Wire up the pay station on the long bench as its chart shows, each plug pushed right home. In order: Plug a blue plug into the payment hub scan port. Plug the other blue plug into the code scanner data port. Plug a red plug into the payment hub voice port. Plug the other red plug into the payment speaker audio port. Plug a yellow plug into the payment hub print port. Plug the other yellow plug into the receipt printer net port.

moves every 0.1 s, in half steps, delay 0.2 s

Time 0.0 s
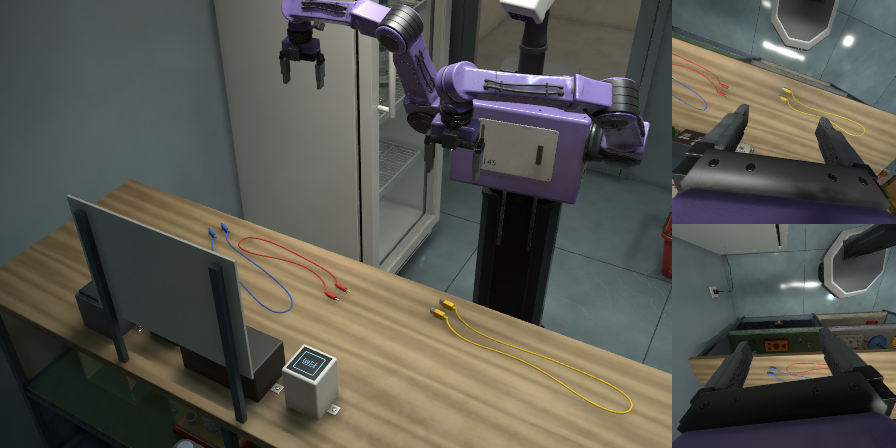C537 R467736725500600500591500459094e529676669 L554730593500600500591500459094e636690596

hold
B501500502
B502500509
B504500519
B506500529
R501498494 L502500496 B508500538
B510500546
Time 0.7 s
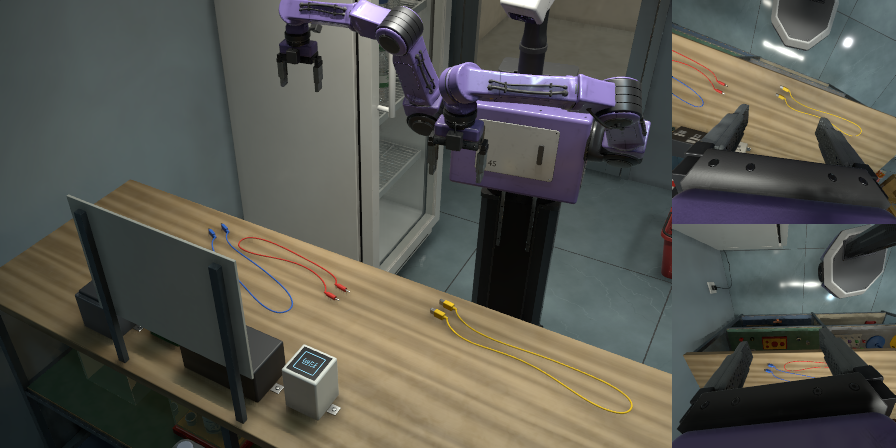C537 R465737719500600500593500462094e529676666 L556729591500600500593500463094e638690595

B512501554
L502500498 B513501561
B514501568
R502498498 B515501572
R502498498 L504500498 B517501577
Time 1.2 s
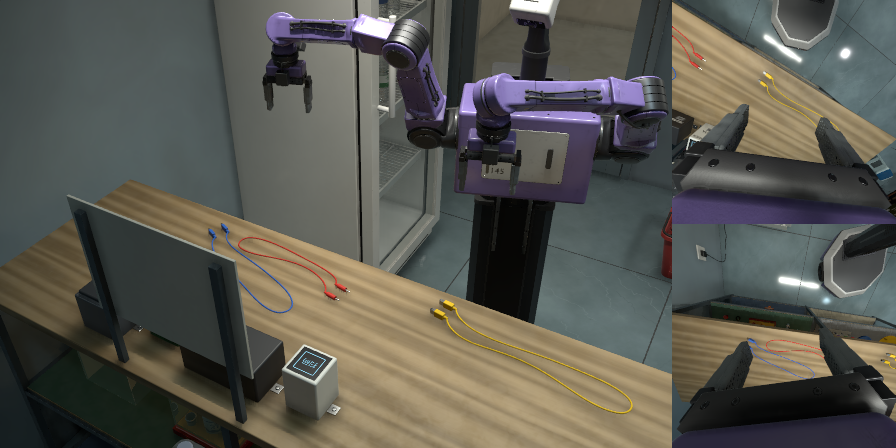C537 R458736684501600500598500481094e531676646 L572730575500600500598500481094e651690596

B518501581
B518502584
R502500498 B518502585
B518502584
B518502583
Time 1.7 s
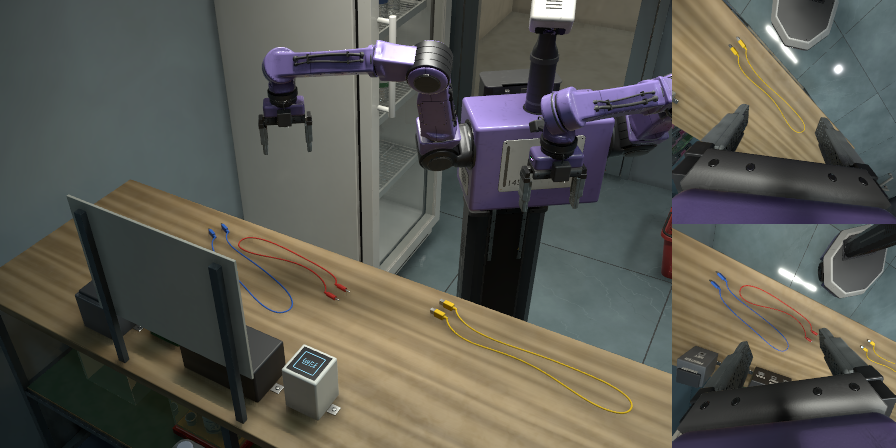C537 R461736630500600501600500510094e542676615 L602730559500600500600500510094e671690601

B518502582
B518501579
B516501574
B515501570
B514501565
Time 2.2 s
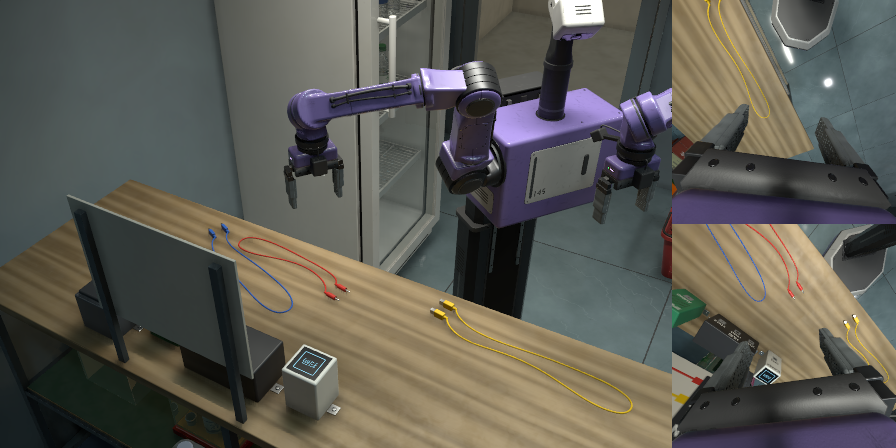C537 R481736578500600501592500538094e562676587 L636730551500600500592500538094e690690612

B513501558
B510501550
R498500502 L498500500 B509501541
B507501532
R496500504 L496498502 B505501523
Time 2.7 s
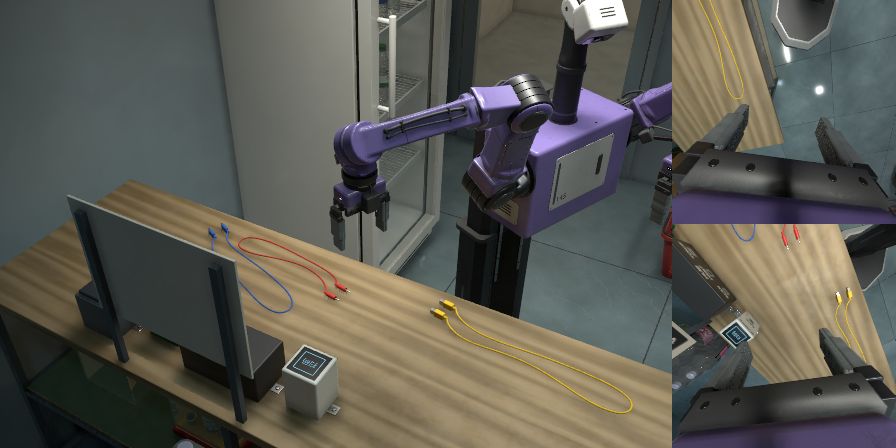C537 R504736545500600501582500557094e582676571 L661730552500600500582500557094e701690624

B503501514
R496500504 L496498502 B500500505
B493500498
B482501492
B471501487
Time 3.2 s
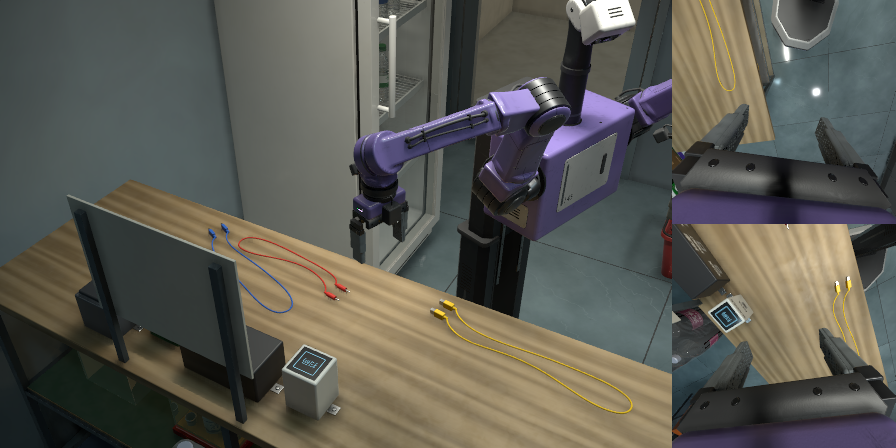C537 R510736538500600501579500562094e589676567 L667730553500600500578500562094e704690628

B460501485
B451501482
B443501477
L498500502 B438502473
R498500504 B433502470
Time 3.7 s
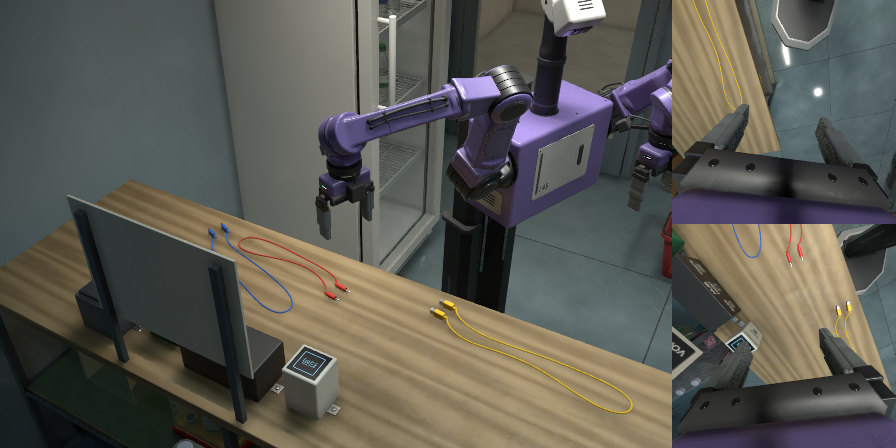C537 R492736561500600501582500557094e575676582 L650730566500600500582500557094e693690636

B431502468
B430502469
B432502469
B436502471
R504498498 B442501473
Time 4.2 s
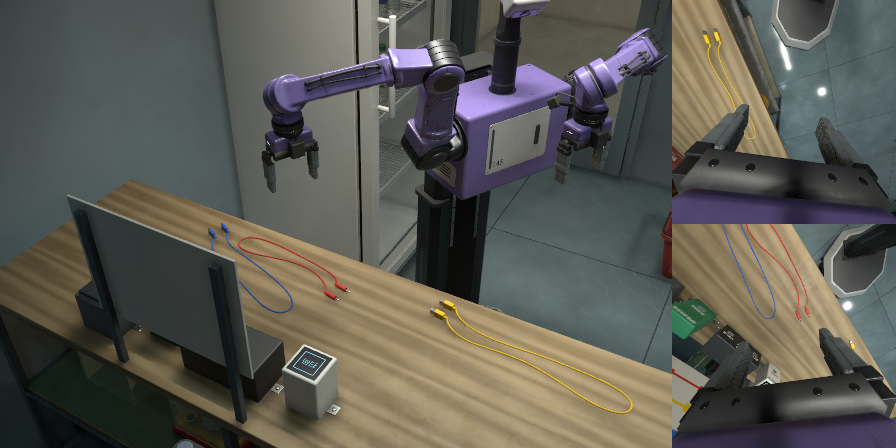C537 R462737605500600501588500547094e548676616 L619730592500600500588500547094e671690656

B449501477
B457501481
L504500496 B467501484
B479500491
B490500496
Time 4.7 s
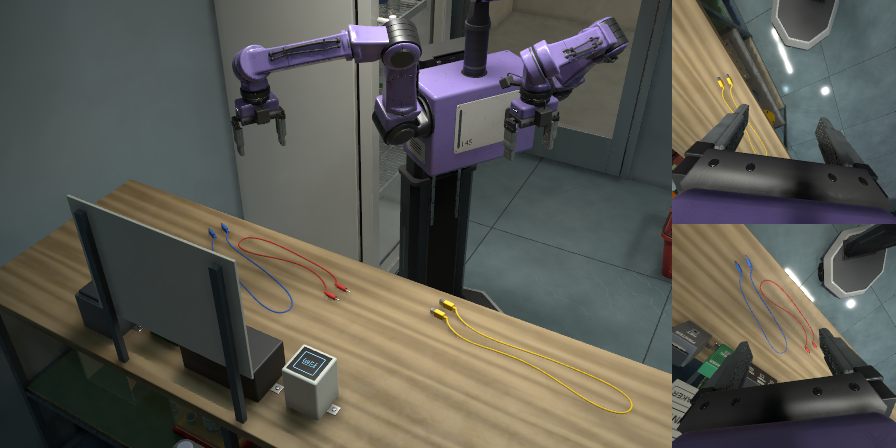C537 R443736642500600500592500539094e528676646 L598729615500600500592500539094e654690675

B499500495
R505500490 B504500487
B508500476
R498500502 B510500464
B513500455
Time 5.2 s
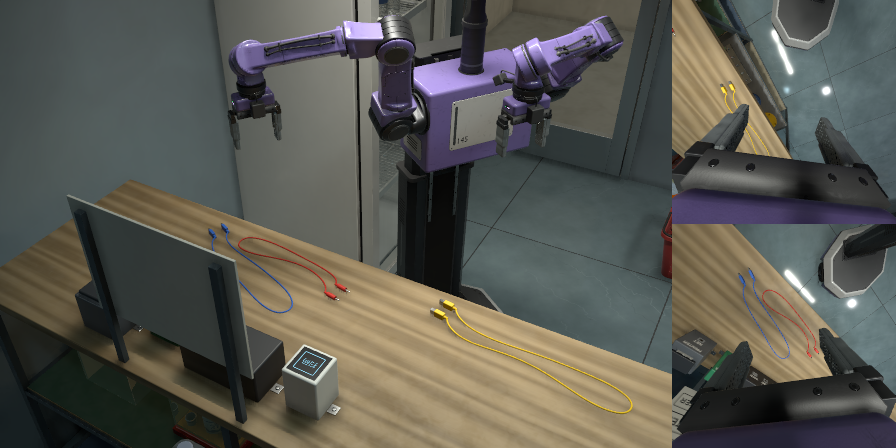C537 R441736647500600501593500536094e525676652 L596730616500600500593500537094e651690678

R498500504 B516499447
B518499440
L500502496 B520499434
B523499428
R498500502 L496500502 B525498421
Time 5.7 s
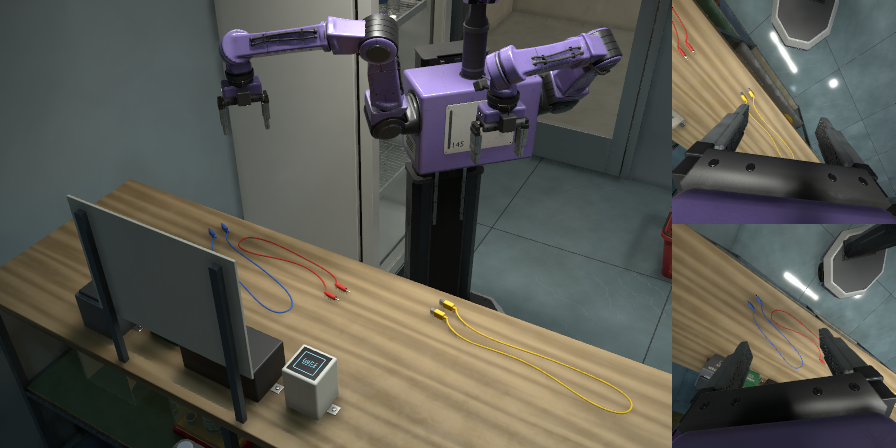C537 R432736665500600501598500520094e516676655 L579730608500600500598500520094e646690660

B525498416
R498502502 B526498414
B527498414
B527498413
B526497413
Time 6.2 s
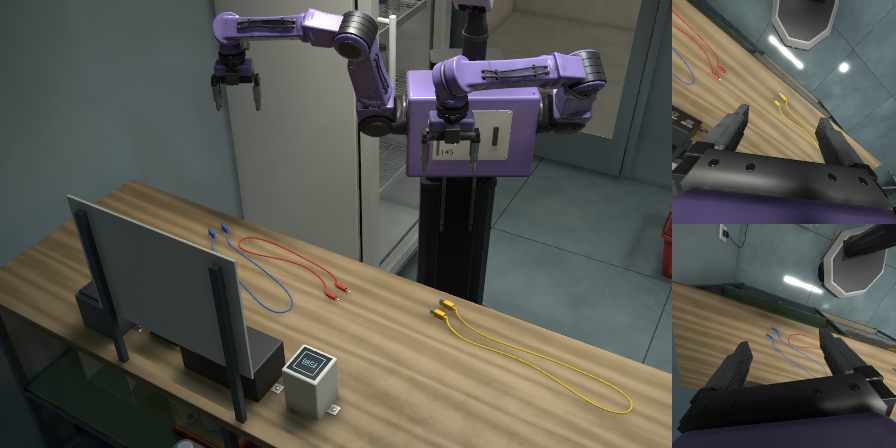C537 R425736695500600500600500491094e503676662 L549730599500600500600500492094e629690631

B526497416
B525498421
B523498427
B521498431
R502498500 B519498439
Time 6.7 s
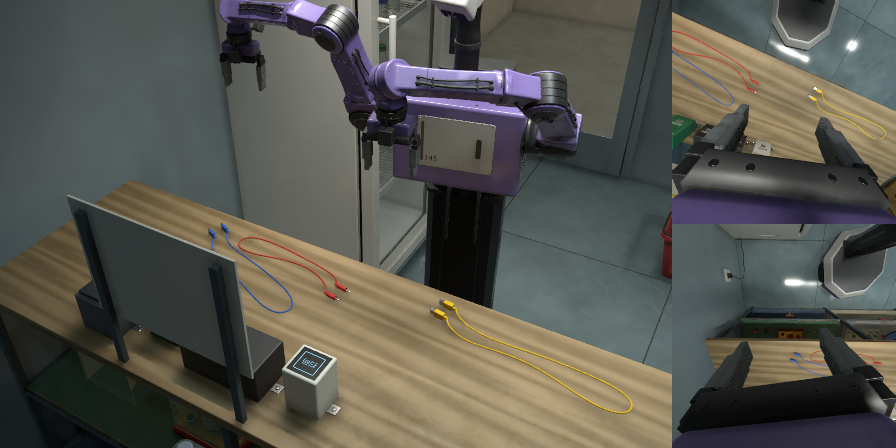C537 R427737728501600500593500463094e492676673 L517730599500600500593500463094e603690606

B517498448
L502500500 B514499456
R500498498 B512499466
L504500498 B508499475
B505499484
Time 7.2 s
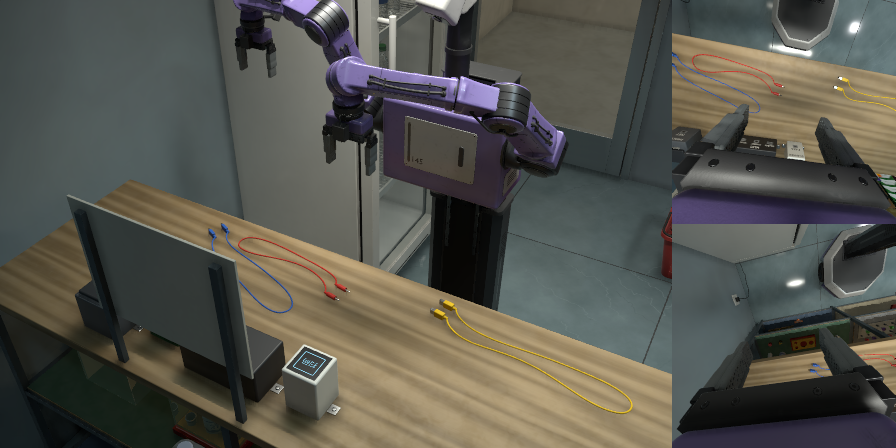C537 R434737749501600500583500445094e486676683 L497730605500600500583500445094e580690594

R500498498 L504498498
R502500498
hold
hold
hold
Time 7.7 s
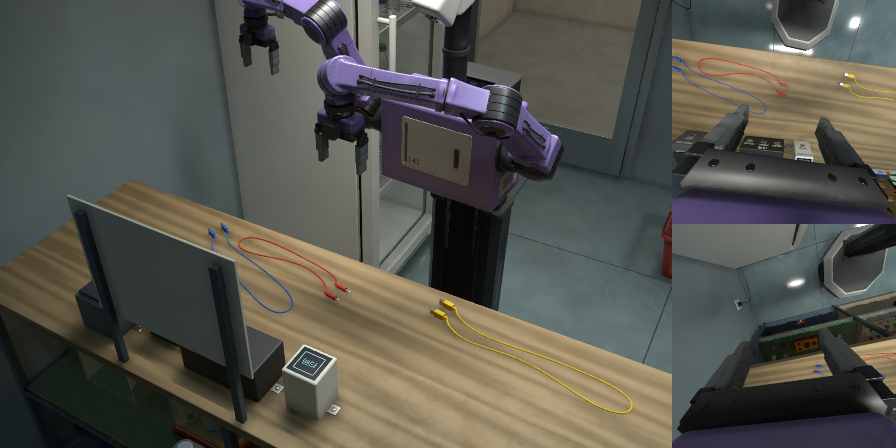C537 R435736753500600500581500441094e485676685 L493730606500600500581500442094e575690591

hold
hold
hold
R490516477500514500460 L501514486505480509460 B500500500
R479532450500530500460 L503530470512456517460
R465554416500548500460 L503548450519428528460
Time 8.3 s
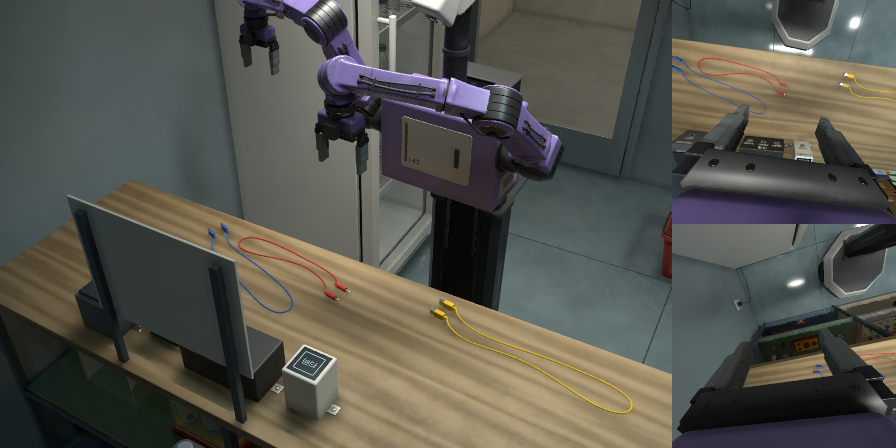C537 R435737752501600500581500441093e485676685 L493730606500600500581500442094e575690591

R457568391500562500473e480536419 L505562434524410535479
R453578378500570500500e481544414 L506568426528398539500
R451582376500574500500e483550414 L506570424530394541500
R449582376500574500500e490550421 L506568424530392543500
R449584378498574500500e492550427 L508568422528390543500
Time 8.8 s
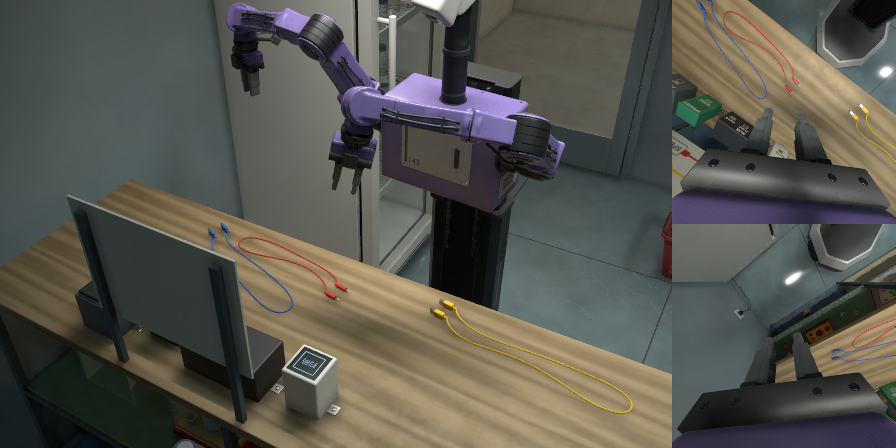C537 R428749734500600501554500416027e482681673 L494740595476597507597524494033e587697576

R449584376498574502500e495550433 L508568420530390543500
R449584376498574502500e496550439 L511568417530390543500
R449582374498574502500e496552445 L511568415530392543500
R447582374498574502500e495552451 L513566415530392543500
R447582374498574502500e493552455 L513566415530392543500
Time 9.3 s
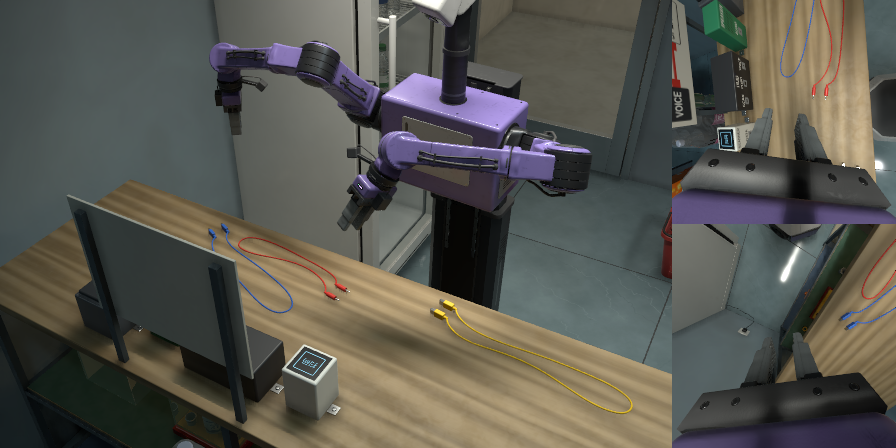C537 R417766709501600501504501400027e480691658 L496755578446584494561544566033e606709563

R447584376498574502500e490552461 L515568413528392543500
R447584374498574500500e488554464 L518568411528390543500
R447584374498574502500e485556468 L520570410528390543500
R447586376498572502500e483558472 L522570410528390543500
R450588382500568502500e478562476 L523568412528392541500
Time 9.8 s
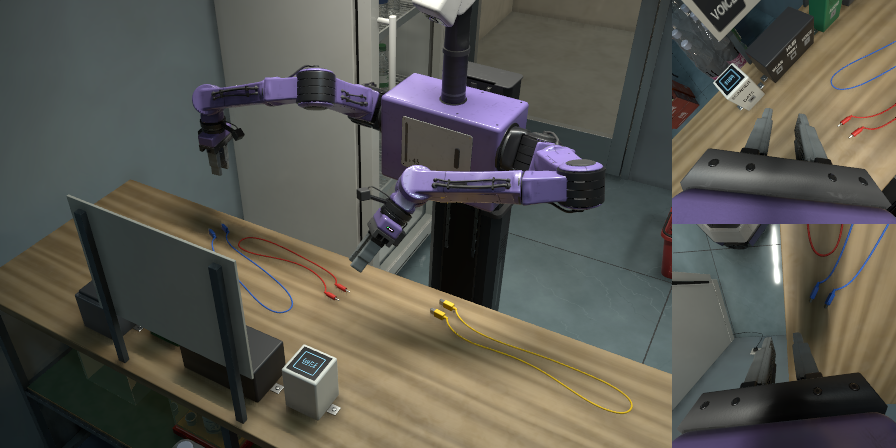C537 R407783683501600501453501412027e479702648 L499769560438570464484534593033e613717560

R458586401498558502500e478558482 L522562422524402537500
R470578424498544502500 L519552436519418530500
R481562456498526502500 L515538453512440521500
R490544479 L511524469508458515500
R497526494 L508512483505476509500
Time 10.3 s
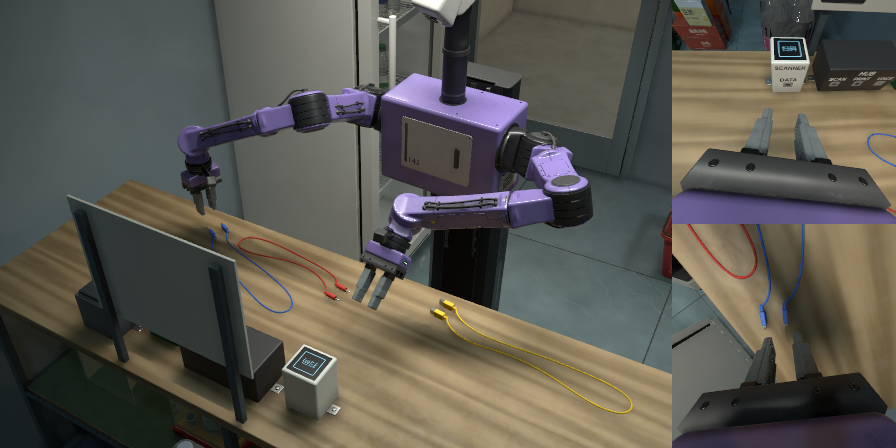C537 R398800663500600501421501439027e475714643 L503782544454565439423506564033e608725557

L503506492
hold
L500502498500498500500
R500500500
hold
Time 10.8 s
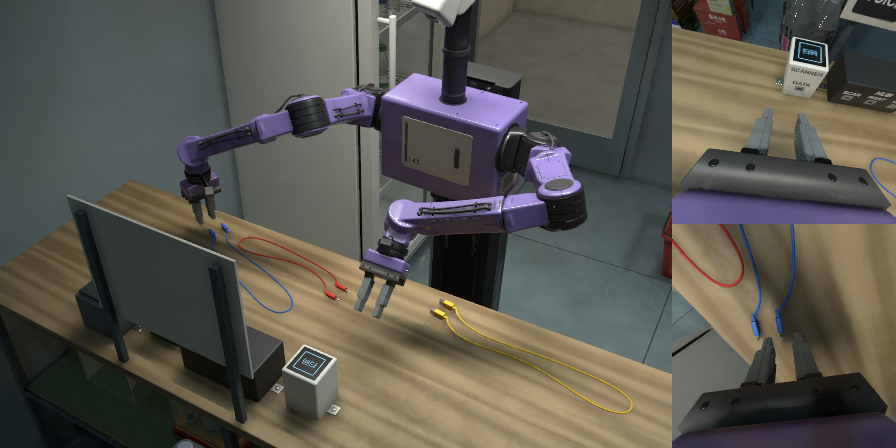C537 R397805661500600500419500441027e473718643 L504784541460564435415500552033e605727557

R500500500
hold
R500510504500502500500
R501530512500504500500
R500548516500504498497
R501558514500504498500e484534498
R499552508
R500540504
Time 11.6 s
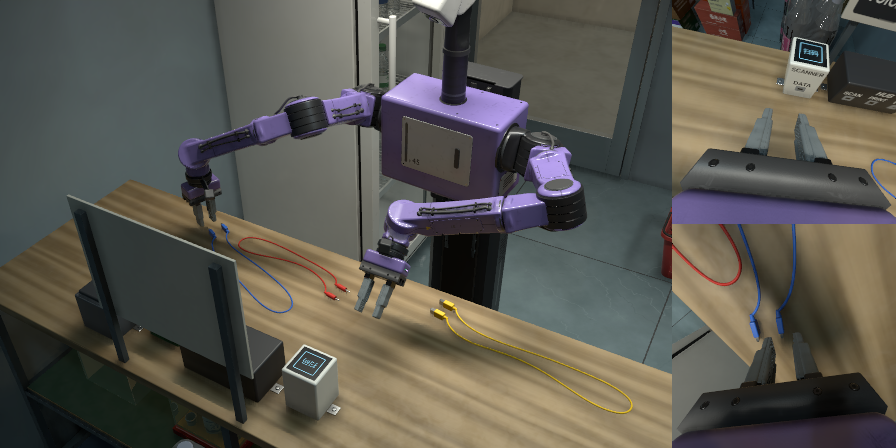C537 R397808663500600500418500442024e472719643 L504784541460564435415500552033e604727557

R500524502
hold
hold
hold
R500500500500500500476
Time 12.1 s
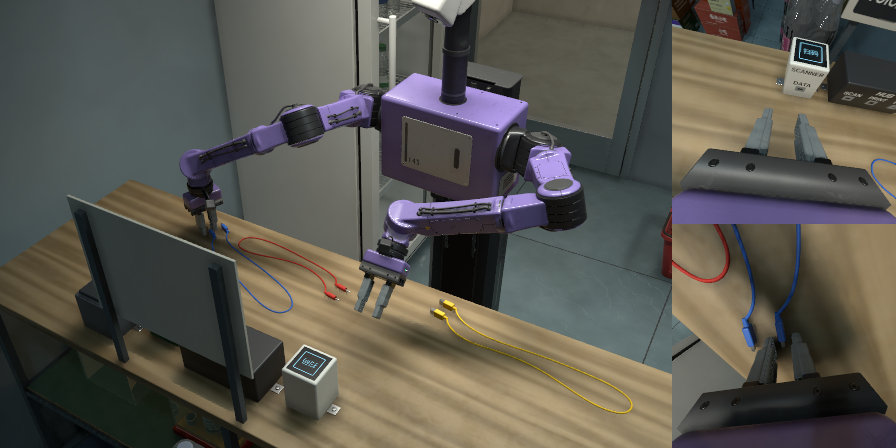C537 R397816664501600500418501443024e470724643 L504784541460564435415500552033e604727557

hold
hold
hold
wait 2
R504470496498498502500 L490498515502500504500
R509442487494492501500 L478498534505502509500
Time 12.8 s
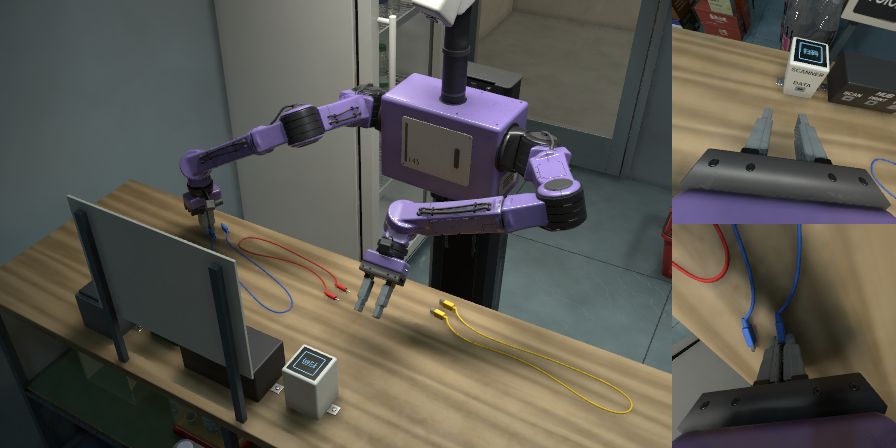C537 R397816664501600500418501443008e469724643 L504784541460564435415500552033e604727557

R531424451480474500500e538438498 L464498554507502513500
R558428412466454498500e548428501 L454498570510502515500
R579446380452438499500e552428504 L448498577510502517500
R589462363446428498500e543434511 L445500581512502517500
R596472357442424498500e531444515 L445500581512502519500
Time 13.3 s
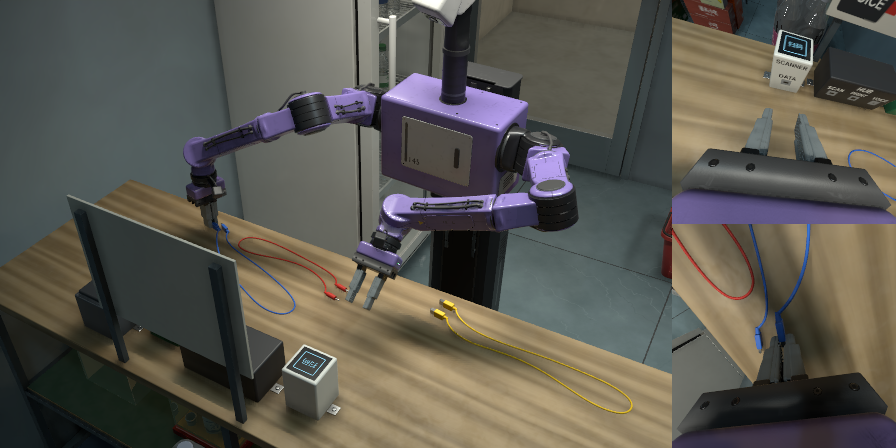C537 R403805655501599488428493431008e475716643 L498784550455564438415492552033e601727558

R598476356442422498500e520454518 L443500582512502519500
R600474356440422498500e510462519 L443498582512502519500
R602474356440422498500e500474518 L445500583512502519500
R602472358440422498500e492484515 L445498581512502519500
R603472360440422500500e485496510 L445500581512504519500
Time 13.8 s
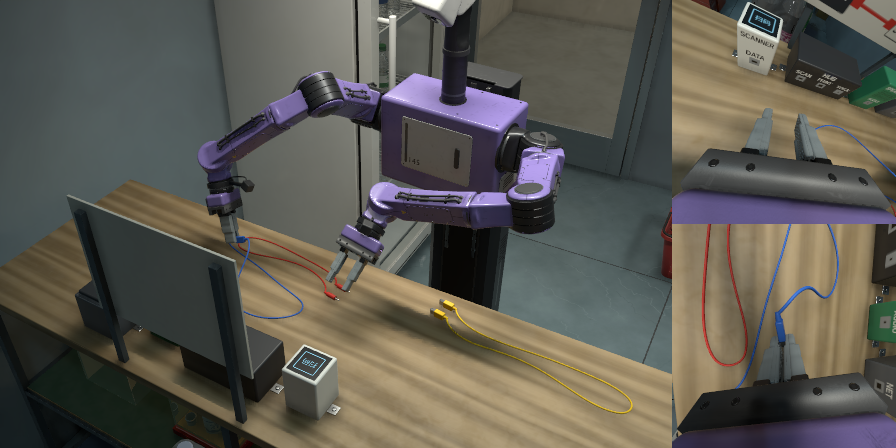C537 R422800626518588455471461413008e482704645 L487784566446563443418477552033e590730559

R603472362438422499500e479506508 L443498580512504519500
R605472364438422497500e474518501 L444500576512504519500
R605472366440422498500e470532495 L447504565510502515500
R602472370442424498500e469544491 L454506549509502513500
R591476387446432498500e473548487 L465508526
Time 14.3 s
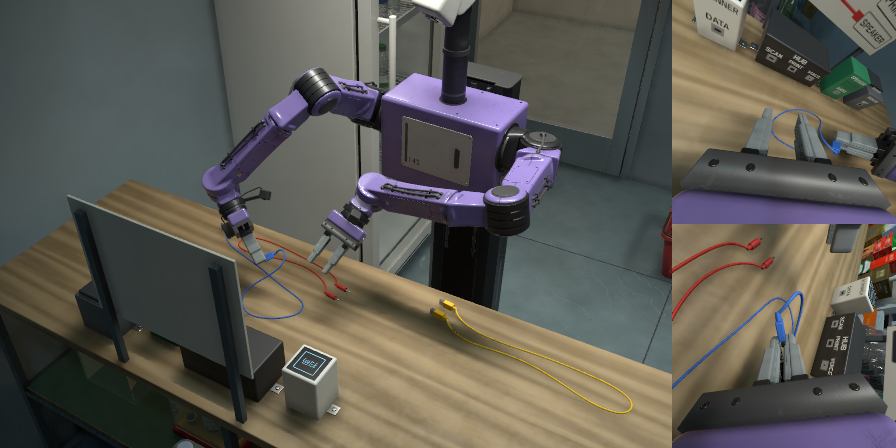C537 R443794598548565441515427433008e480704647 L475784583437559450423461551033e579734563

R576478406454444499500e477550486 L477508508
R555484434466460498500 L488508499
R539488454478474498500
R523494476488486499500
R511496487494492499500
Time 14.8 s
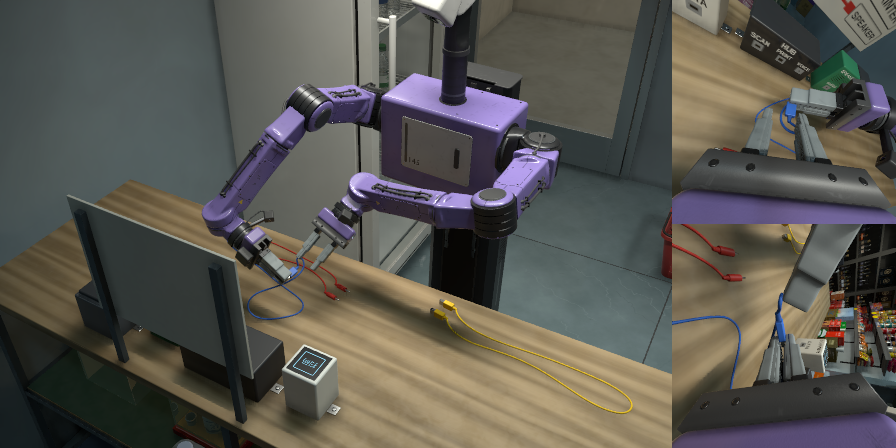C537 R459790578572546449535411471008e475712644 L469786587434558452425457550033e573737566

hold
hold
hold
hold
hold
hold
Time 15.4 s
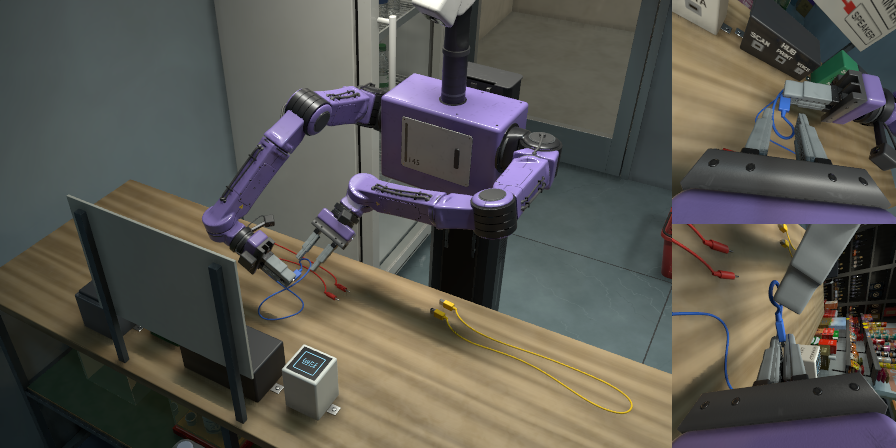C537 R461789576575544451536410476008e474715644 L469786587434558452425457550033e573738566

L485514490
L472526481502498500495
L467532474502498500496
L470528477
L481518486
L491510493
hold
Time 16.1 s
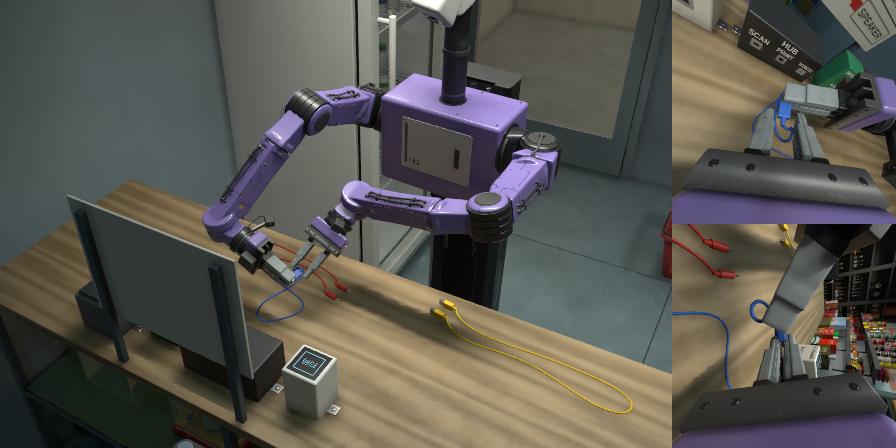C537 R461789576575544450536410476008e474715644 L464790583435558452425456549029e571741567

L500500500498500500490
L500500500500500500490
L500498500500500500490
R500500502 L500498500500500500490
L500498500500500502491
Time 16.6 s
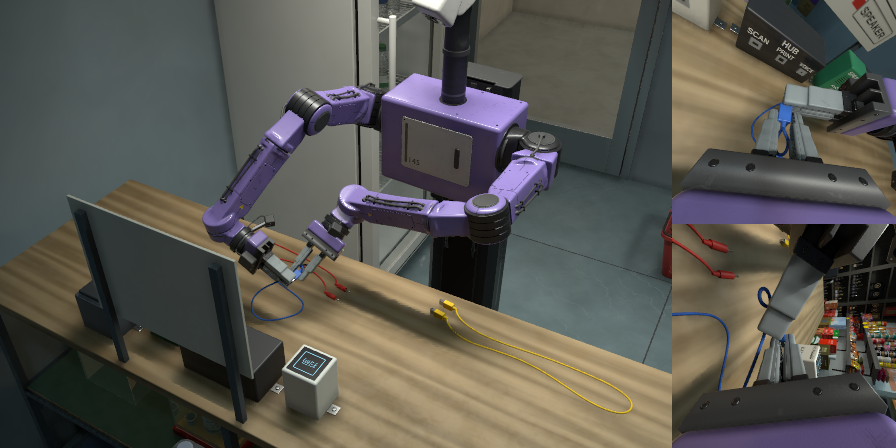C537 R461789576575544450536410476008e474715644 L463791583435558451425457549019e570742568

L500498500500500502492
L500498500500500502492
L500498500500500500492
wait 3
R500502500500500500519
hold
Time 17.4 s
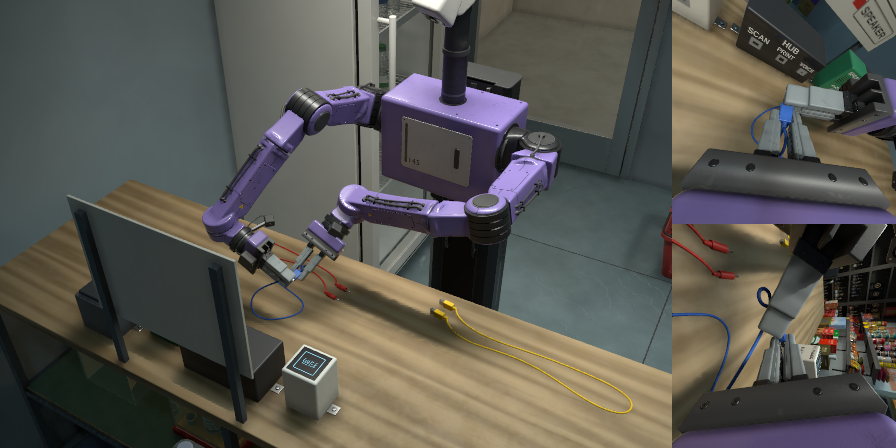C537 R461789576575544450536410476008e474715644 L463791583435558452425456549016e570742568

R500500500
hold
R489492509
R467482525502504500500
R442480552512516501500 L501504492498500498500
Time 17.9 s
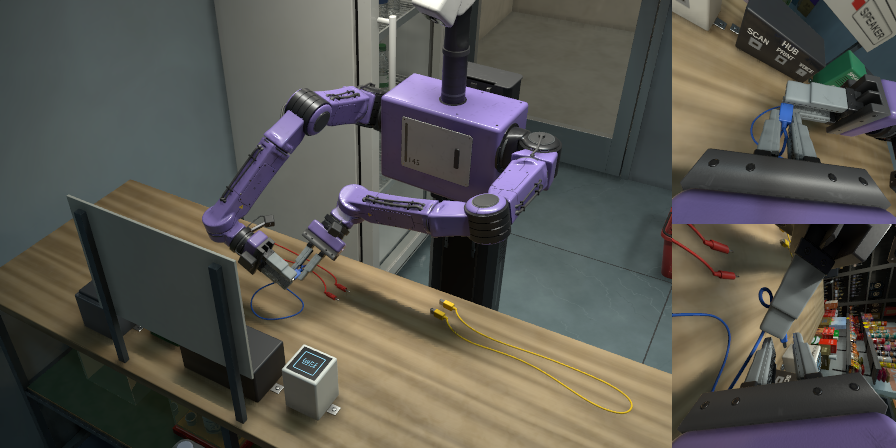C537 R461789576575544450536410475027e474715644 L463791582435558452425456549016e570742568

R423484584526534501500e499450528 L500512480495500491500
R414496611540554500500e517436526 L500520464490498485500
R412508627552568502500e534434520 L500528448484498478500
R413518636558576502500e543442513 L501534438483498474500
R415522640562580503500e546454505 L501536432481498472500
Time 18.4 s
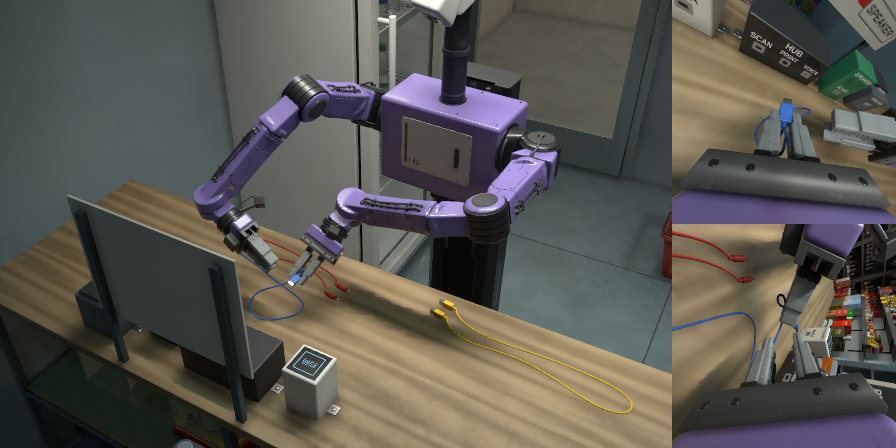C537 R448787590564552443529415456027e473708648 L463793579438560449422462550016e570742568

R414524644562582503500e545468497 L499538430483498472500
R414522646562582503500e541482490 L497538431483498472500
R416522648564582501500e536496484 L495538431485496474500
R416522648564582501500e528508479 L491536433486498478500
R418522650564582503500e519520474 L489536434488498481500
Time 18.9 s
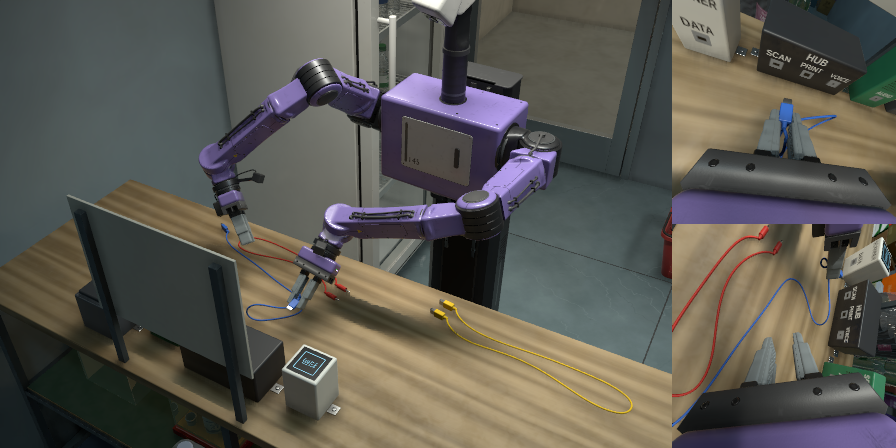C537 R431791618530577444493444418027e481699650 L463801565451564441416484552016e566741570

R419520652564582503500e507532473 L485534436490500485500
R421522655564582503500e495544471 L482532440491498487500
R423526655564582503500e481556472 L477528447
R431532639558574502500e473562475 L478520457
R444538613548560503500e468564480 L481512468
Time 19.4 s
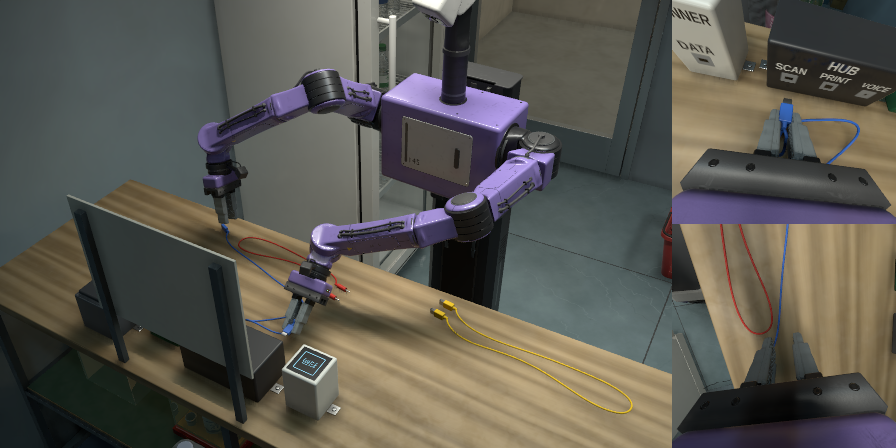C537 R414796649506596474444482419027e484703645 L460808552460565435414499552016e561745575

R461540578534542504500e471554487 L486506478
R479538544e481540490 L493502487
R492530519 L497500494
R499520506
hold
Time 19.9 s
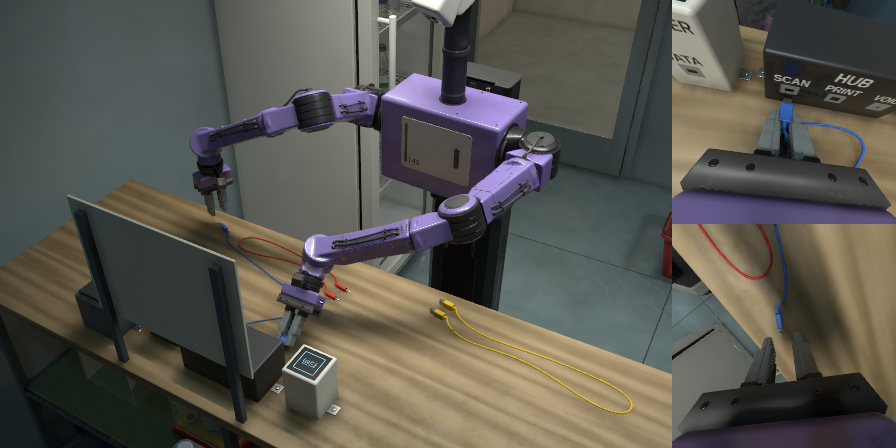C537 R405803668500600500419500441027e478714642 L457810546461565434414500552016e558749578

R500504500500500500500
hold
hold
hold
hold
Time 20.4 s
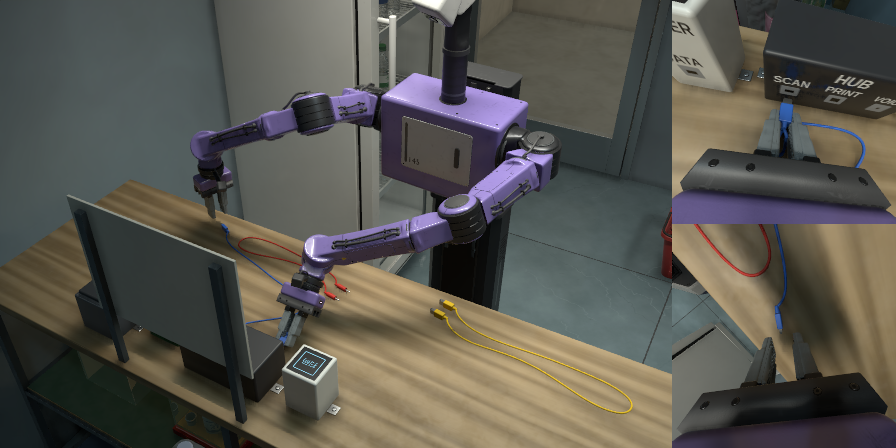C537 R405805668500600500419500441027e477715642 L457810546461564435414500552016e558749578

L496498496
L495498491
L491498489
L491498489
L491498489
L493498487
L493500487
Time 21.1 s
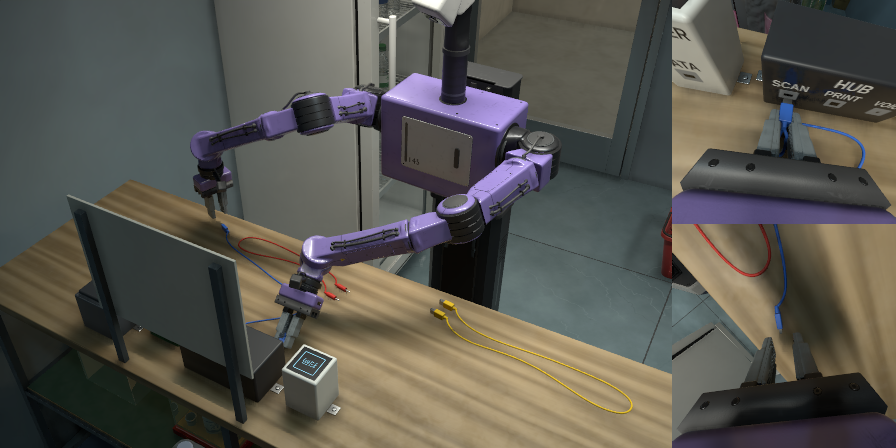C537 R405805668500600500419500441027e477715642 L456810544461565435414500552016e557750579

L493500487
L494498485
L492498483
L488498481
L488498479
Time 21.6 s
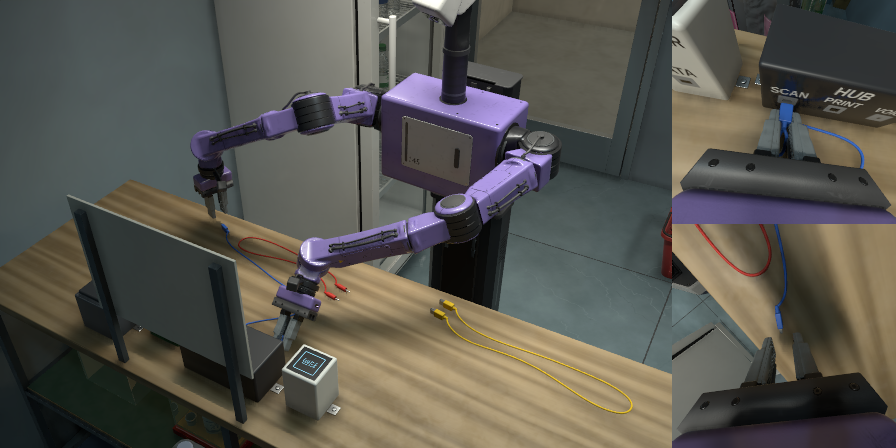C537 R405805669500600500419500441027e477715642 L454810542461565435414500551016e556751581

L488498481
L498502498500500500500
L498500498
hold
hold
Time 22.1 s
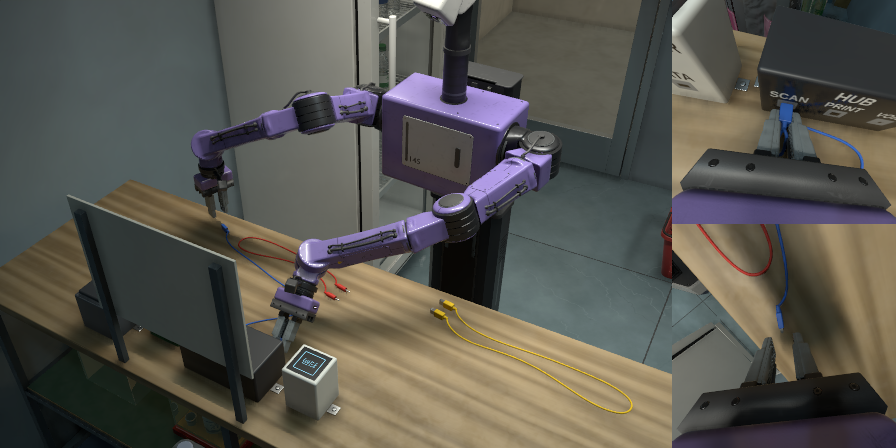C537 R405805669499600500419500441027e477715642 L454810541461566435414500551016e555752582

hold
hold
R500504500 L498500498498500502500
R502520502500502500500 L502498500498502502500
R506538505500504500497 L504498504
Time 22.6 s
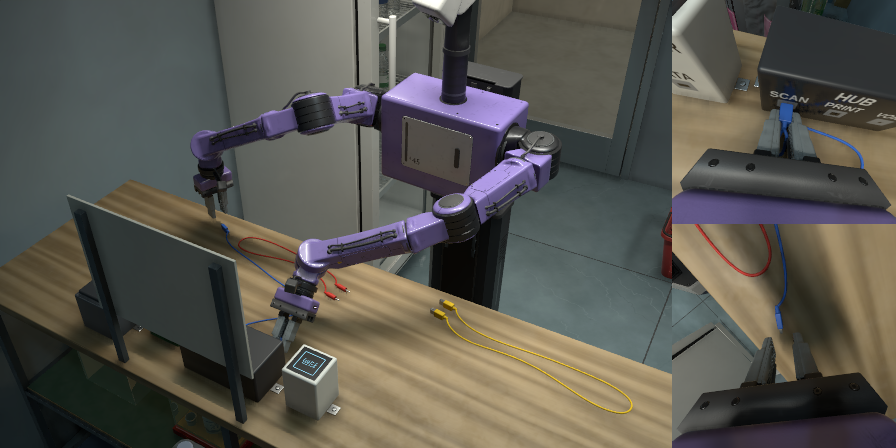C537 R405805669500600500419500441027e477715642 L454810541461566435414500551016e556751582

R507552507500506500500
R507554507 L503498506
R504542504
R502528502e492520497
hold
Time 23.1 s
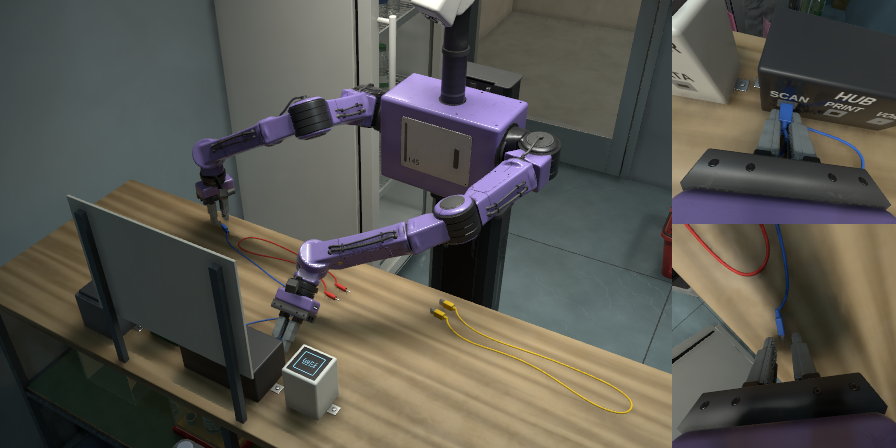C537 R405813669500600500418500443024e475718641 L454810541460565435415500552016e556751580

R502504502
hold
hold
hold
R502500500500500500476
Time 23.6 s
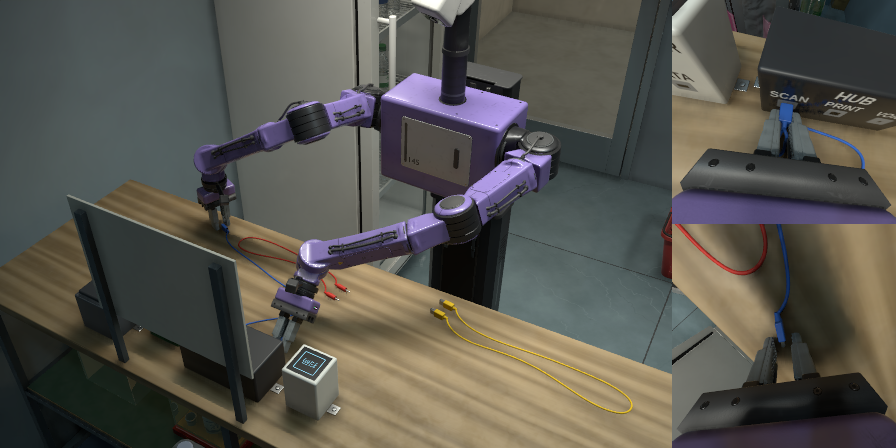C537 R405816669500600500417500444024e474721641 L454810541460565435415500552016e556751580

hold
hold
R502498502
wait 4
R504496502
hold
hold
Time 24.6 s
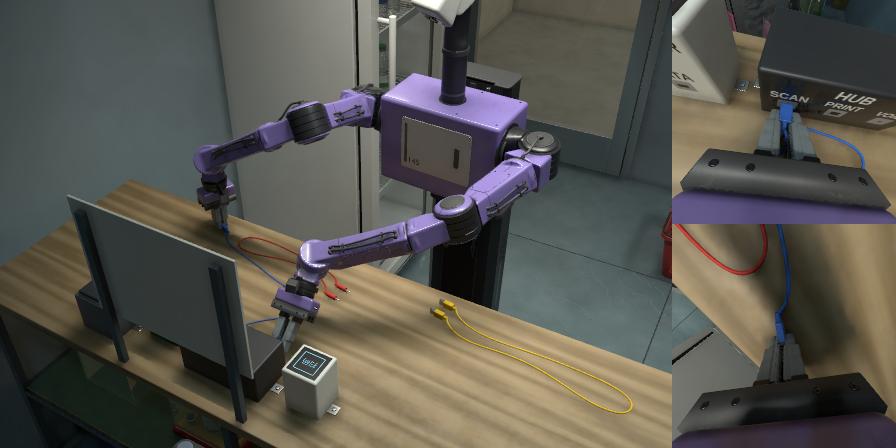C537 R405816669500600500417500444008e474721641 L454810541460565435415500552016e556751580

hold
R504468498498498500500 L504498504500500500517
R509440487492492499500 L502498504
R530424447478470496500e533438508
R551428403462446494500e539430512 L502496500
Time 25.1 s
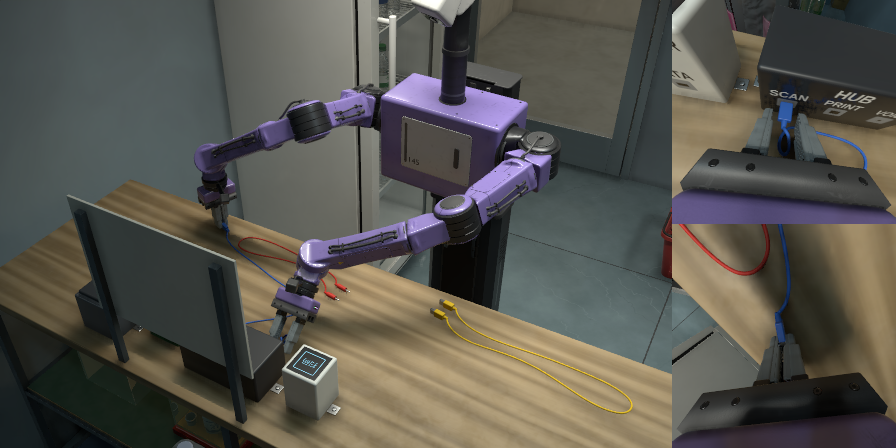C537 R406814669500600500418500443008e474720641 L454810542460565435415500552033e556751580

R570446369451426491500e534432518 L507484511
R578460351443416490500e524438523 L516468524500498502500
R585472346441412490500e509450527 L523454549501496506500
R589474345439410489500e497464526 L527446569505492513500
R591474345437410489500e487474525 L527446585508490517500
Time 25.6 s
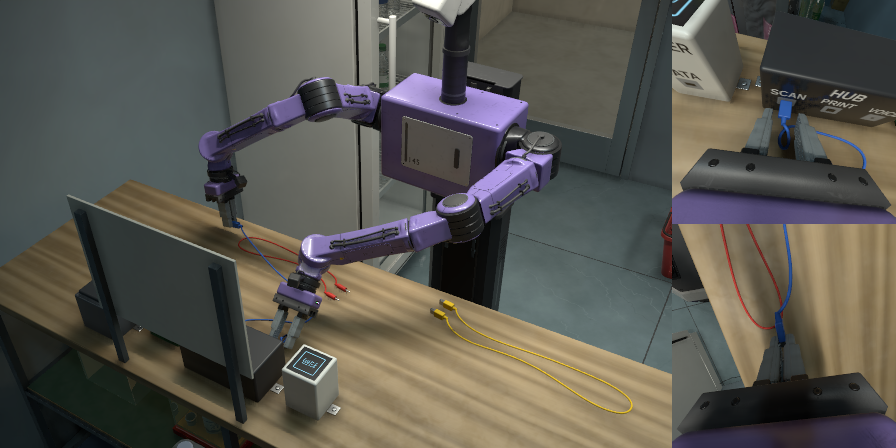C537 R417802648510596474447483417008e481707643 L455807544460564435414499552033e557749579

R591472347437410489500e478488522 L526448591510486521500
R591472349437410489500e468502517 L526452593512484523500
R590472353437412489500e463516512 L524454597511484525500
R592470355437412487500e459530506 L524456599513482526500
R592470357437412487500e456546499 L524458599513482528500
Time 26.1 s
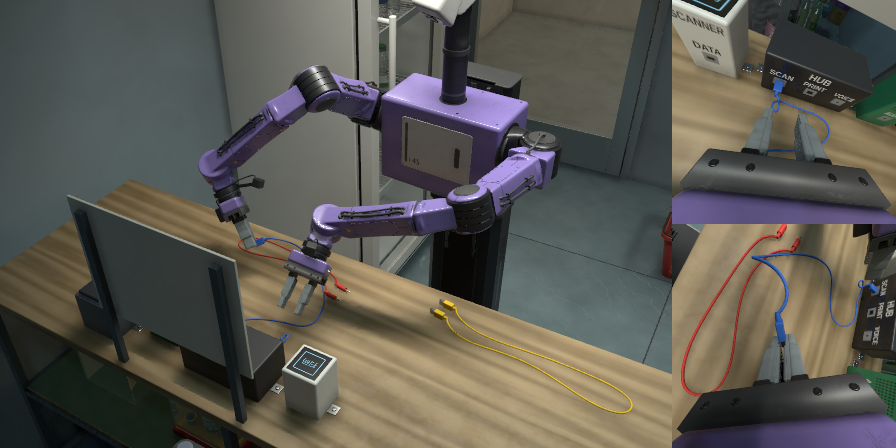C537 R436797617541578452501447415008e480702648 L461796561457562435412485544033e562740574

R591470359437410489500e453564491 L523456601513482528500
R589472365437414489500e454582483 L524458599511482527500
R577476380443424490500e462590482 L519464588511484525500
R565480400453436491500 L512474572510486521500
R546486428466454494500 L504486541
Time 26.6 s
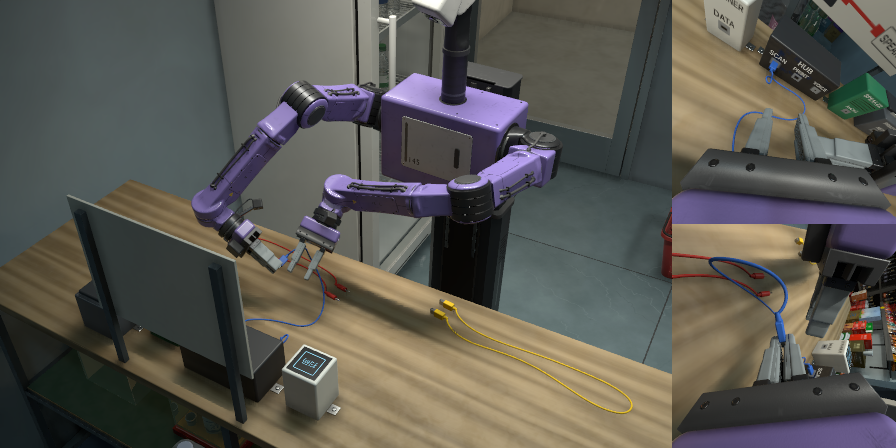C537 R454791588575553461537417458008e472712647 L465787581453559435412464532033e561734575

R531490453476470495500 L498498516503496506500
R517496474486484497500 L496504500
L496504498
hold
hold
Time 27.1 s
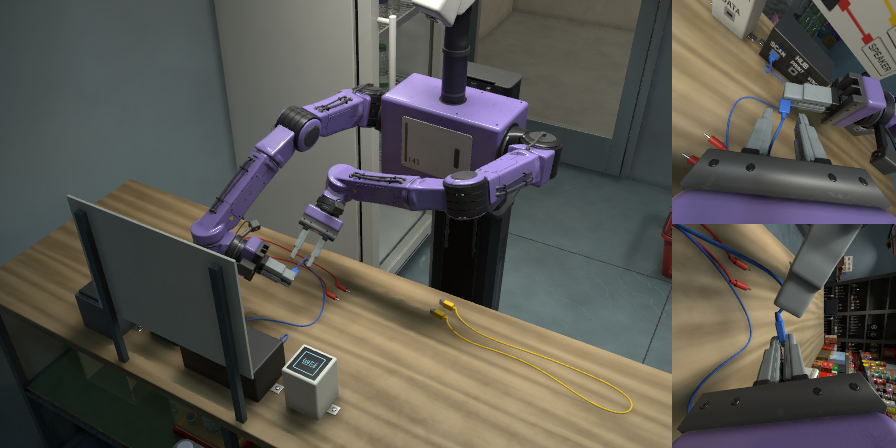C537 R462789576586544474542410487008e467726644 L466786588451558435414457526033e559733577

R500498500 L500500500
hold
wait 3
R500500498
hold
hold
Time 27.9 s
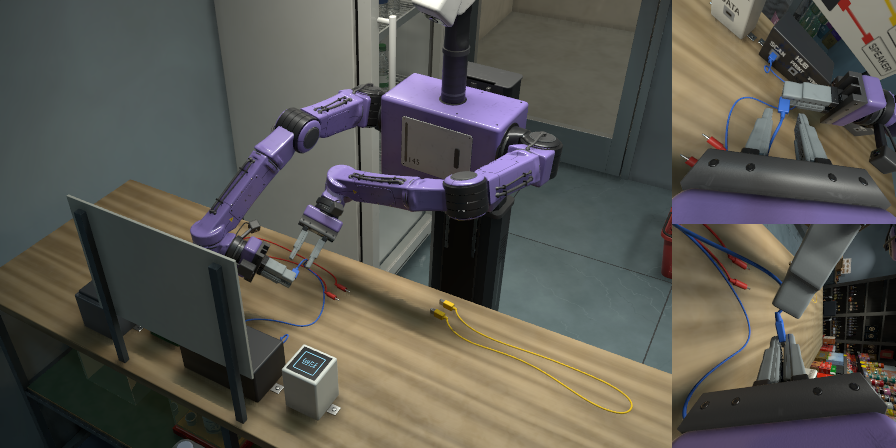C537 R462789576586543474541410487008e467727644 L466786588451558435414457526033e559733577

hold
L493512489
R500500500 L484524478500498500496
L481530470
L481526472
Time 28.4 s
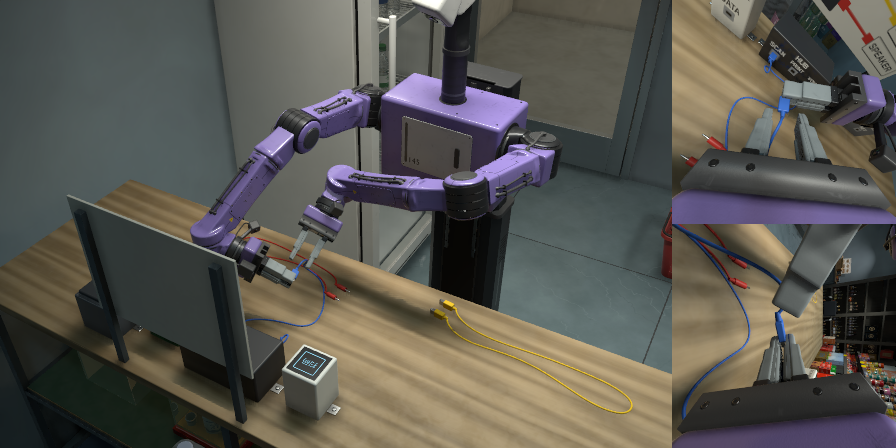C537 R462789576586543474541410487008e467728644 L465786588451558435414457526033e559733577

L488516481
hold
hold
L500500500500500500471
hold
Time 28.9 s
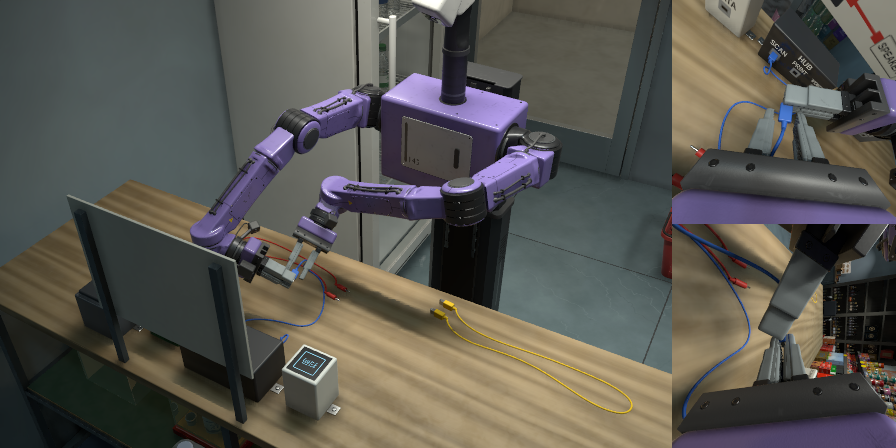C537 R462789576586543474541410487008e467728644 L462791583452558434413457525029e558737578

hold
hold
hold
hold
R500500500500500500519
hold
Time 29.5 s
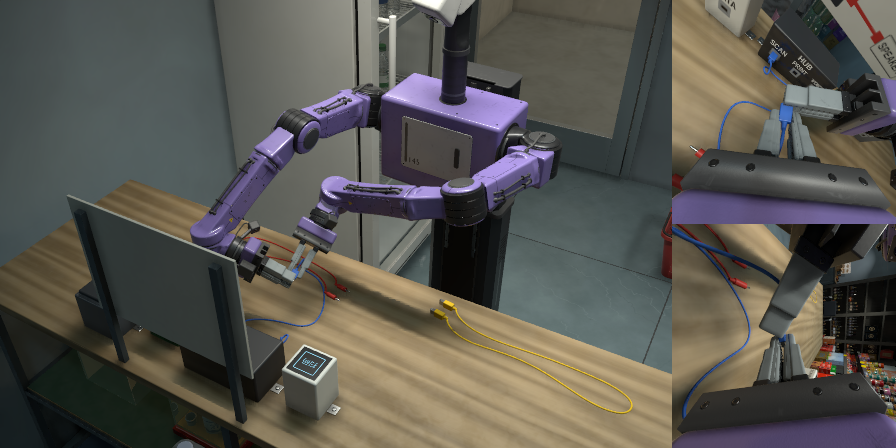C537 R462789576586543474541410487008e467728644 L462791583452558434413457525016e558737578

hold
hold
R496496502
R483492504
R469482509 L509502489498502498500
R456474513 L522510468497506492500
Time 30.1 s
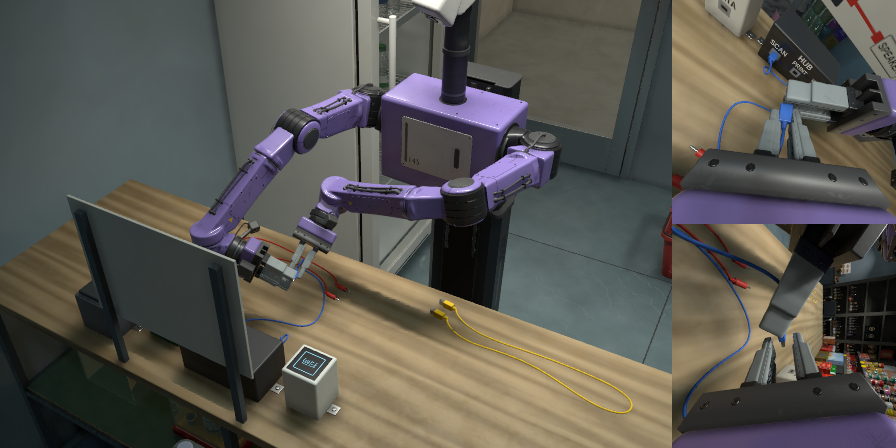C537 R462789576586543474541410487027e466728644 L462791583452558434413457525016e558737578

R450468517 L541518440494510485500
R448462517 L557528414490514477500
R448458515 L570534395487516472500
R448456515 L574536387485518470500
R454460515 L577536385485518468500
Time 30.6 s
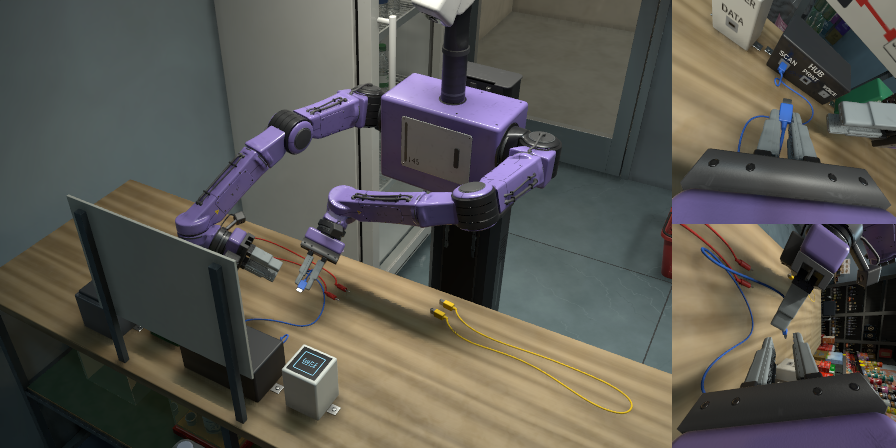C537 R452783578586543474541410487027e462730648 L469794573453559435412466532016e564737572

R461464512 L577536385487518468500
R471472511 L571538383487518470500
R479478506 L561542382487518472500
R487488505 L543544384488514477500
L519544395492510483500
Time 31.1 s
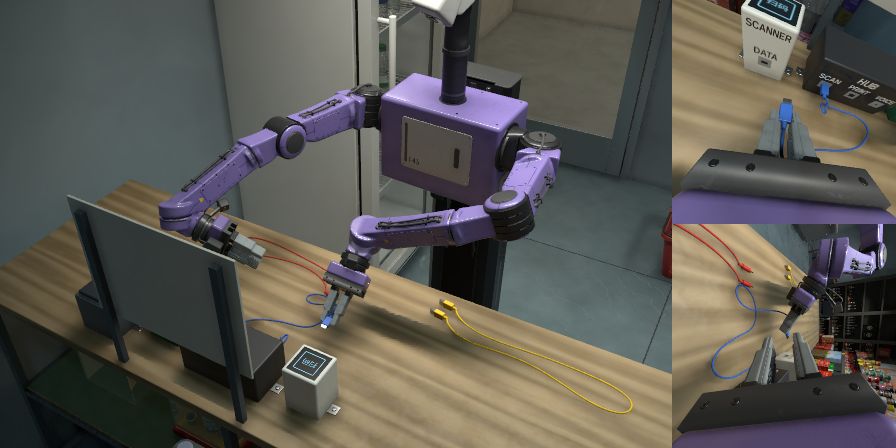C537 R444775581586544474542410487027e457736651 L484801549458563434412489546016e580736562

R498498502 L499538415495506489500
L486528438
L484514458
R500498500 L486506476
hold
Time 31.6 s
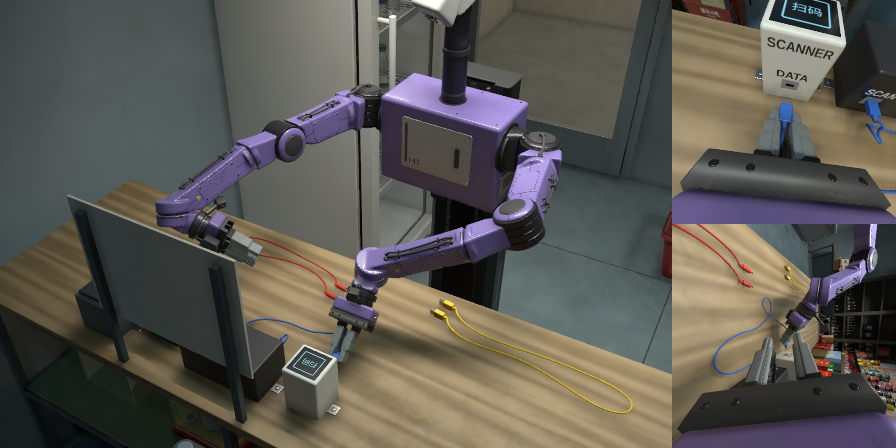C537 R443774581586543474541410487027e456739652 L486809531460564434414500551016e585740560

hold
L498500498
hold
hold
hold
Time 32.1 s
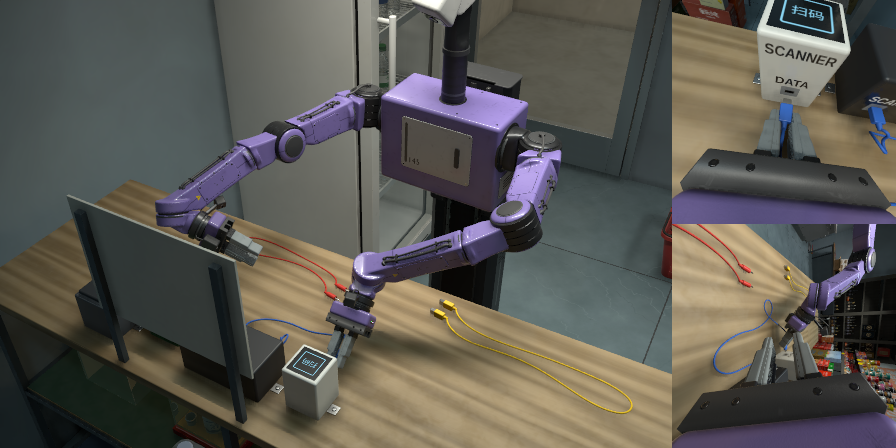C537 R442774581586543474541410487027e456740652 L485810528460564434414500552016e584742560

hold
L496498498
L492498495502502500500
L491498491
L491500489
L491500487
L493500487
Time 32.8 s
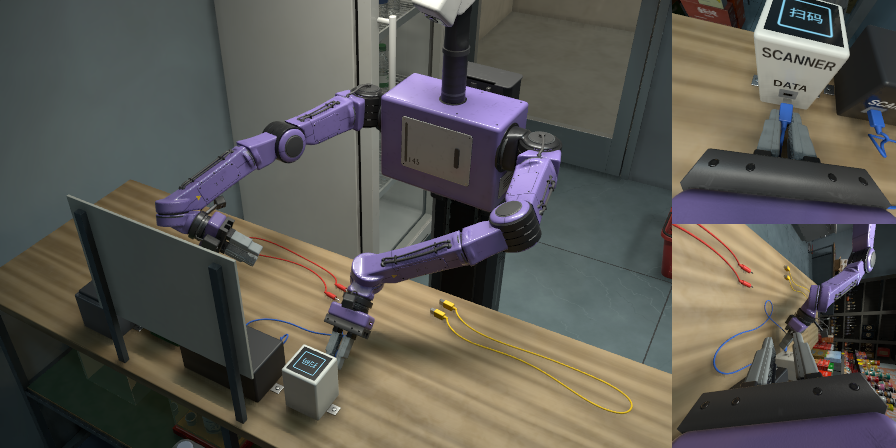C537 R442774581586543474541410487027e456740652 L484810527460564435415499552016e583742561

L493498487
L493500487
L492500485
L490500483
R498502498500498500500 L488500481
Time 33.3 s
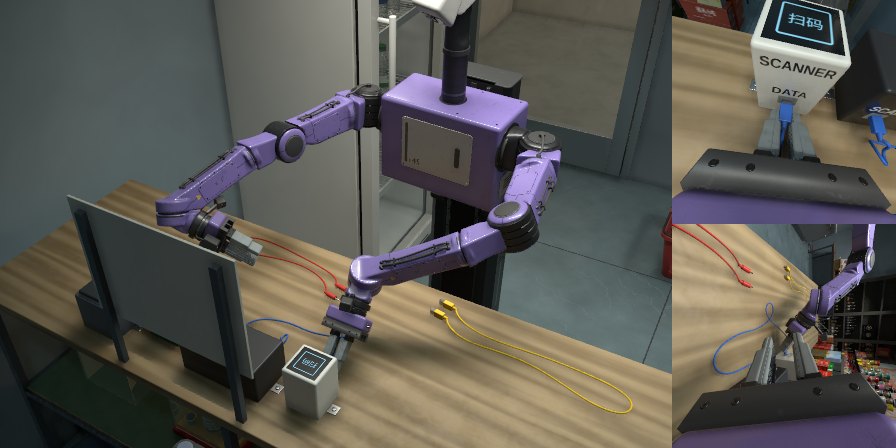C537 R443774582586543474542410487027e456740652 L482810525460564435415499552016e583743561

R498502498 L488500479498500500500
L488500481
L498502498500500500500
hold
hold
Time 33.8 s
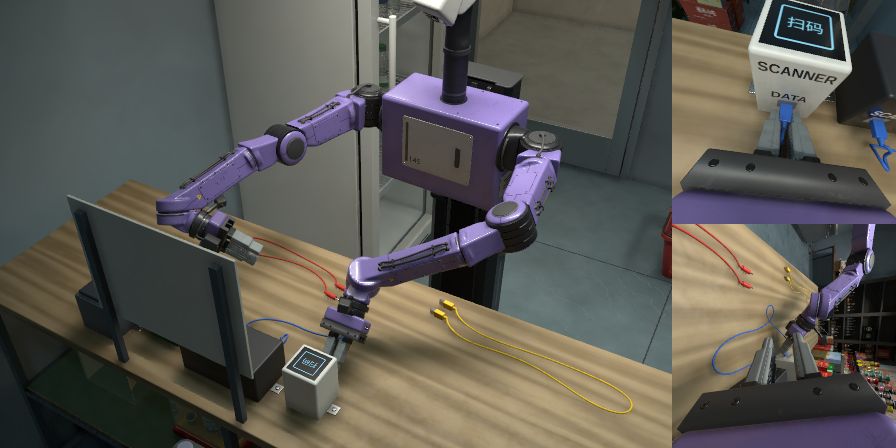C537 R443774582586544475542410488027e457742652 L482810524460565435415500552016e581743562

L498500498
hold
hold
L500500500498500500500
L500500502
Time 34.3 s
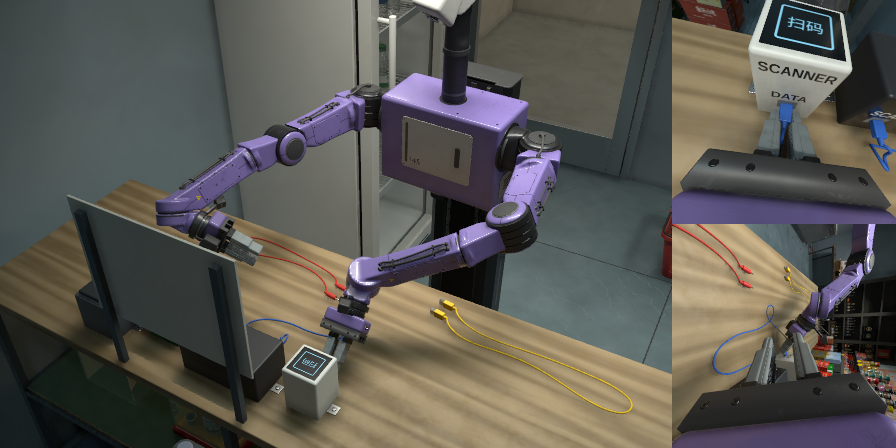C537 R443774582586543475542410488027e457742652 L482810524460565435415499552016e582743561

hold
hold
R500500500
hold
hold
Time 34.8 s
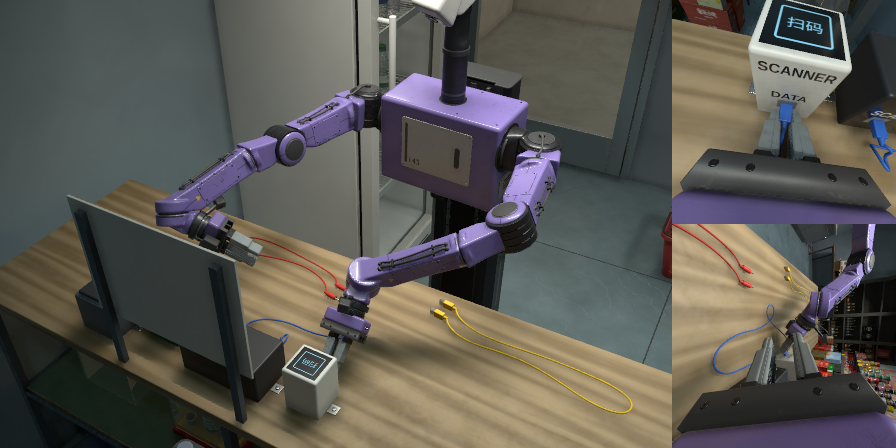C537 R443774581586543475542410488027e457742652 L482810524460564434415500552016e582743561

hold
R500496502501510492500 L500498502500500500517
R498494504504520482500 L500498500
R493490509505532470500
R491488511506542462500 L502496502
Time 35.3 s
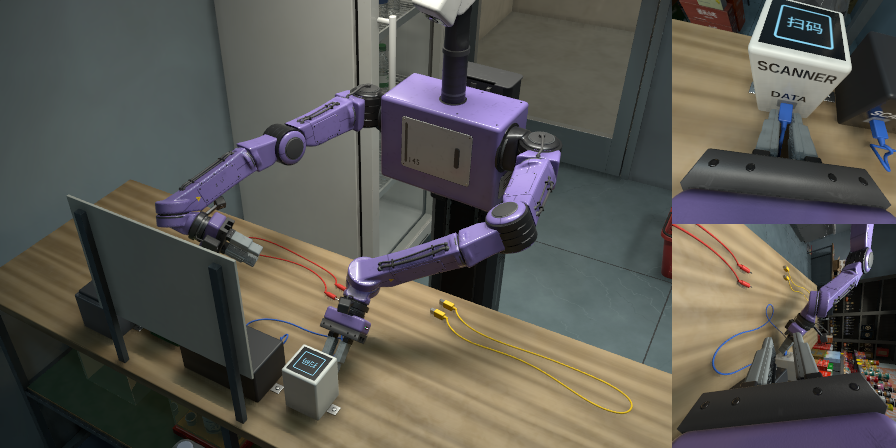C537 R443774581587542473539409487027e457741652 L482810524460564434415500552031e582743561

R489486511507546456500 L508480519500506498500
R489486511509548455500 L515462544501514492497
R489486513509548453500 L518458580505540476500
R487486513509548453500 L514468610506564460500
R485486512509548455500e492454535 L507484625508584449500
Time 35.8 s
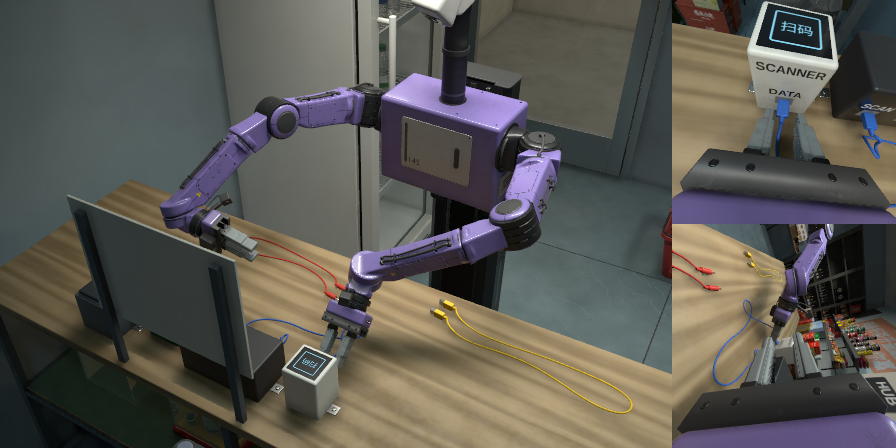C537 R441772583584519449507403475027e453726659 L483806528458565436417502556030e583741561

R483488512509548455500e496456534 L502498629508594443500
R483490512507548454500e498458534 L501504627508598441500
R483490512507548454500 L501508627508600441500
R483490512507548454500 L503506627510600441500
R480490514509546455500 L505506625510598441500
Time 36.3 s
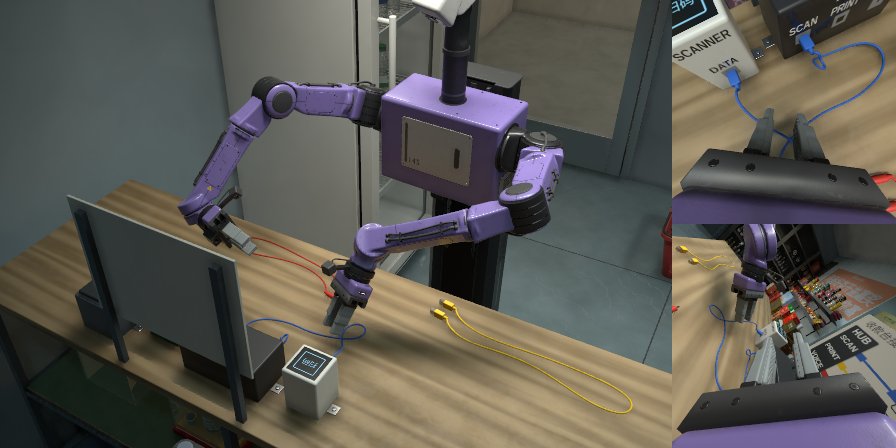C537 R438769585565498424466409474027e452716666 L484804552457584466467521592030e587731560

R480492516509546453500 L507504623510598441500
R480494516509546455500e502466536 L509504620510596443500
R482496514506542458500e505468531 L509502608509586449500
R485496512506534466500 L509500589509572457500
R489498509505526476500 L507500563507552469500
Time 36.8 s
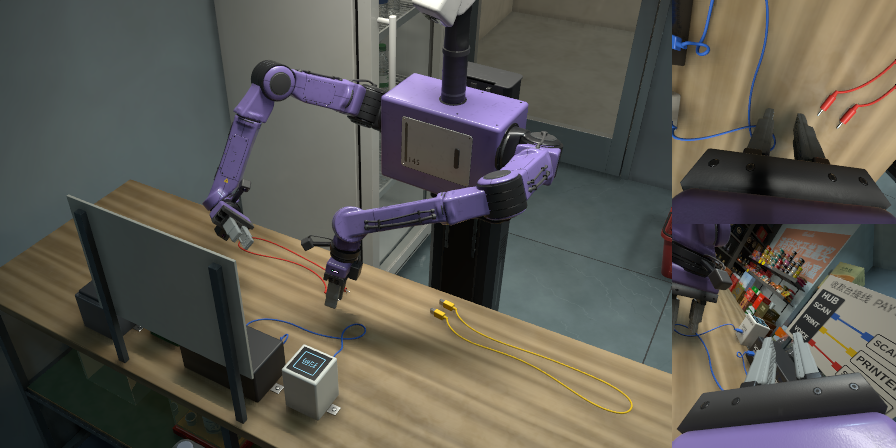C537 R434767588533486407432428487027e451709675 L485805577482598493540514591030e576726566

R493498505504516484500 L504500541504536478500
R498498502501510490500 L502500522503520488500
L501500510501510494500
R500498500 L502500504
hold
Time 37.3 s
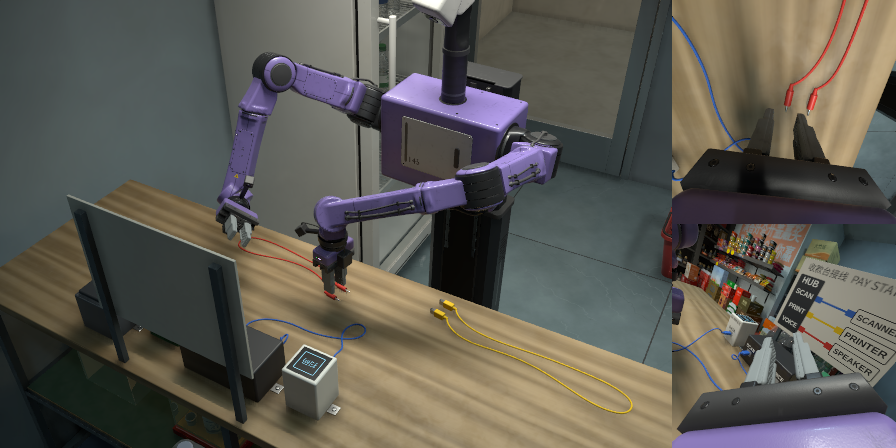C537 R432767590516485402421439496027e452705679 L486805588500600500568500574030e566725573

hold
L500500500
R500500500
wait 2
R502504498502500496500
R505512492505500490500e496506504
R511524487510500483500e489512511
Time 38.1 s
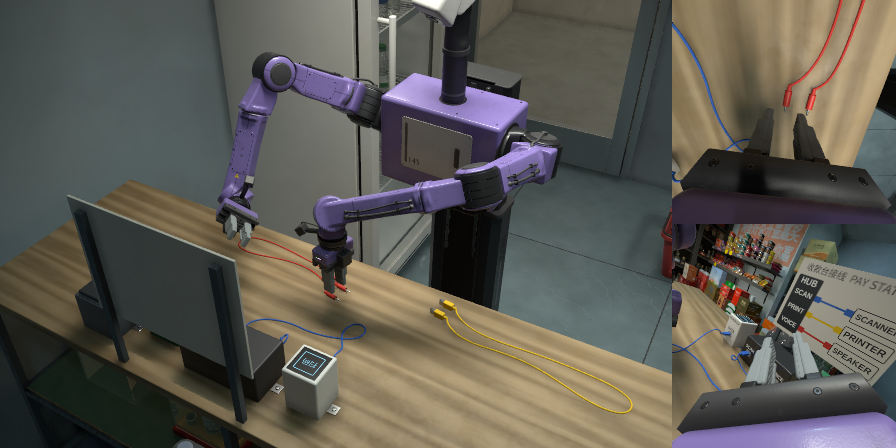C537 R432767590516485402421439497027e452705679 L486805588500600500568500573030e565725574

R516536482514498477500e484518514
R521544476521498470500e480522520
R525552473526498465500e477528524
R529556469530498461500e475532529
R533560469533500459500e474536535
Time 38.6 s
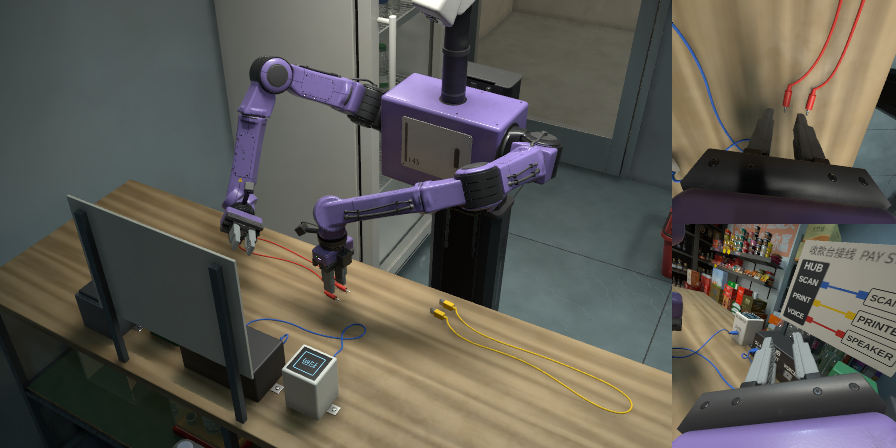C537 R434773586515492401413452491027e450707681 L486805588500600500568500573030e565725574

R533558471536500460500e473540541
R531556475540502462500e473542547
R524550480542504464500e474544552
R511544487542508468500e476546556
R496536496543514474500e479548560
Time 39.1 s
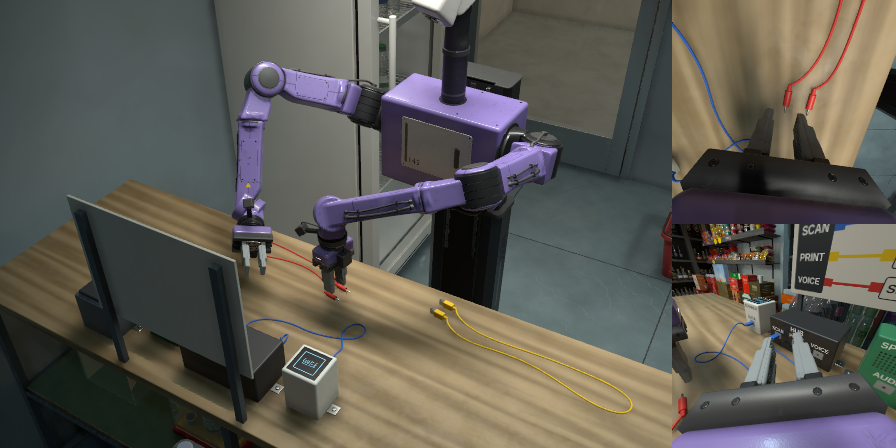C537 R441785580515511402403481483027e444715688 L486805588500600500568500573030e565725574

R477528506542518480500e483548563
R456520515540524484500e487546565
R437510525537532488500e491544565
R420504538537538492500e495540566
R406496548535542496500e499538566
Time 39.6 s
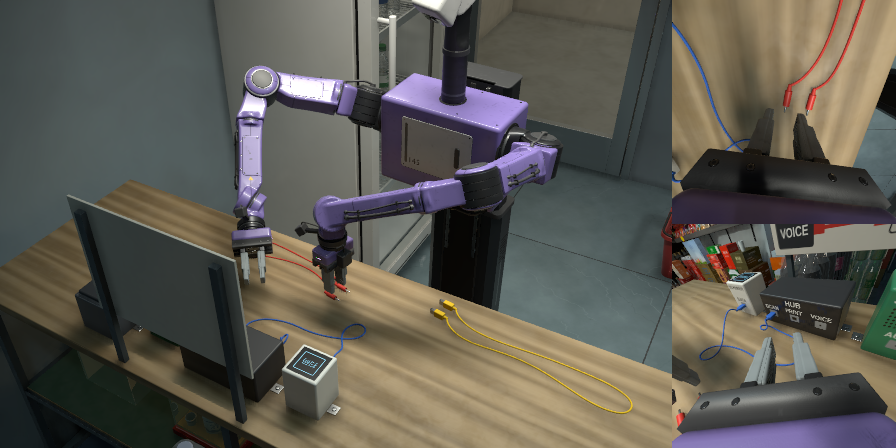C537 R437791580508537407400502492027e440725700 L486805588500600500568500573030e565725574

R397490559530546497500e502536561
R390486567526550499500e504532555
R394482573522550498500e507526551
R400480574520546500500e507524545
R412478571516542500500e508518539
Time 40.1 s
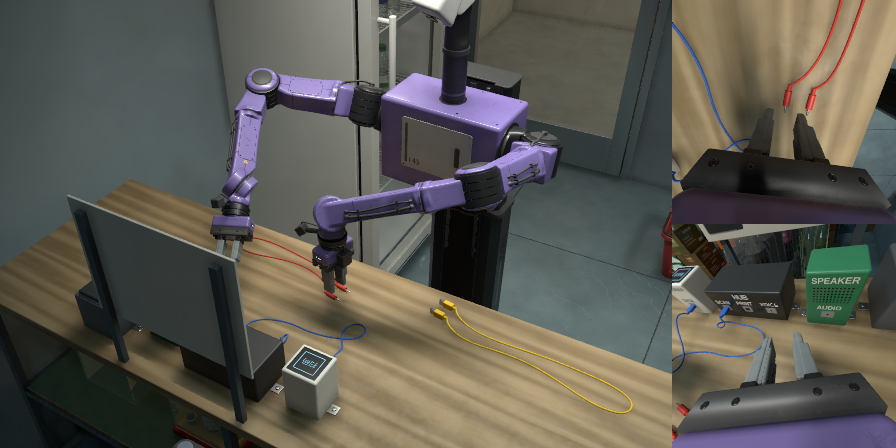C537 R418790591482556419403504524027e440733713 L486805588500600500568500573030e565725574

R427480563512536501500e507514531
R444484552510530501500e506510523
R462490536506522501500
R480494520
hold
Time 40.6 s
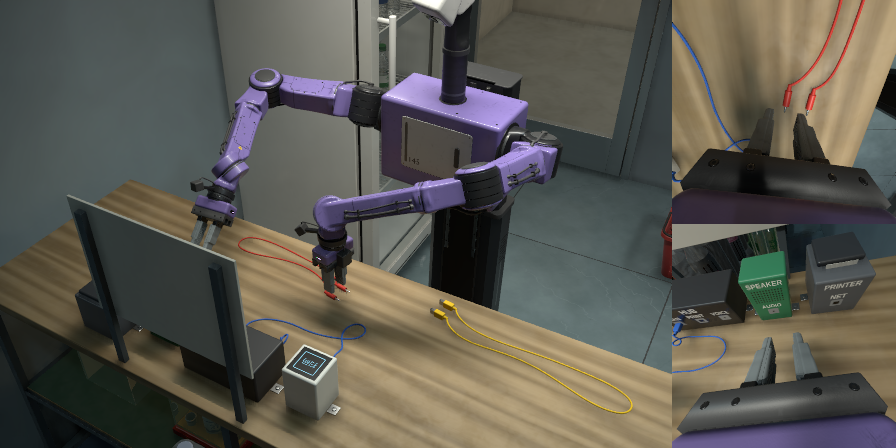C537 R402786604462564433413500549027e441736721 L486805588500600500568500573030e565725574

hold
hold
L504520500
L506540499500500500497
R500500500 L508556499
L506556499
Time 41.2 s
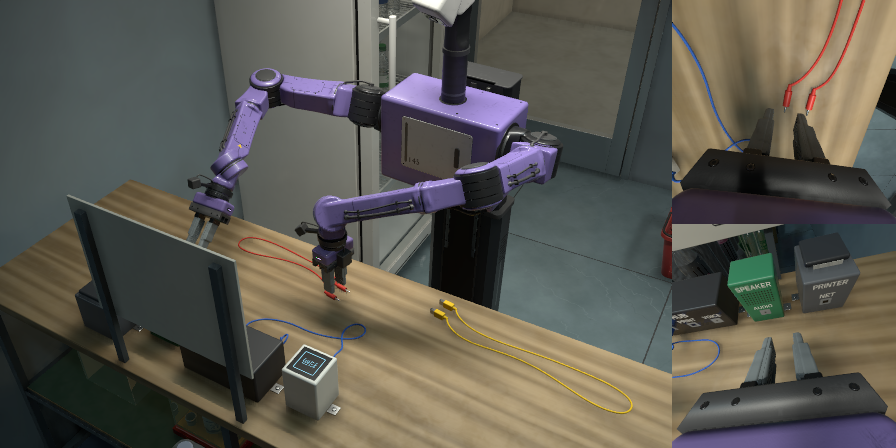C537 R400786606460564434415500552027e442737722 L486806588500600500568500573030e565725574

L504544498
L502530500
L500516500500498502500
hold
hold
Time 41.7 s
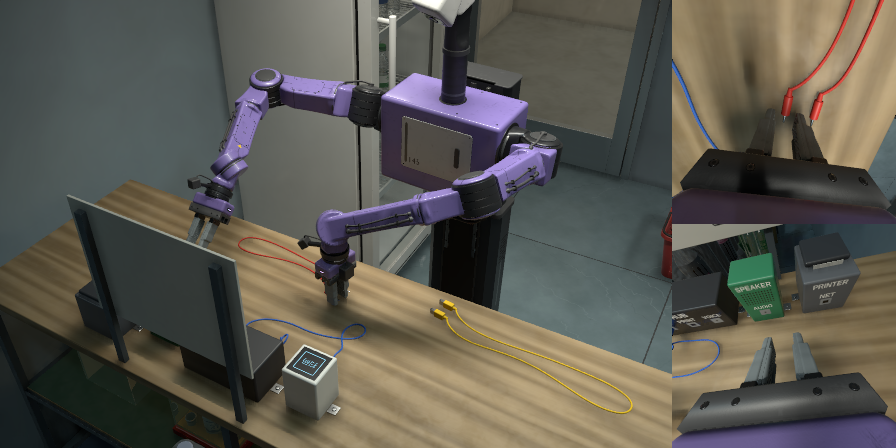C537 R400786606460564434415500552027e442737722 L487816588501600500568500573027e564731573

hold
hold
L500500500500500500473
hold
hold
hold
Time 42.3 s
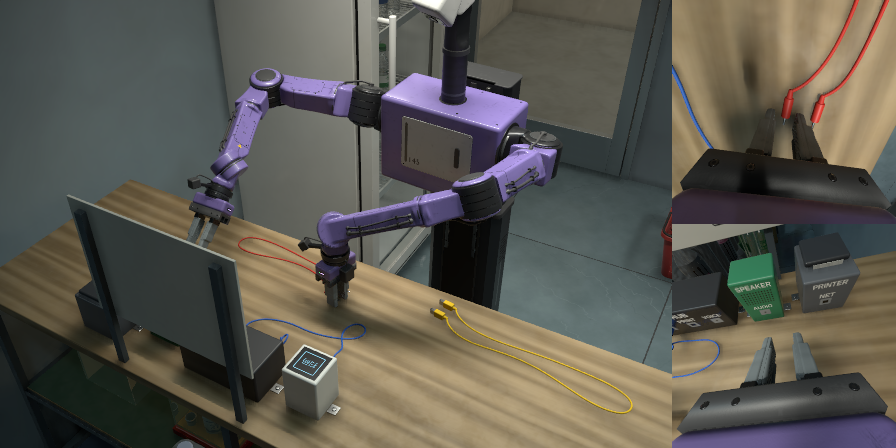C537 R400786606460564434415500552027e442737722 L487817588500600500568500574018e564731573

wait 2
R529500495497496492500 L500472500500502500500
R560500488492494481500 L496444498500506504500
R599500480487490468500 L477422488496526520500
R625498475484486460500 L456416479490548537500
R642498471481484456500 L441428472487566551500
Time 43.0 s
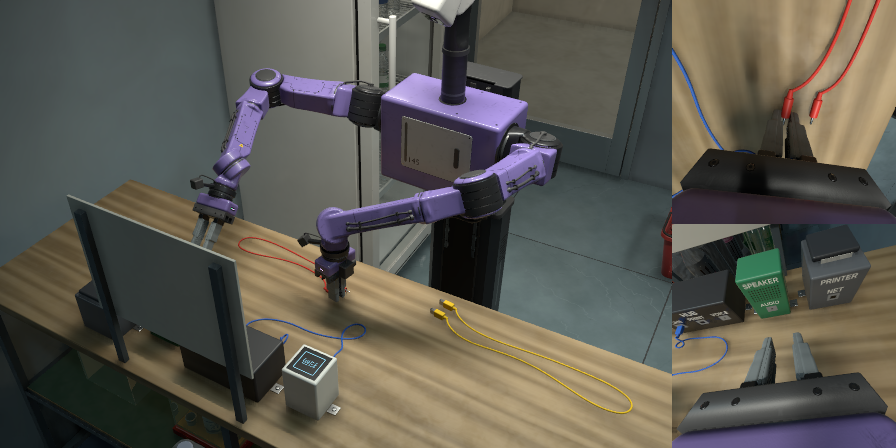C537 R405786605465565432414506550027e442737723 L487812588499600500569501572010e565729573

R648498470479482453500 L433442469484572559500
R650498470479482452500 L431454468483574561500
R650498470479482452500 L431456470483576563500
R650496470479482452500 L433456473483576563500
R646496469481482454500 L434458475483574561500
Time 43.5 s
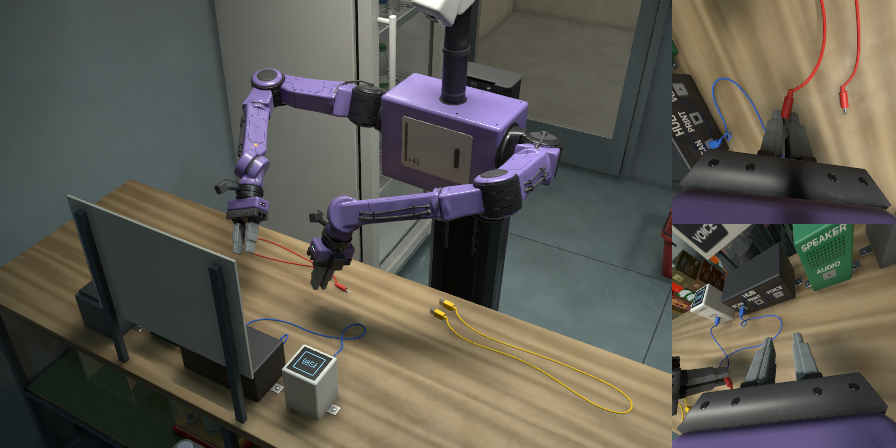C537 R433786599493561421416539538027e442738725 L475799582463593499587535533010e574726567

R628498469482484460500 L444462478486566555500
R605500473485488466500 L454468481489556545500
R571506475490492479500 L467478484492540533500
R541508478495496487500 L477486489493526523500
R520508484 L486492497497514514500
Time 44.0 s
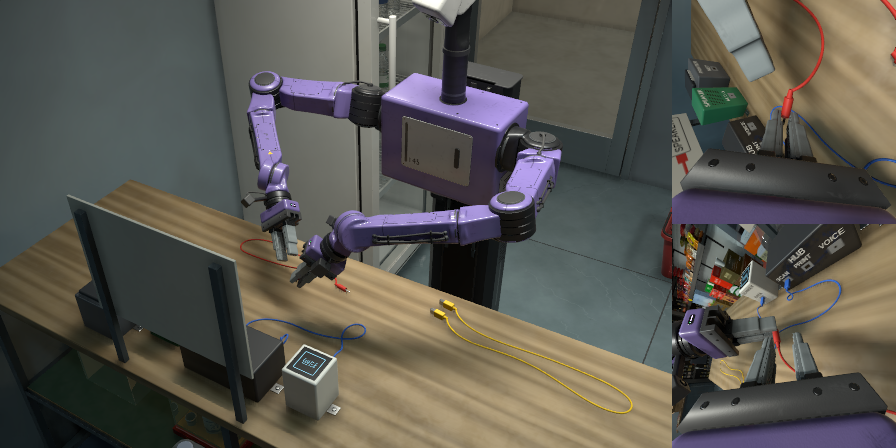C537 R460785593517549415428565523027e441739721 L463791578434574516573568488010e581736562

R507504491
L498498500500504502500
R500500498
hold
hold
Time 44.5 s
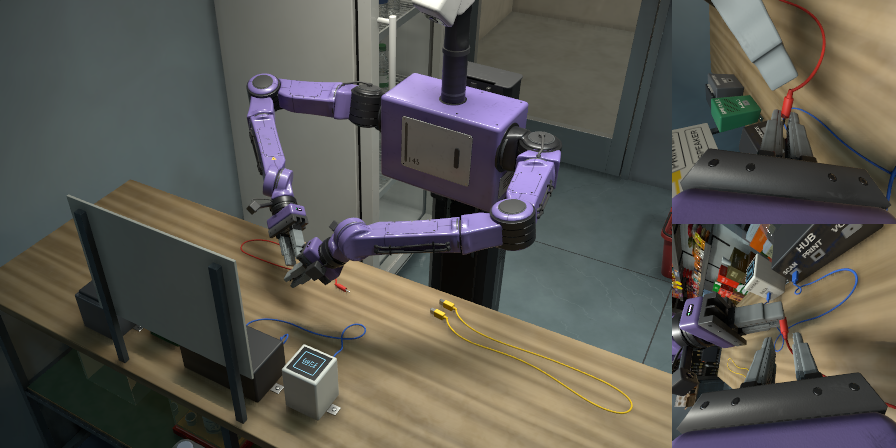C537 R463786590520548414430568521027e440739717 L461789577430568521566573481010e582741561

hold
R504512482498500500500
R506522464498500500497
R509528455
R506522460
R507514475
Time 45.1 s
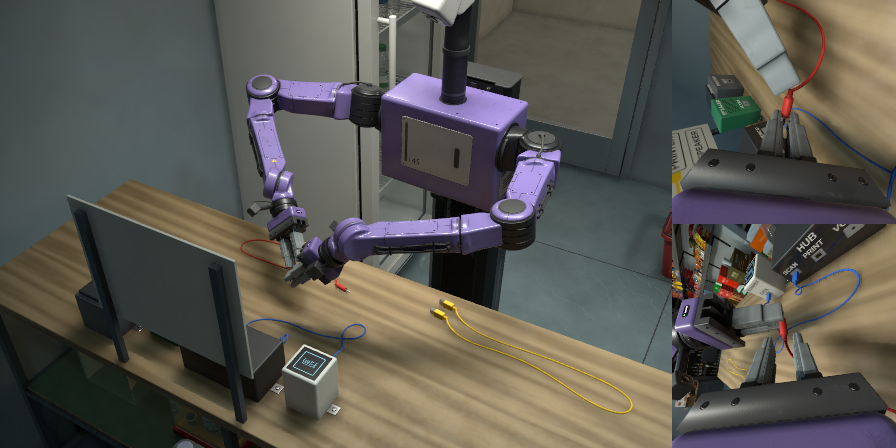C537 R464788588520547414430568521024e439739714 L461789577430569521566573480010e582741561

hold
hold
R498500500500500500476
R498500500
hold
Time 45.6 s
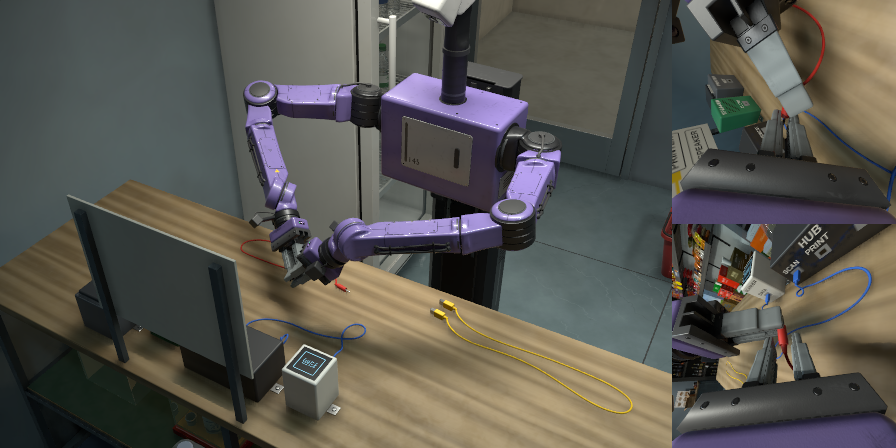C537 R465791582520547414430568521024e439740708 L461789577430569521566573480010e582741561

hold
hold
hold
L500500500500500500519
hold
hold
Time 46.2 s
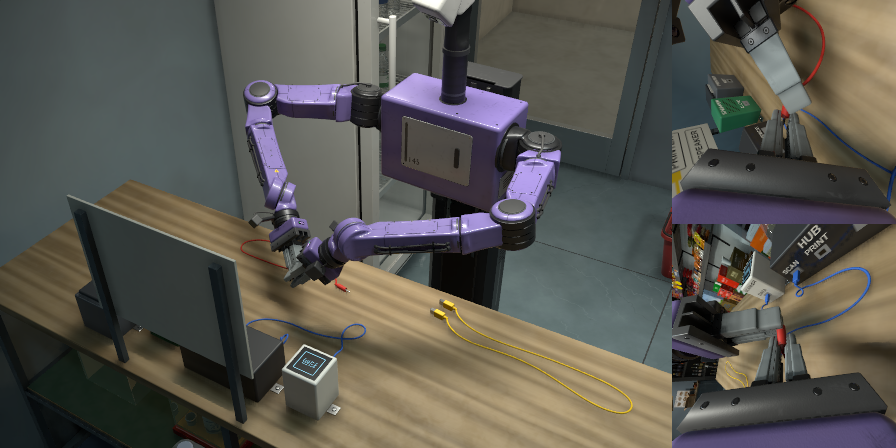C537 R464791582521547414430568521011e439739708 L460789577430569521566573480010e582741561

hold
L512490499500498500500
L533474495500496498500
R488508497503504508500 L556470500504482484500
R467520492511510525500 L575484514510460467500
R433538483521516547500 L581506533513438449500
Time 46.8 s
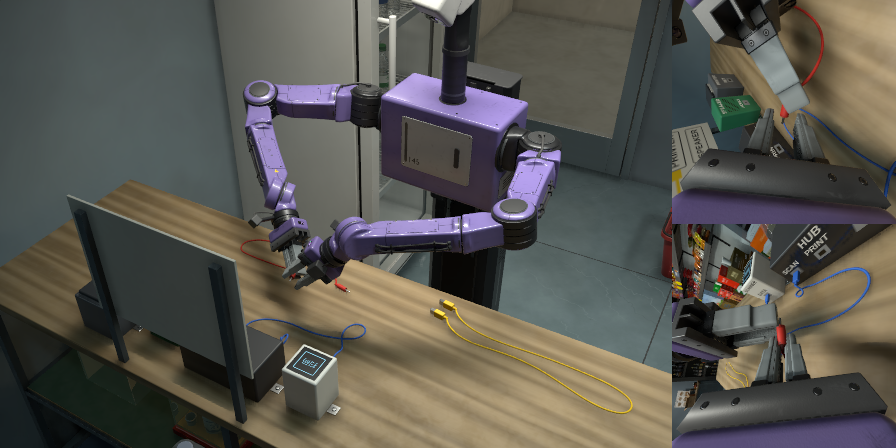C537 R464791582521547414430568520010e439739708 L462788577430569520566573481029e584740561

R400552477531524568500 L578528545515426439500
R377564469536528578500 L573538550515422435500
R368566460535530582500e505500398 L571542552515422435500e463454528
R379562449531526572500 L573544554515420435500e435460543
R399554443522520555500 L572548558515420433500
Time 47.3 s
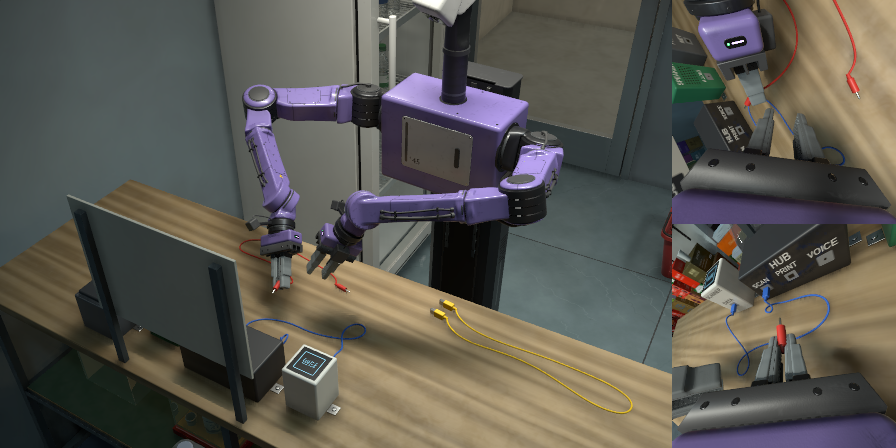C537 R451799579494562422416539537010e438740700 L477789583451587504586548516029e585725562

R426542444514512536500 L565552555513428439500
R449528452 L553556548511442449500
R468518464 L537552534508460465500
R484510476 L522544518504478480500
R494502485 L511532509
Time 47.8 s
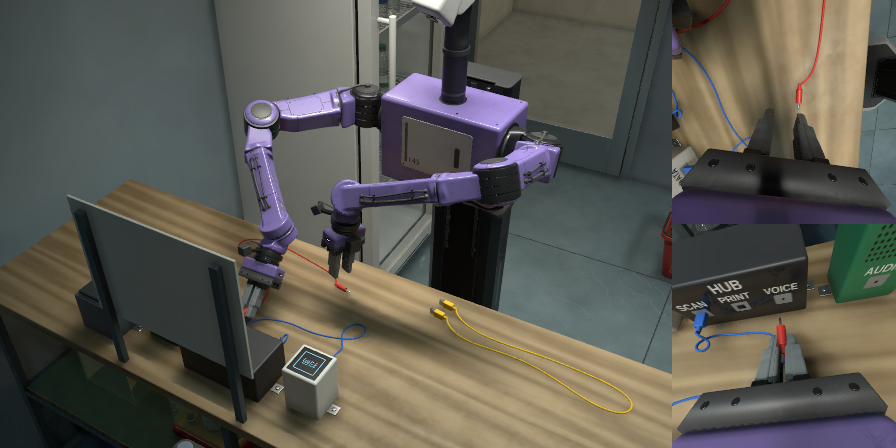C537 R431810568462565434414501551010e441741681 L490799594491600498577508563029e572720570

hold
L502508502
L500504500
R500500500 L500502500
hold
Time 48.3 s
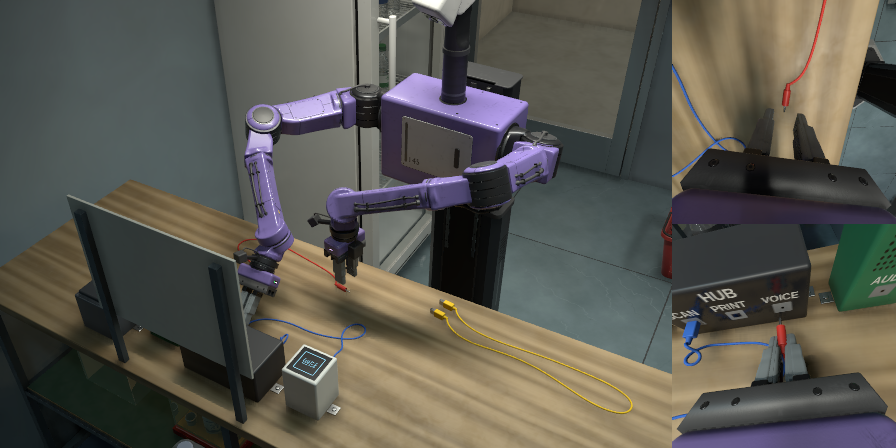C537 R429811565461565435414500551010e442742678 L493805596500600500571500571029e569723572

hold
R500500500
R496500498500502500500
R492498497
R488498495
R487496493
R487498491
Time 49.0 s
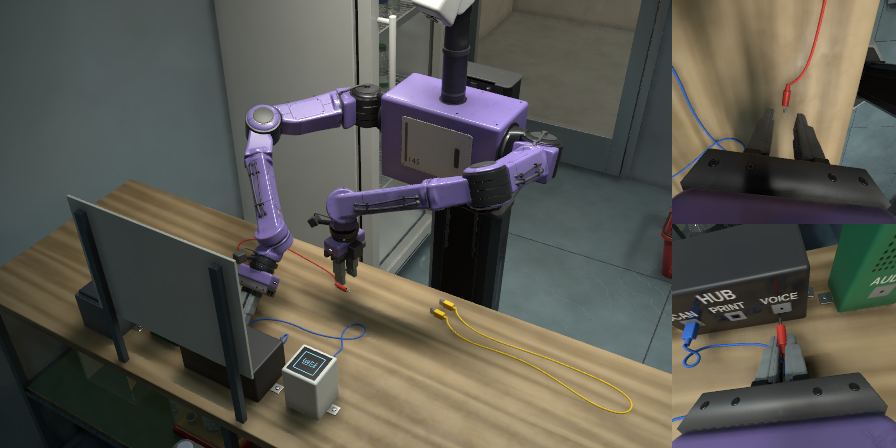C537 R428811565460565435414500552010e442742677 L493805596500600500571500571029e569723572

R489498489
R493500489
R493498487
R493500487
R493500487
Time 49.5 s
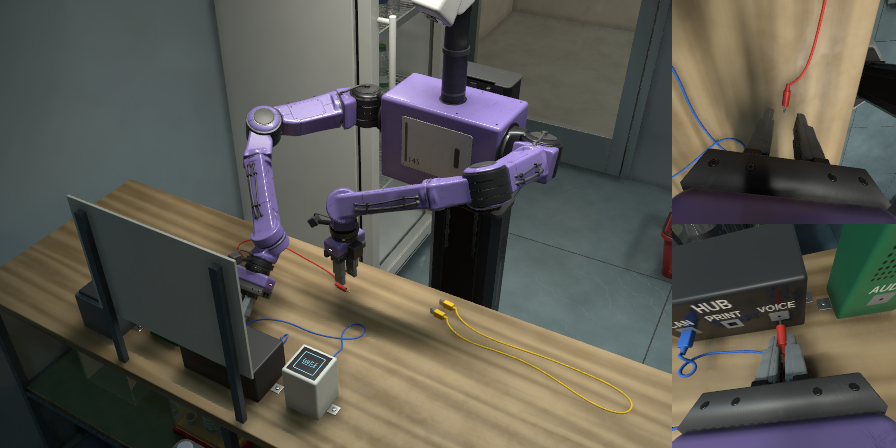C537 R426810563460565435415500552010e442742676 L493805596500600500571500571029e569723572

R491500487
R492498485
R490500485
R490500483
R488500481
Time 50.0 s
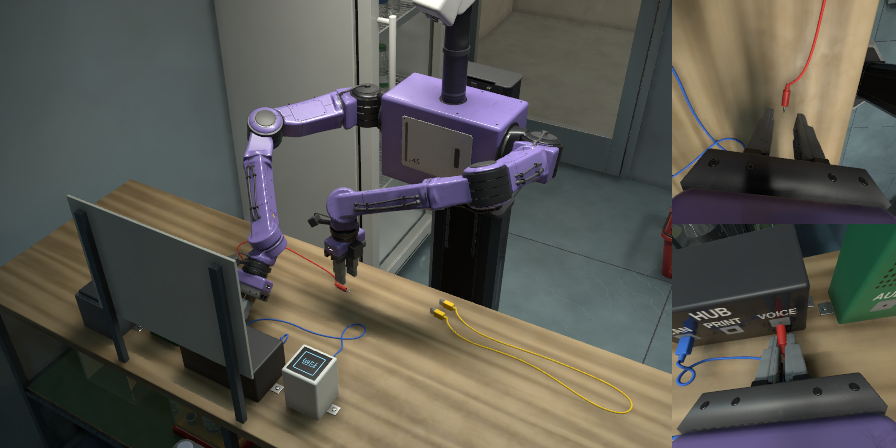C537 R425810561460565435415500552010e443742674 L493805596500600500571500571029e569723572

R486500478
R488500483
hold
hold
R490500483
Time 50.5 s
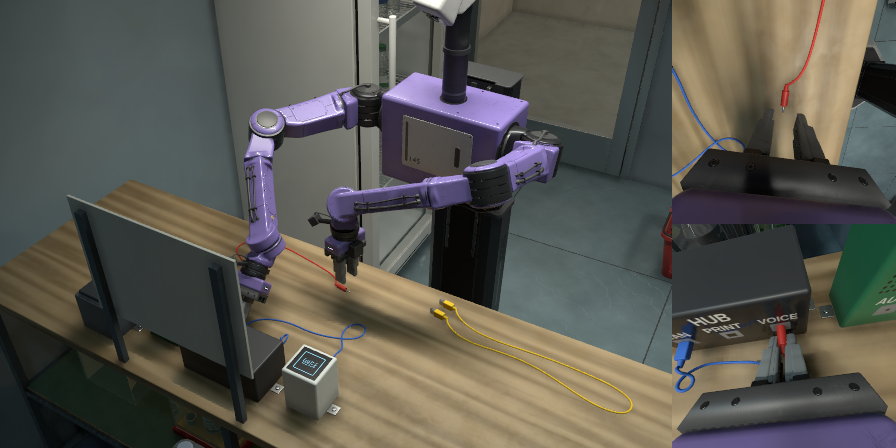C537 R424810560461565436415500552011e444743672 L493805597500600500571501571029e569723572

R496504496500500500500
R496502496
hold
hold
hold
hold
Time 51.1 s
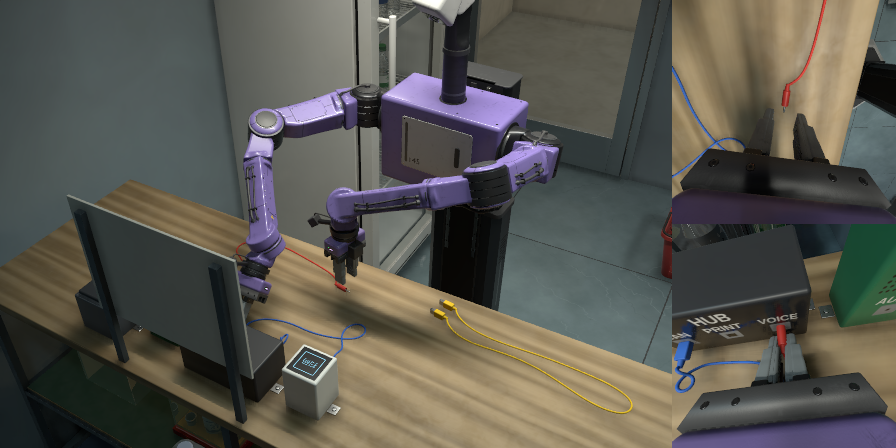C537 R424810560460565436415500552010e444742672 L493805596500600500571500571029e569723572

R500500500498500502500 L500522498500496500500
R502500502 L504540496500490500497
R504500504 L506556497500490500500
L506554499500492500500
R504498504 L504542502
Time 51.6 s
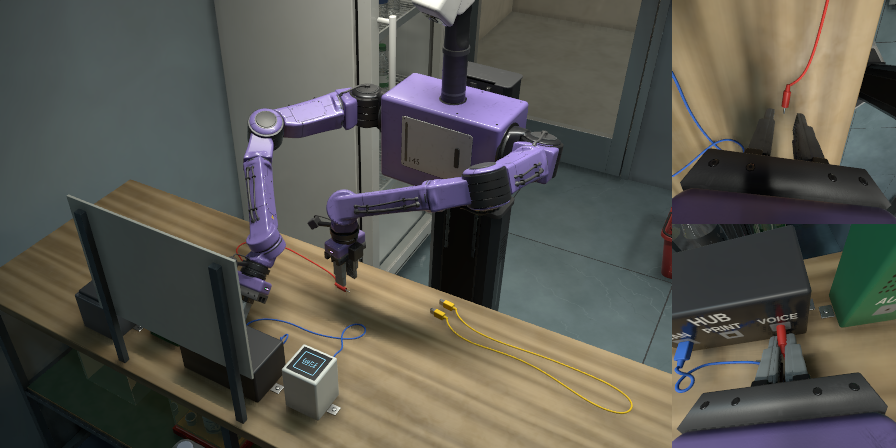C537 R424810560460565435415500552010e443743673 L493808596500600500569500572026e569724571

L502528502
L500516502
hold
hold
hold
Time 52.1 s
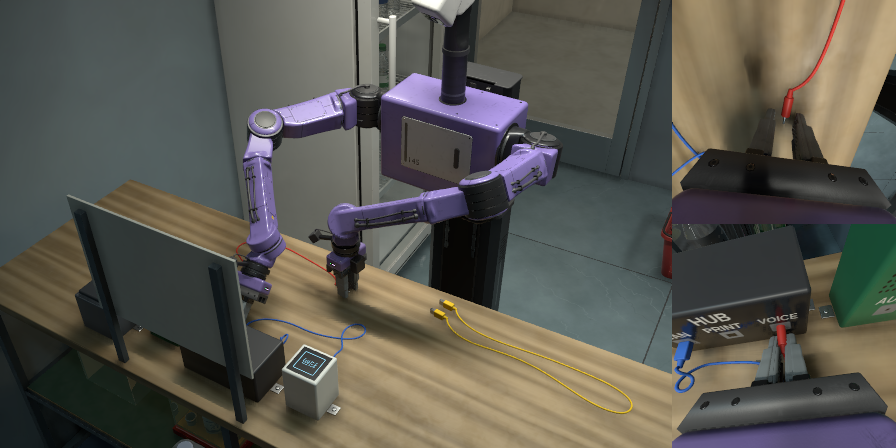C537 R424810560460565435415500552010e443743673 L494816596500600500567500574026e567729571

L502498500500500500473
hold
hold
hold
R504498504
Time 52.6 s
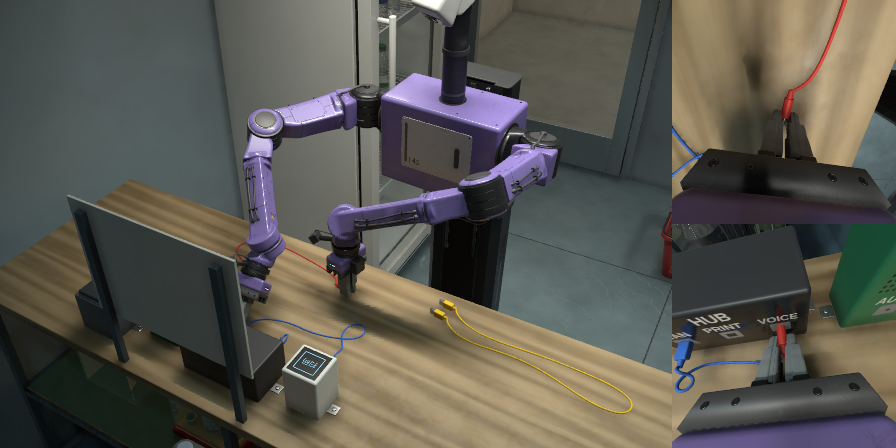C537 R424810560460565435415500552010e443743673 L494817596500600500567500574010e567729571

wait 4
L502498504
hold
hold
L502498502
hold
hold
R504498502500500500517 L502472500500500502500
R502498502 L496446498499504506500
R502498500 L477424486493520523500
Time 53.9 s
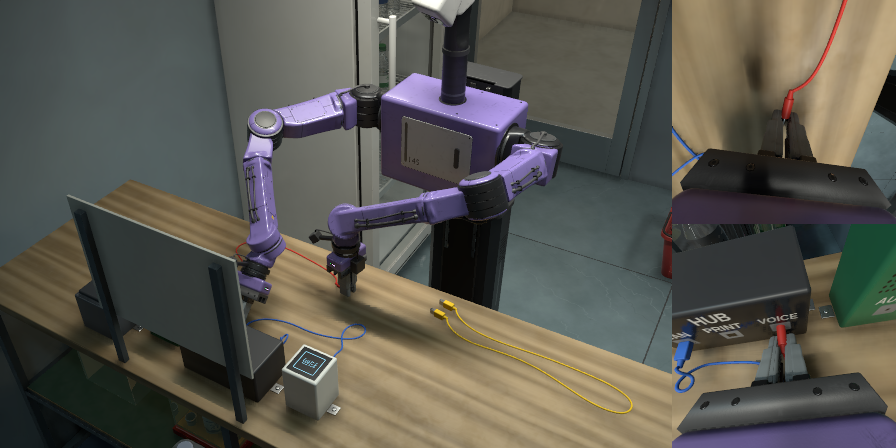C537 R424810560460565435415500552010e443743673 L494816596500600500567500574010e567729571

R502496502 L455422471488538541500
R512480515500498500500 L436436461484552557500
R526458535498496496500 L428450458483558565500
R554438558495492487500 L428460460483560569500
R580428575490488479500 L428462462480560570500
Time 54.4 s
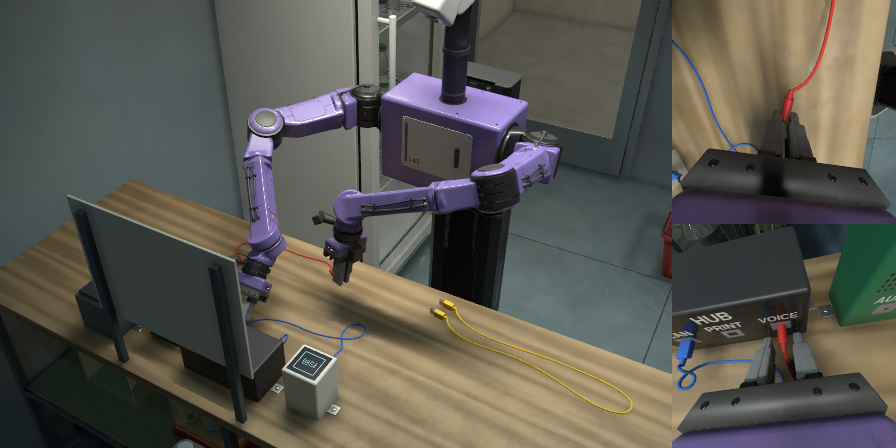C537 R425810560460565435415500552027e443742674 L488804592482598496577517562010e574723568

R604426585487482470500 L430464462480560570500
R615428589484478464500 L430462462480560570500
R621432589482476460500 L431462465482562571500
R621436587482476458500 L433464465483560569500
R611444576484478462500 L443466468483554563500
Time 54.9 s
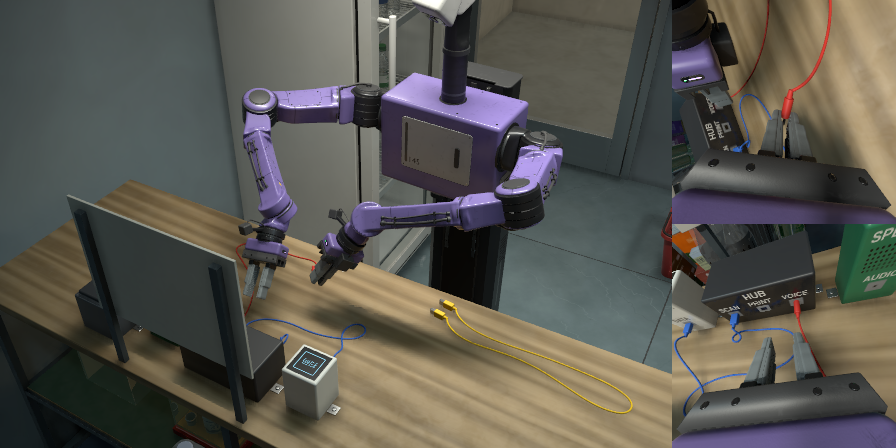C537 R440796575475565428411516544027e439736693 L473796584438578502576560523010e585730561

R594454562487480468500 L453472471486542553500
R567474533490486479500 L466478476490530539500
R539492510496490485500 L478486484493520527500
R519502496 L487494491496512516500
R507504493 L494498495
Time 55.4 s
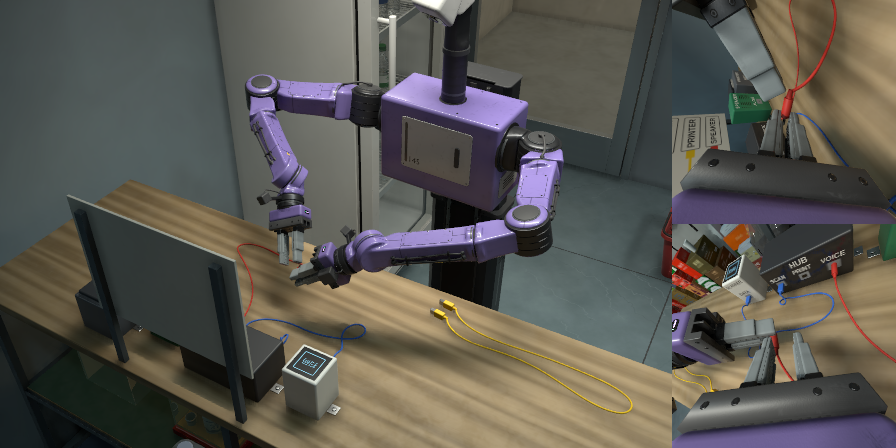C537 R461786589501559419413541528027e439737713 L462789578416549522549587491010e590745558

L496498498500502504500
hold
hold
hold
hold
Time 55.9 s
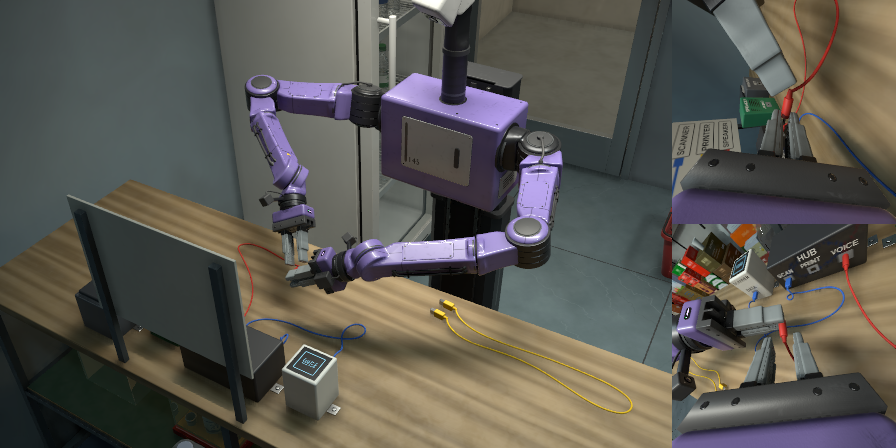C537 R463786589505558419414544526027e439737712 L461789577414544526542590487010e591752559

hold
hold
R500500502 L500502500
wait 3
R501510488498500502500
R503518476496500502496
R503524468
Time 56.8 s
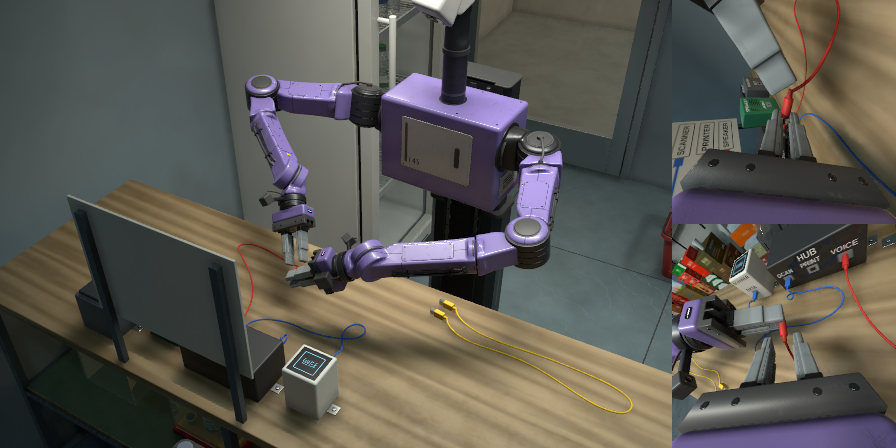C537 R463786589505558419414544526027e439737713 L460789577414544526542590487010e591752559

R503522468
R502516478
hold
hold
R500500500500500500476
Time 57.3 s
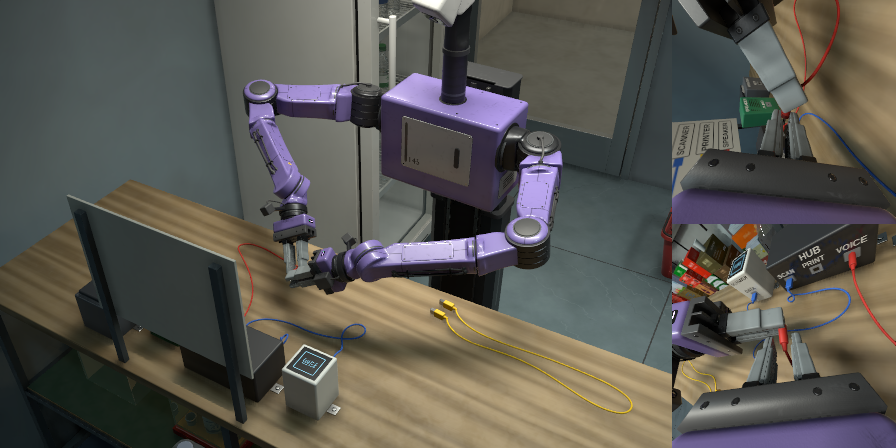C537 R464790583505557418414544525023e438738707 L460789577414544526542590487010e591752559

hold
hold
hold
R502500500500500500500
hold
hold
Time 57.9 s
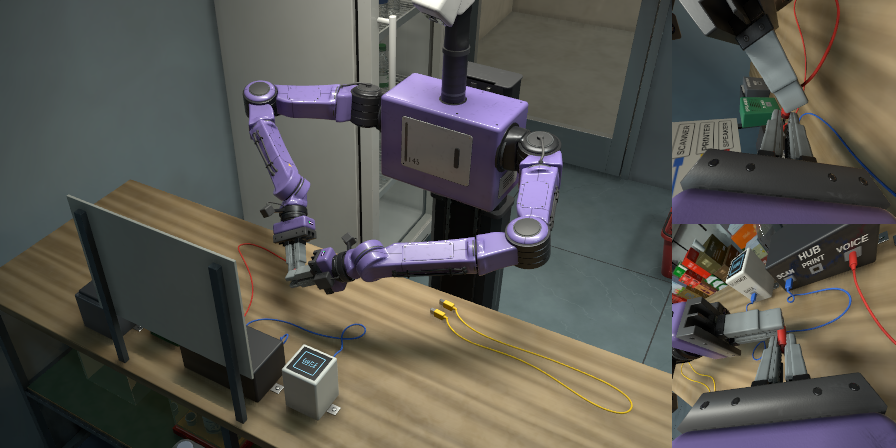C537 R464790583505557418414543525010e438739706 L460789577414543525542590487010e591752559

hold
L500500502500500500520
hold
hold
hold
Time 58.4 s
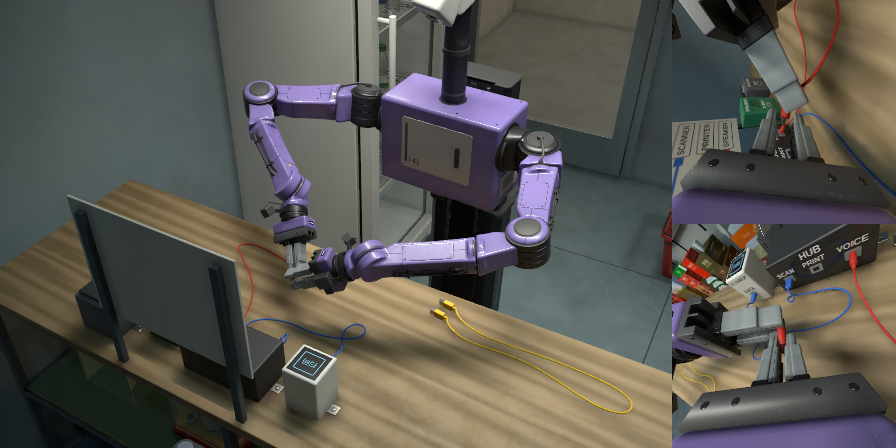C537 R464790583505557418414544525010e438739706 L460789577414544525542590487030e591752559

L506496499
L517490494
R484502502502502504500 L531482489
R457510507503506508500 L544474485
R422520512506510517500 L552466485
R391530519510516523500 L554462484
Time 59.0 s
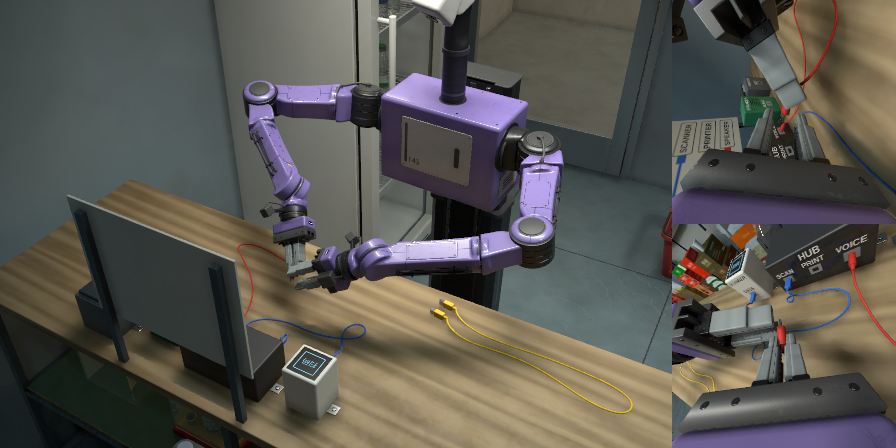C537 R463791583504558418413543526010e438739706 L463787576414544525542590487030e593751558

R369534522513518528500 L554460486
R357536525515520530500 L552456485
R353536524515520532500 L548458487
R352536526515520532500 L541464488
R355538521513520532500 L531472491
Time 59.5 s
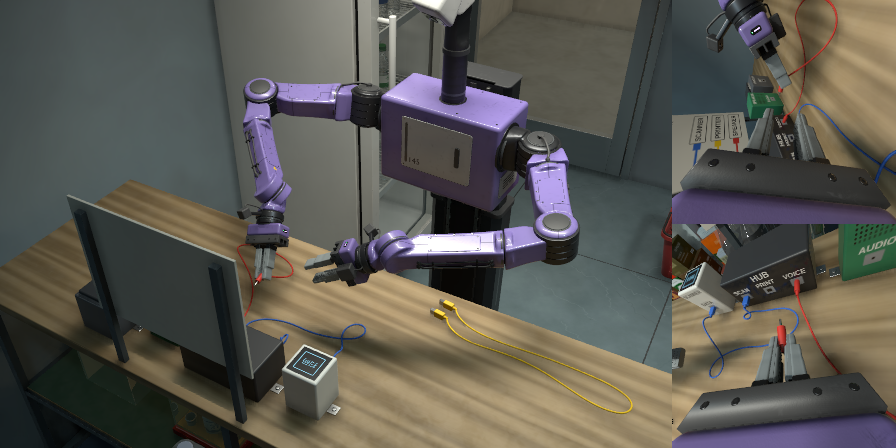C537 R439797587485563423411526538010e439738709 L474779573414543525542590487030e604747556

R356540511513518530500e497514475 L521480494
R370544494509516525500e497514457 L512488497
R390544474508512519500e496516441
R420538461 L502496498
R448526458
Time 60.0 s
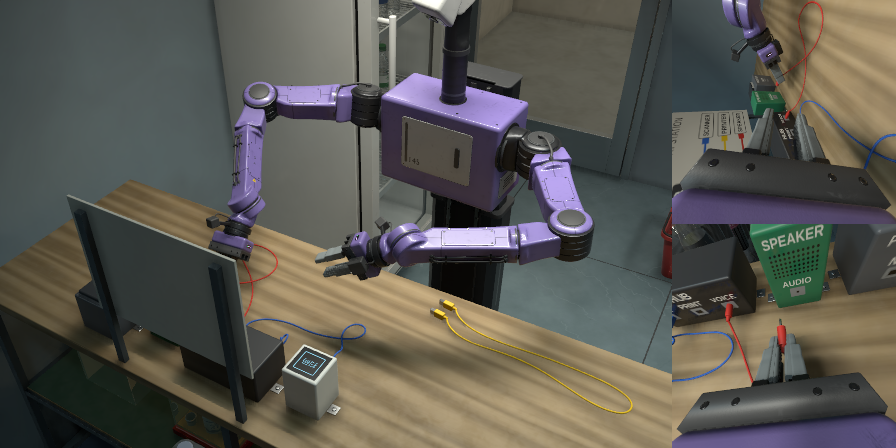C537 R410805589464564432414504550010e438739706 L480774572414543525542590487030e611745555

R471516467
R486506476
R494502485
hold
hold
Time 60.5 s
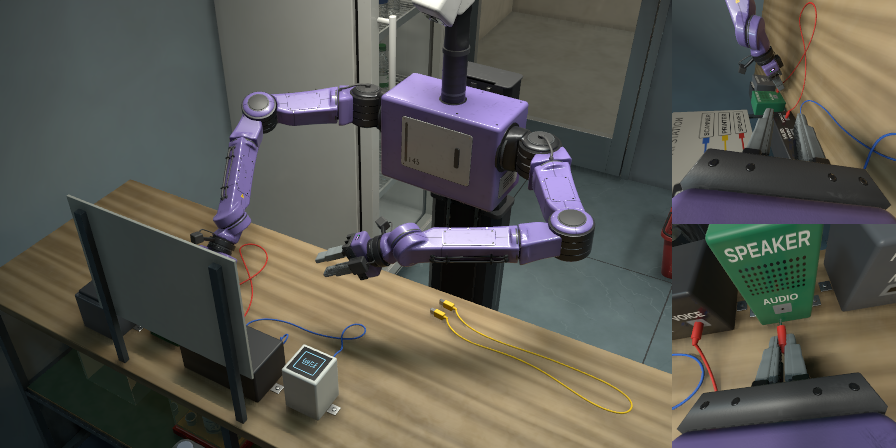C537 R401810583460564434415500552010e438741695 L480774571414544525542590487030e611745555

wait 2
R498498500
R494496499
R488496499502502500500
R486496497
R489498493
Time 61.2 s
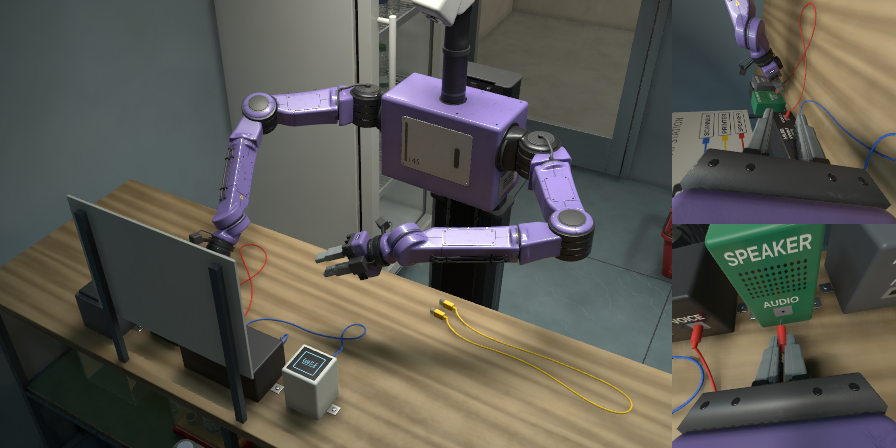C537 R400810582460563434415500552010e438741694 L480774571414544526542590487030e611745555

R491498489
R491500489
R493500489
R493500487
R493498487
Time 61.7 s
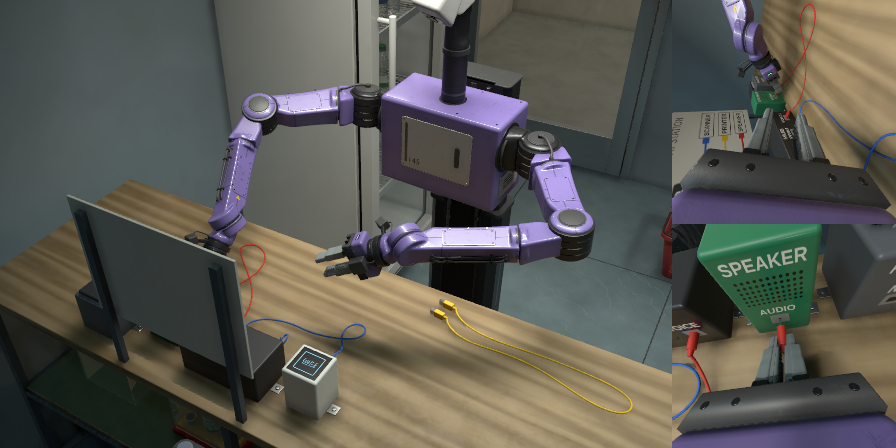C537 R398809581459564435415500553010e439741691 L480774571414544525542590487030e611745555

R492498485
R490498485
R490498483
R490498483498500502500
R488498481
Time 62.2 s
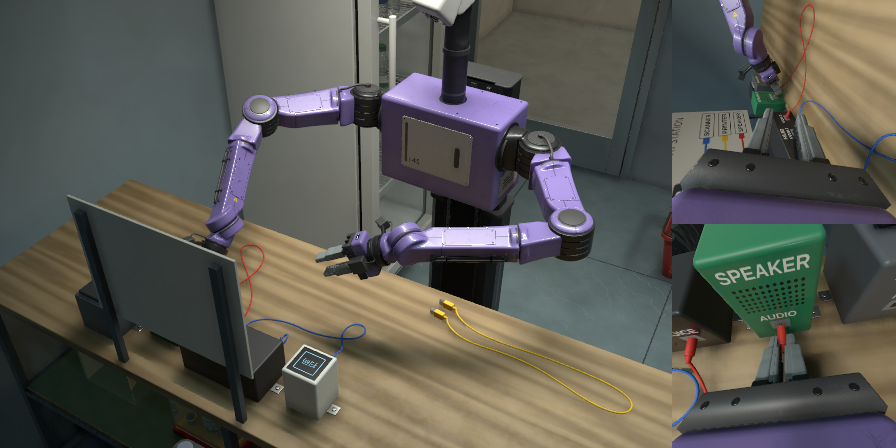C537 R397809579460564435415500553010e439741688 L480774572414544525542590487030e611745555

R486498478
hold
R498500498500500500500
hold
hold
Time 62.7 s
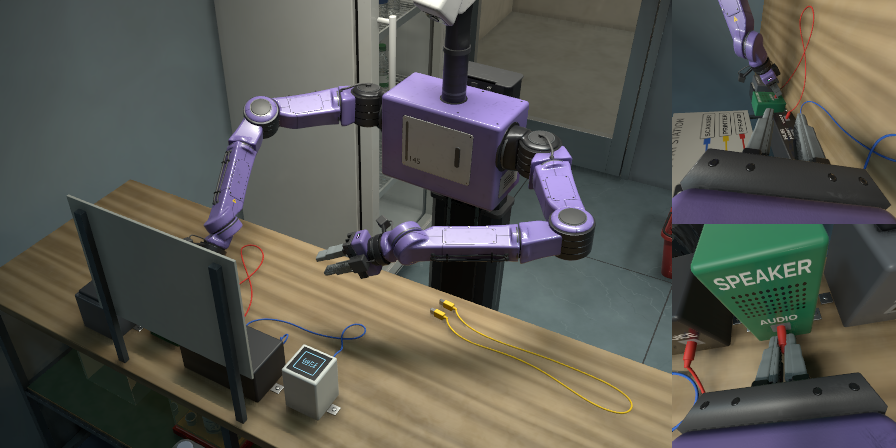C537 R396809578460565435415500553010e439741686 L480773572414543525541590487030e611745555

hold
hold
hold
R498498498498500502500
L496498496498500502500
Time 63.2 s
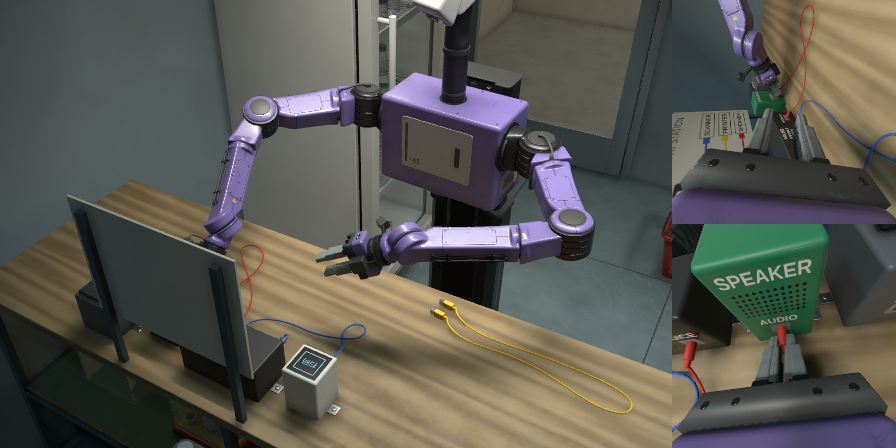C537 R396809578460565435415500553010e439741687 L480774572414543525542590487030e611745555

L495494491491498505500
L491488487485496510500
L490480483478494516500
L488470479474494521500e504490500
L486460480469494527500e506486503
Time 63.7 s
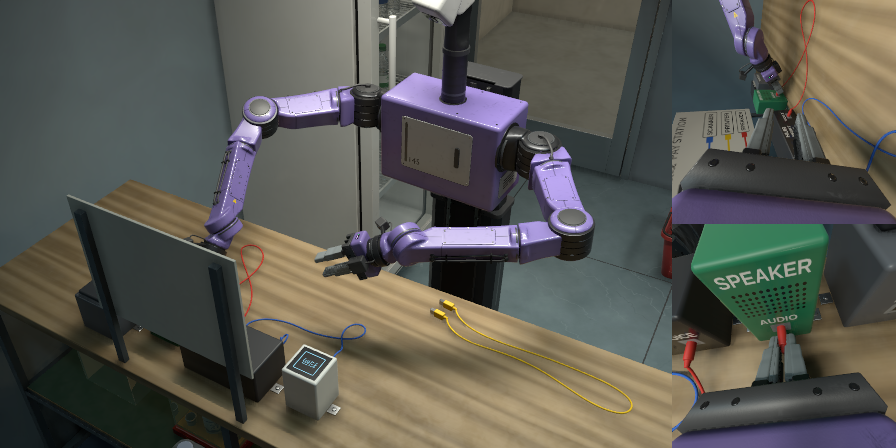C537 R396809578459564435415500553010e439741687 L479773570412542523540590484030e611744555

L487448487464498532500
R498498496 L490434499460504540500e506480501
L494426519455512543500e508478501
L502422542455522547500
R498498498 L513424570453534547500e510478501
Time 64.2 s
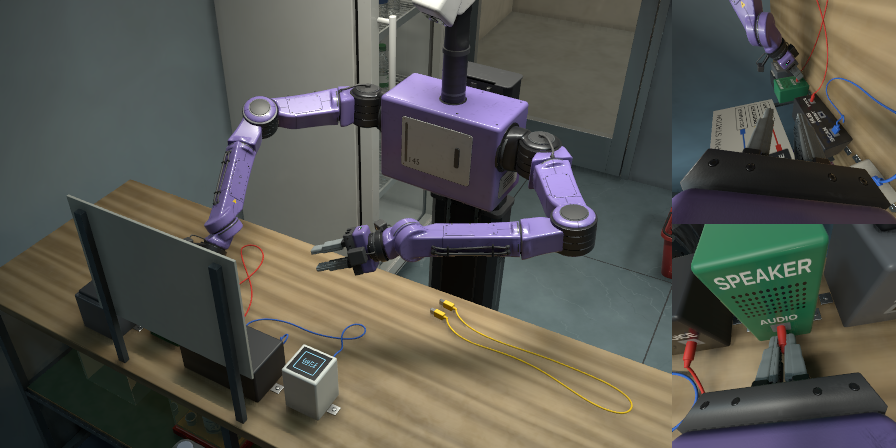C537 R396809578459564435415500553010e439741687 L477764567405529513523591464030e612741555

L528434596451546545500
L545454622450558539500e514478501
L566484640446570530500e512474503
L585518646444578518500e514474503
L604556640439582506500e516474504
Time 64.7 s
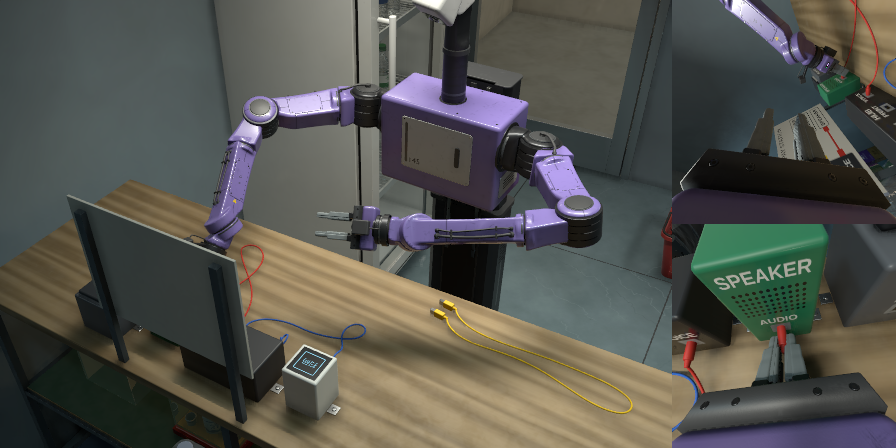C537 R396809578459564435415500553010e439741687 L480750582405504530483574435030e615736556

L622590622435582491500e513470505
L635620595430580478500e513470505
L643642557425574466500e513472505
L643654517420564457500e513474505
L637654476414554455500e513474505
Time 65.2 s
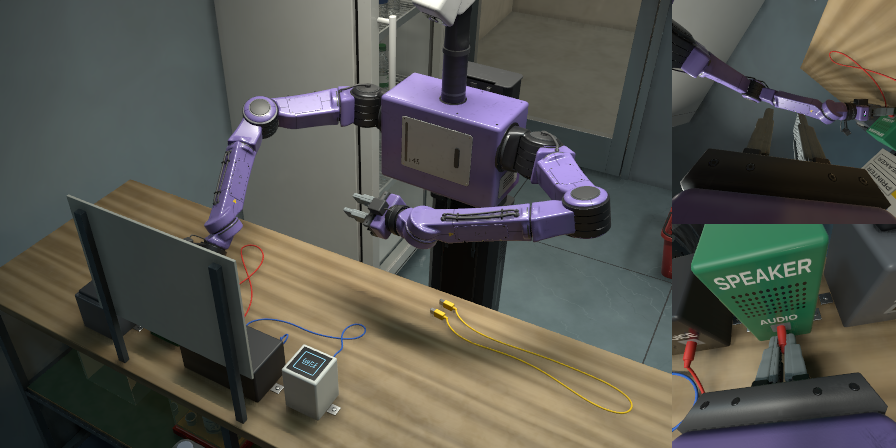C537 R396809578459564435415500553010e439741687 L501760609434523571442544432030e618731557

L629642439412544454500e509474507
L616624410412534456500e509474507
L602602392416524459500e507476507
L585578384419516465500e503478506
L569556385425510472500e506482505
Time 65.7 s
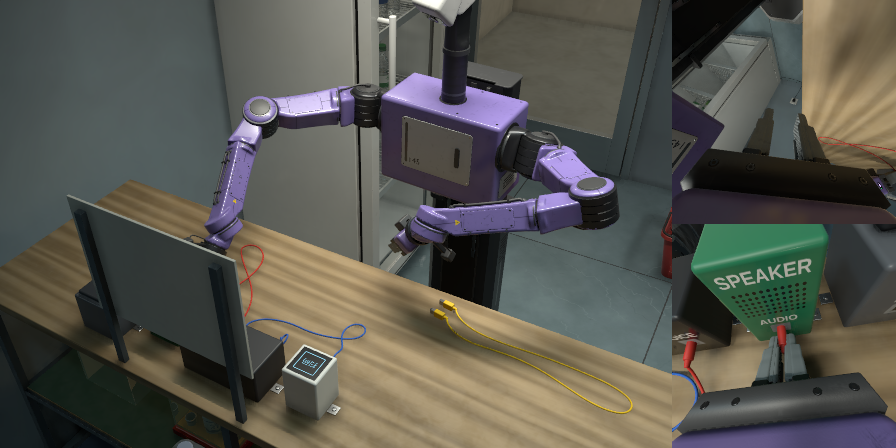C537 R396809578459564435415500553010e439741687 L528790605476577559427526437030e621726558

L554536391434506479500e506486505
L540522406443504484500e502488504
L528512423455502487500e502490502
L518504444467500492500
L510500467480500496500
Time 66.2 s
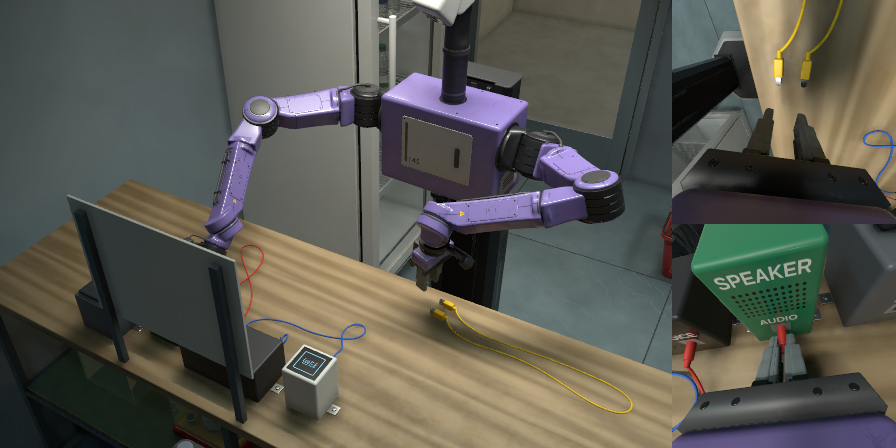C537 R396809578459564435415500553010e439741687 L543802583496599515426507434030e623723559

L506500485
hold
hold
hold
R500498500
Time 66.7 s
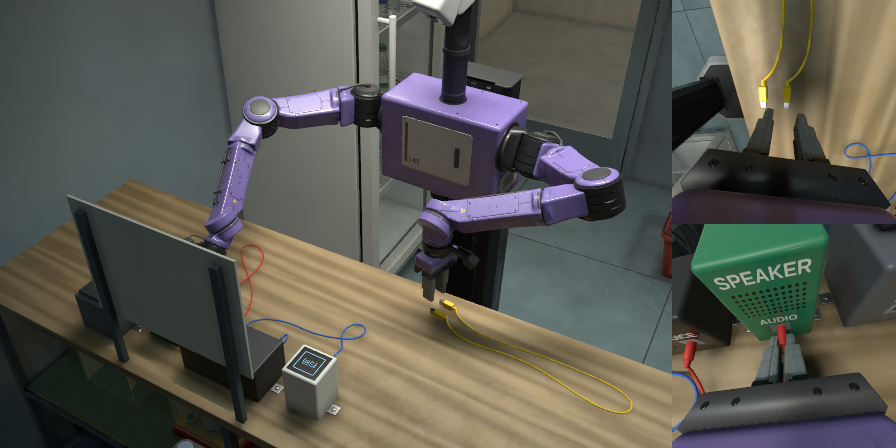C537 R396809578459564435415500553010e439741687 L545802576500600500426500433030e624722559

R502498502
hold
hold
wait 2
R502498502
R502498504 L498514502500494500500
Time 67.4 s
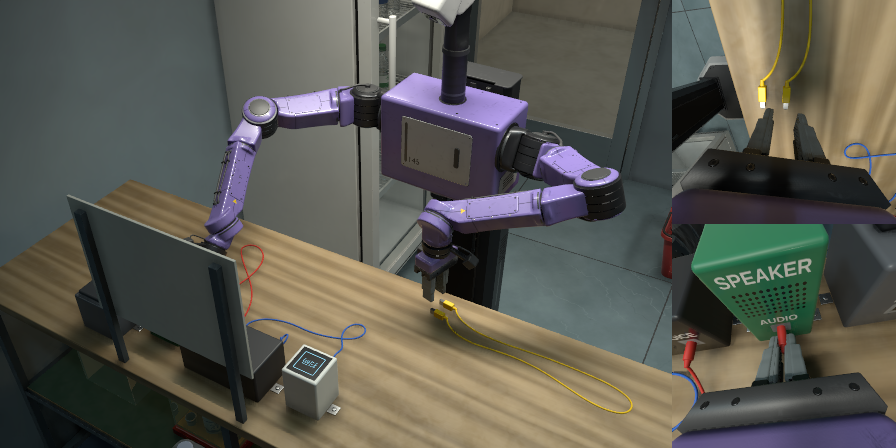C537 R396809578459564435415500553010e439741688 L545803575500600500426500433030e624722559

L496536500500484500500
R502498502 L496558500498478498497
R502498504 L498568500498480498500
L498560500498486500500e483528490
L500544502e491526493
L502526502
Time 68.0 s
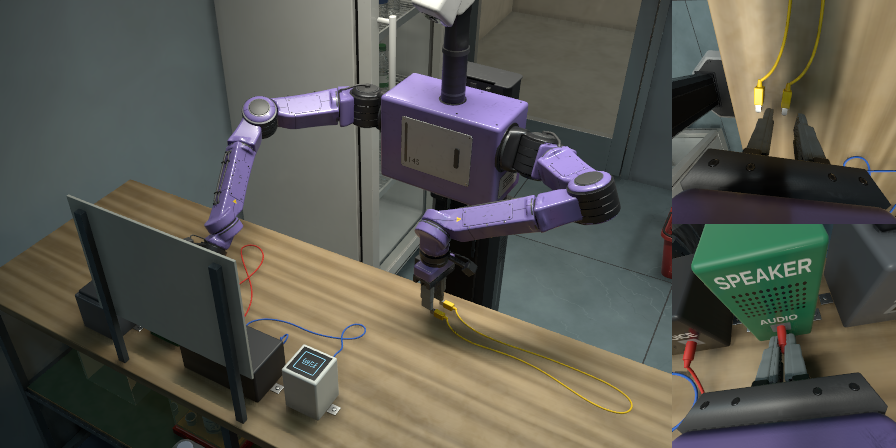C537 R396809578459564435415500553010e439741688 L544810575501600500432501426030e620724558

L502512500
hold
R502498502 L502502500
hold
L502500502500500500473
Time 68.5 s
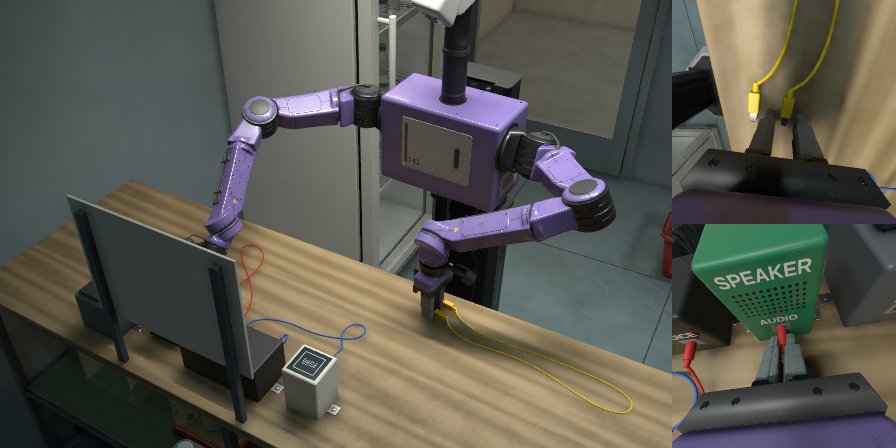C537 R396809578459564435415500553010e439741688 L544816575501600500435500424027e619727557

hold
hold
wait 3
R502498502500500500518 L496468502502498500500
R500498500 L486440502508490503500
L447422504523468507500
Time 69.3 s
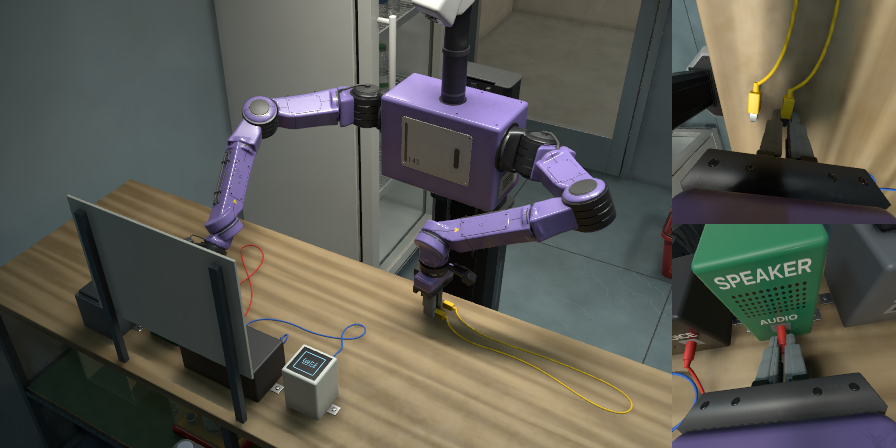C537 R396809578459564435415500553010e439741688 L544817575501600500435500424012e619727557

R502496502 L406428510541442512500e472492499
R514480516500498498500 L372444512555424516500
R533458530498498496505 L356458513562414519500
R574440538495492489500 L350468510564412521500
R616434541492488483500 L348468510564410521500e450542493
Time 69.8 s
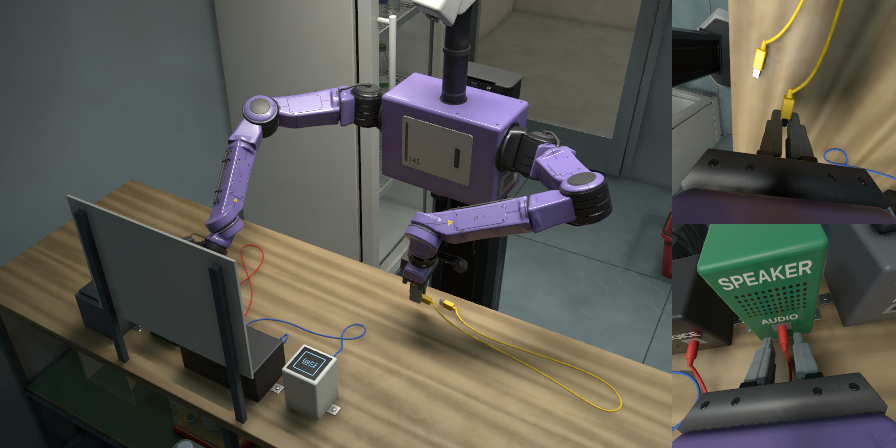C537 R397808578459564435415500553028e439741689 L532804577493598517456512411012e615724558

R647438536491484475500 L346470508564408521500
R662446529489482471500 L347470504566408521500
R666450524487480468500 L345470500566408521500
R671452522487480468500 L346470496564408521500
R673452522487480466500 L348470494564408521500
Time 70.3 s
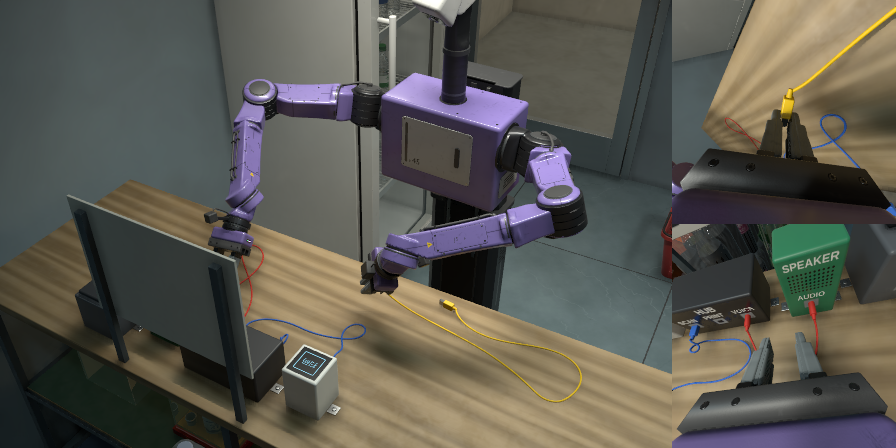C537 R418796586472564429412513546033e438736705 L502798578461581544509551414012e604731556

R669452522487480468500 L352470492562410521500
R651460518489480471500 L368472492556420518500
R626470511491484475500 L390478490547432515500
R586484501494488483500 L422486494535450512500
R551498491495492489500 L448492494523466509500
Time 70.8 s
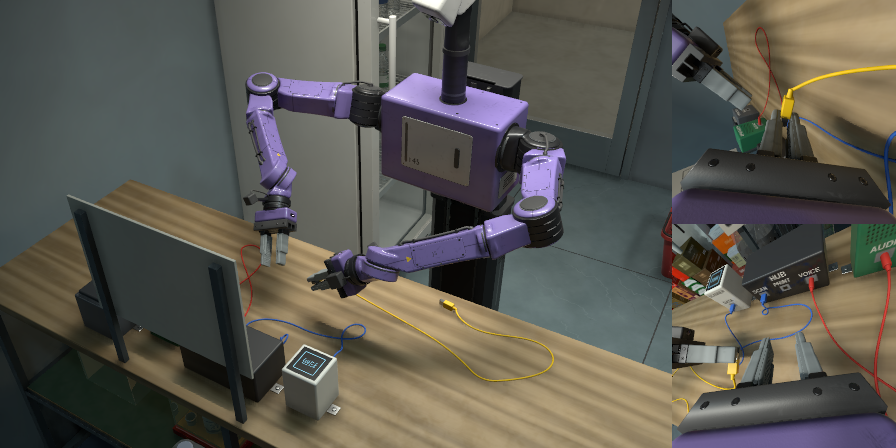C537 R452787590495561421412535532033e440736714 L471791577425554538540583462012e593737558

R525506489 L472496497512480505500
L486498499506490503500
R503502494
hold
hold
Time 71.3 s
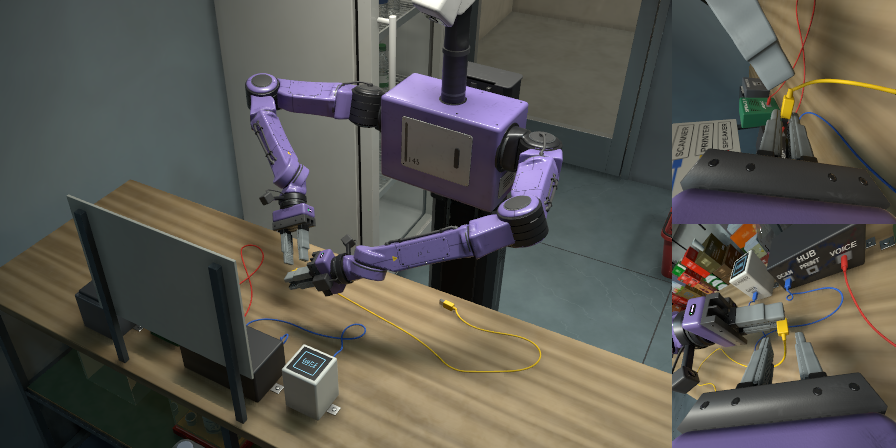C537 R463786589505558419414543526033e439736713 L460789576414544526542590487012e587738560

hold
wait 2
R500514484
R499526468500502500496
R500532458
R500526462
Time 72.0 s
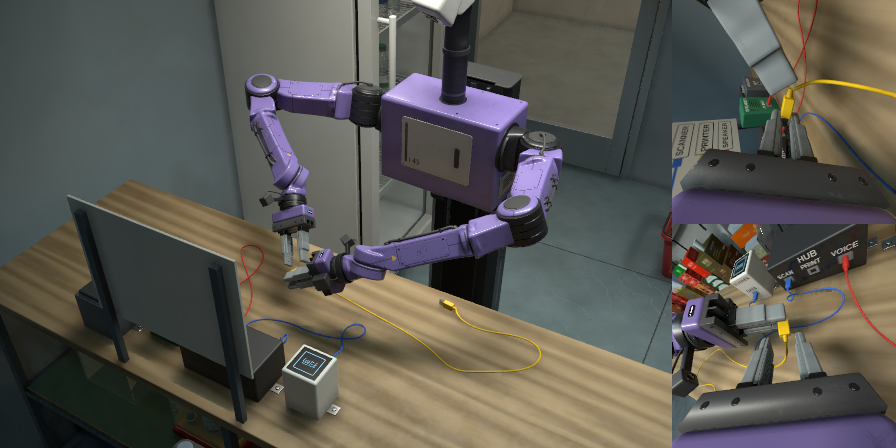C537 R463786588505558419414543526032e439736712 L460789576414543526542590487012e586738560

R501516476500500500500
hold
hold
R502500500500500500471
R500500500
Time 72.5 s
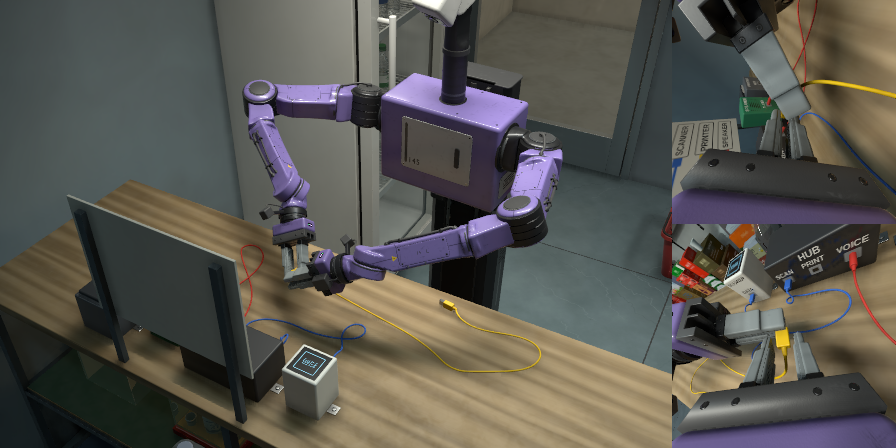C537 R463791582504558419414543526029e438737704 L460789576414543526542590487012e586738560

hold
hold
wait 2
L500500500500500500519
hold
hold
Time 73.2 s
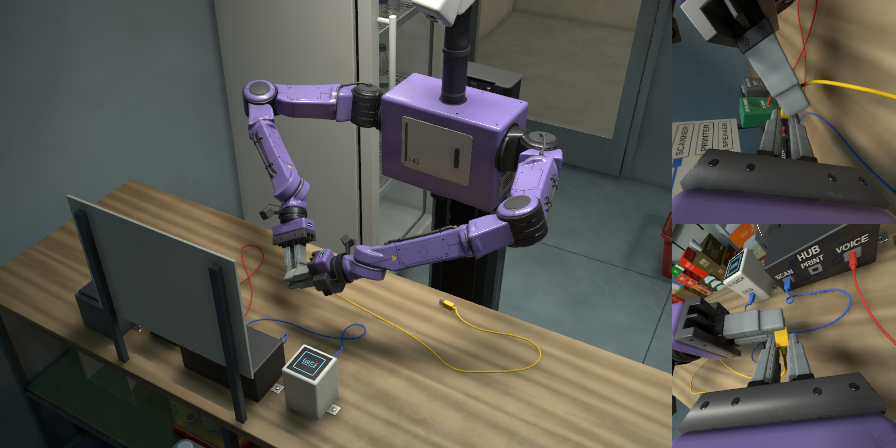C537 R463791582504558419414543526016e438737704 L460789576414543526542590487012e586738560

hold
L514494498
L541484492498504500500
R496504496502502504500 L577480490486518497500e568486481
R489510487505506511500 L615486498471542493500
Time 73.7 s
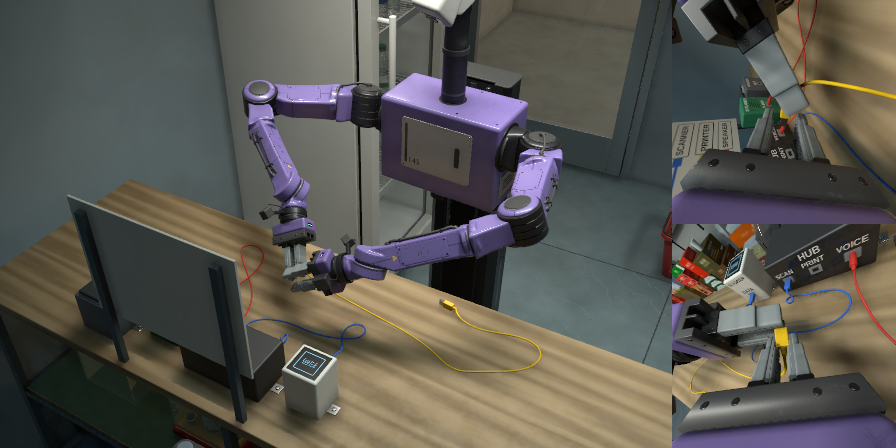C537 R463791582504558419414543526016e438737704 L460789576414544526542590487031e587738560

R478522476508510517500 L638496509455564489500
R467532466511516525500 L645510517445578488500
R462538462513520530500 L643518521441586486500
R458538457515522534500 L640524523439588485500
R458536457515520532500 L639524521439590483500
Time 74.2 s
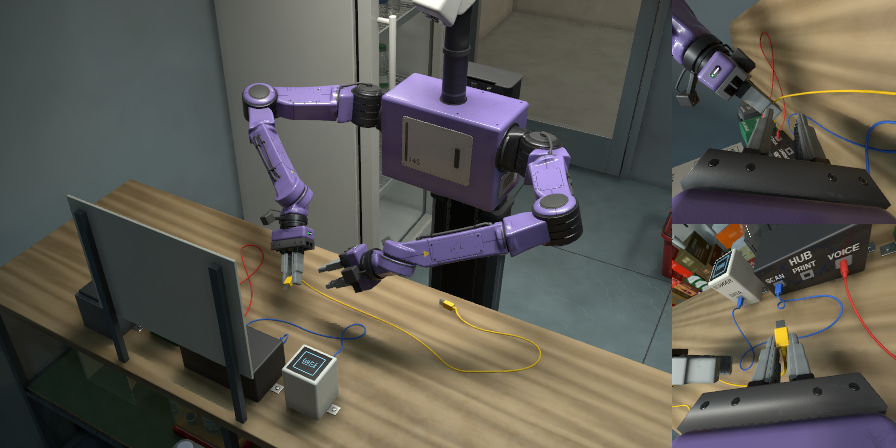C537 R459795578494562422412533533016e438737699 L484787577428556541536580452031e603735556

R459536455513518532500 L641524517439590483500e540470504
R460536456511518527500 L641524513437590483500e538468506
R460536456509516525500e520512428 L642522511437588483500e544472507
R461534454508514521500 L640522509437588483500e545470509
R463532452506510517500 L638520509437588483500
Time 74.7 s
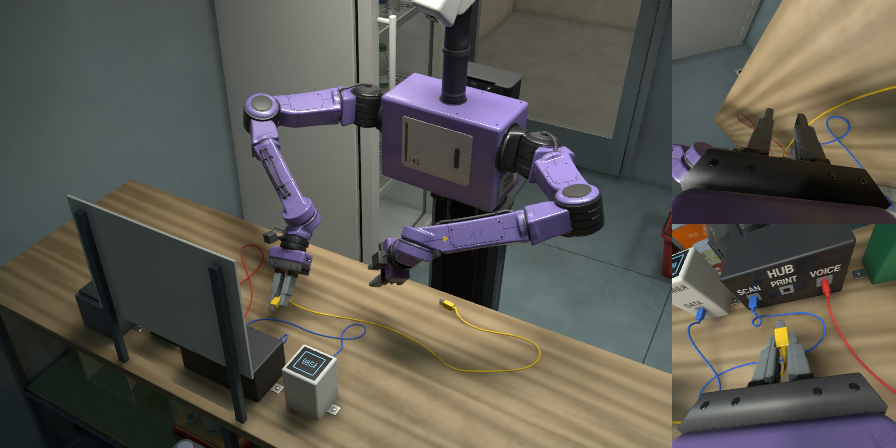C537 R451803569470565430412511547016e440737682 L512792581463582544498547412031e614730556

R467530454505508513500 L638522507437588483500
R470524457 L636526504437588483500
R476518465 L622532503443580484500
R481510472 L600538501453568487500e535502508
R488504481 L568540501467548490500
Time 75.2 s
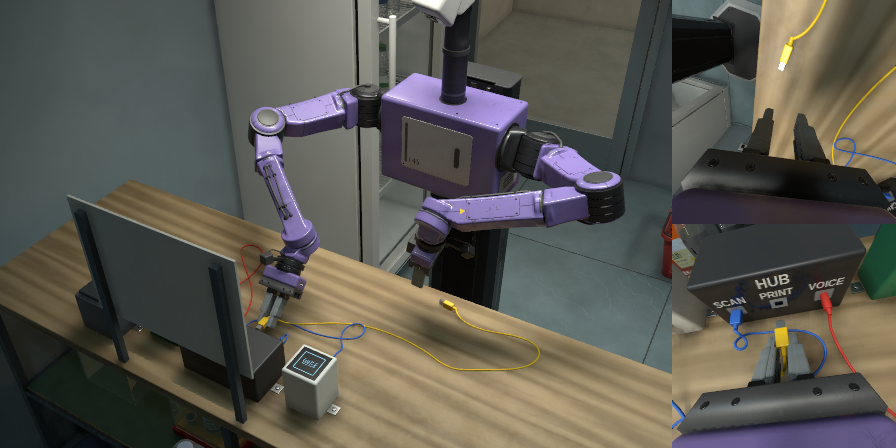C537 R444809559460564435415500553016e445740670 L540797583492598517447510416031e624724559

R491502487 L538538500
L516530500
L504520500
hold
L500504500
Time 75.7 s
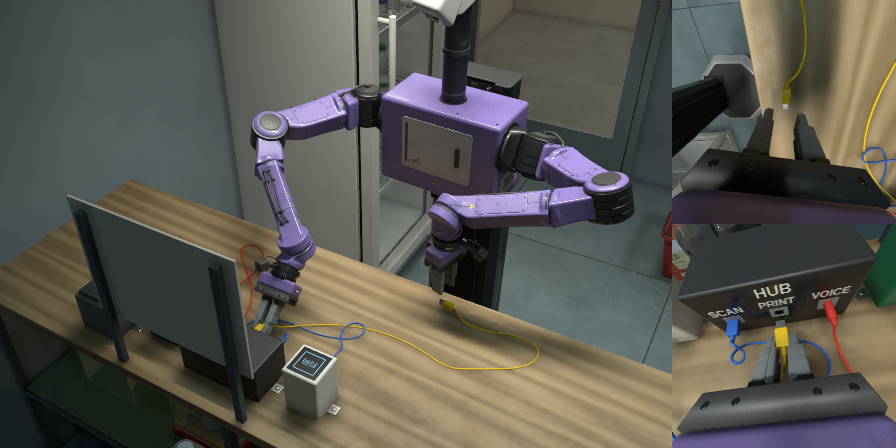C537 R442810556459564435415500553016e446741667 L551804583499600500427500432031e629725560

hold
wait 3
R496500496
R495500491
R493500489
R491498487
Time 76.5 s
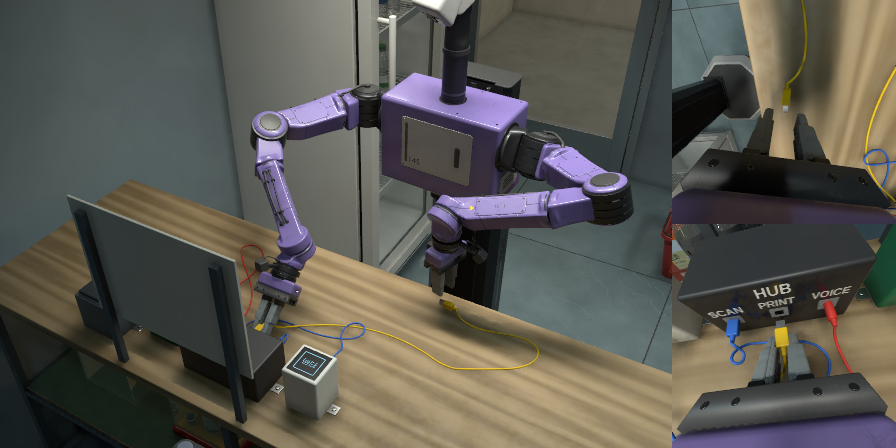C537 R442810556459564435415500553016e446741666 L551805583500600500427500432031e628726559

R491498487
R491498487
R493500487
R493500487
R493500487
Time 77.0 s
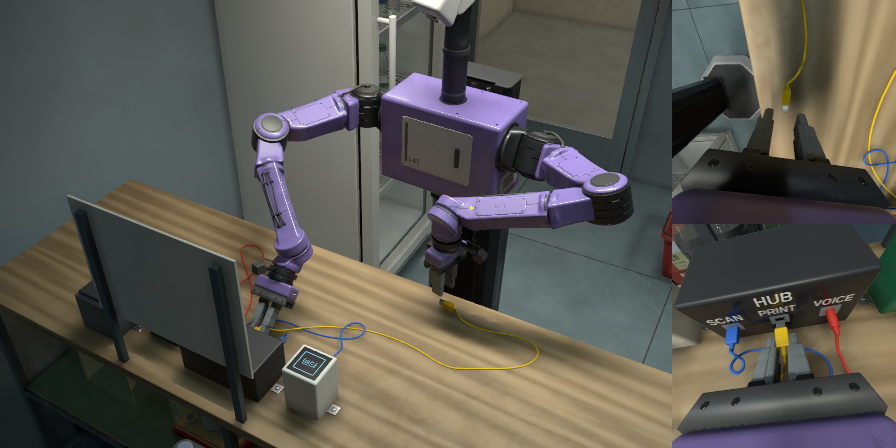C537 R440810553459564435415500553016e447742665 L551805583500600500427500432031e628726559

R491498487
R491498487
R490498485
R490498483
R488498481
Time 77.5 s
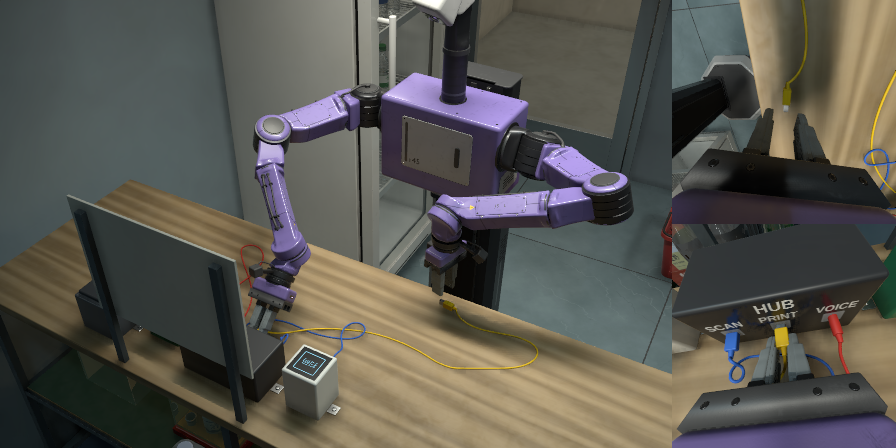C537 R439810551460565435415500553016e448742663 L551805583500600500427500432031e628726559

R486498480
R490498485
hold
hold
R496504496500500500500
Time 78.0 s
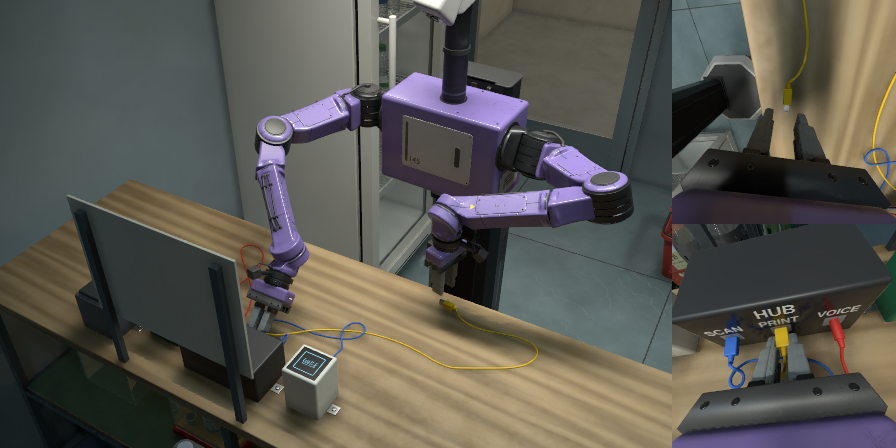C537 R438810550460565436415500553016e449743662 L552805584499600500427499432031e628726559

R496502496
hold
hold
hold
hold
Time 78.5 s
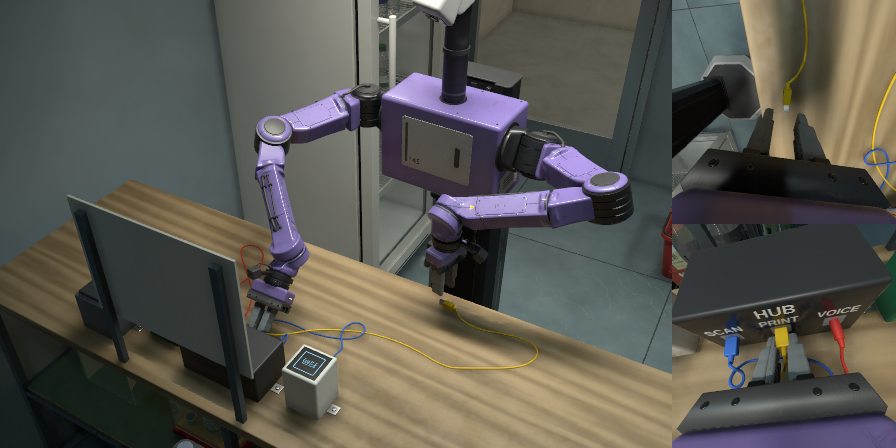C537 R438810550460565436415500553016e449742662 L552805583500600500427500432031e628726559

R500500500500500502500 L496520498500490500500
R502498502 L496540498500480498497
L496554498500478498500
L498552498500484500500
R502498504 L500540500
L500528500
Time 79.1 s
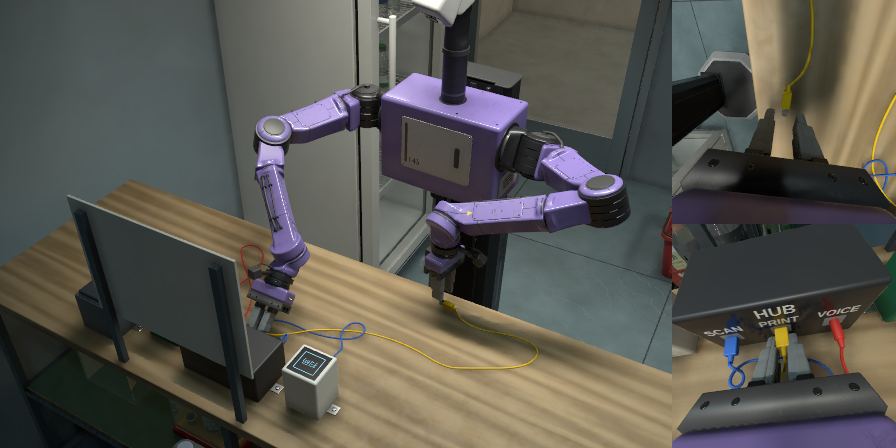C537 R438810550459565436415499553016e449742662 L551810583500600500432500426028e626727559

hold
L500508502
hold
hold
hold
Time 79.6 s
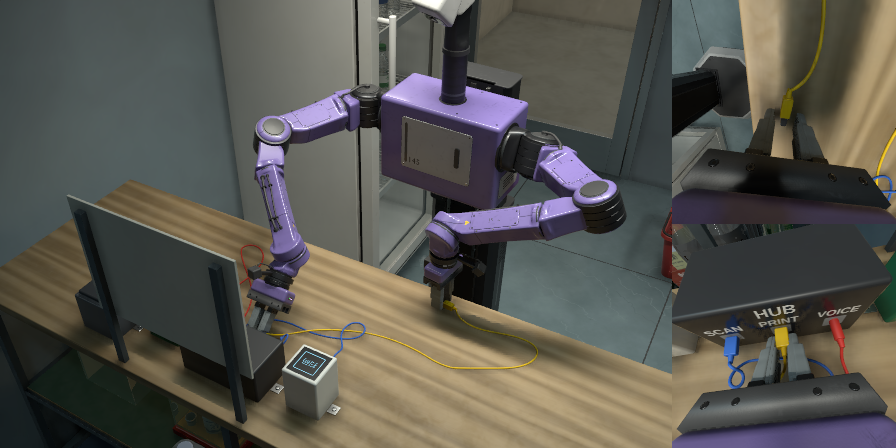C537 R438810550459565436415499553016e449742662 L551816583500600500435500424028e624729558

L502498502500500500472
hold
hold
hold
hold
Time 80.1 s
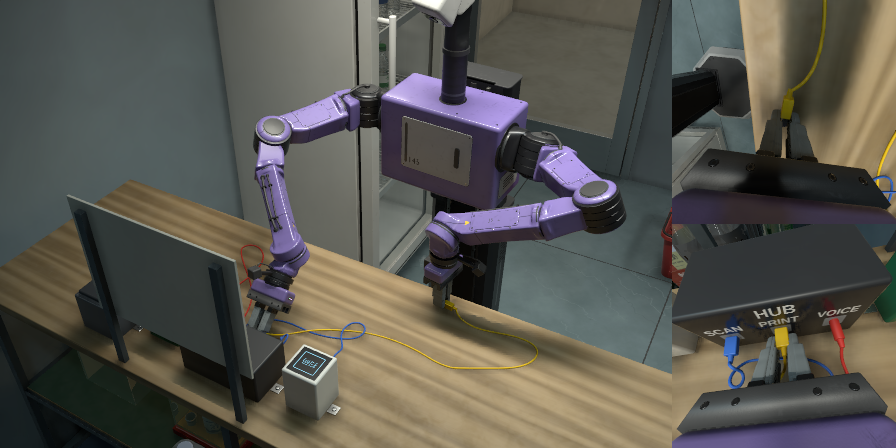C537 R438810550459565436415499553016e449742662 L551816583500600500435500424012e624729558

R502498504
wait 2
R502498502500500500517 L496470500500498500500e506492503
R500498502 L486442501504490500500e508480505
L448424500516468504500
R500498502 L405428500529442507500
R507484513 L365442498539422512500
R515468528498498496500 L346458496545410515500e426502492
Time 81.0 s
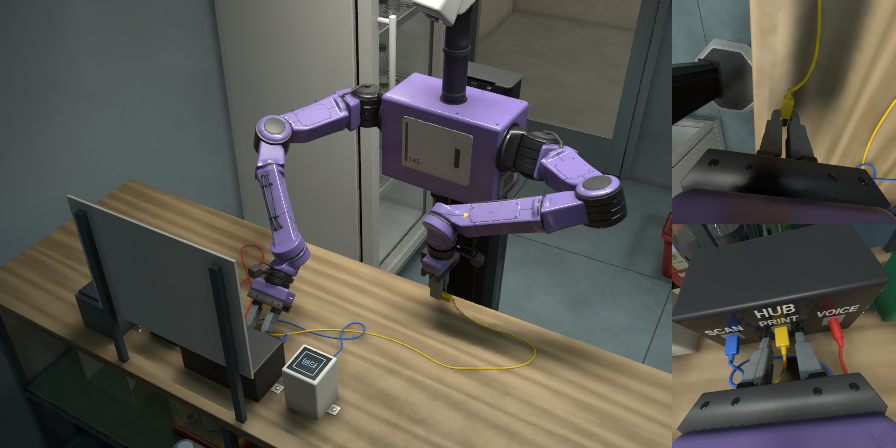C537 R438809550459565436415499553033e449742662 L547808583499600504442503418012e625726558

R529450551493494487500 L340466495547404515500
R543442571489490475500 L338470495548402517500
R553440588482486462500 L336470495548402517500
R556444595479484453500 L332470492548402517500e427520502
R556448598477482449500 L332472488548402517500e429522505
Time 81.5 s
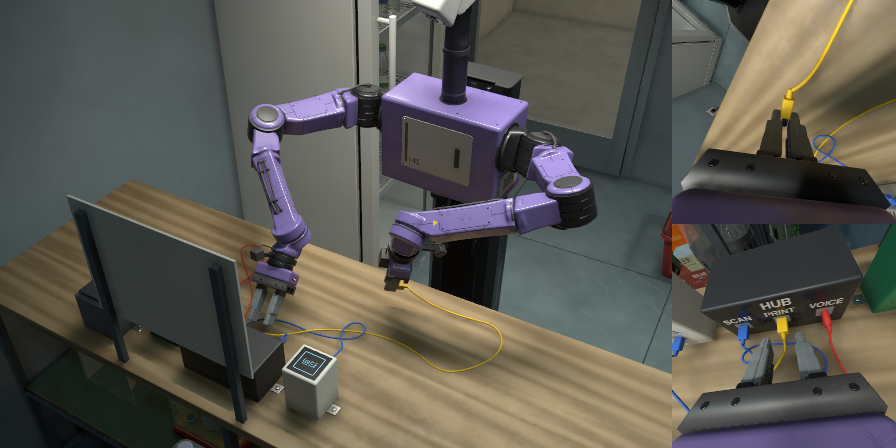C537 R443802559467565432414508550033e444738671 L516799582479594529500529404012e609725557

R558448599476480445500 L333472484546402517500e425516510
R560448601476478443500 L335470482546402517500e422508516
R560448599476478443500 L339470483546404517500
R555454588477480447500 L357474483541414514500
R547462569479484455500 L381478483535428514500
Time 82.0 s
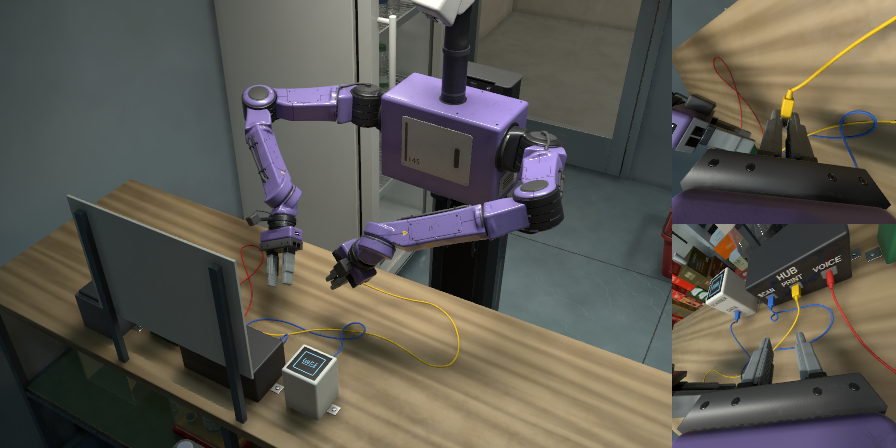C537 R455791579499559420418546535033e438739700 L482793579448579533552559438012e593728559

R534476538485488470500 L415484487525448511500
R521492508492494483500 L443488490517464508500
R513502493 L469496493
L485500494504490502500
hold
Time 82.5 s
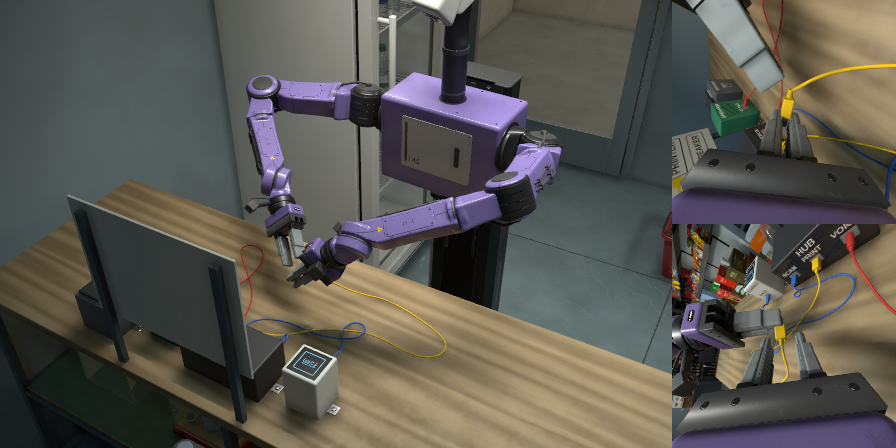C537 R462786589520548414429567521033e440740717 L461789577431569522565573478012e580726564

L498500500500498500500
hold
hold
hold
hold
R504510484498500500500
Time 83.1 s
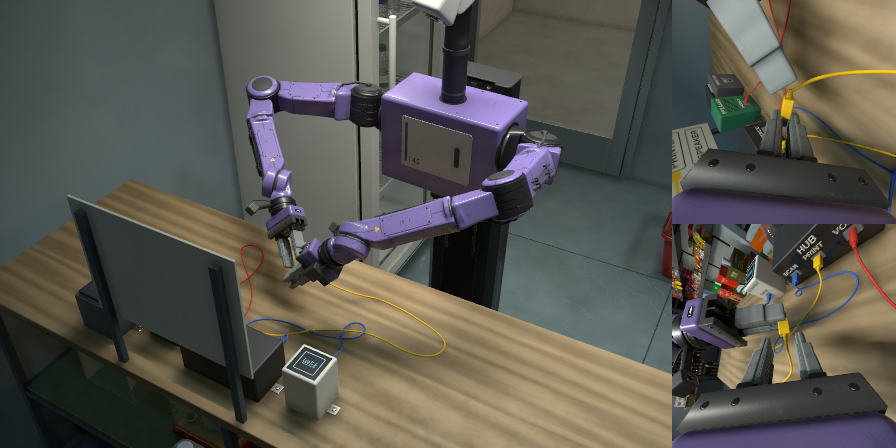C537 R462786589520548414430568521033e440740716 L460789576430568521565573480012e578725565

R505520468498500500496
R506526460
R506522462
R505514476
hold
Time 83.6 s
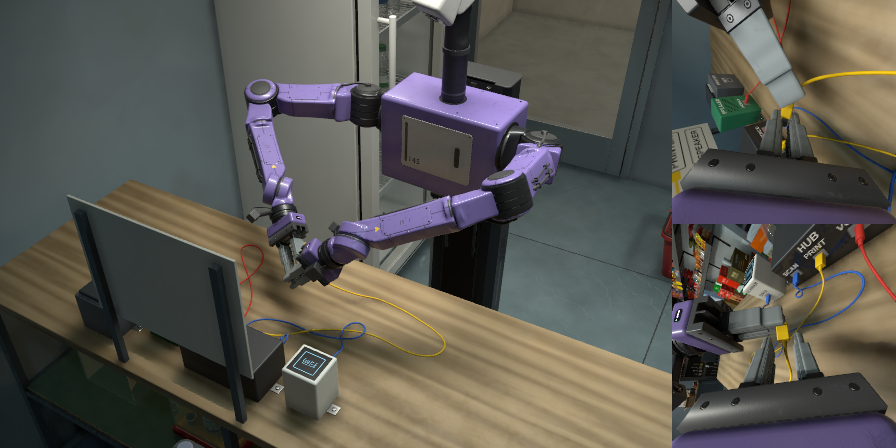C537 R463789584520547414430568521029e439740712 L460789576430568521565573480012e578725565

R502502498
R500500500500500500471
hold
hold
hold
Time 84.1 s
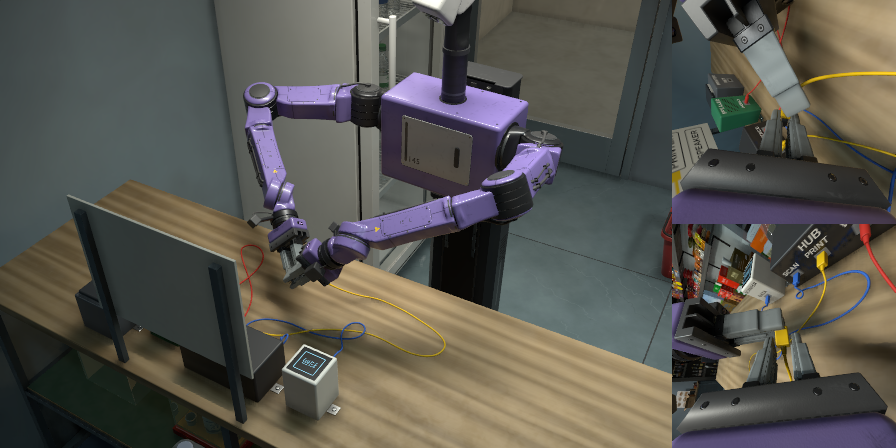C537 R464791582520547414430568521016e438741708 L460789576430568521565573480012e578725565

hold
hold
L502498500500500500519
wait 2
L500500500
L504496498
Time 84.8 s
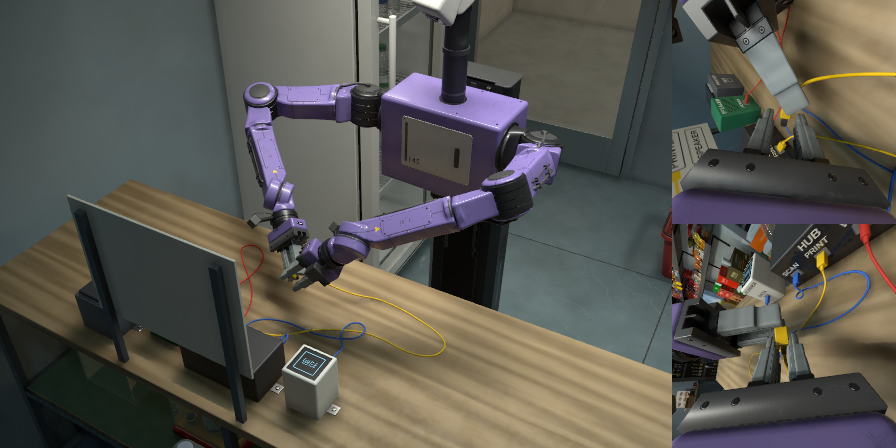C537 R464791582520547414430568521016e438741708 L460789576430568521565573480031e578725565

L515486496
R485502506502502504500 L527472493
R456508515503504510500 L537460490
R416514529508506519500 L543452489
R381520540511510527500 L543446489e551472489
R356522549515512532500 L543444489e551476489
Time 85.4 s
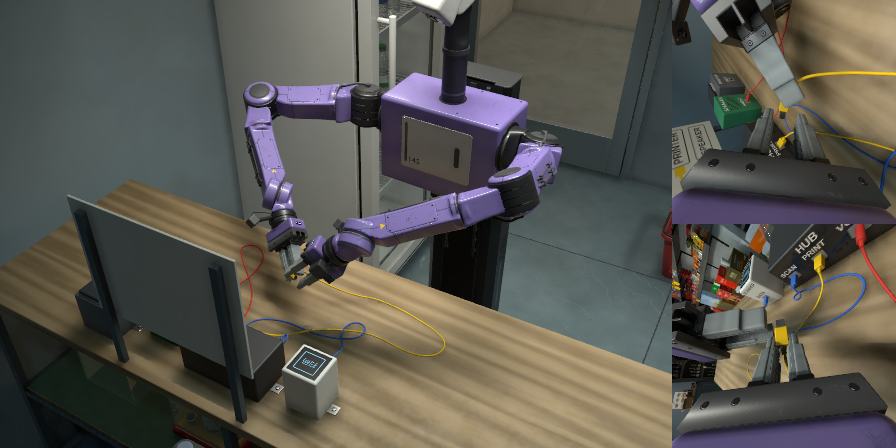C537 R461791582519548414429567522016e439741709 L464786575430568521565573481031e582722564

R346524552515512534500 L541444488
R341526555516512534500 L537446488
R339526555516512536500 L531452489
R339526555516512536500 L525464493
R339524555516514536500 L517474496
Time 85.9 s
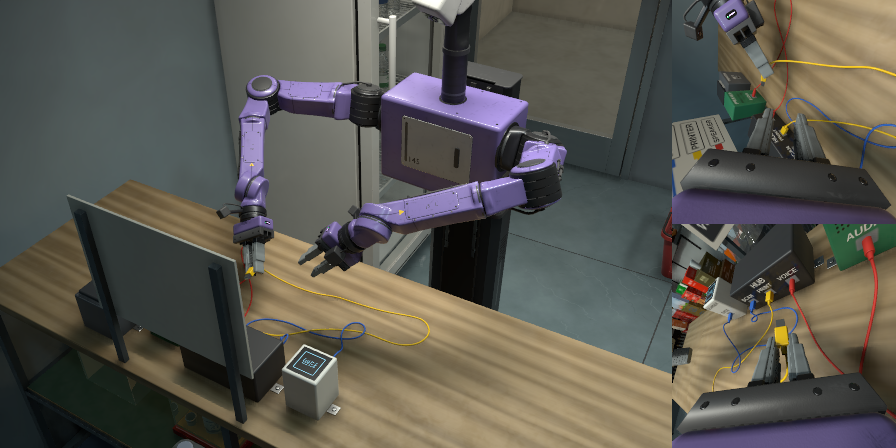C537 R434796592502557418419548532016e440739717 L472774573430568521565573480031e592717562

R339524555516514536500 L510484497
R339524555516514536500
R337524553516514536500
R338528545515514534500
R350532526513512530500
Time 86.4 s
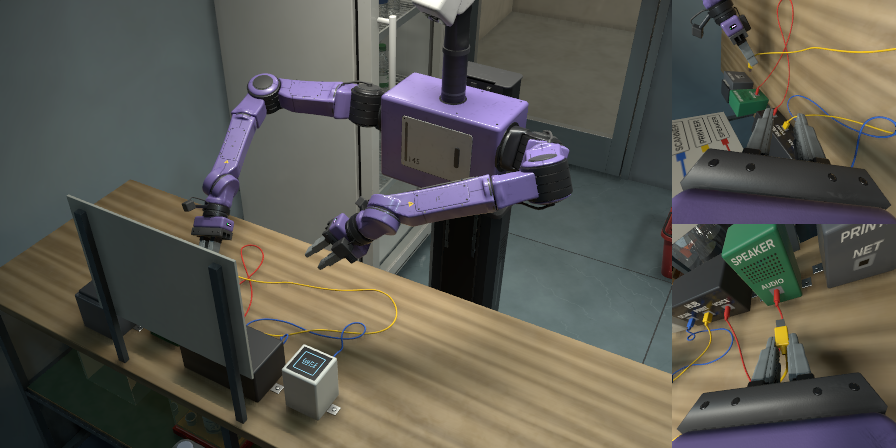C537 R401801603479564426413523544016e440739718 L476769572430568521565573480031e597714562

R371536498510508523500
R404534476506506517500
R436528461
R462518464 L502500500
R481508472
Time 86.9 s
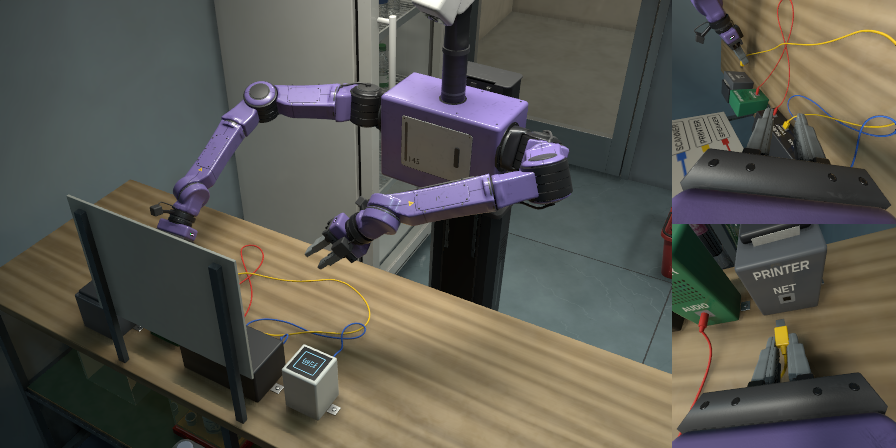C537 R373807608463565434414502551016e438741708 L476769571430568521565573480031e597714562

R492502485
R497500492500500500500
hold
hold
hold
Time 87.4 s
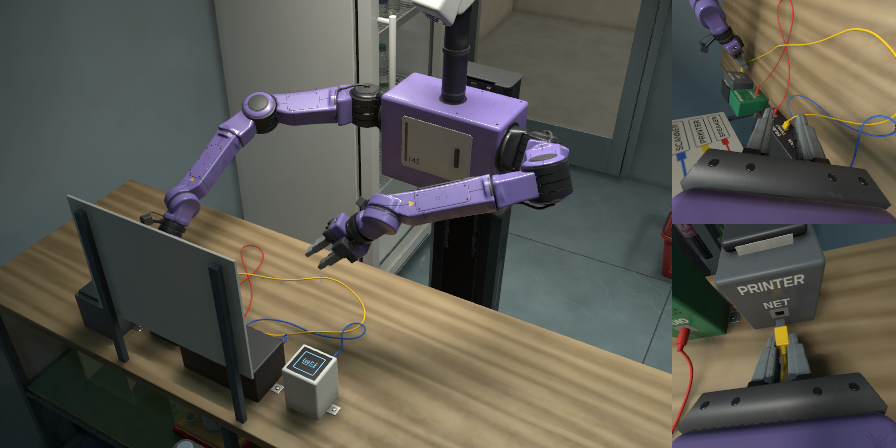C537 R367810603460564434414500552016e438744700 L476769572430568521565573480031e597714562

hold
R500498500
R498498496500502500500
R495498493
R493500489
R491500489
R491500487
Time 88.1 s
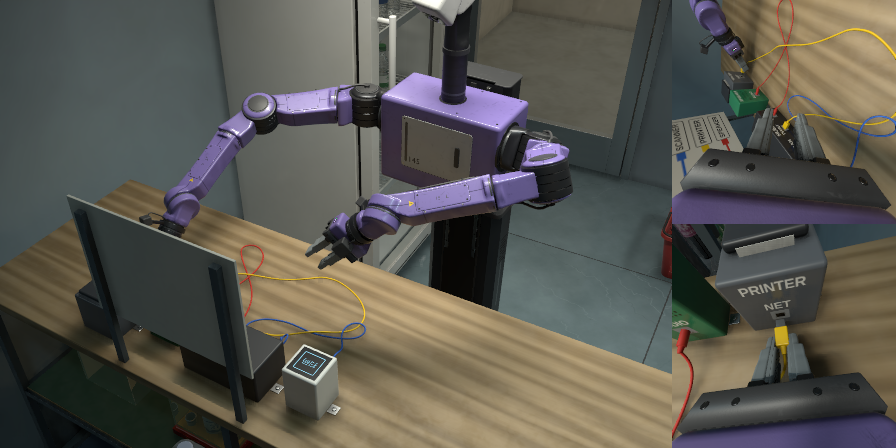C537 R367809602460564434415500552016e438744699 L476769572430568521565573480031e597714562

R491498487
R491498487
R493498487
R492498485
R492498483
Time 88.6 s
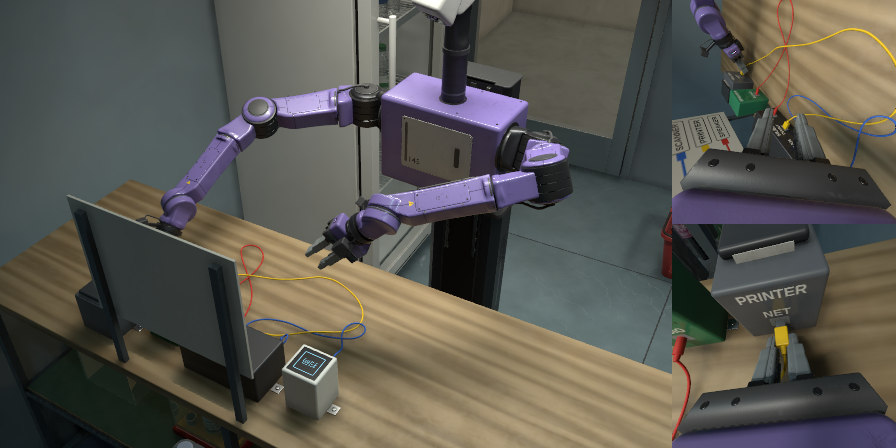C537 R365810600460565435415501552016e438746695 L476769571430568521565573480031e597714562

R490498483
R490498481
R488498479
R488498481
R498502498500500500500
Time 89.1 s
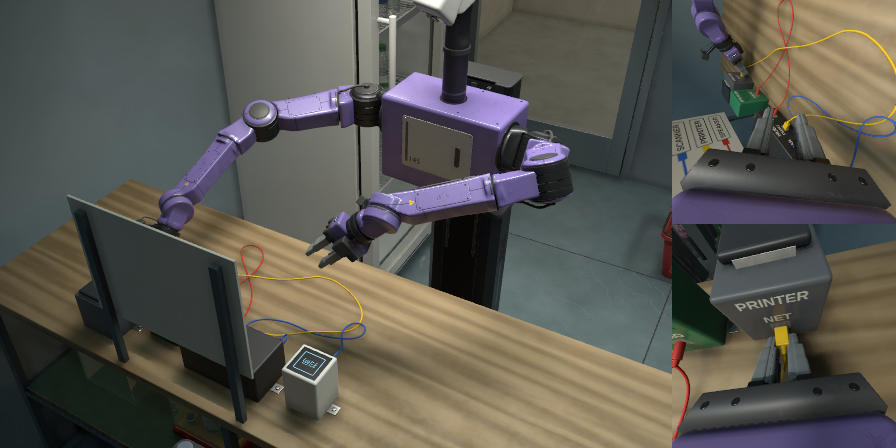C537 R364810598461565435415500552016e439747692 L476769572430568521565573480031e597714562

R498500498
hold
hold
hold
hold
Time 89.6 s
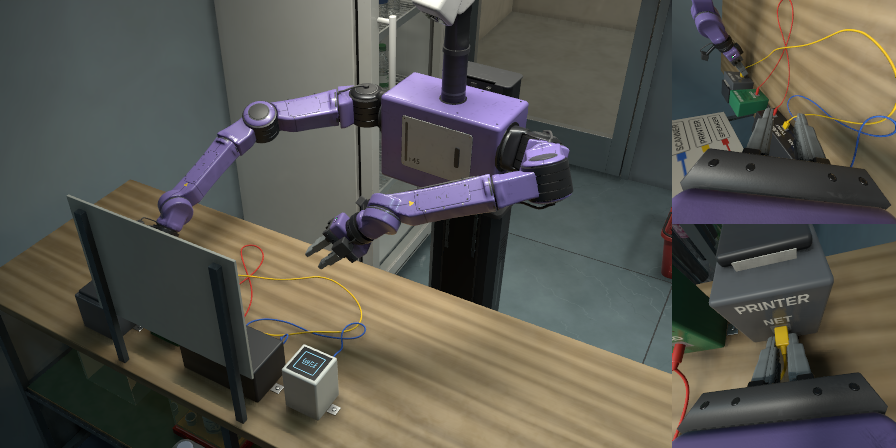C537 R364810597461565435415500552016e439747692 L476769572430568521565573480031e597714562

R502498500500500502500
R504498504
L498500500
hold
R504498504
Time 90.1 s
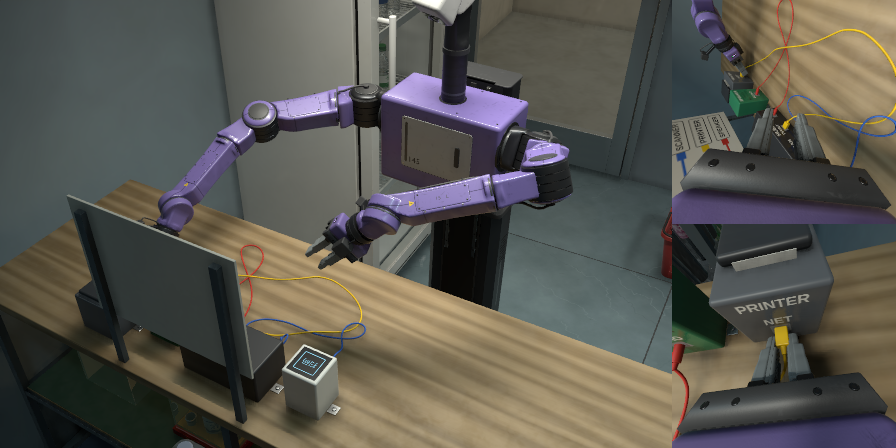C537 R364810597460565435415500553016e439746692 L476769571430568521565573480031e597714562

hold
hold
R502498504500500500517
R502498502
hold
R502494500
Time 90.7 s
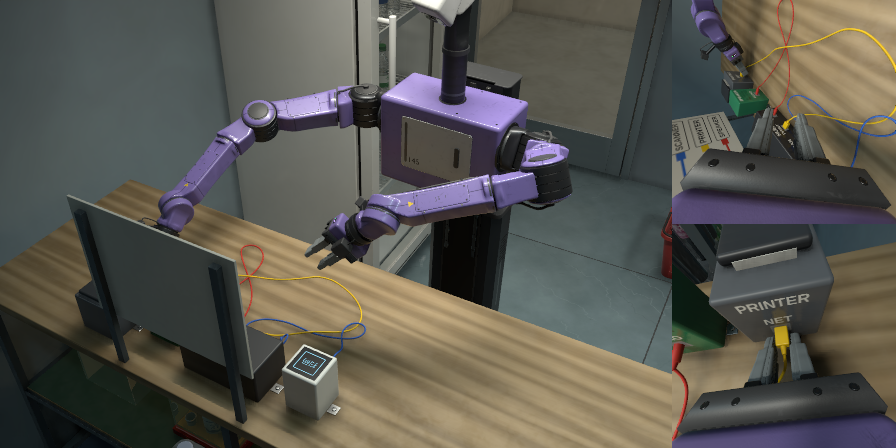C537 R364810598460565435415500553033e439746693 L476769571430568521565573481031e596714562

R511476513 L502502498
R522450535 L502500498
R540422563
R553406584
R555408586
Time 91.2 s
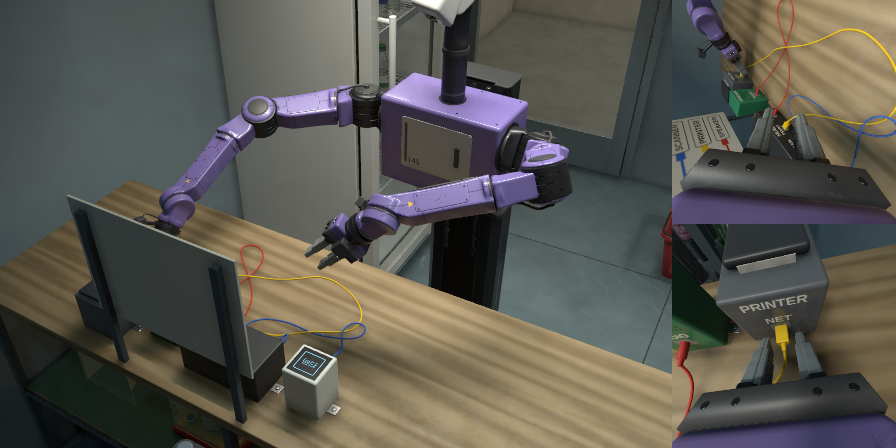C537 R365807600460565435415500553033e438743697 L476769571430568521565573480031e597714562

R550422576
R536444554
R524462537
R514480520
R507490511
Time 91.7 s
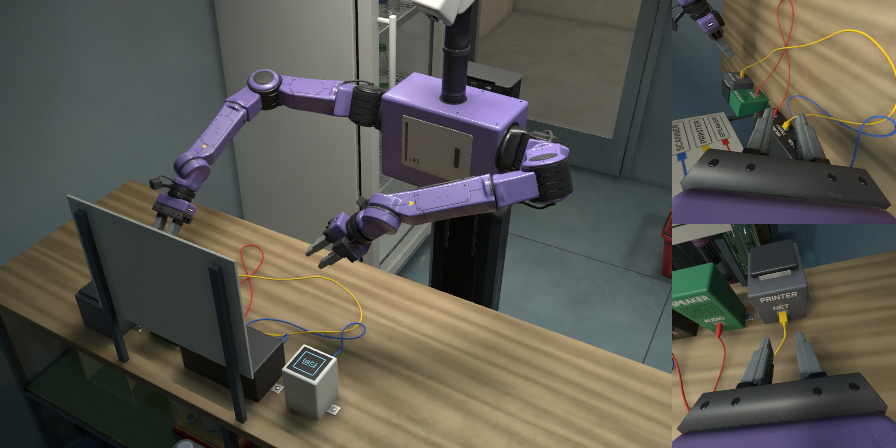C537 R375790615459564435415500553033e441736720 L476769572430568521565573480031e597714562

L500500500
R500498504
hold
hold
hold
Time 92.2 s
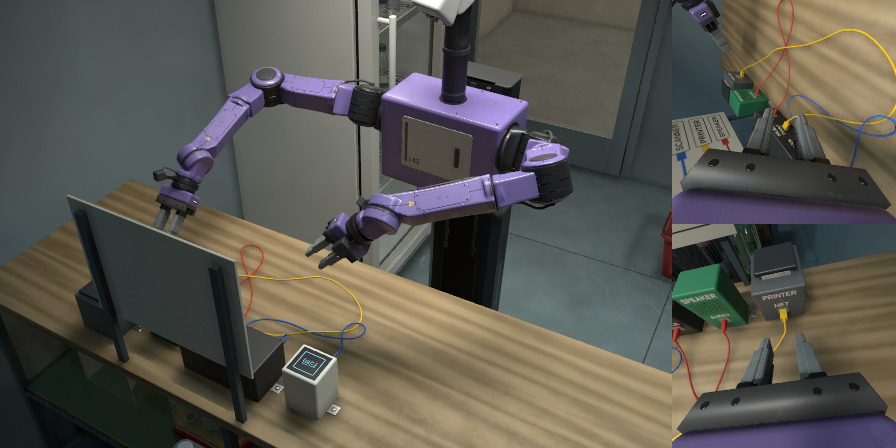C537 R377787618460565435415500553033e442737724 L476769571430568521565573480031e597714562

hold
R500500498
hold
hold
hold
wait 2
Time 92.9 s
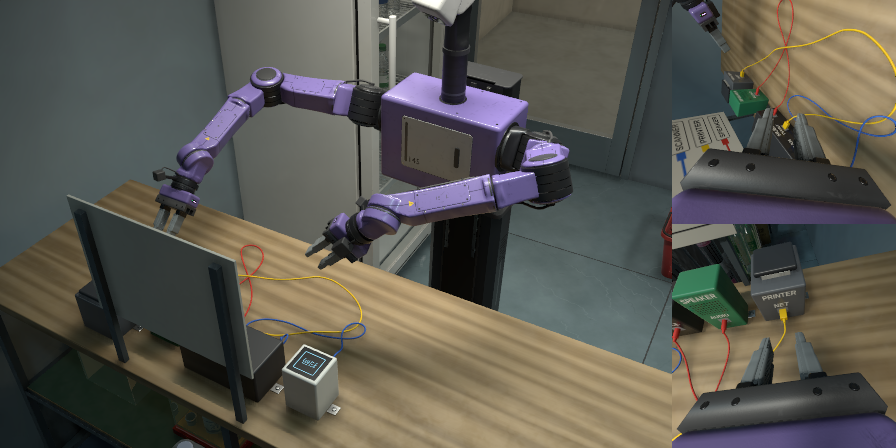C537 R377787618460565435415500553033e442737724 L476769571430568521565573480031e597714562

hold
hold
hold
hold
hold
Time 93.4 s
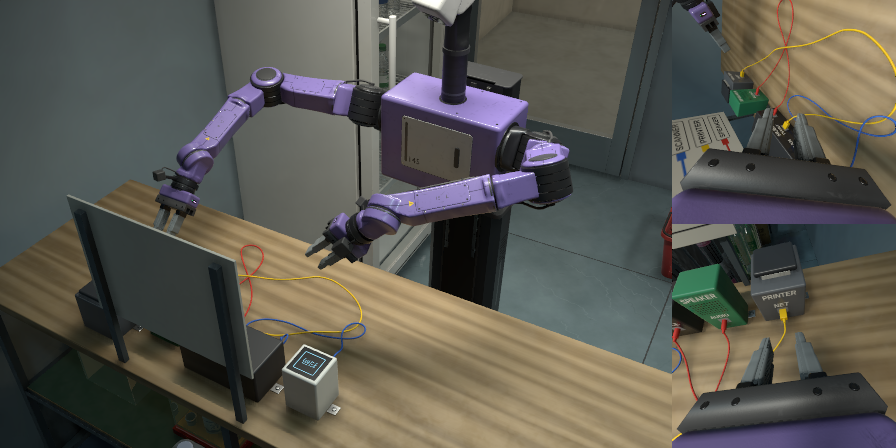C537 R377787618460565435415500553033e442737724 L476769571430568521565573480031e597714562

done
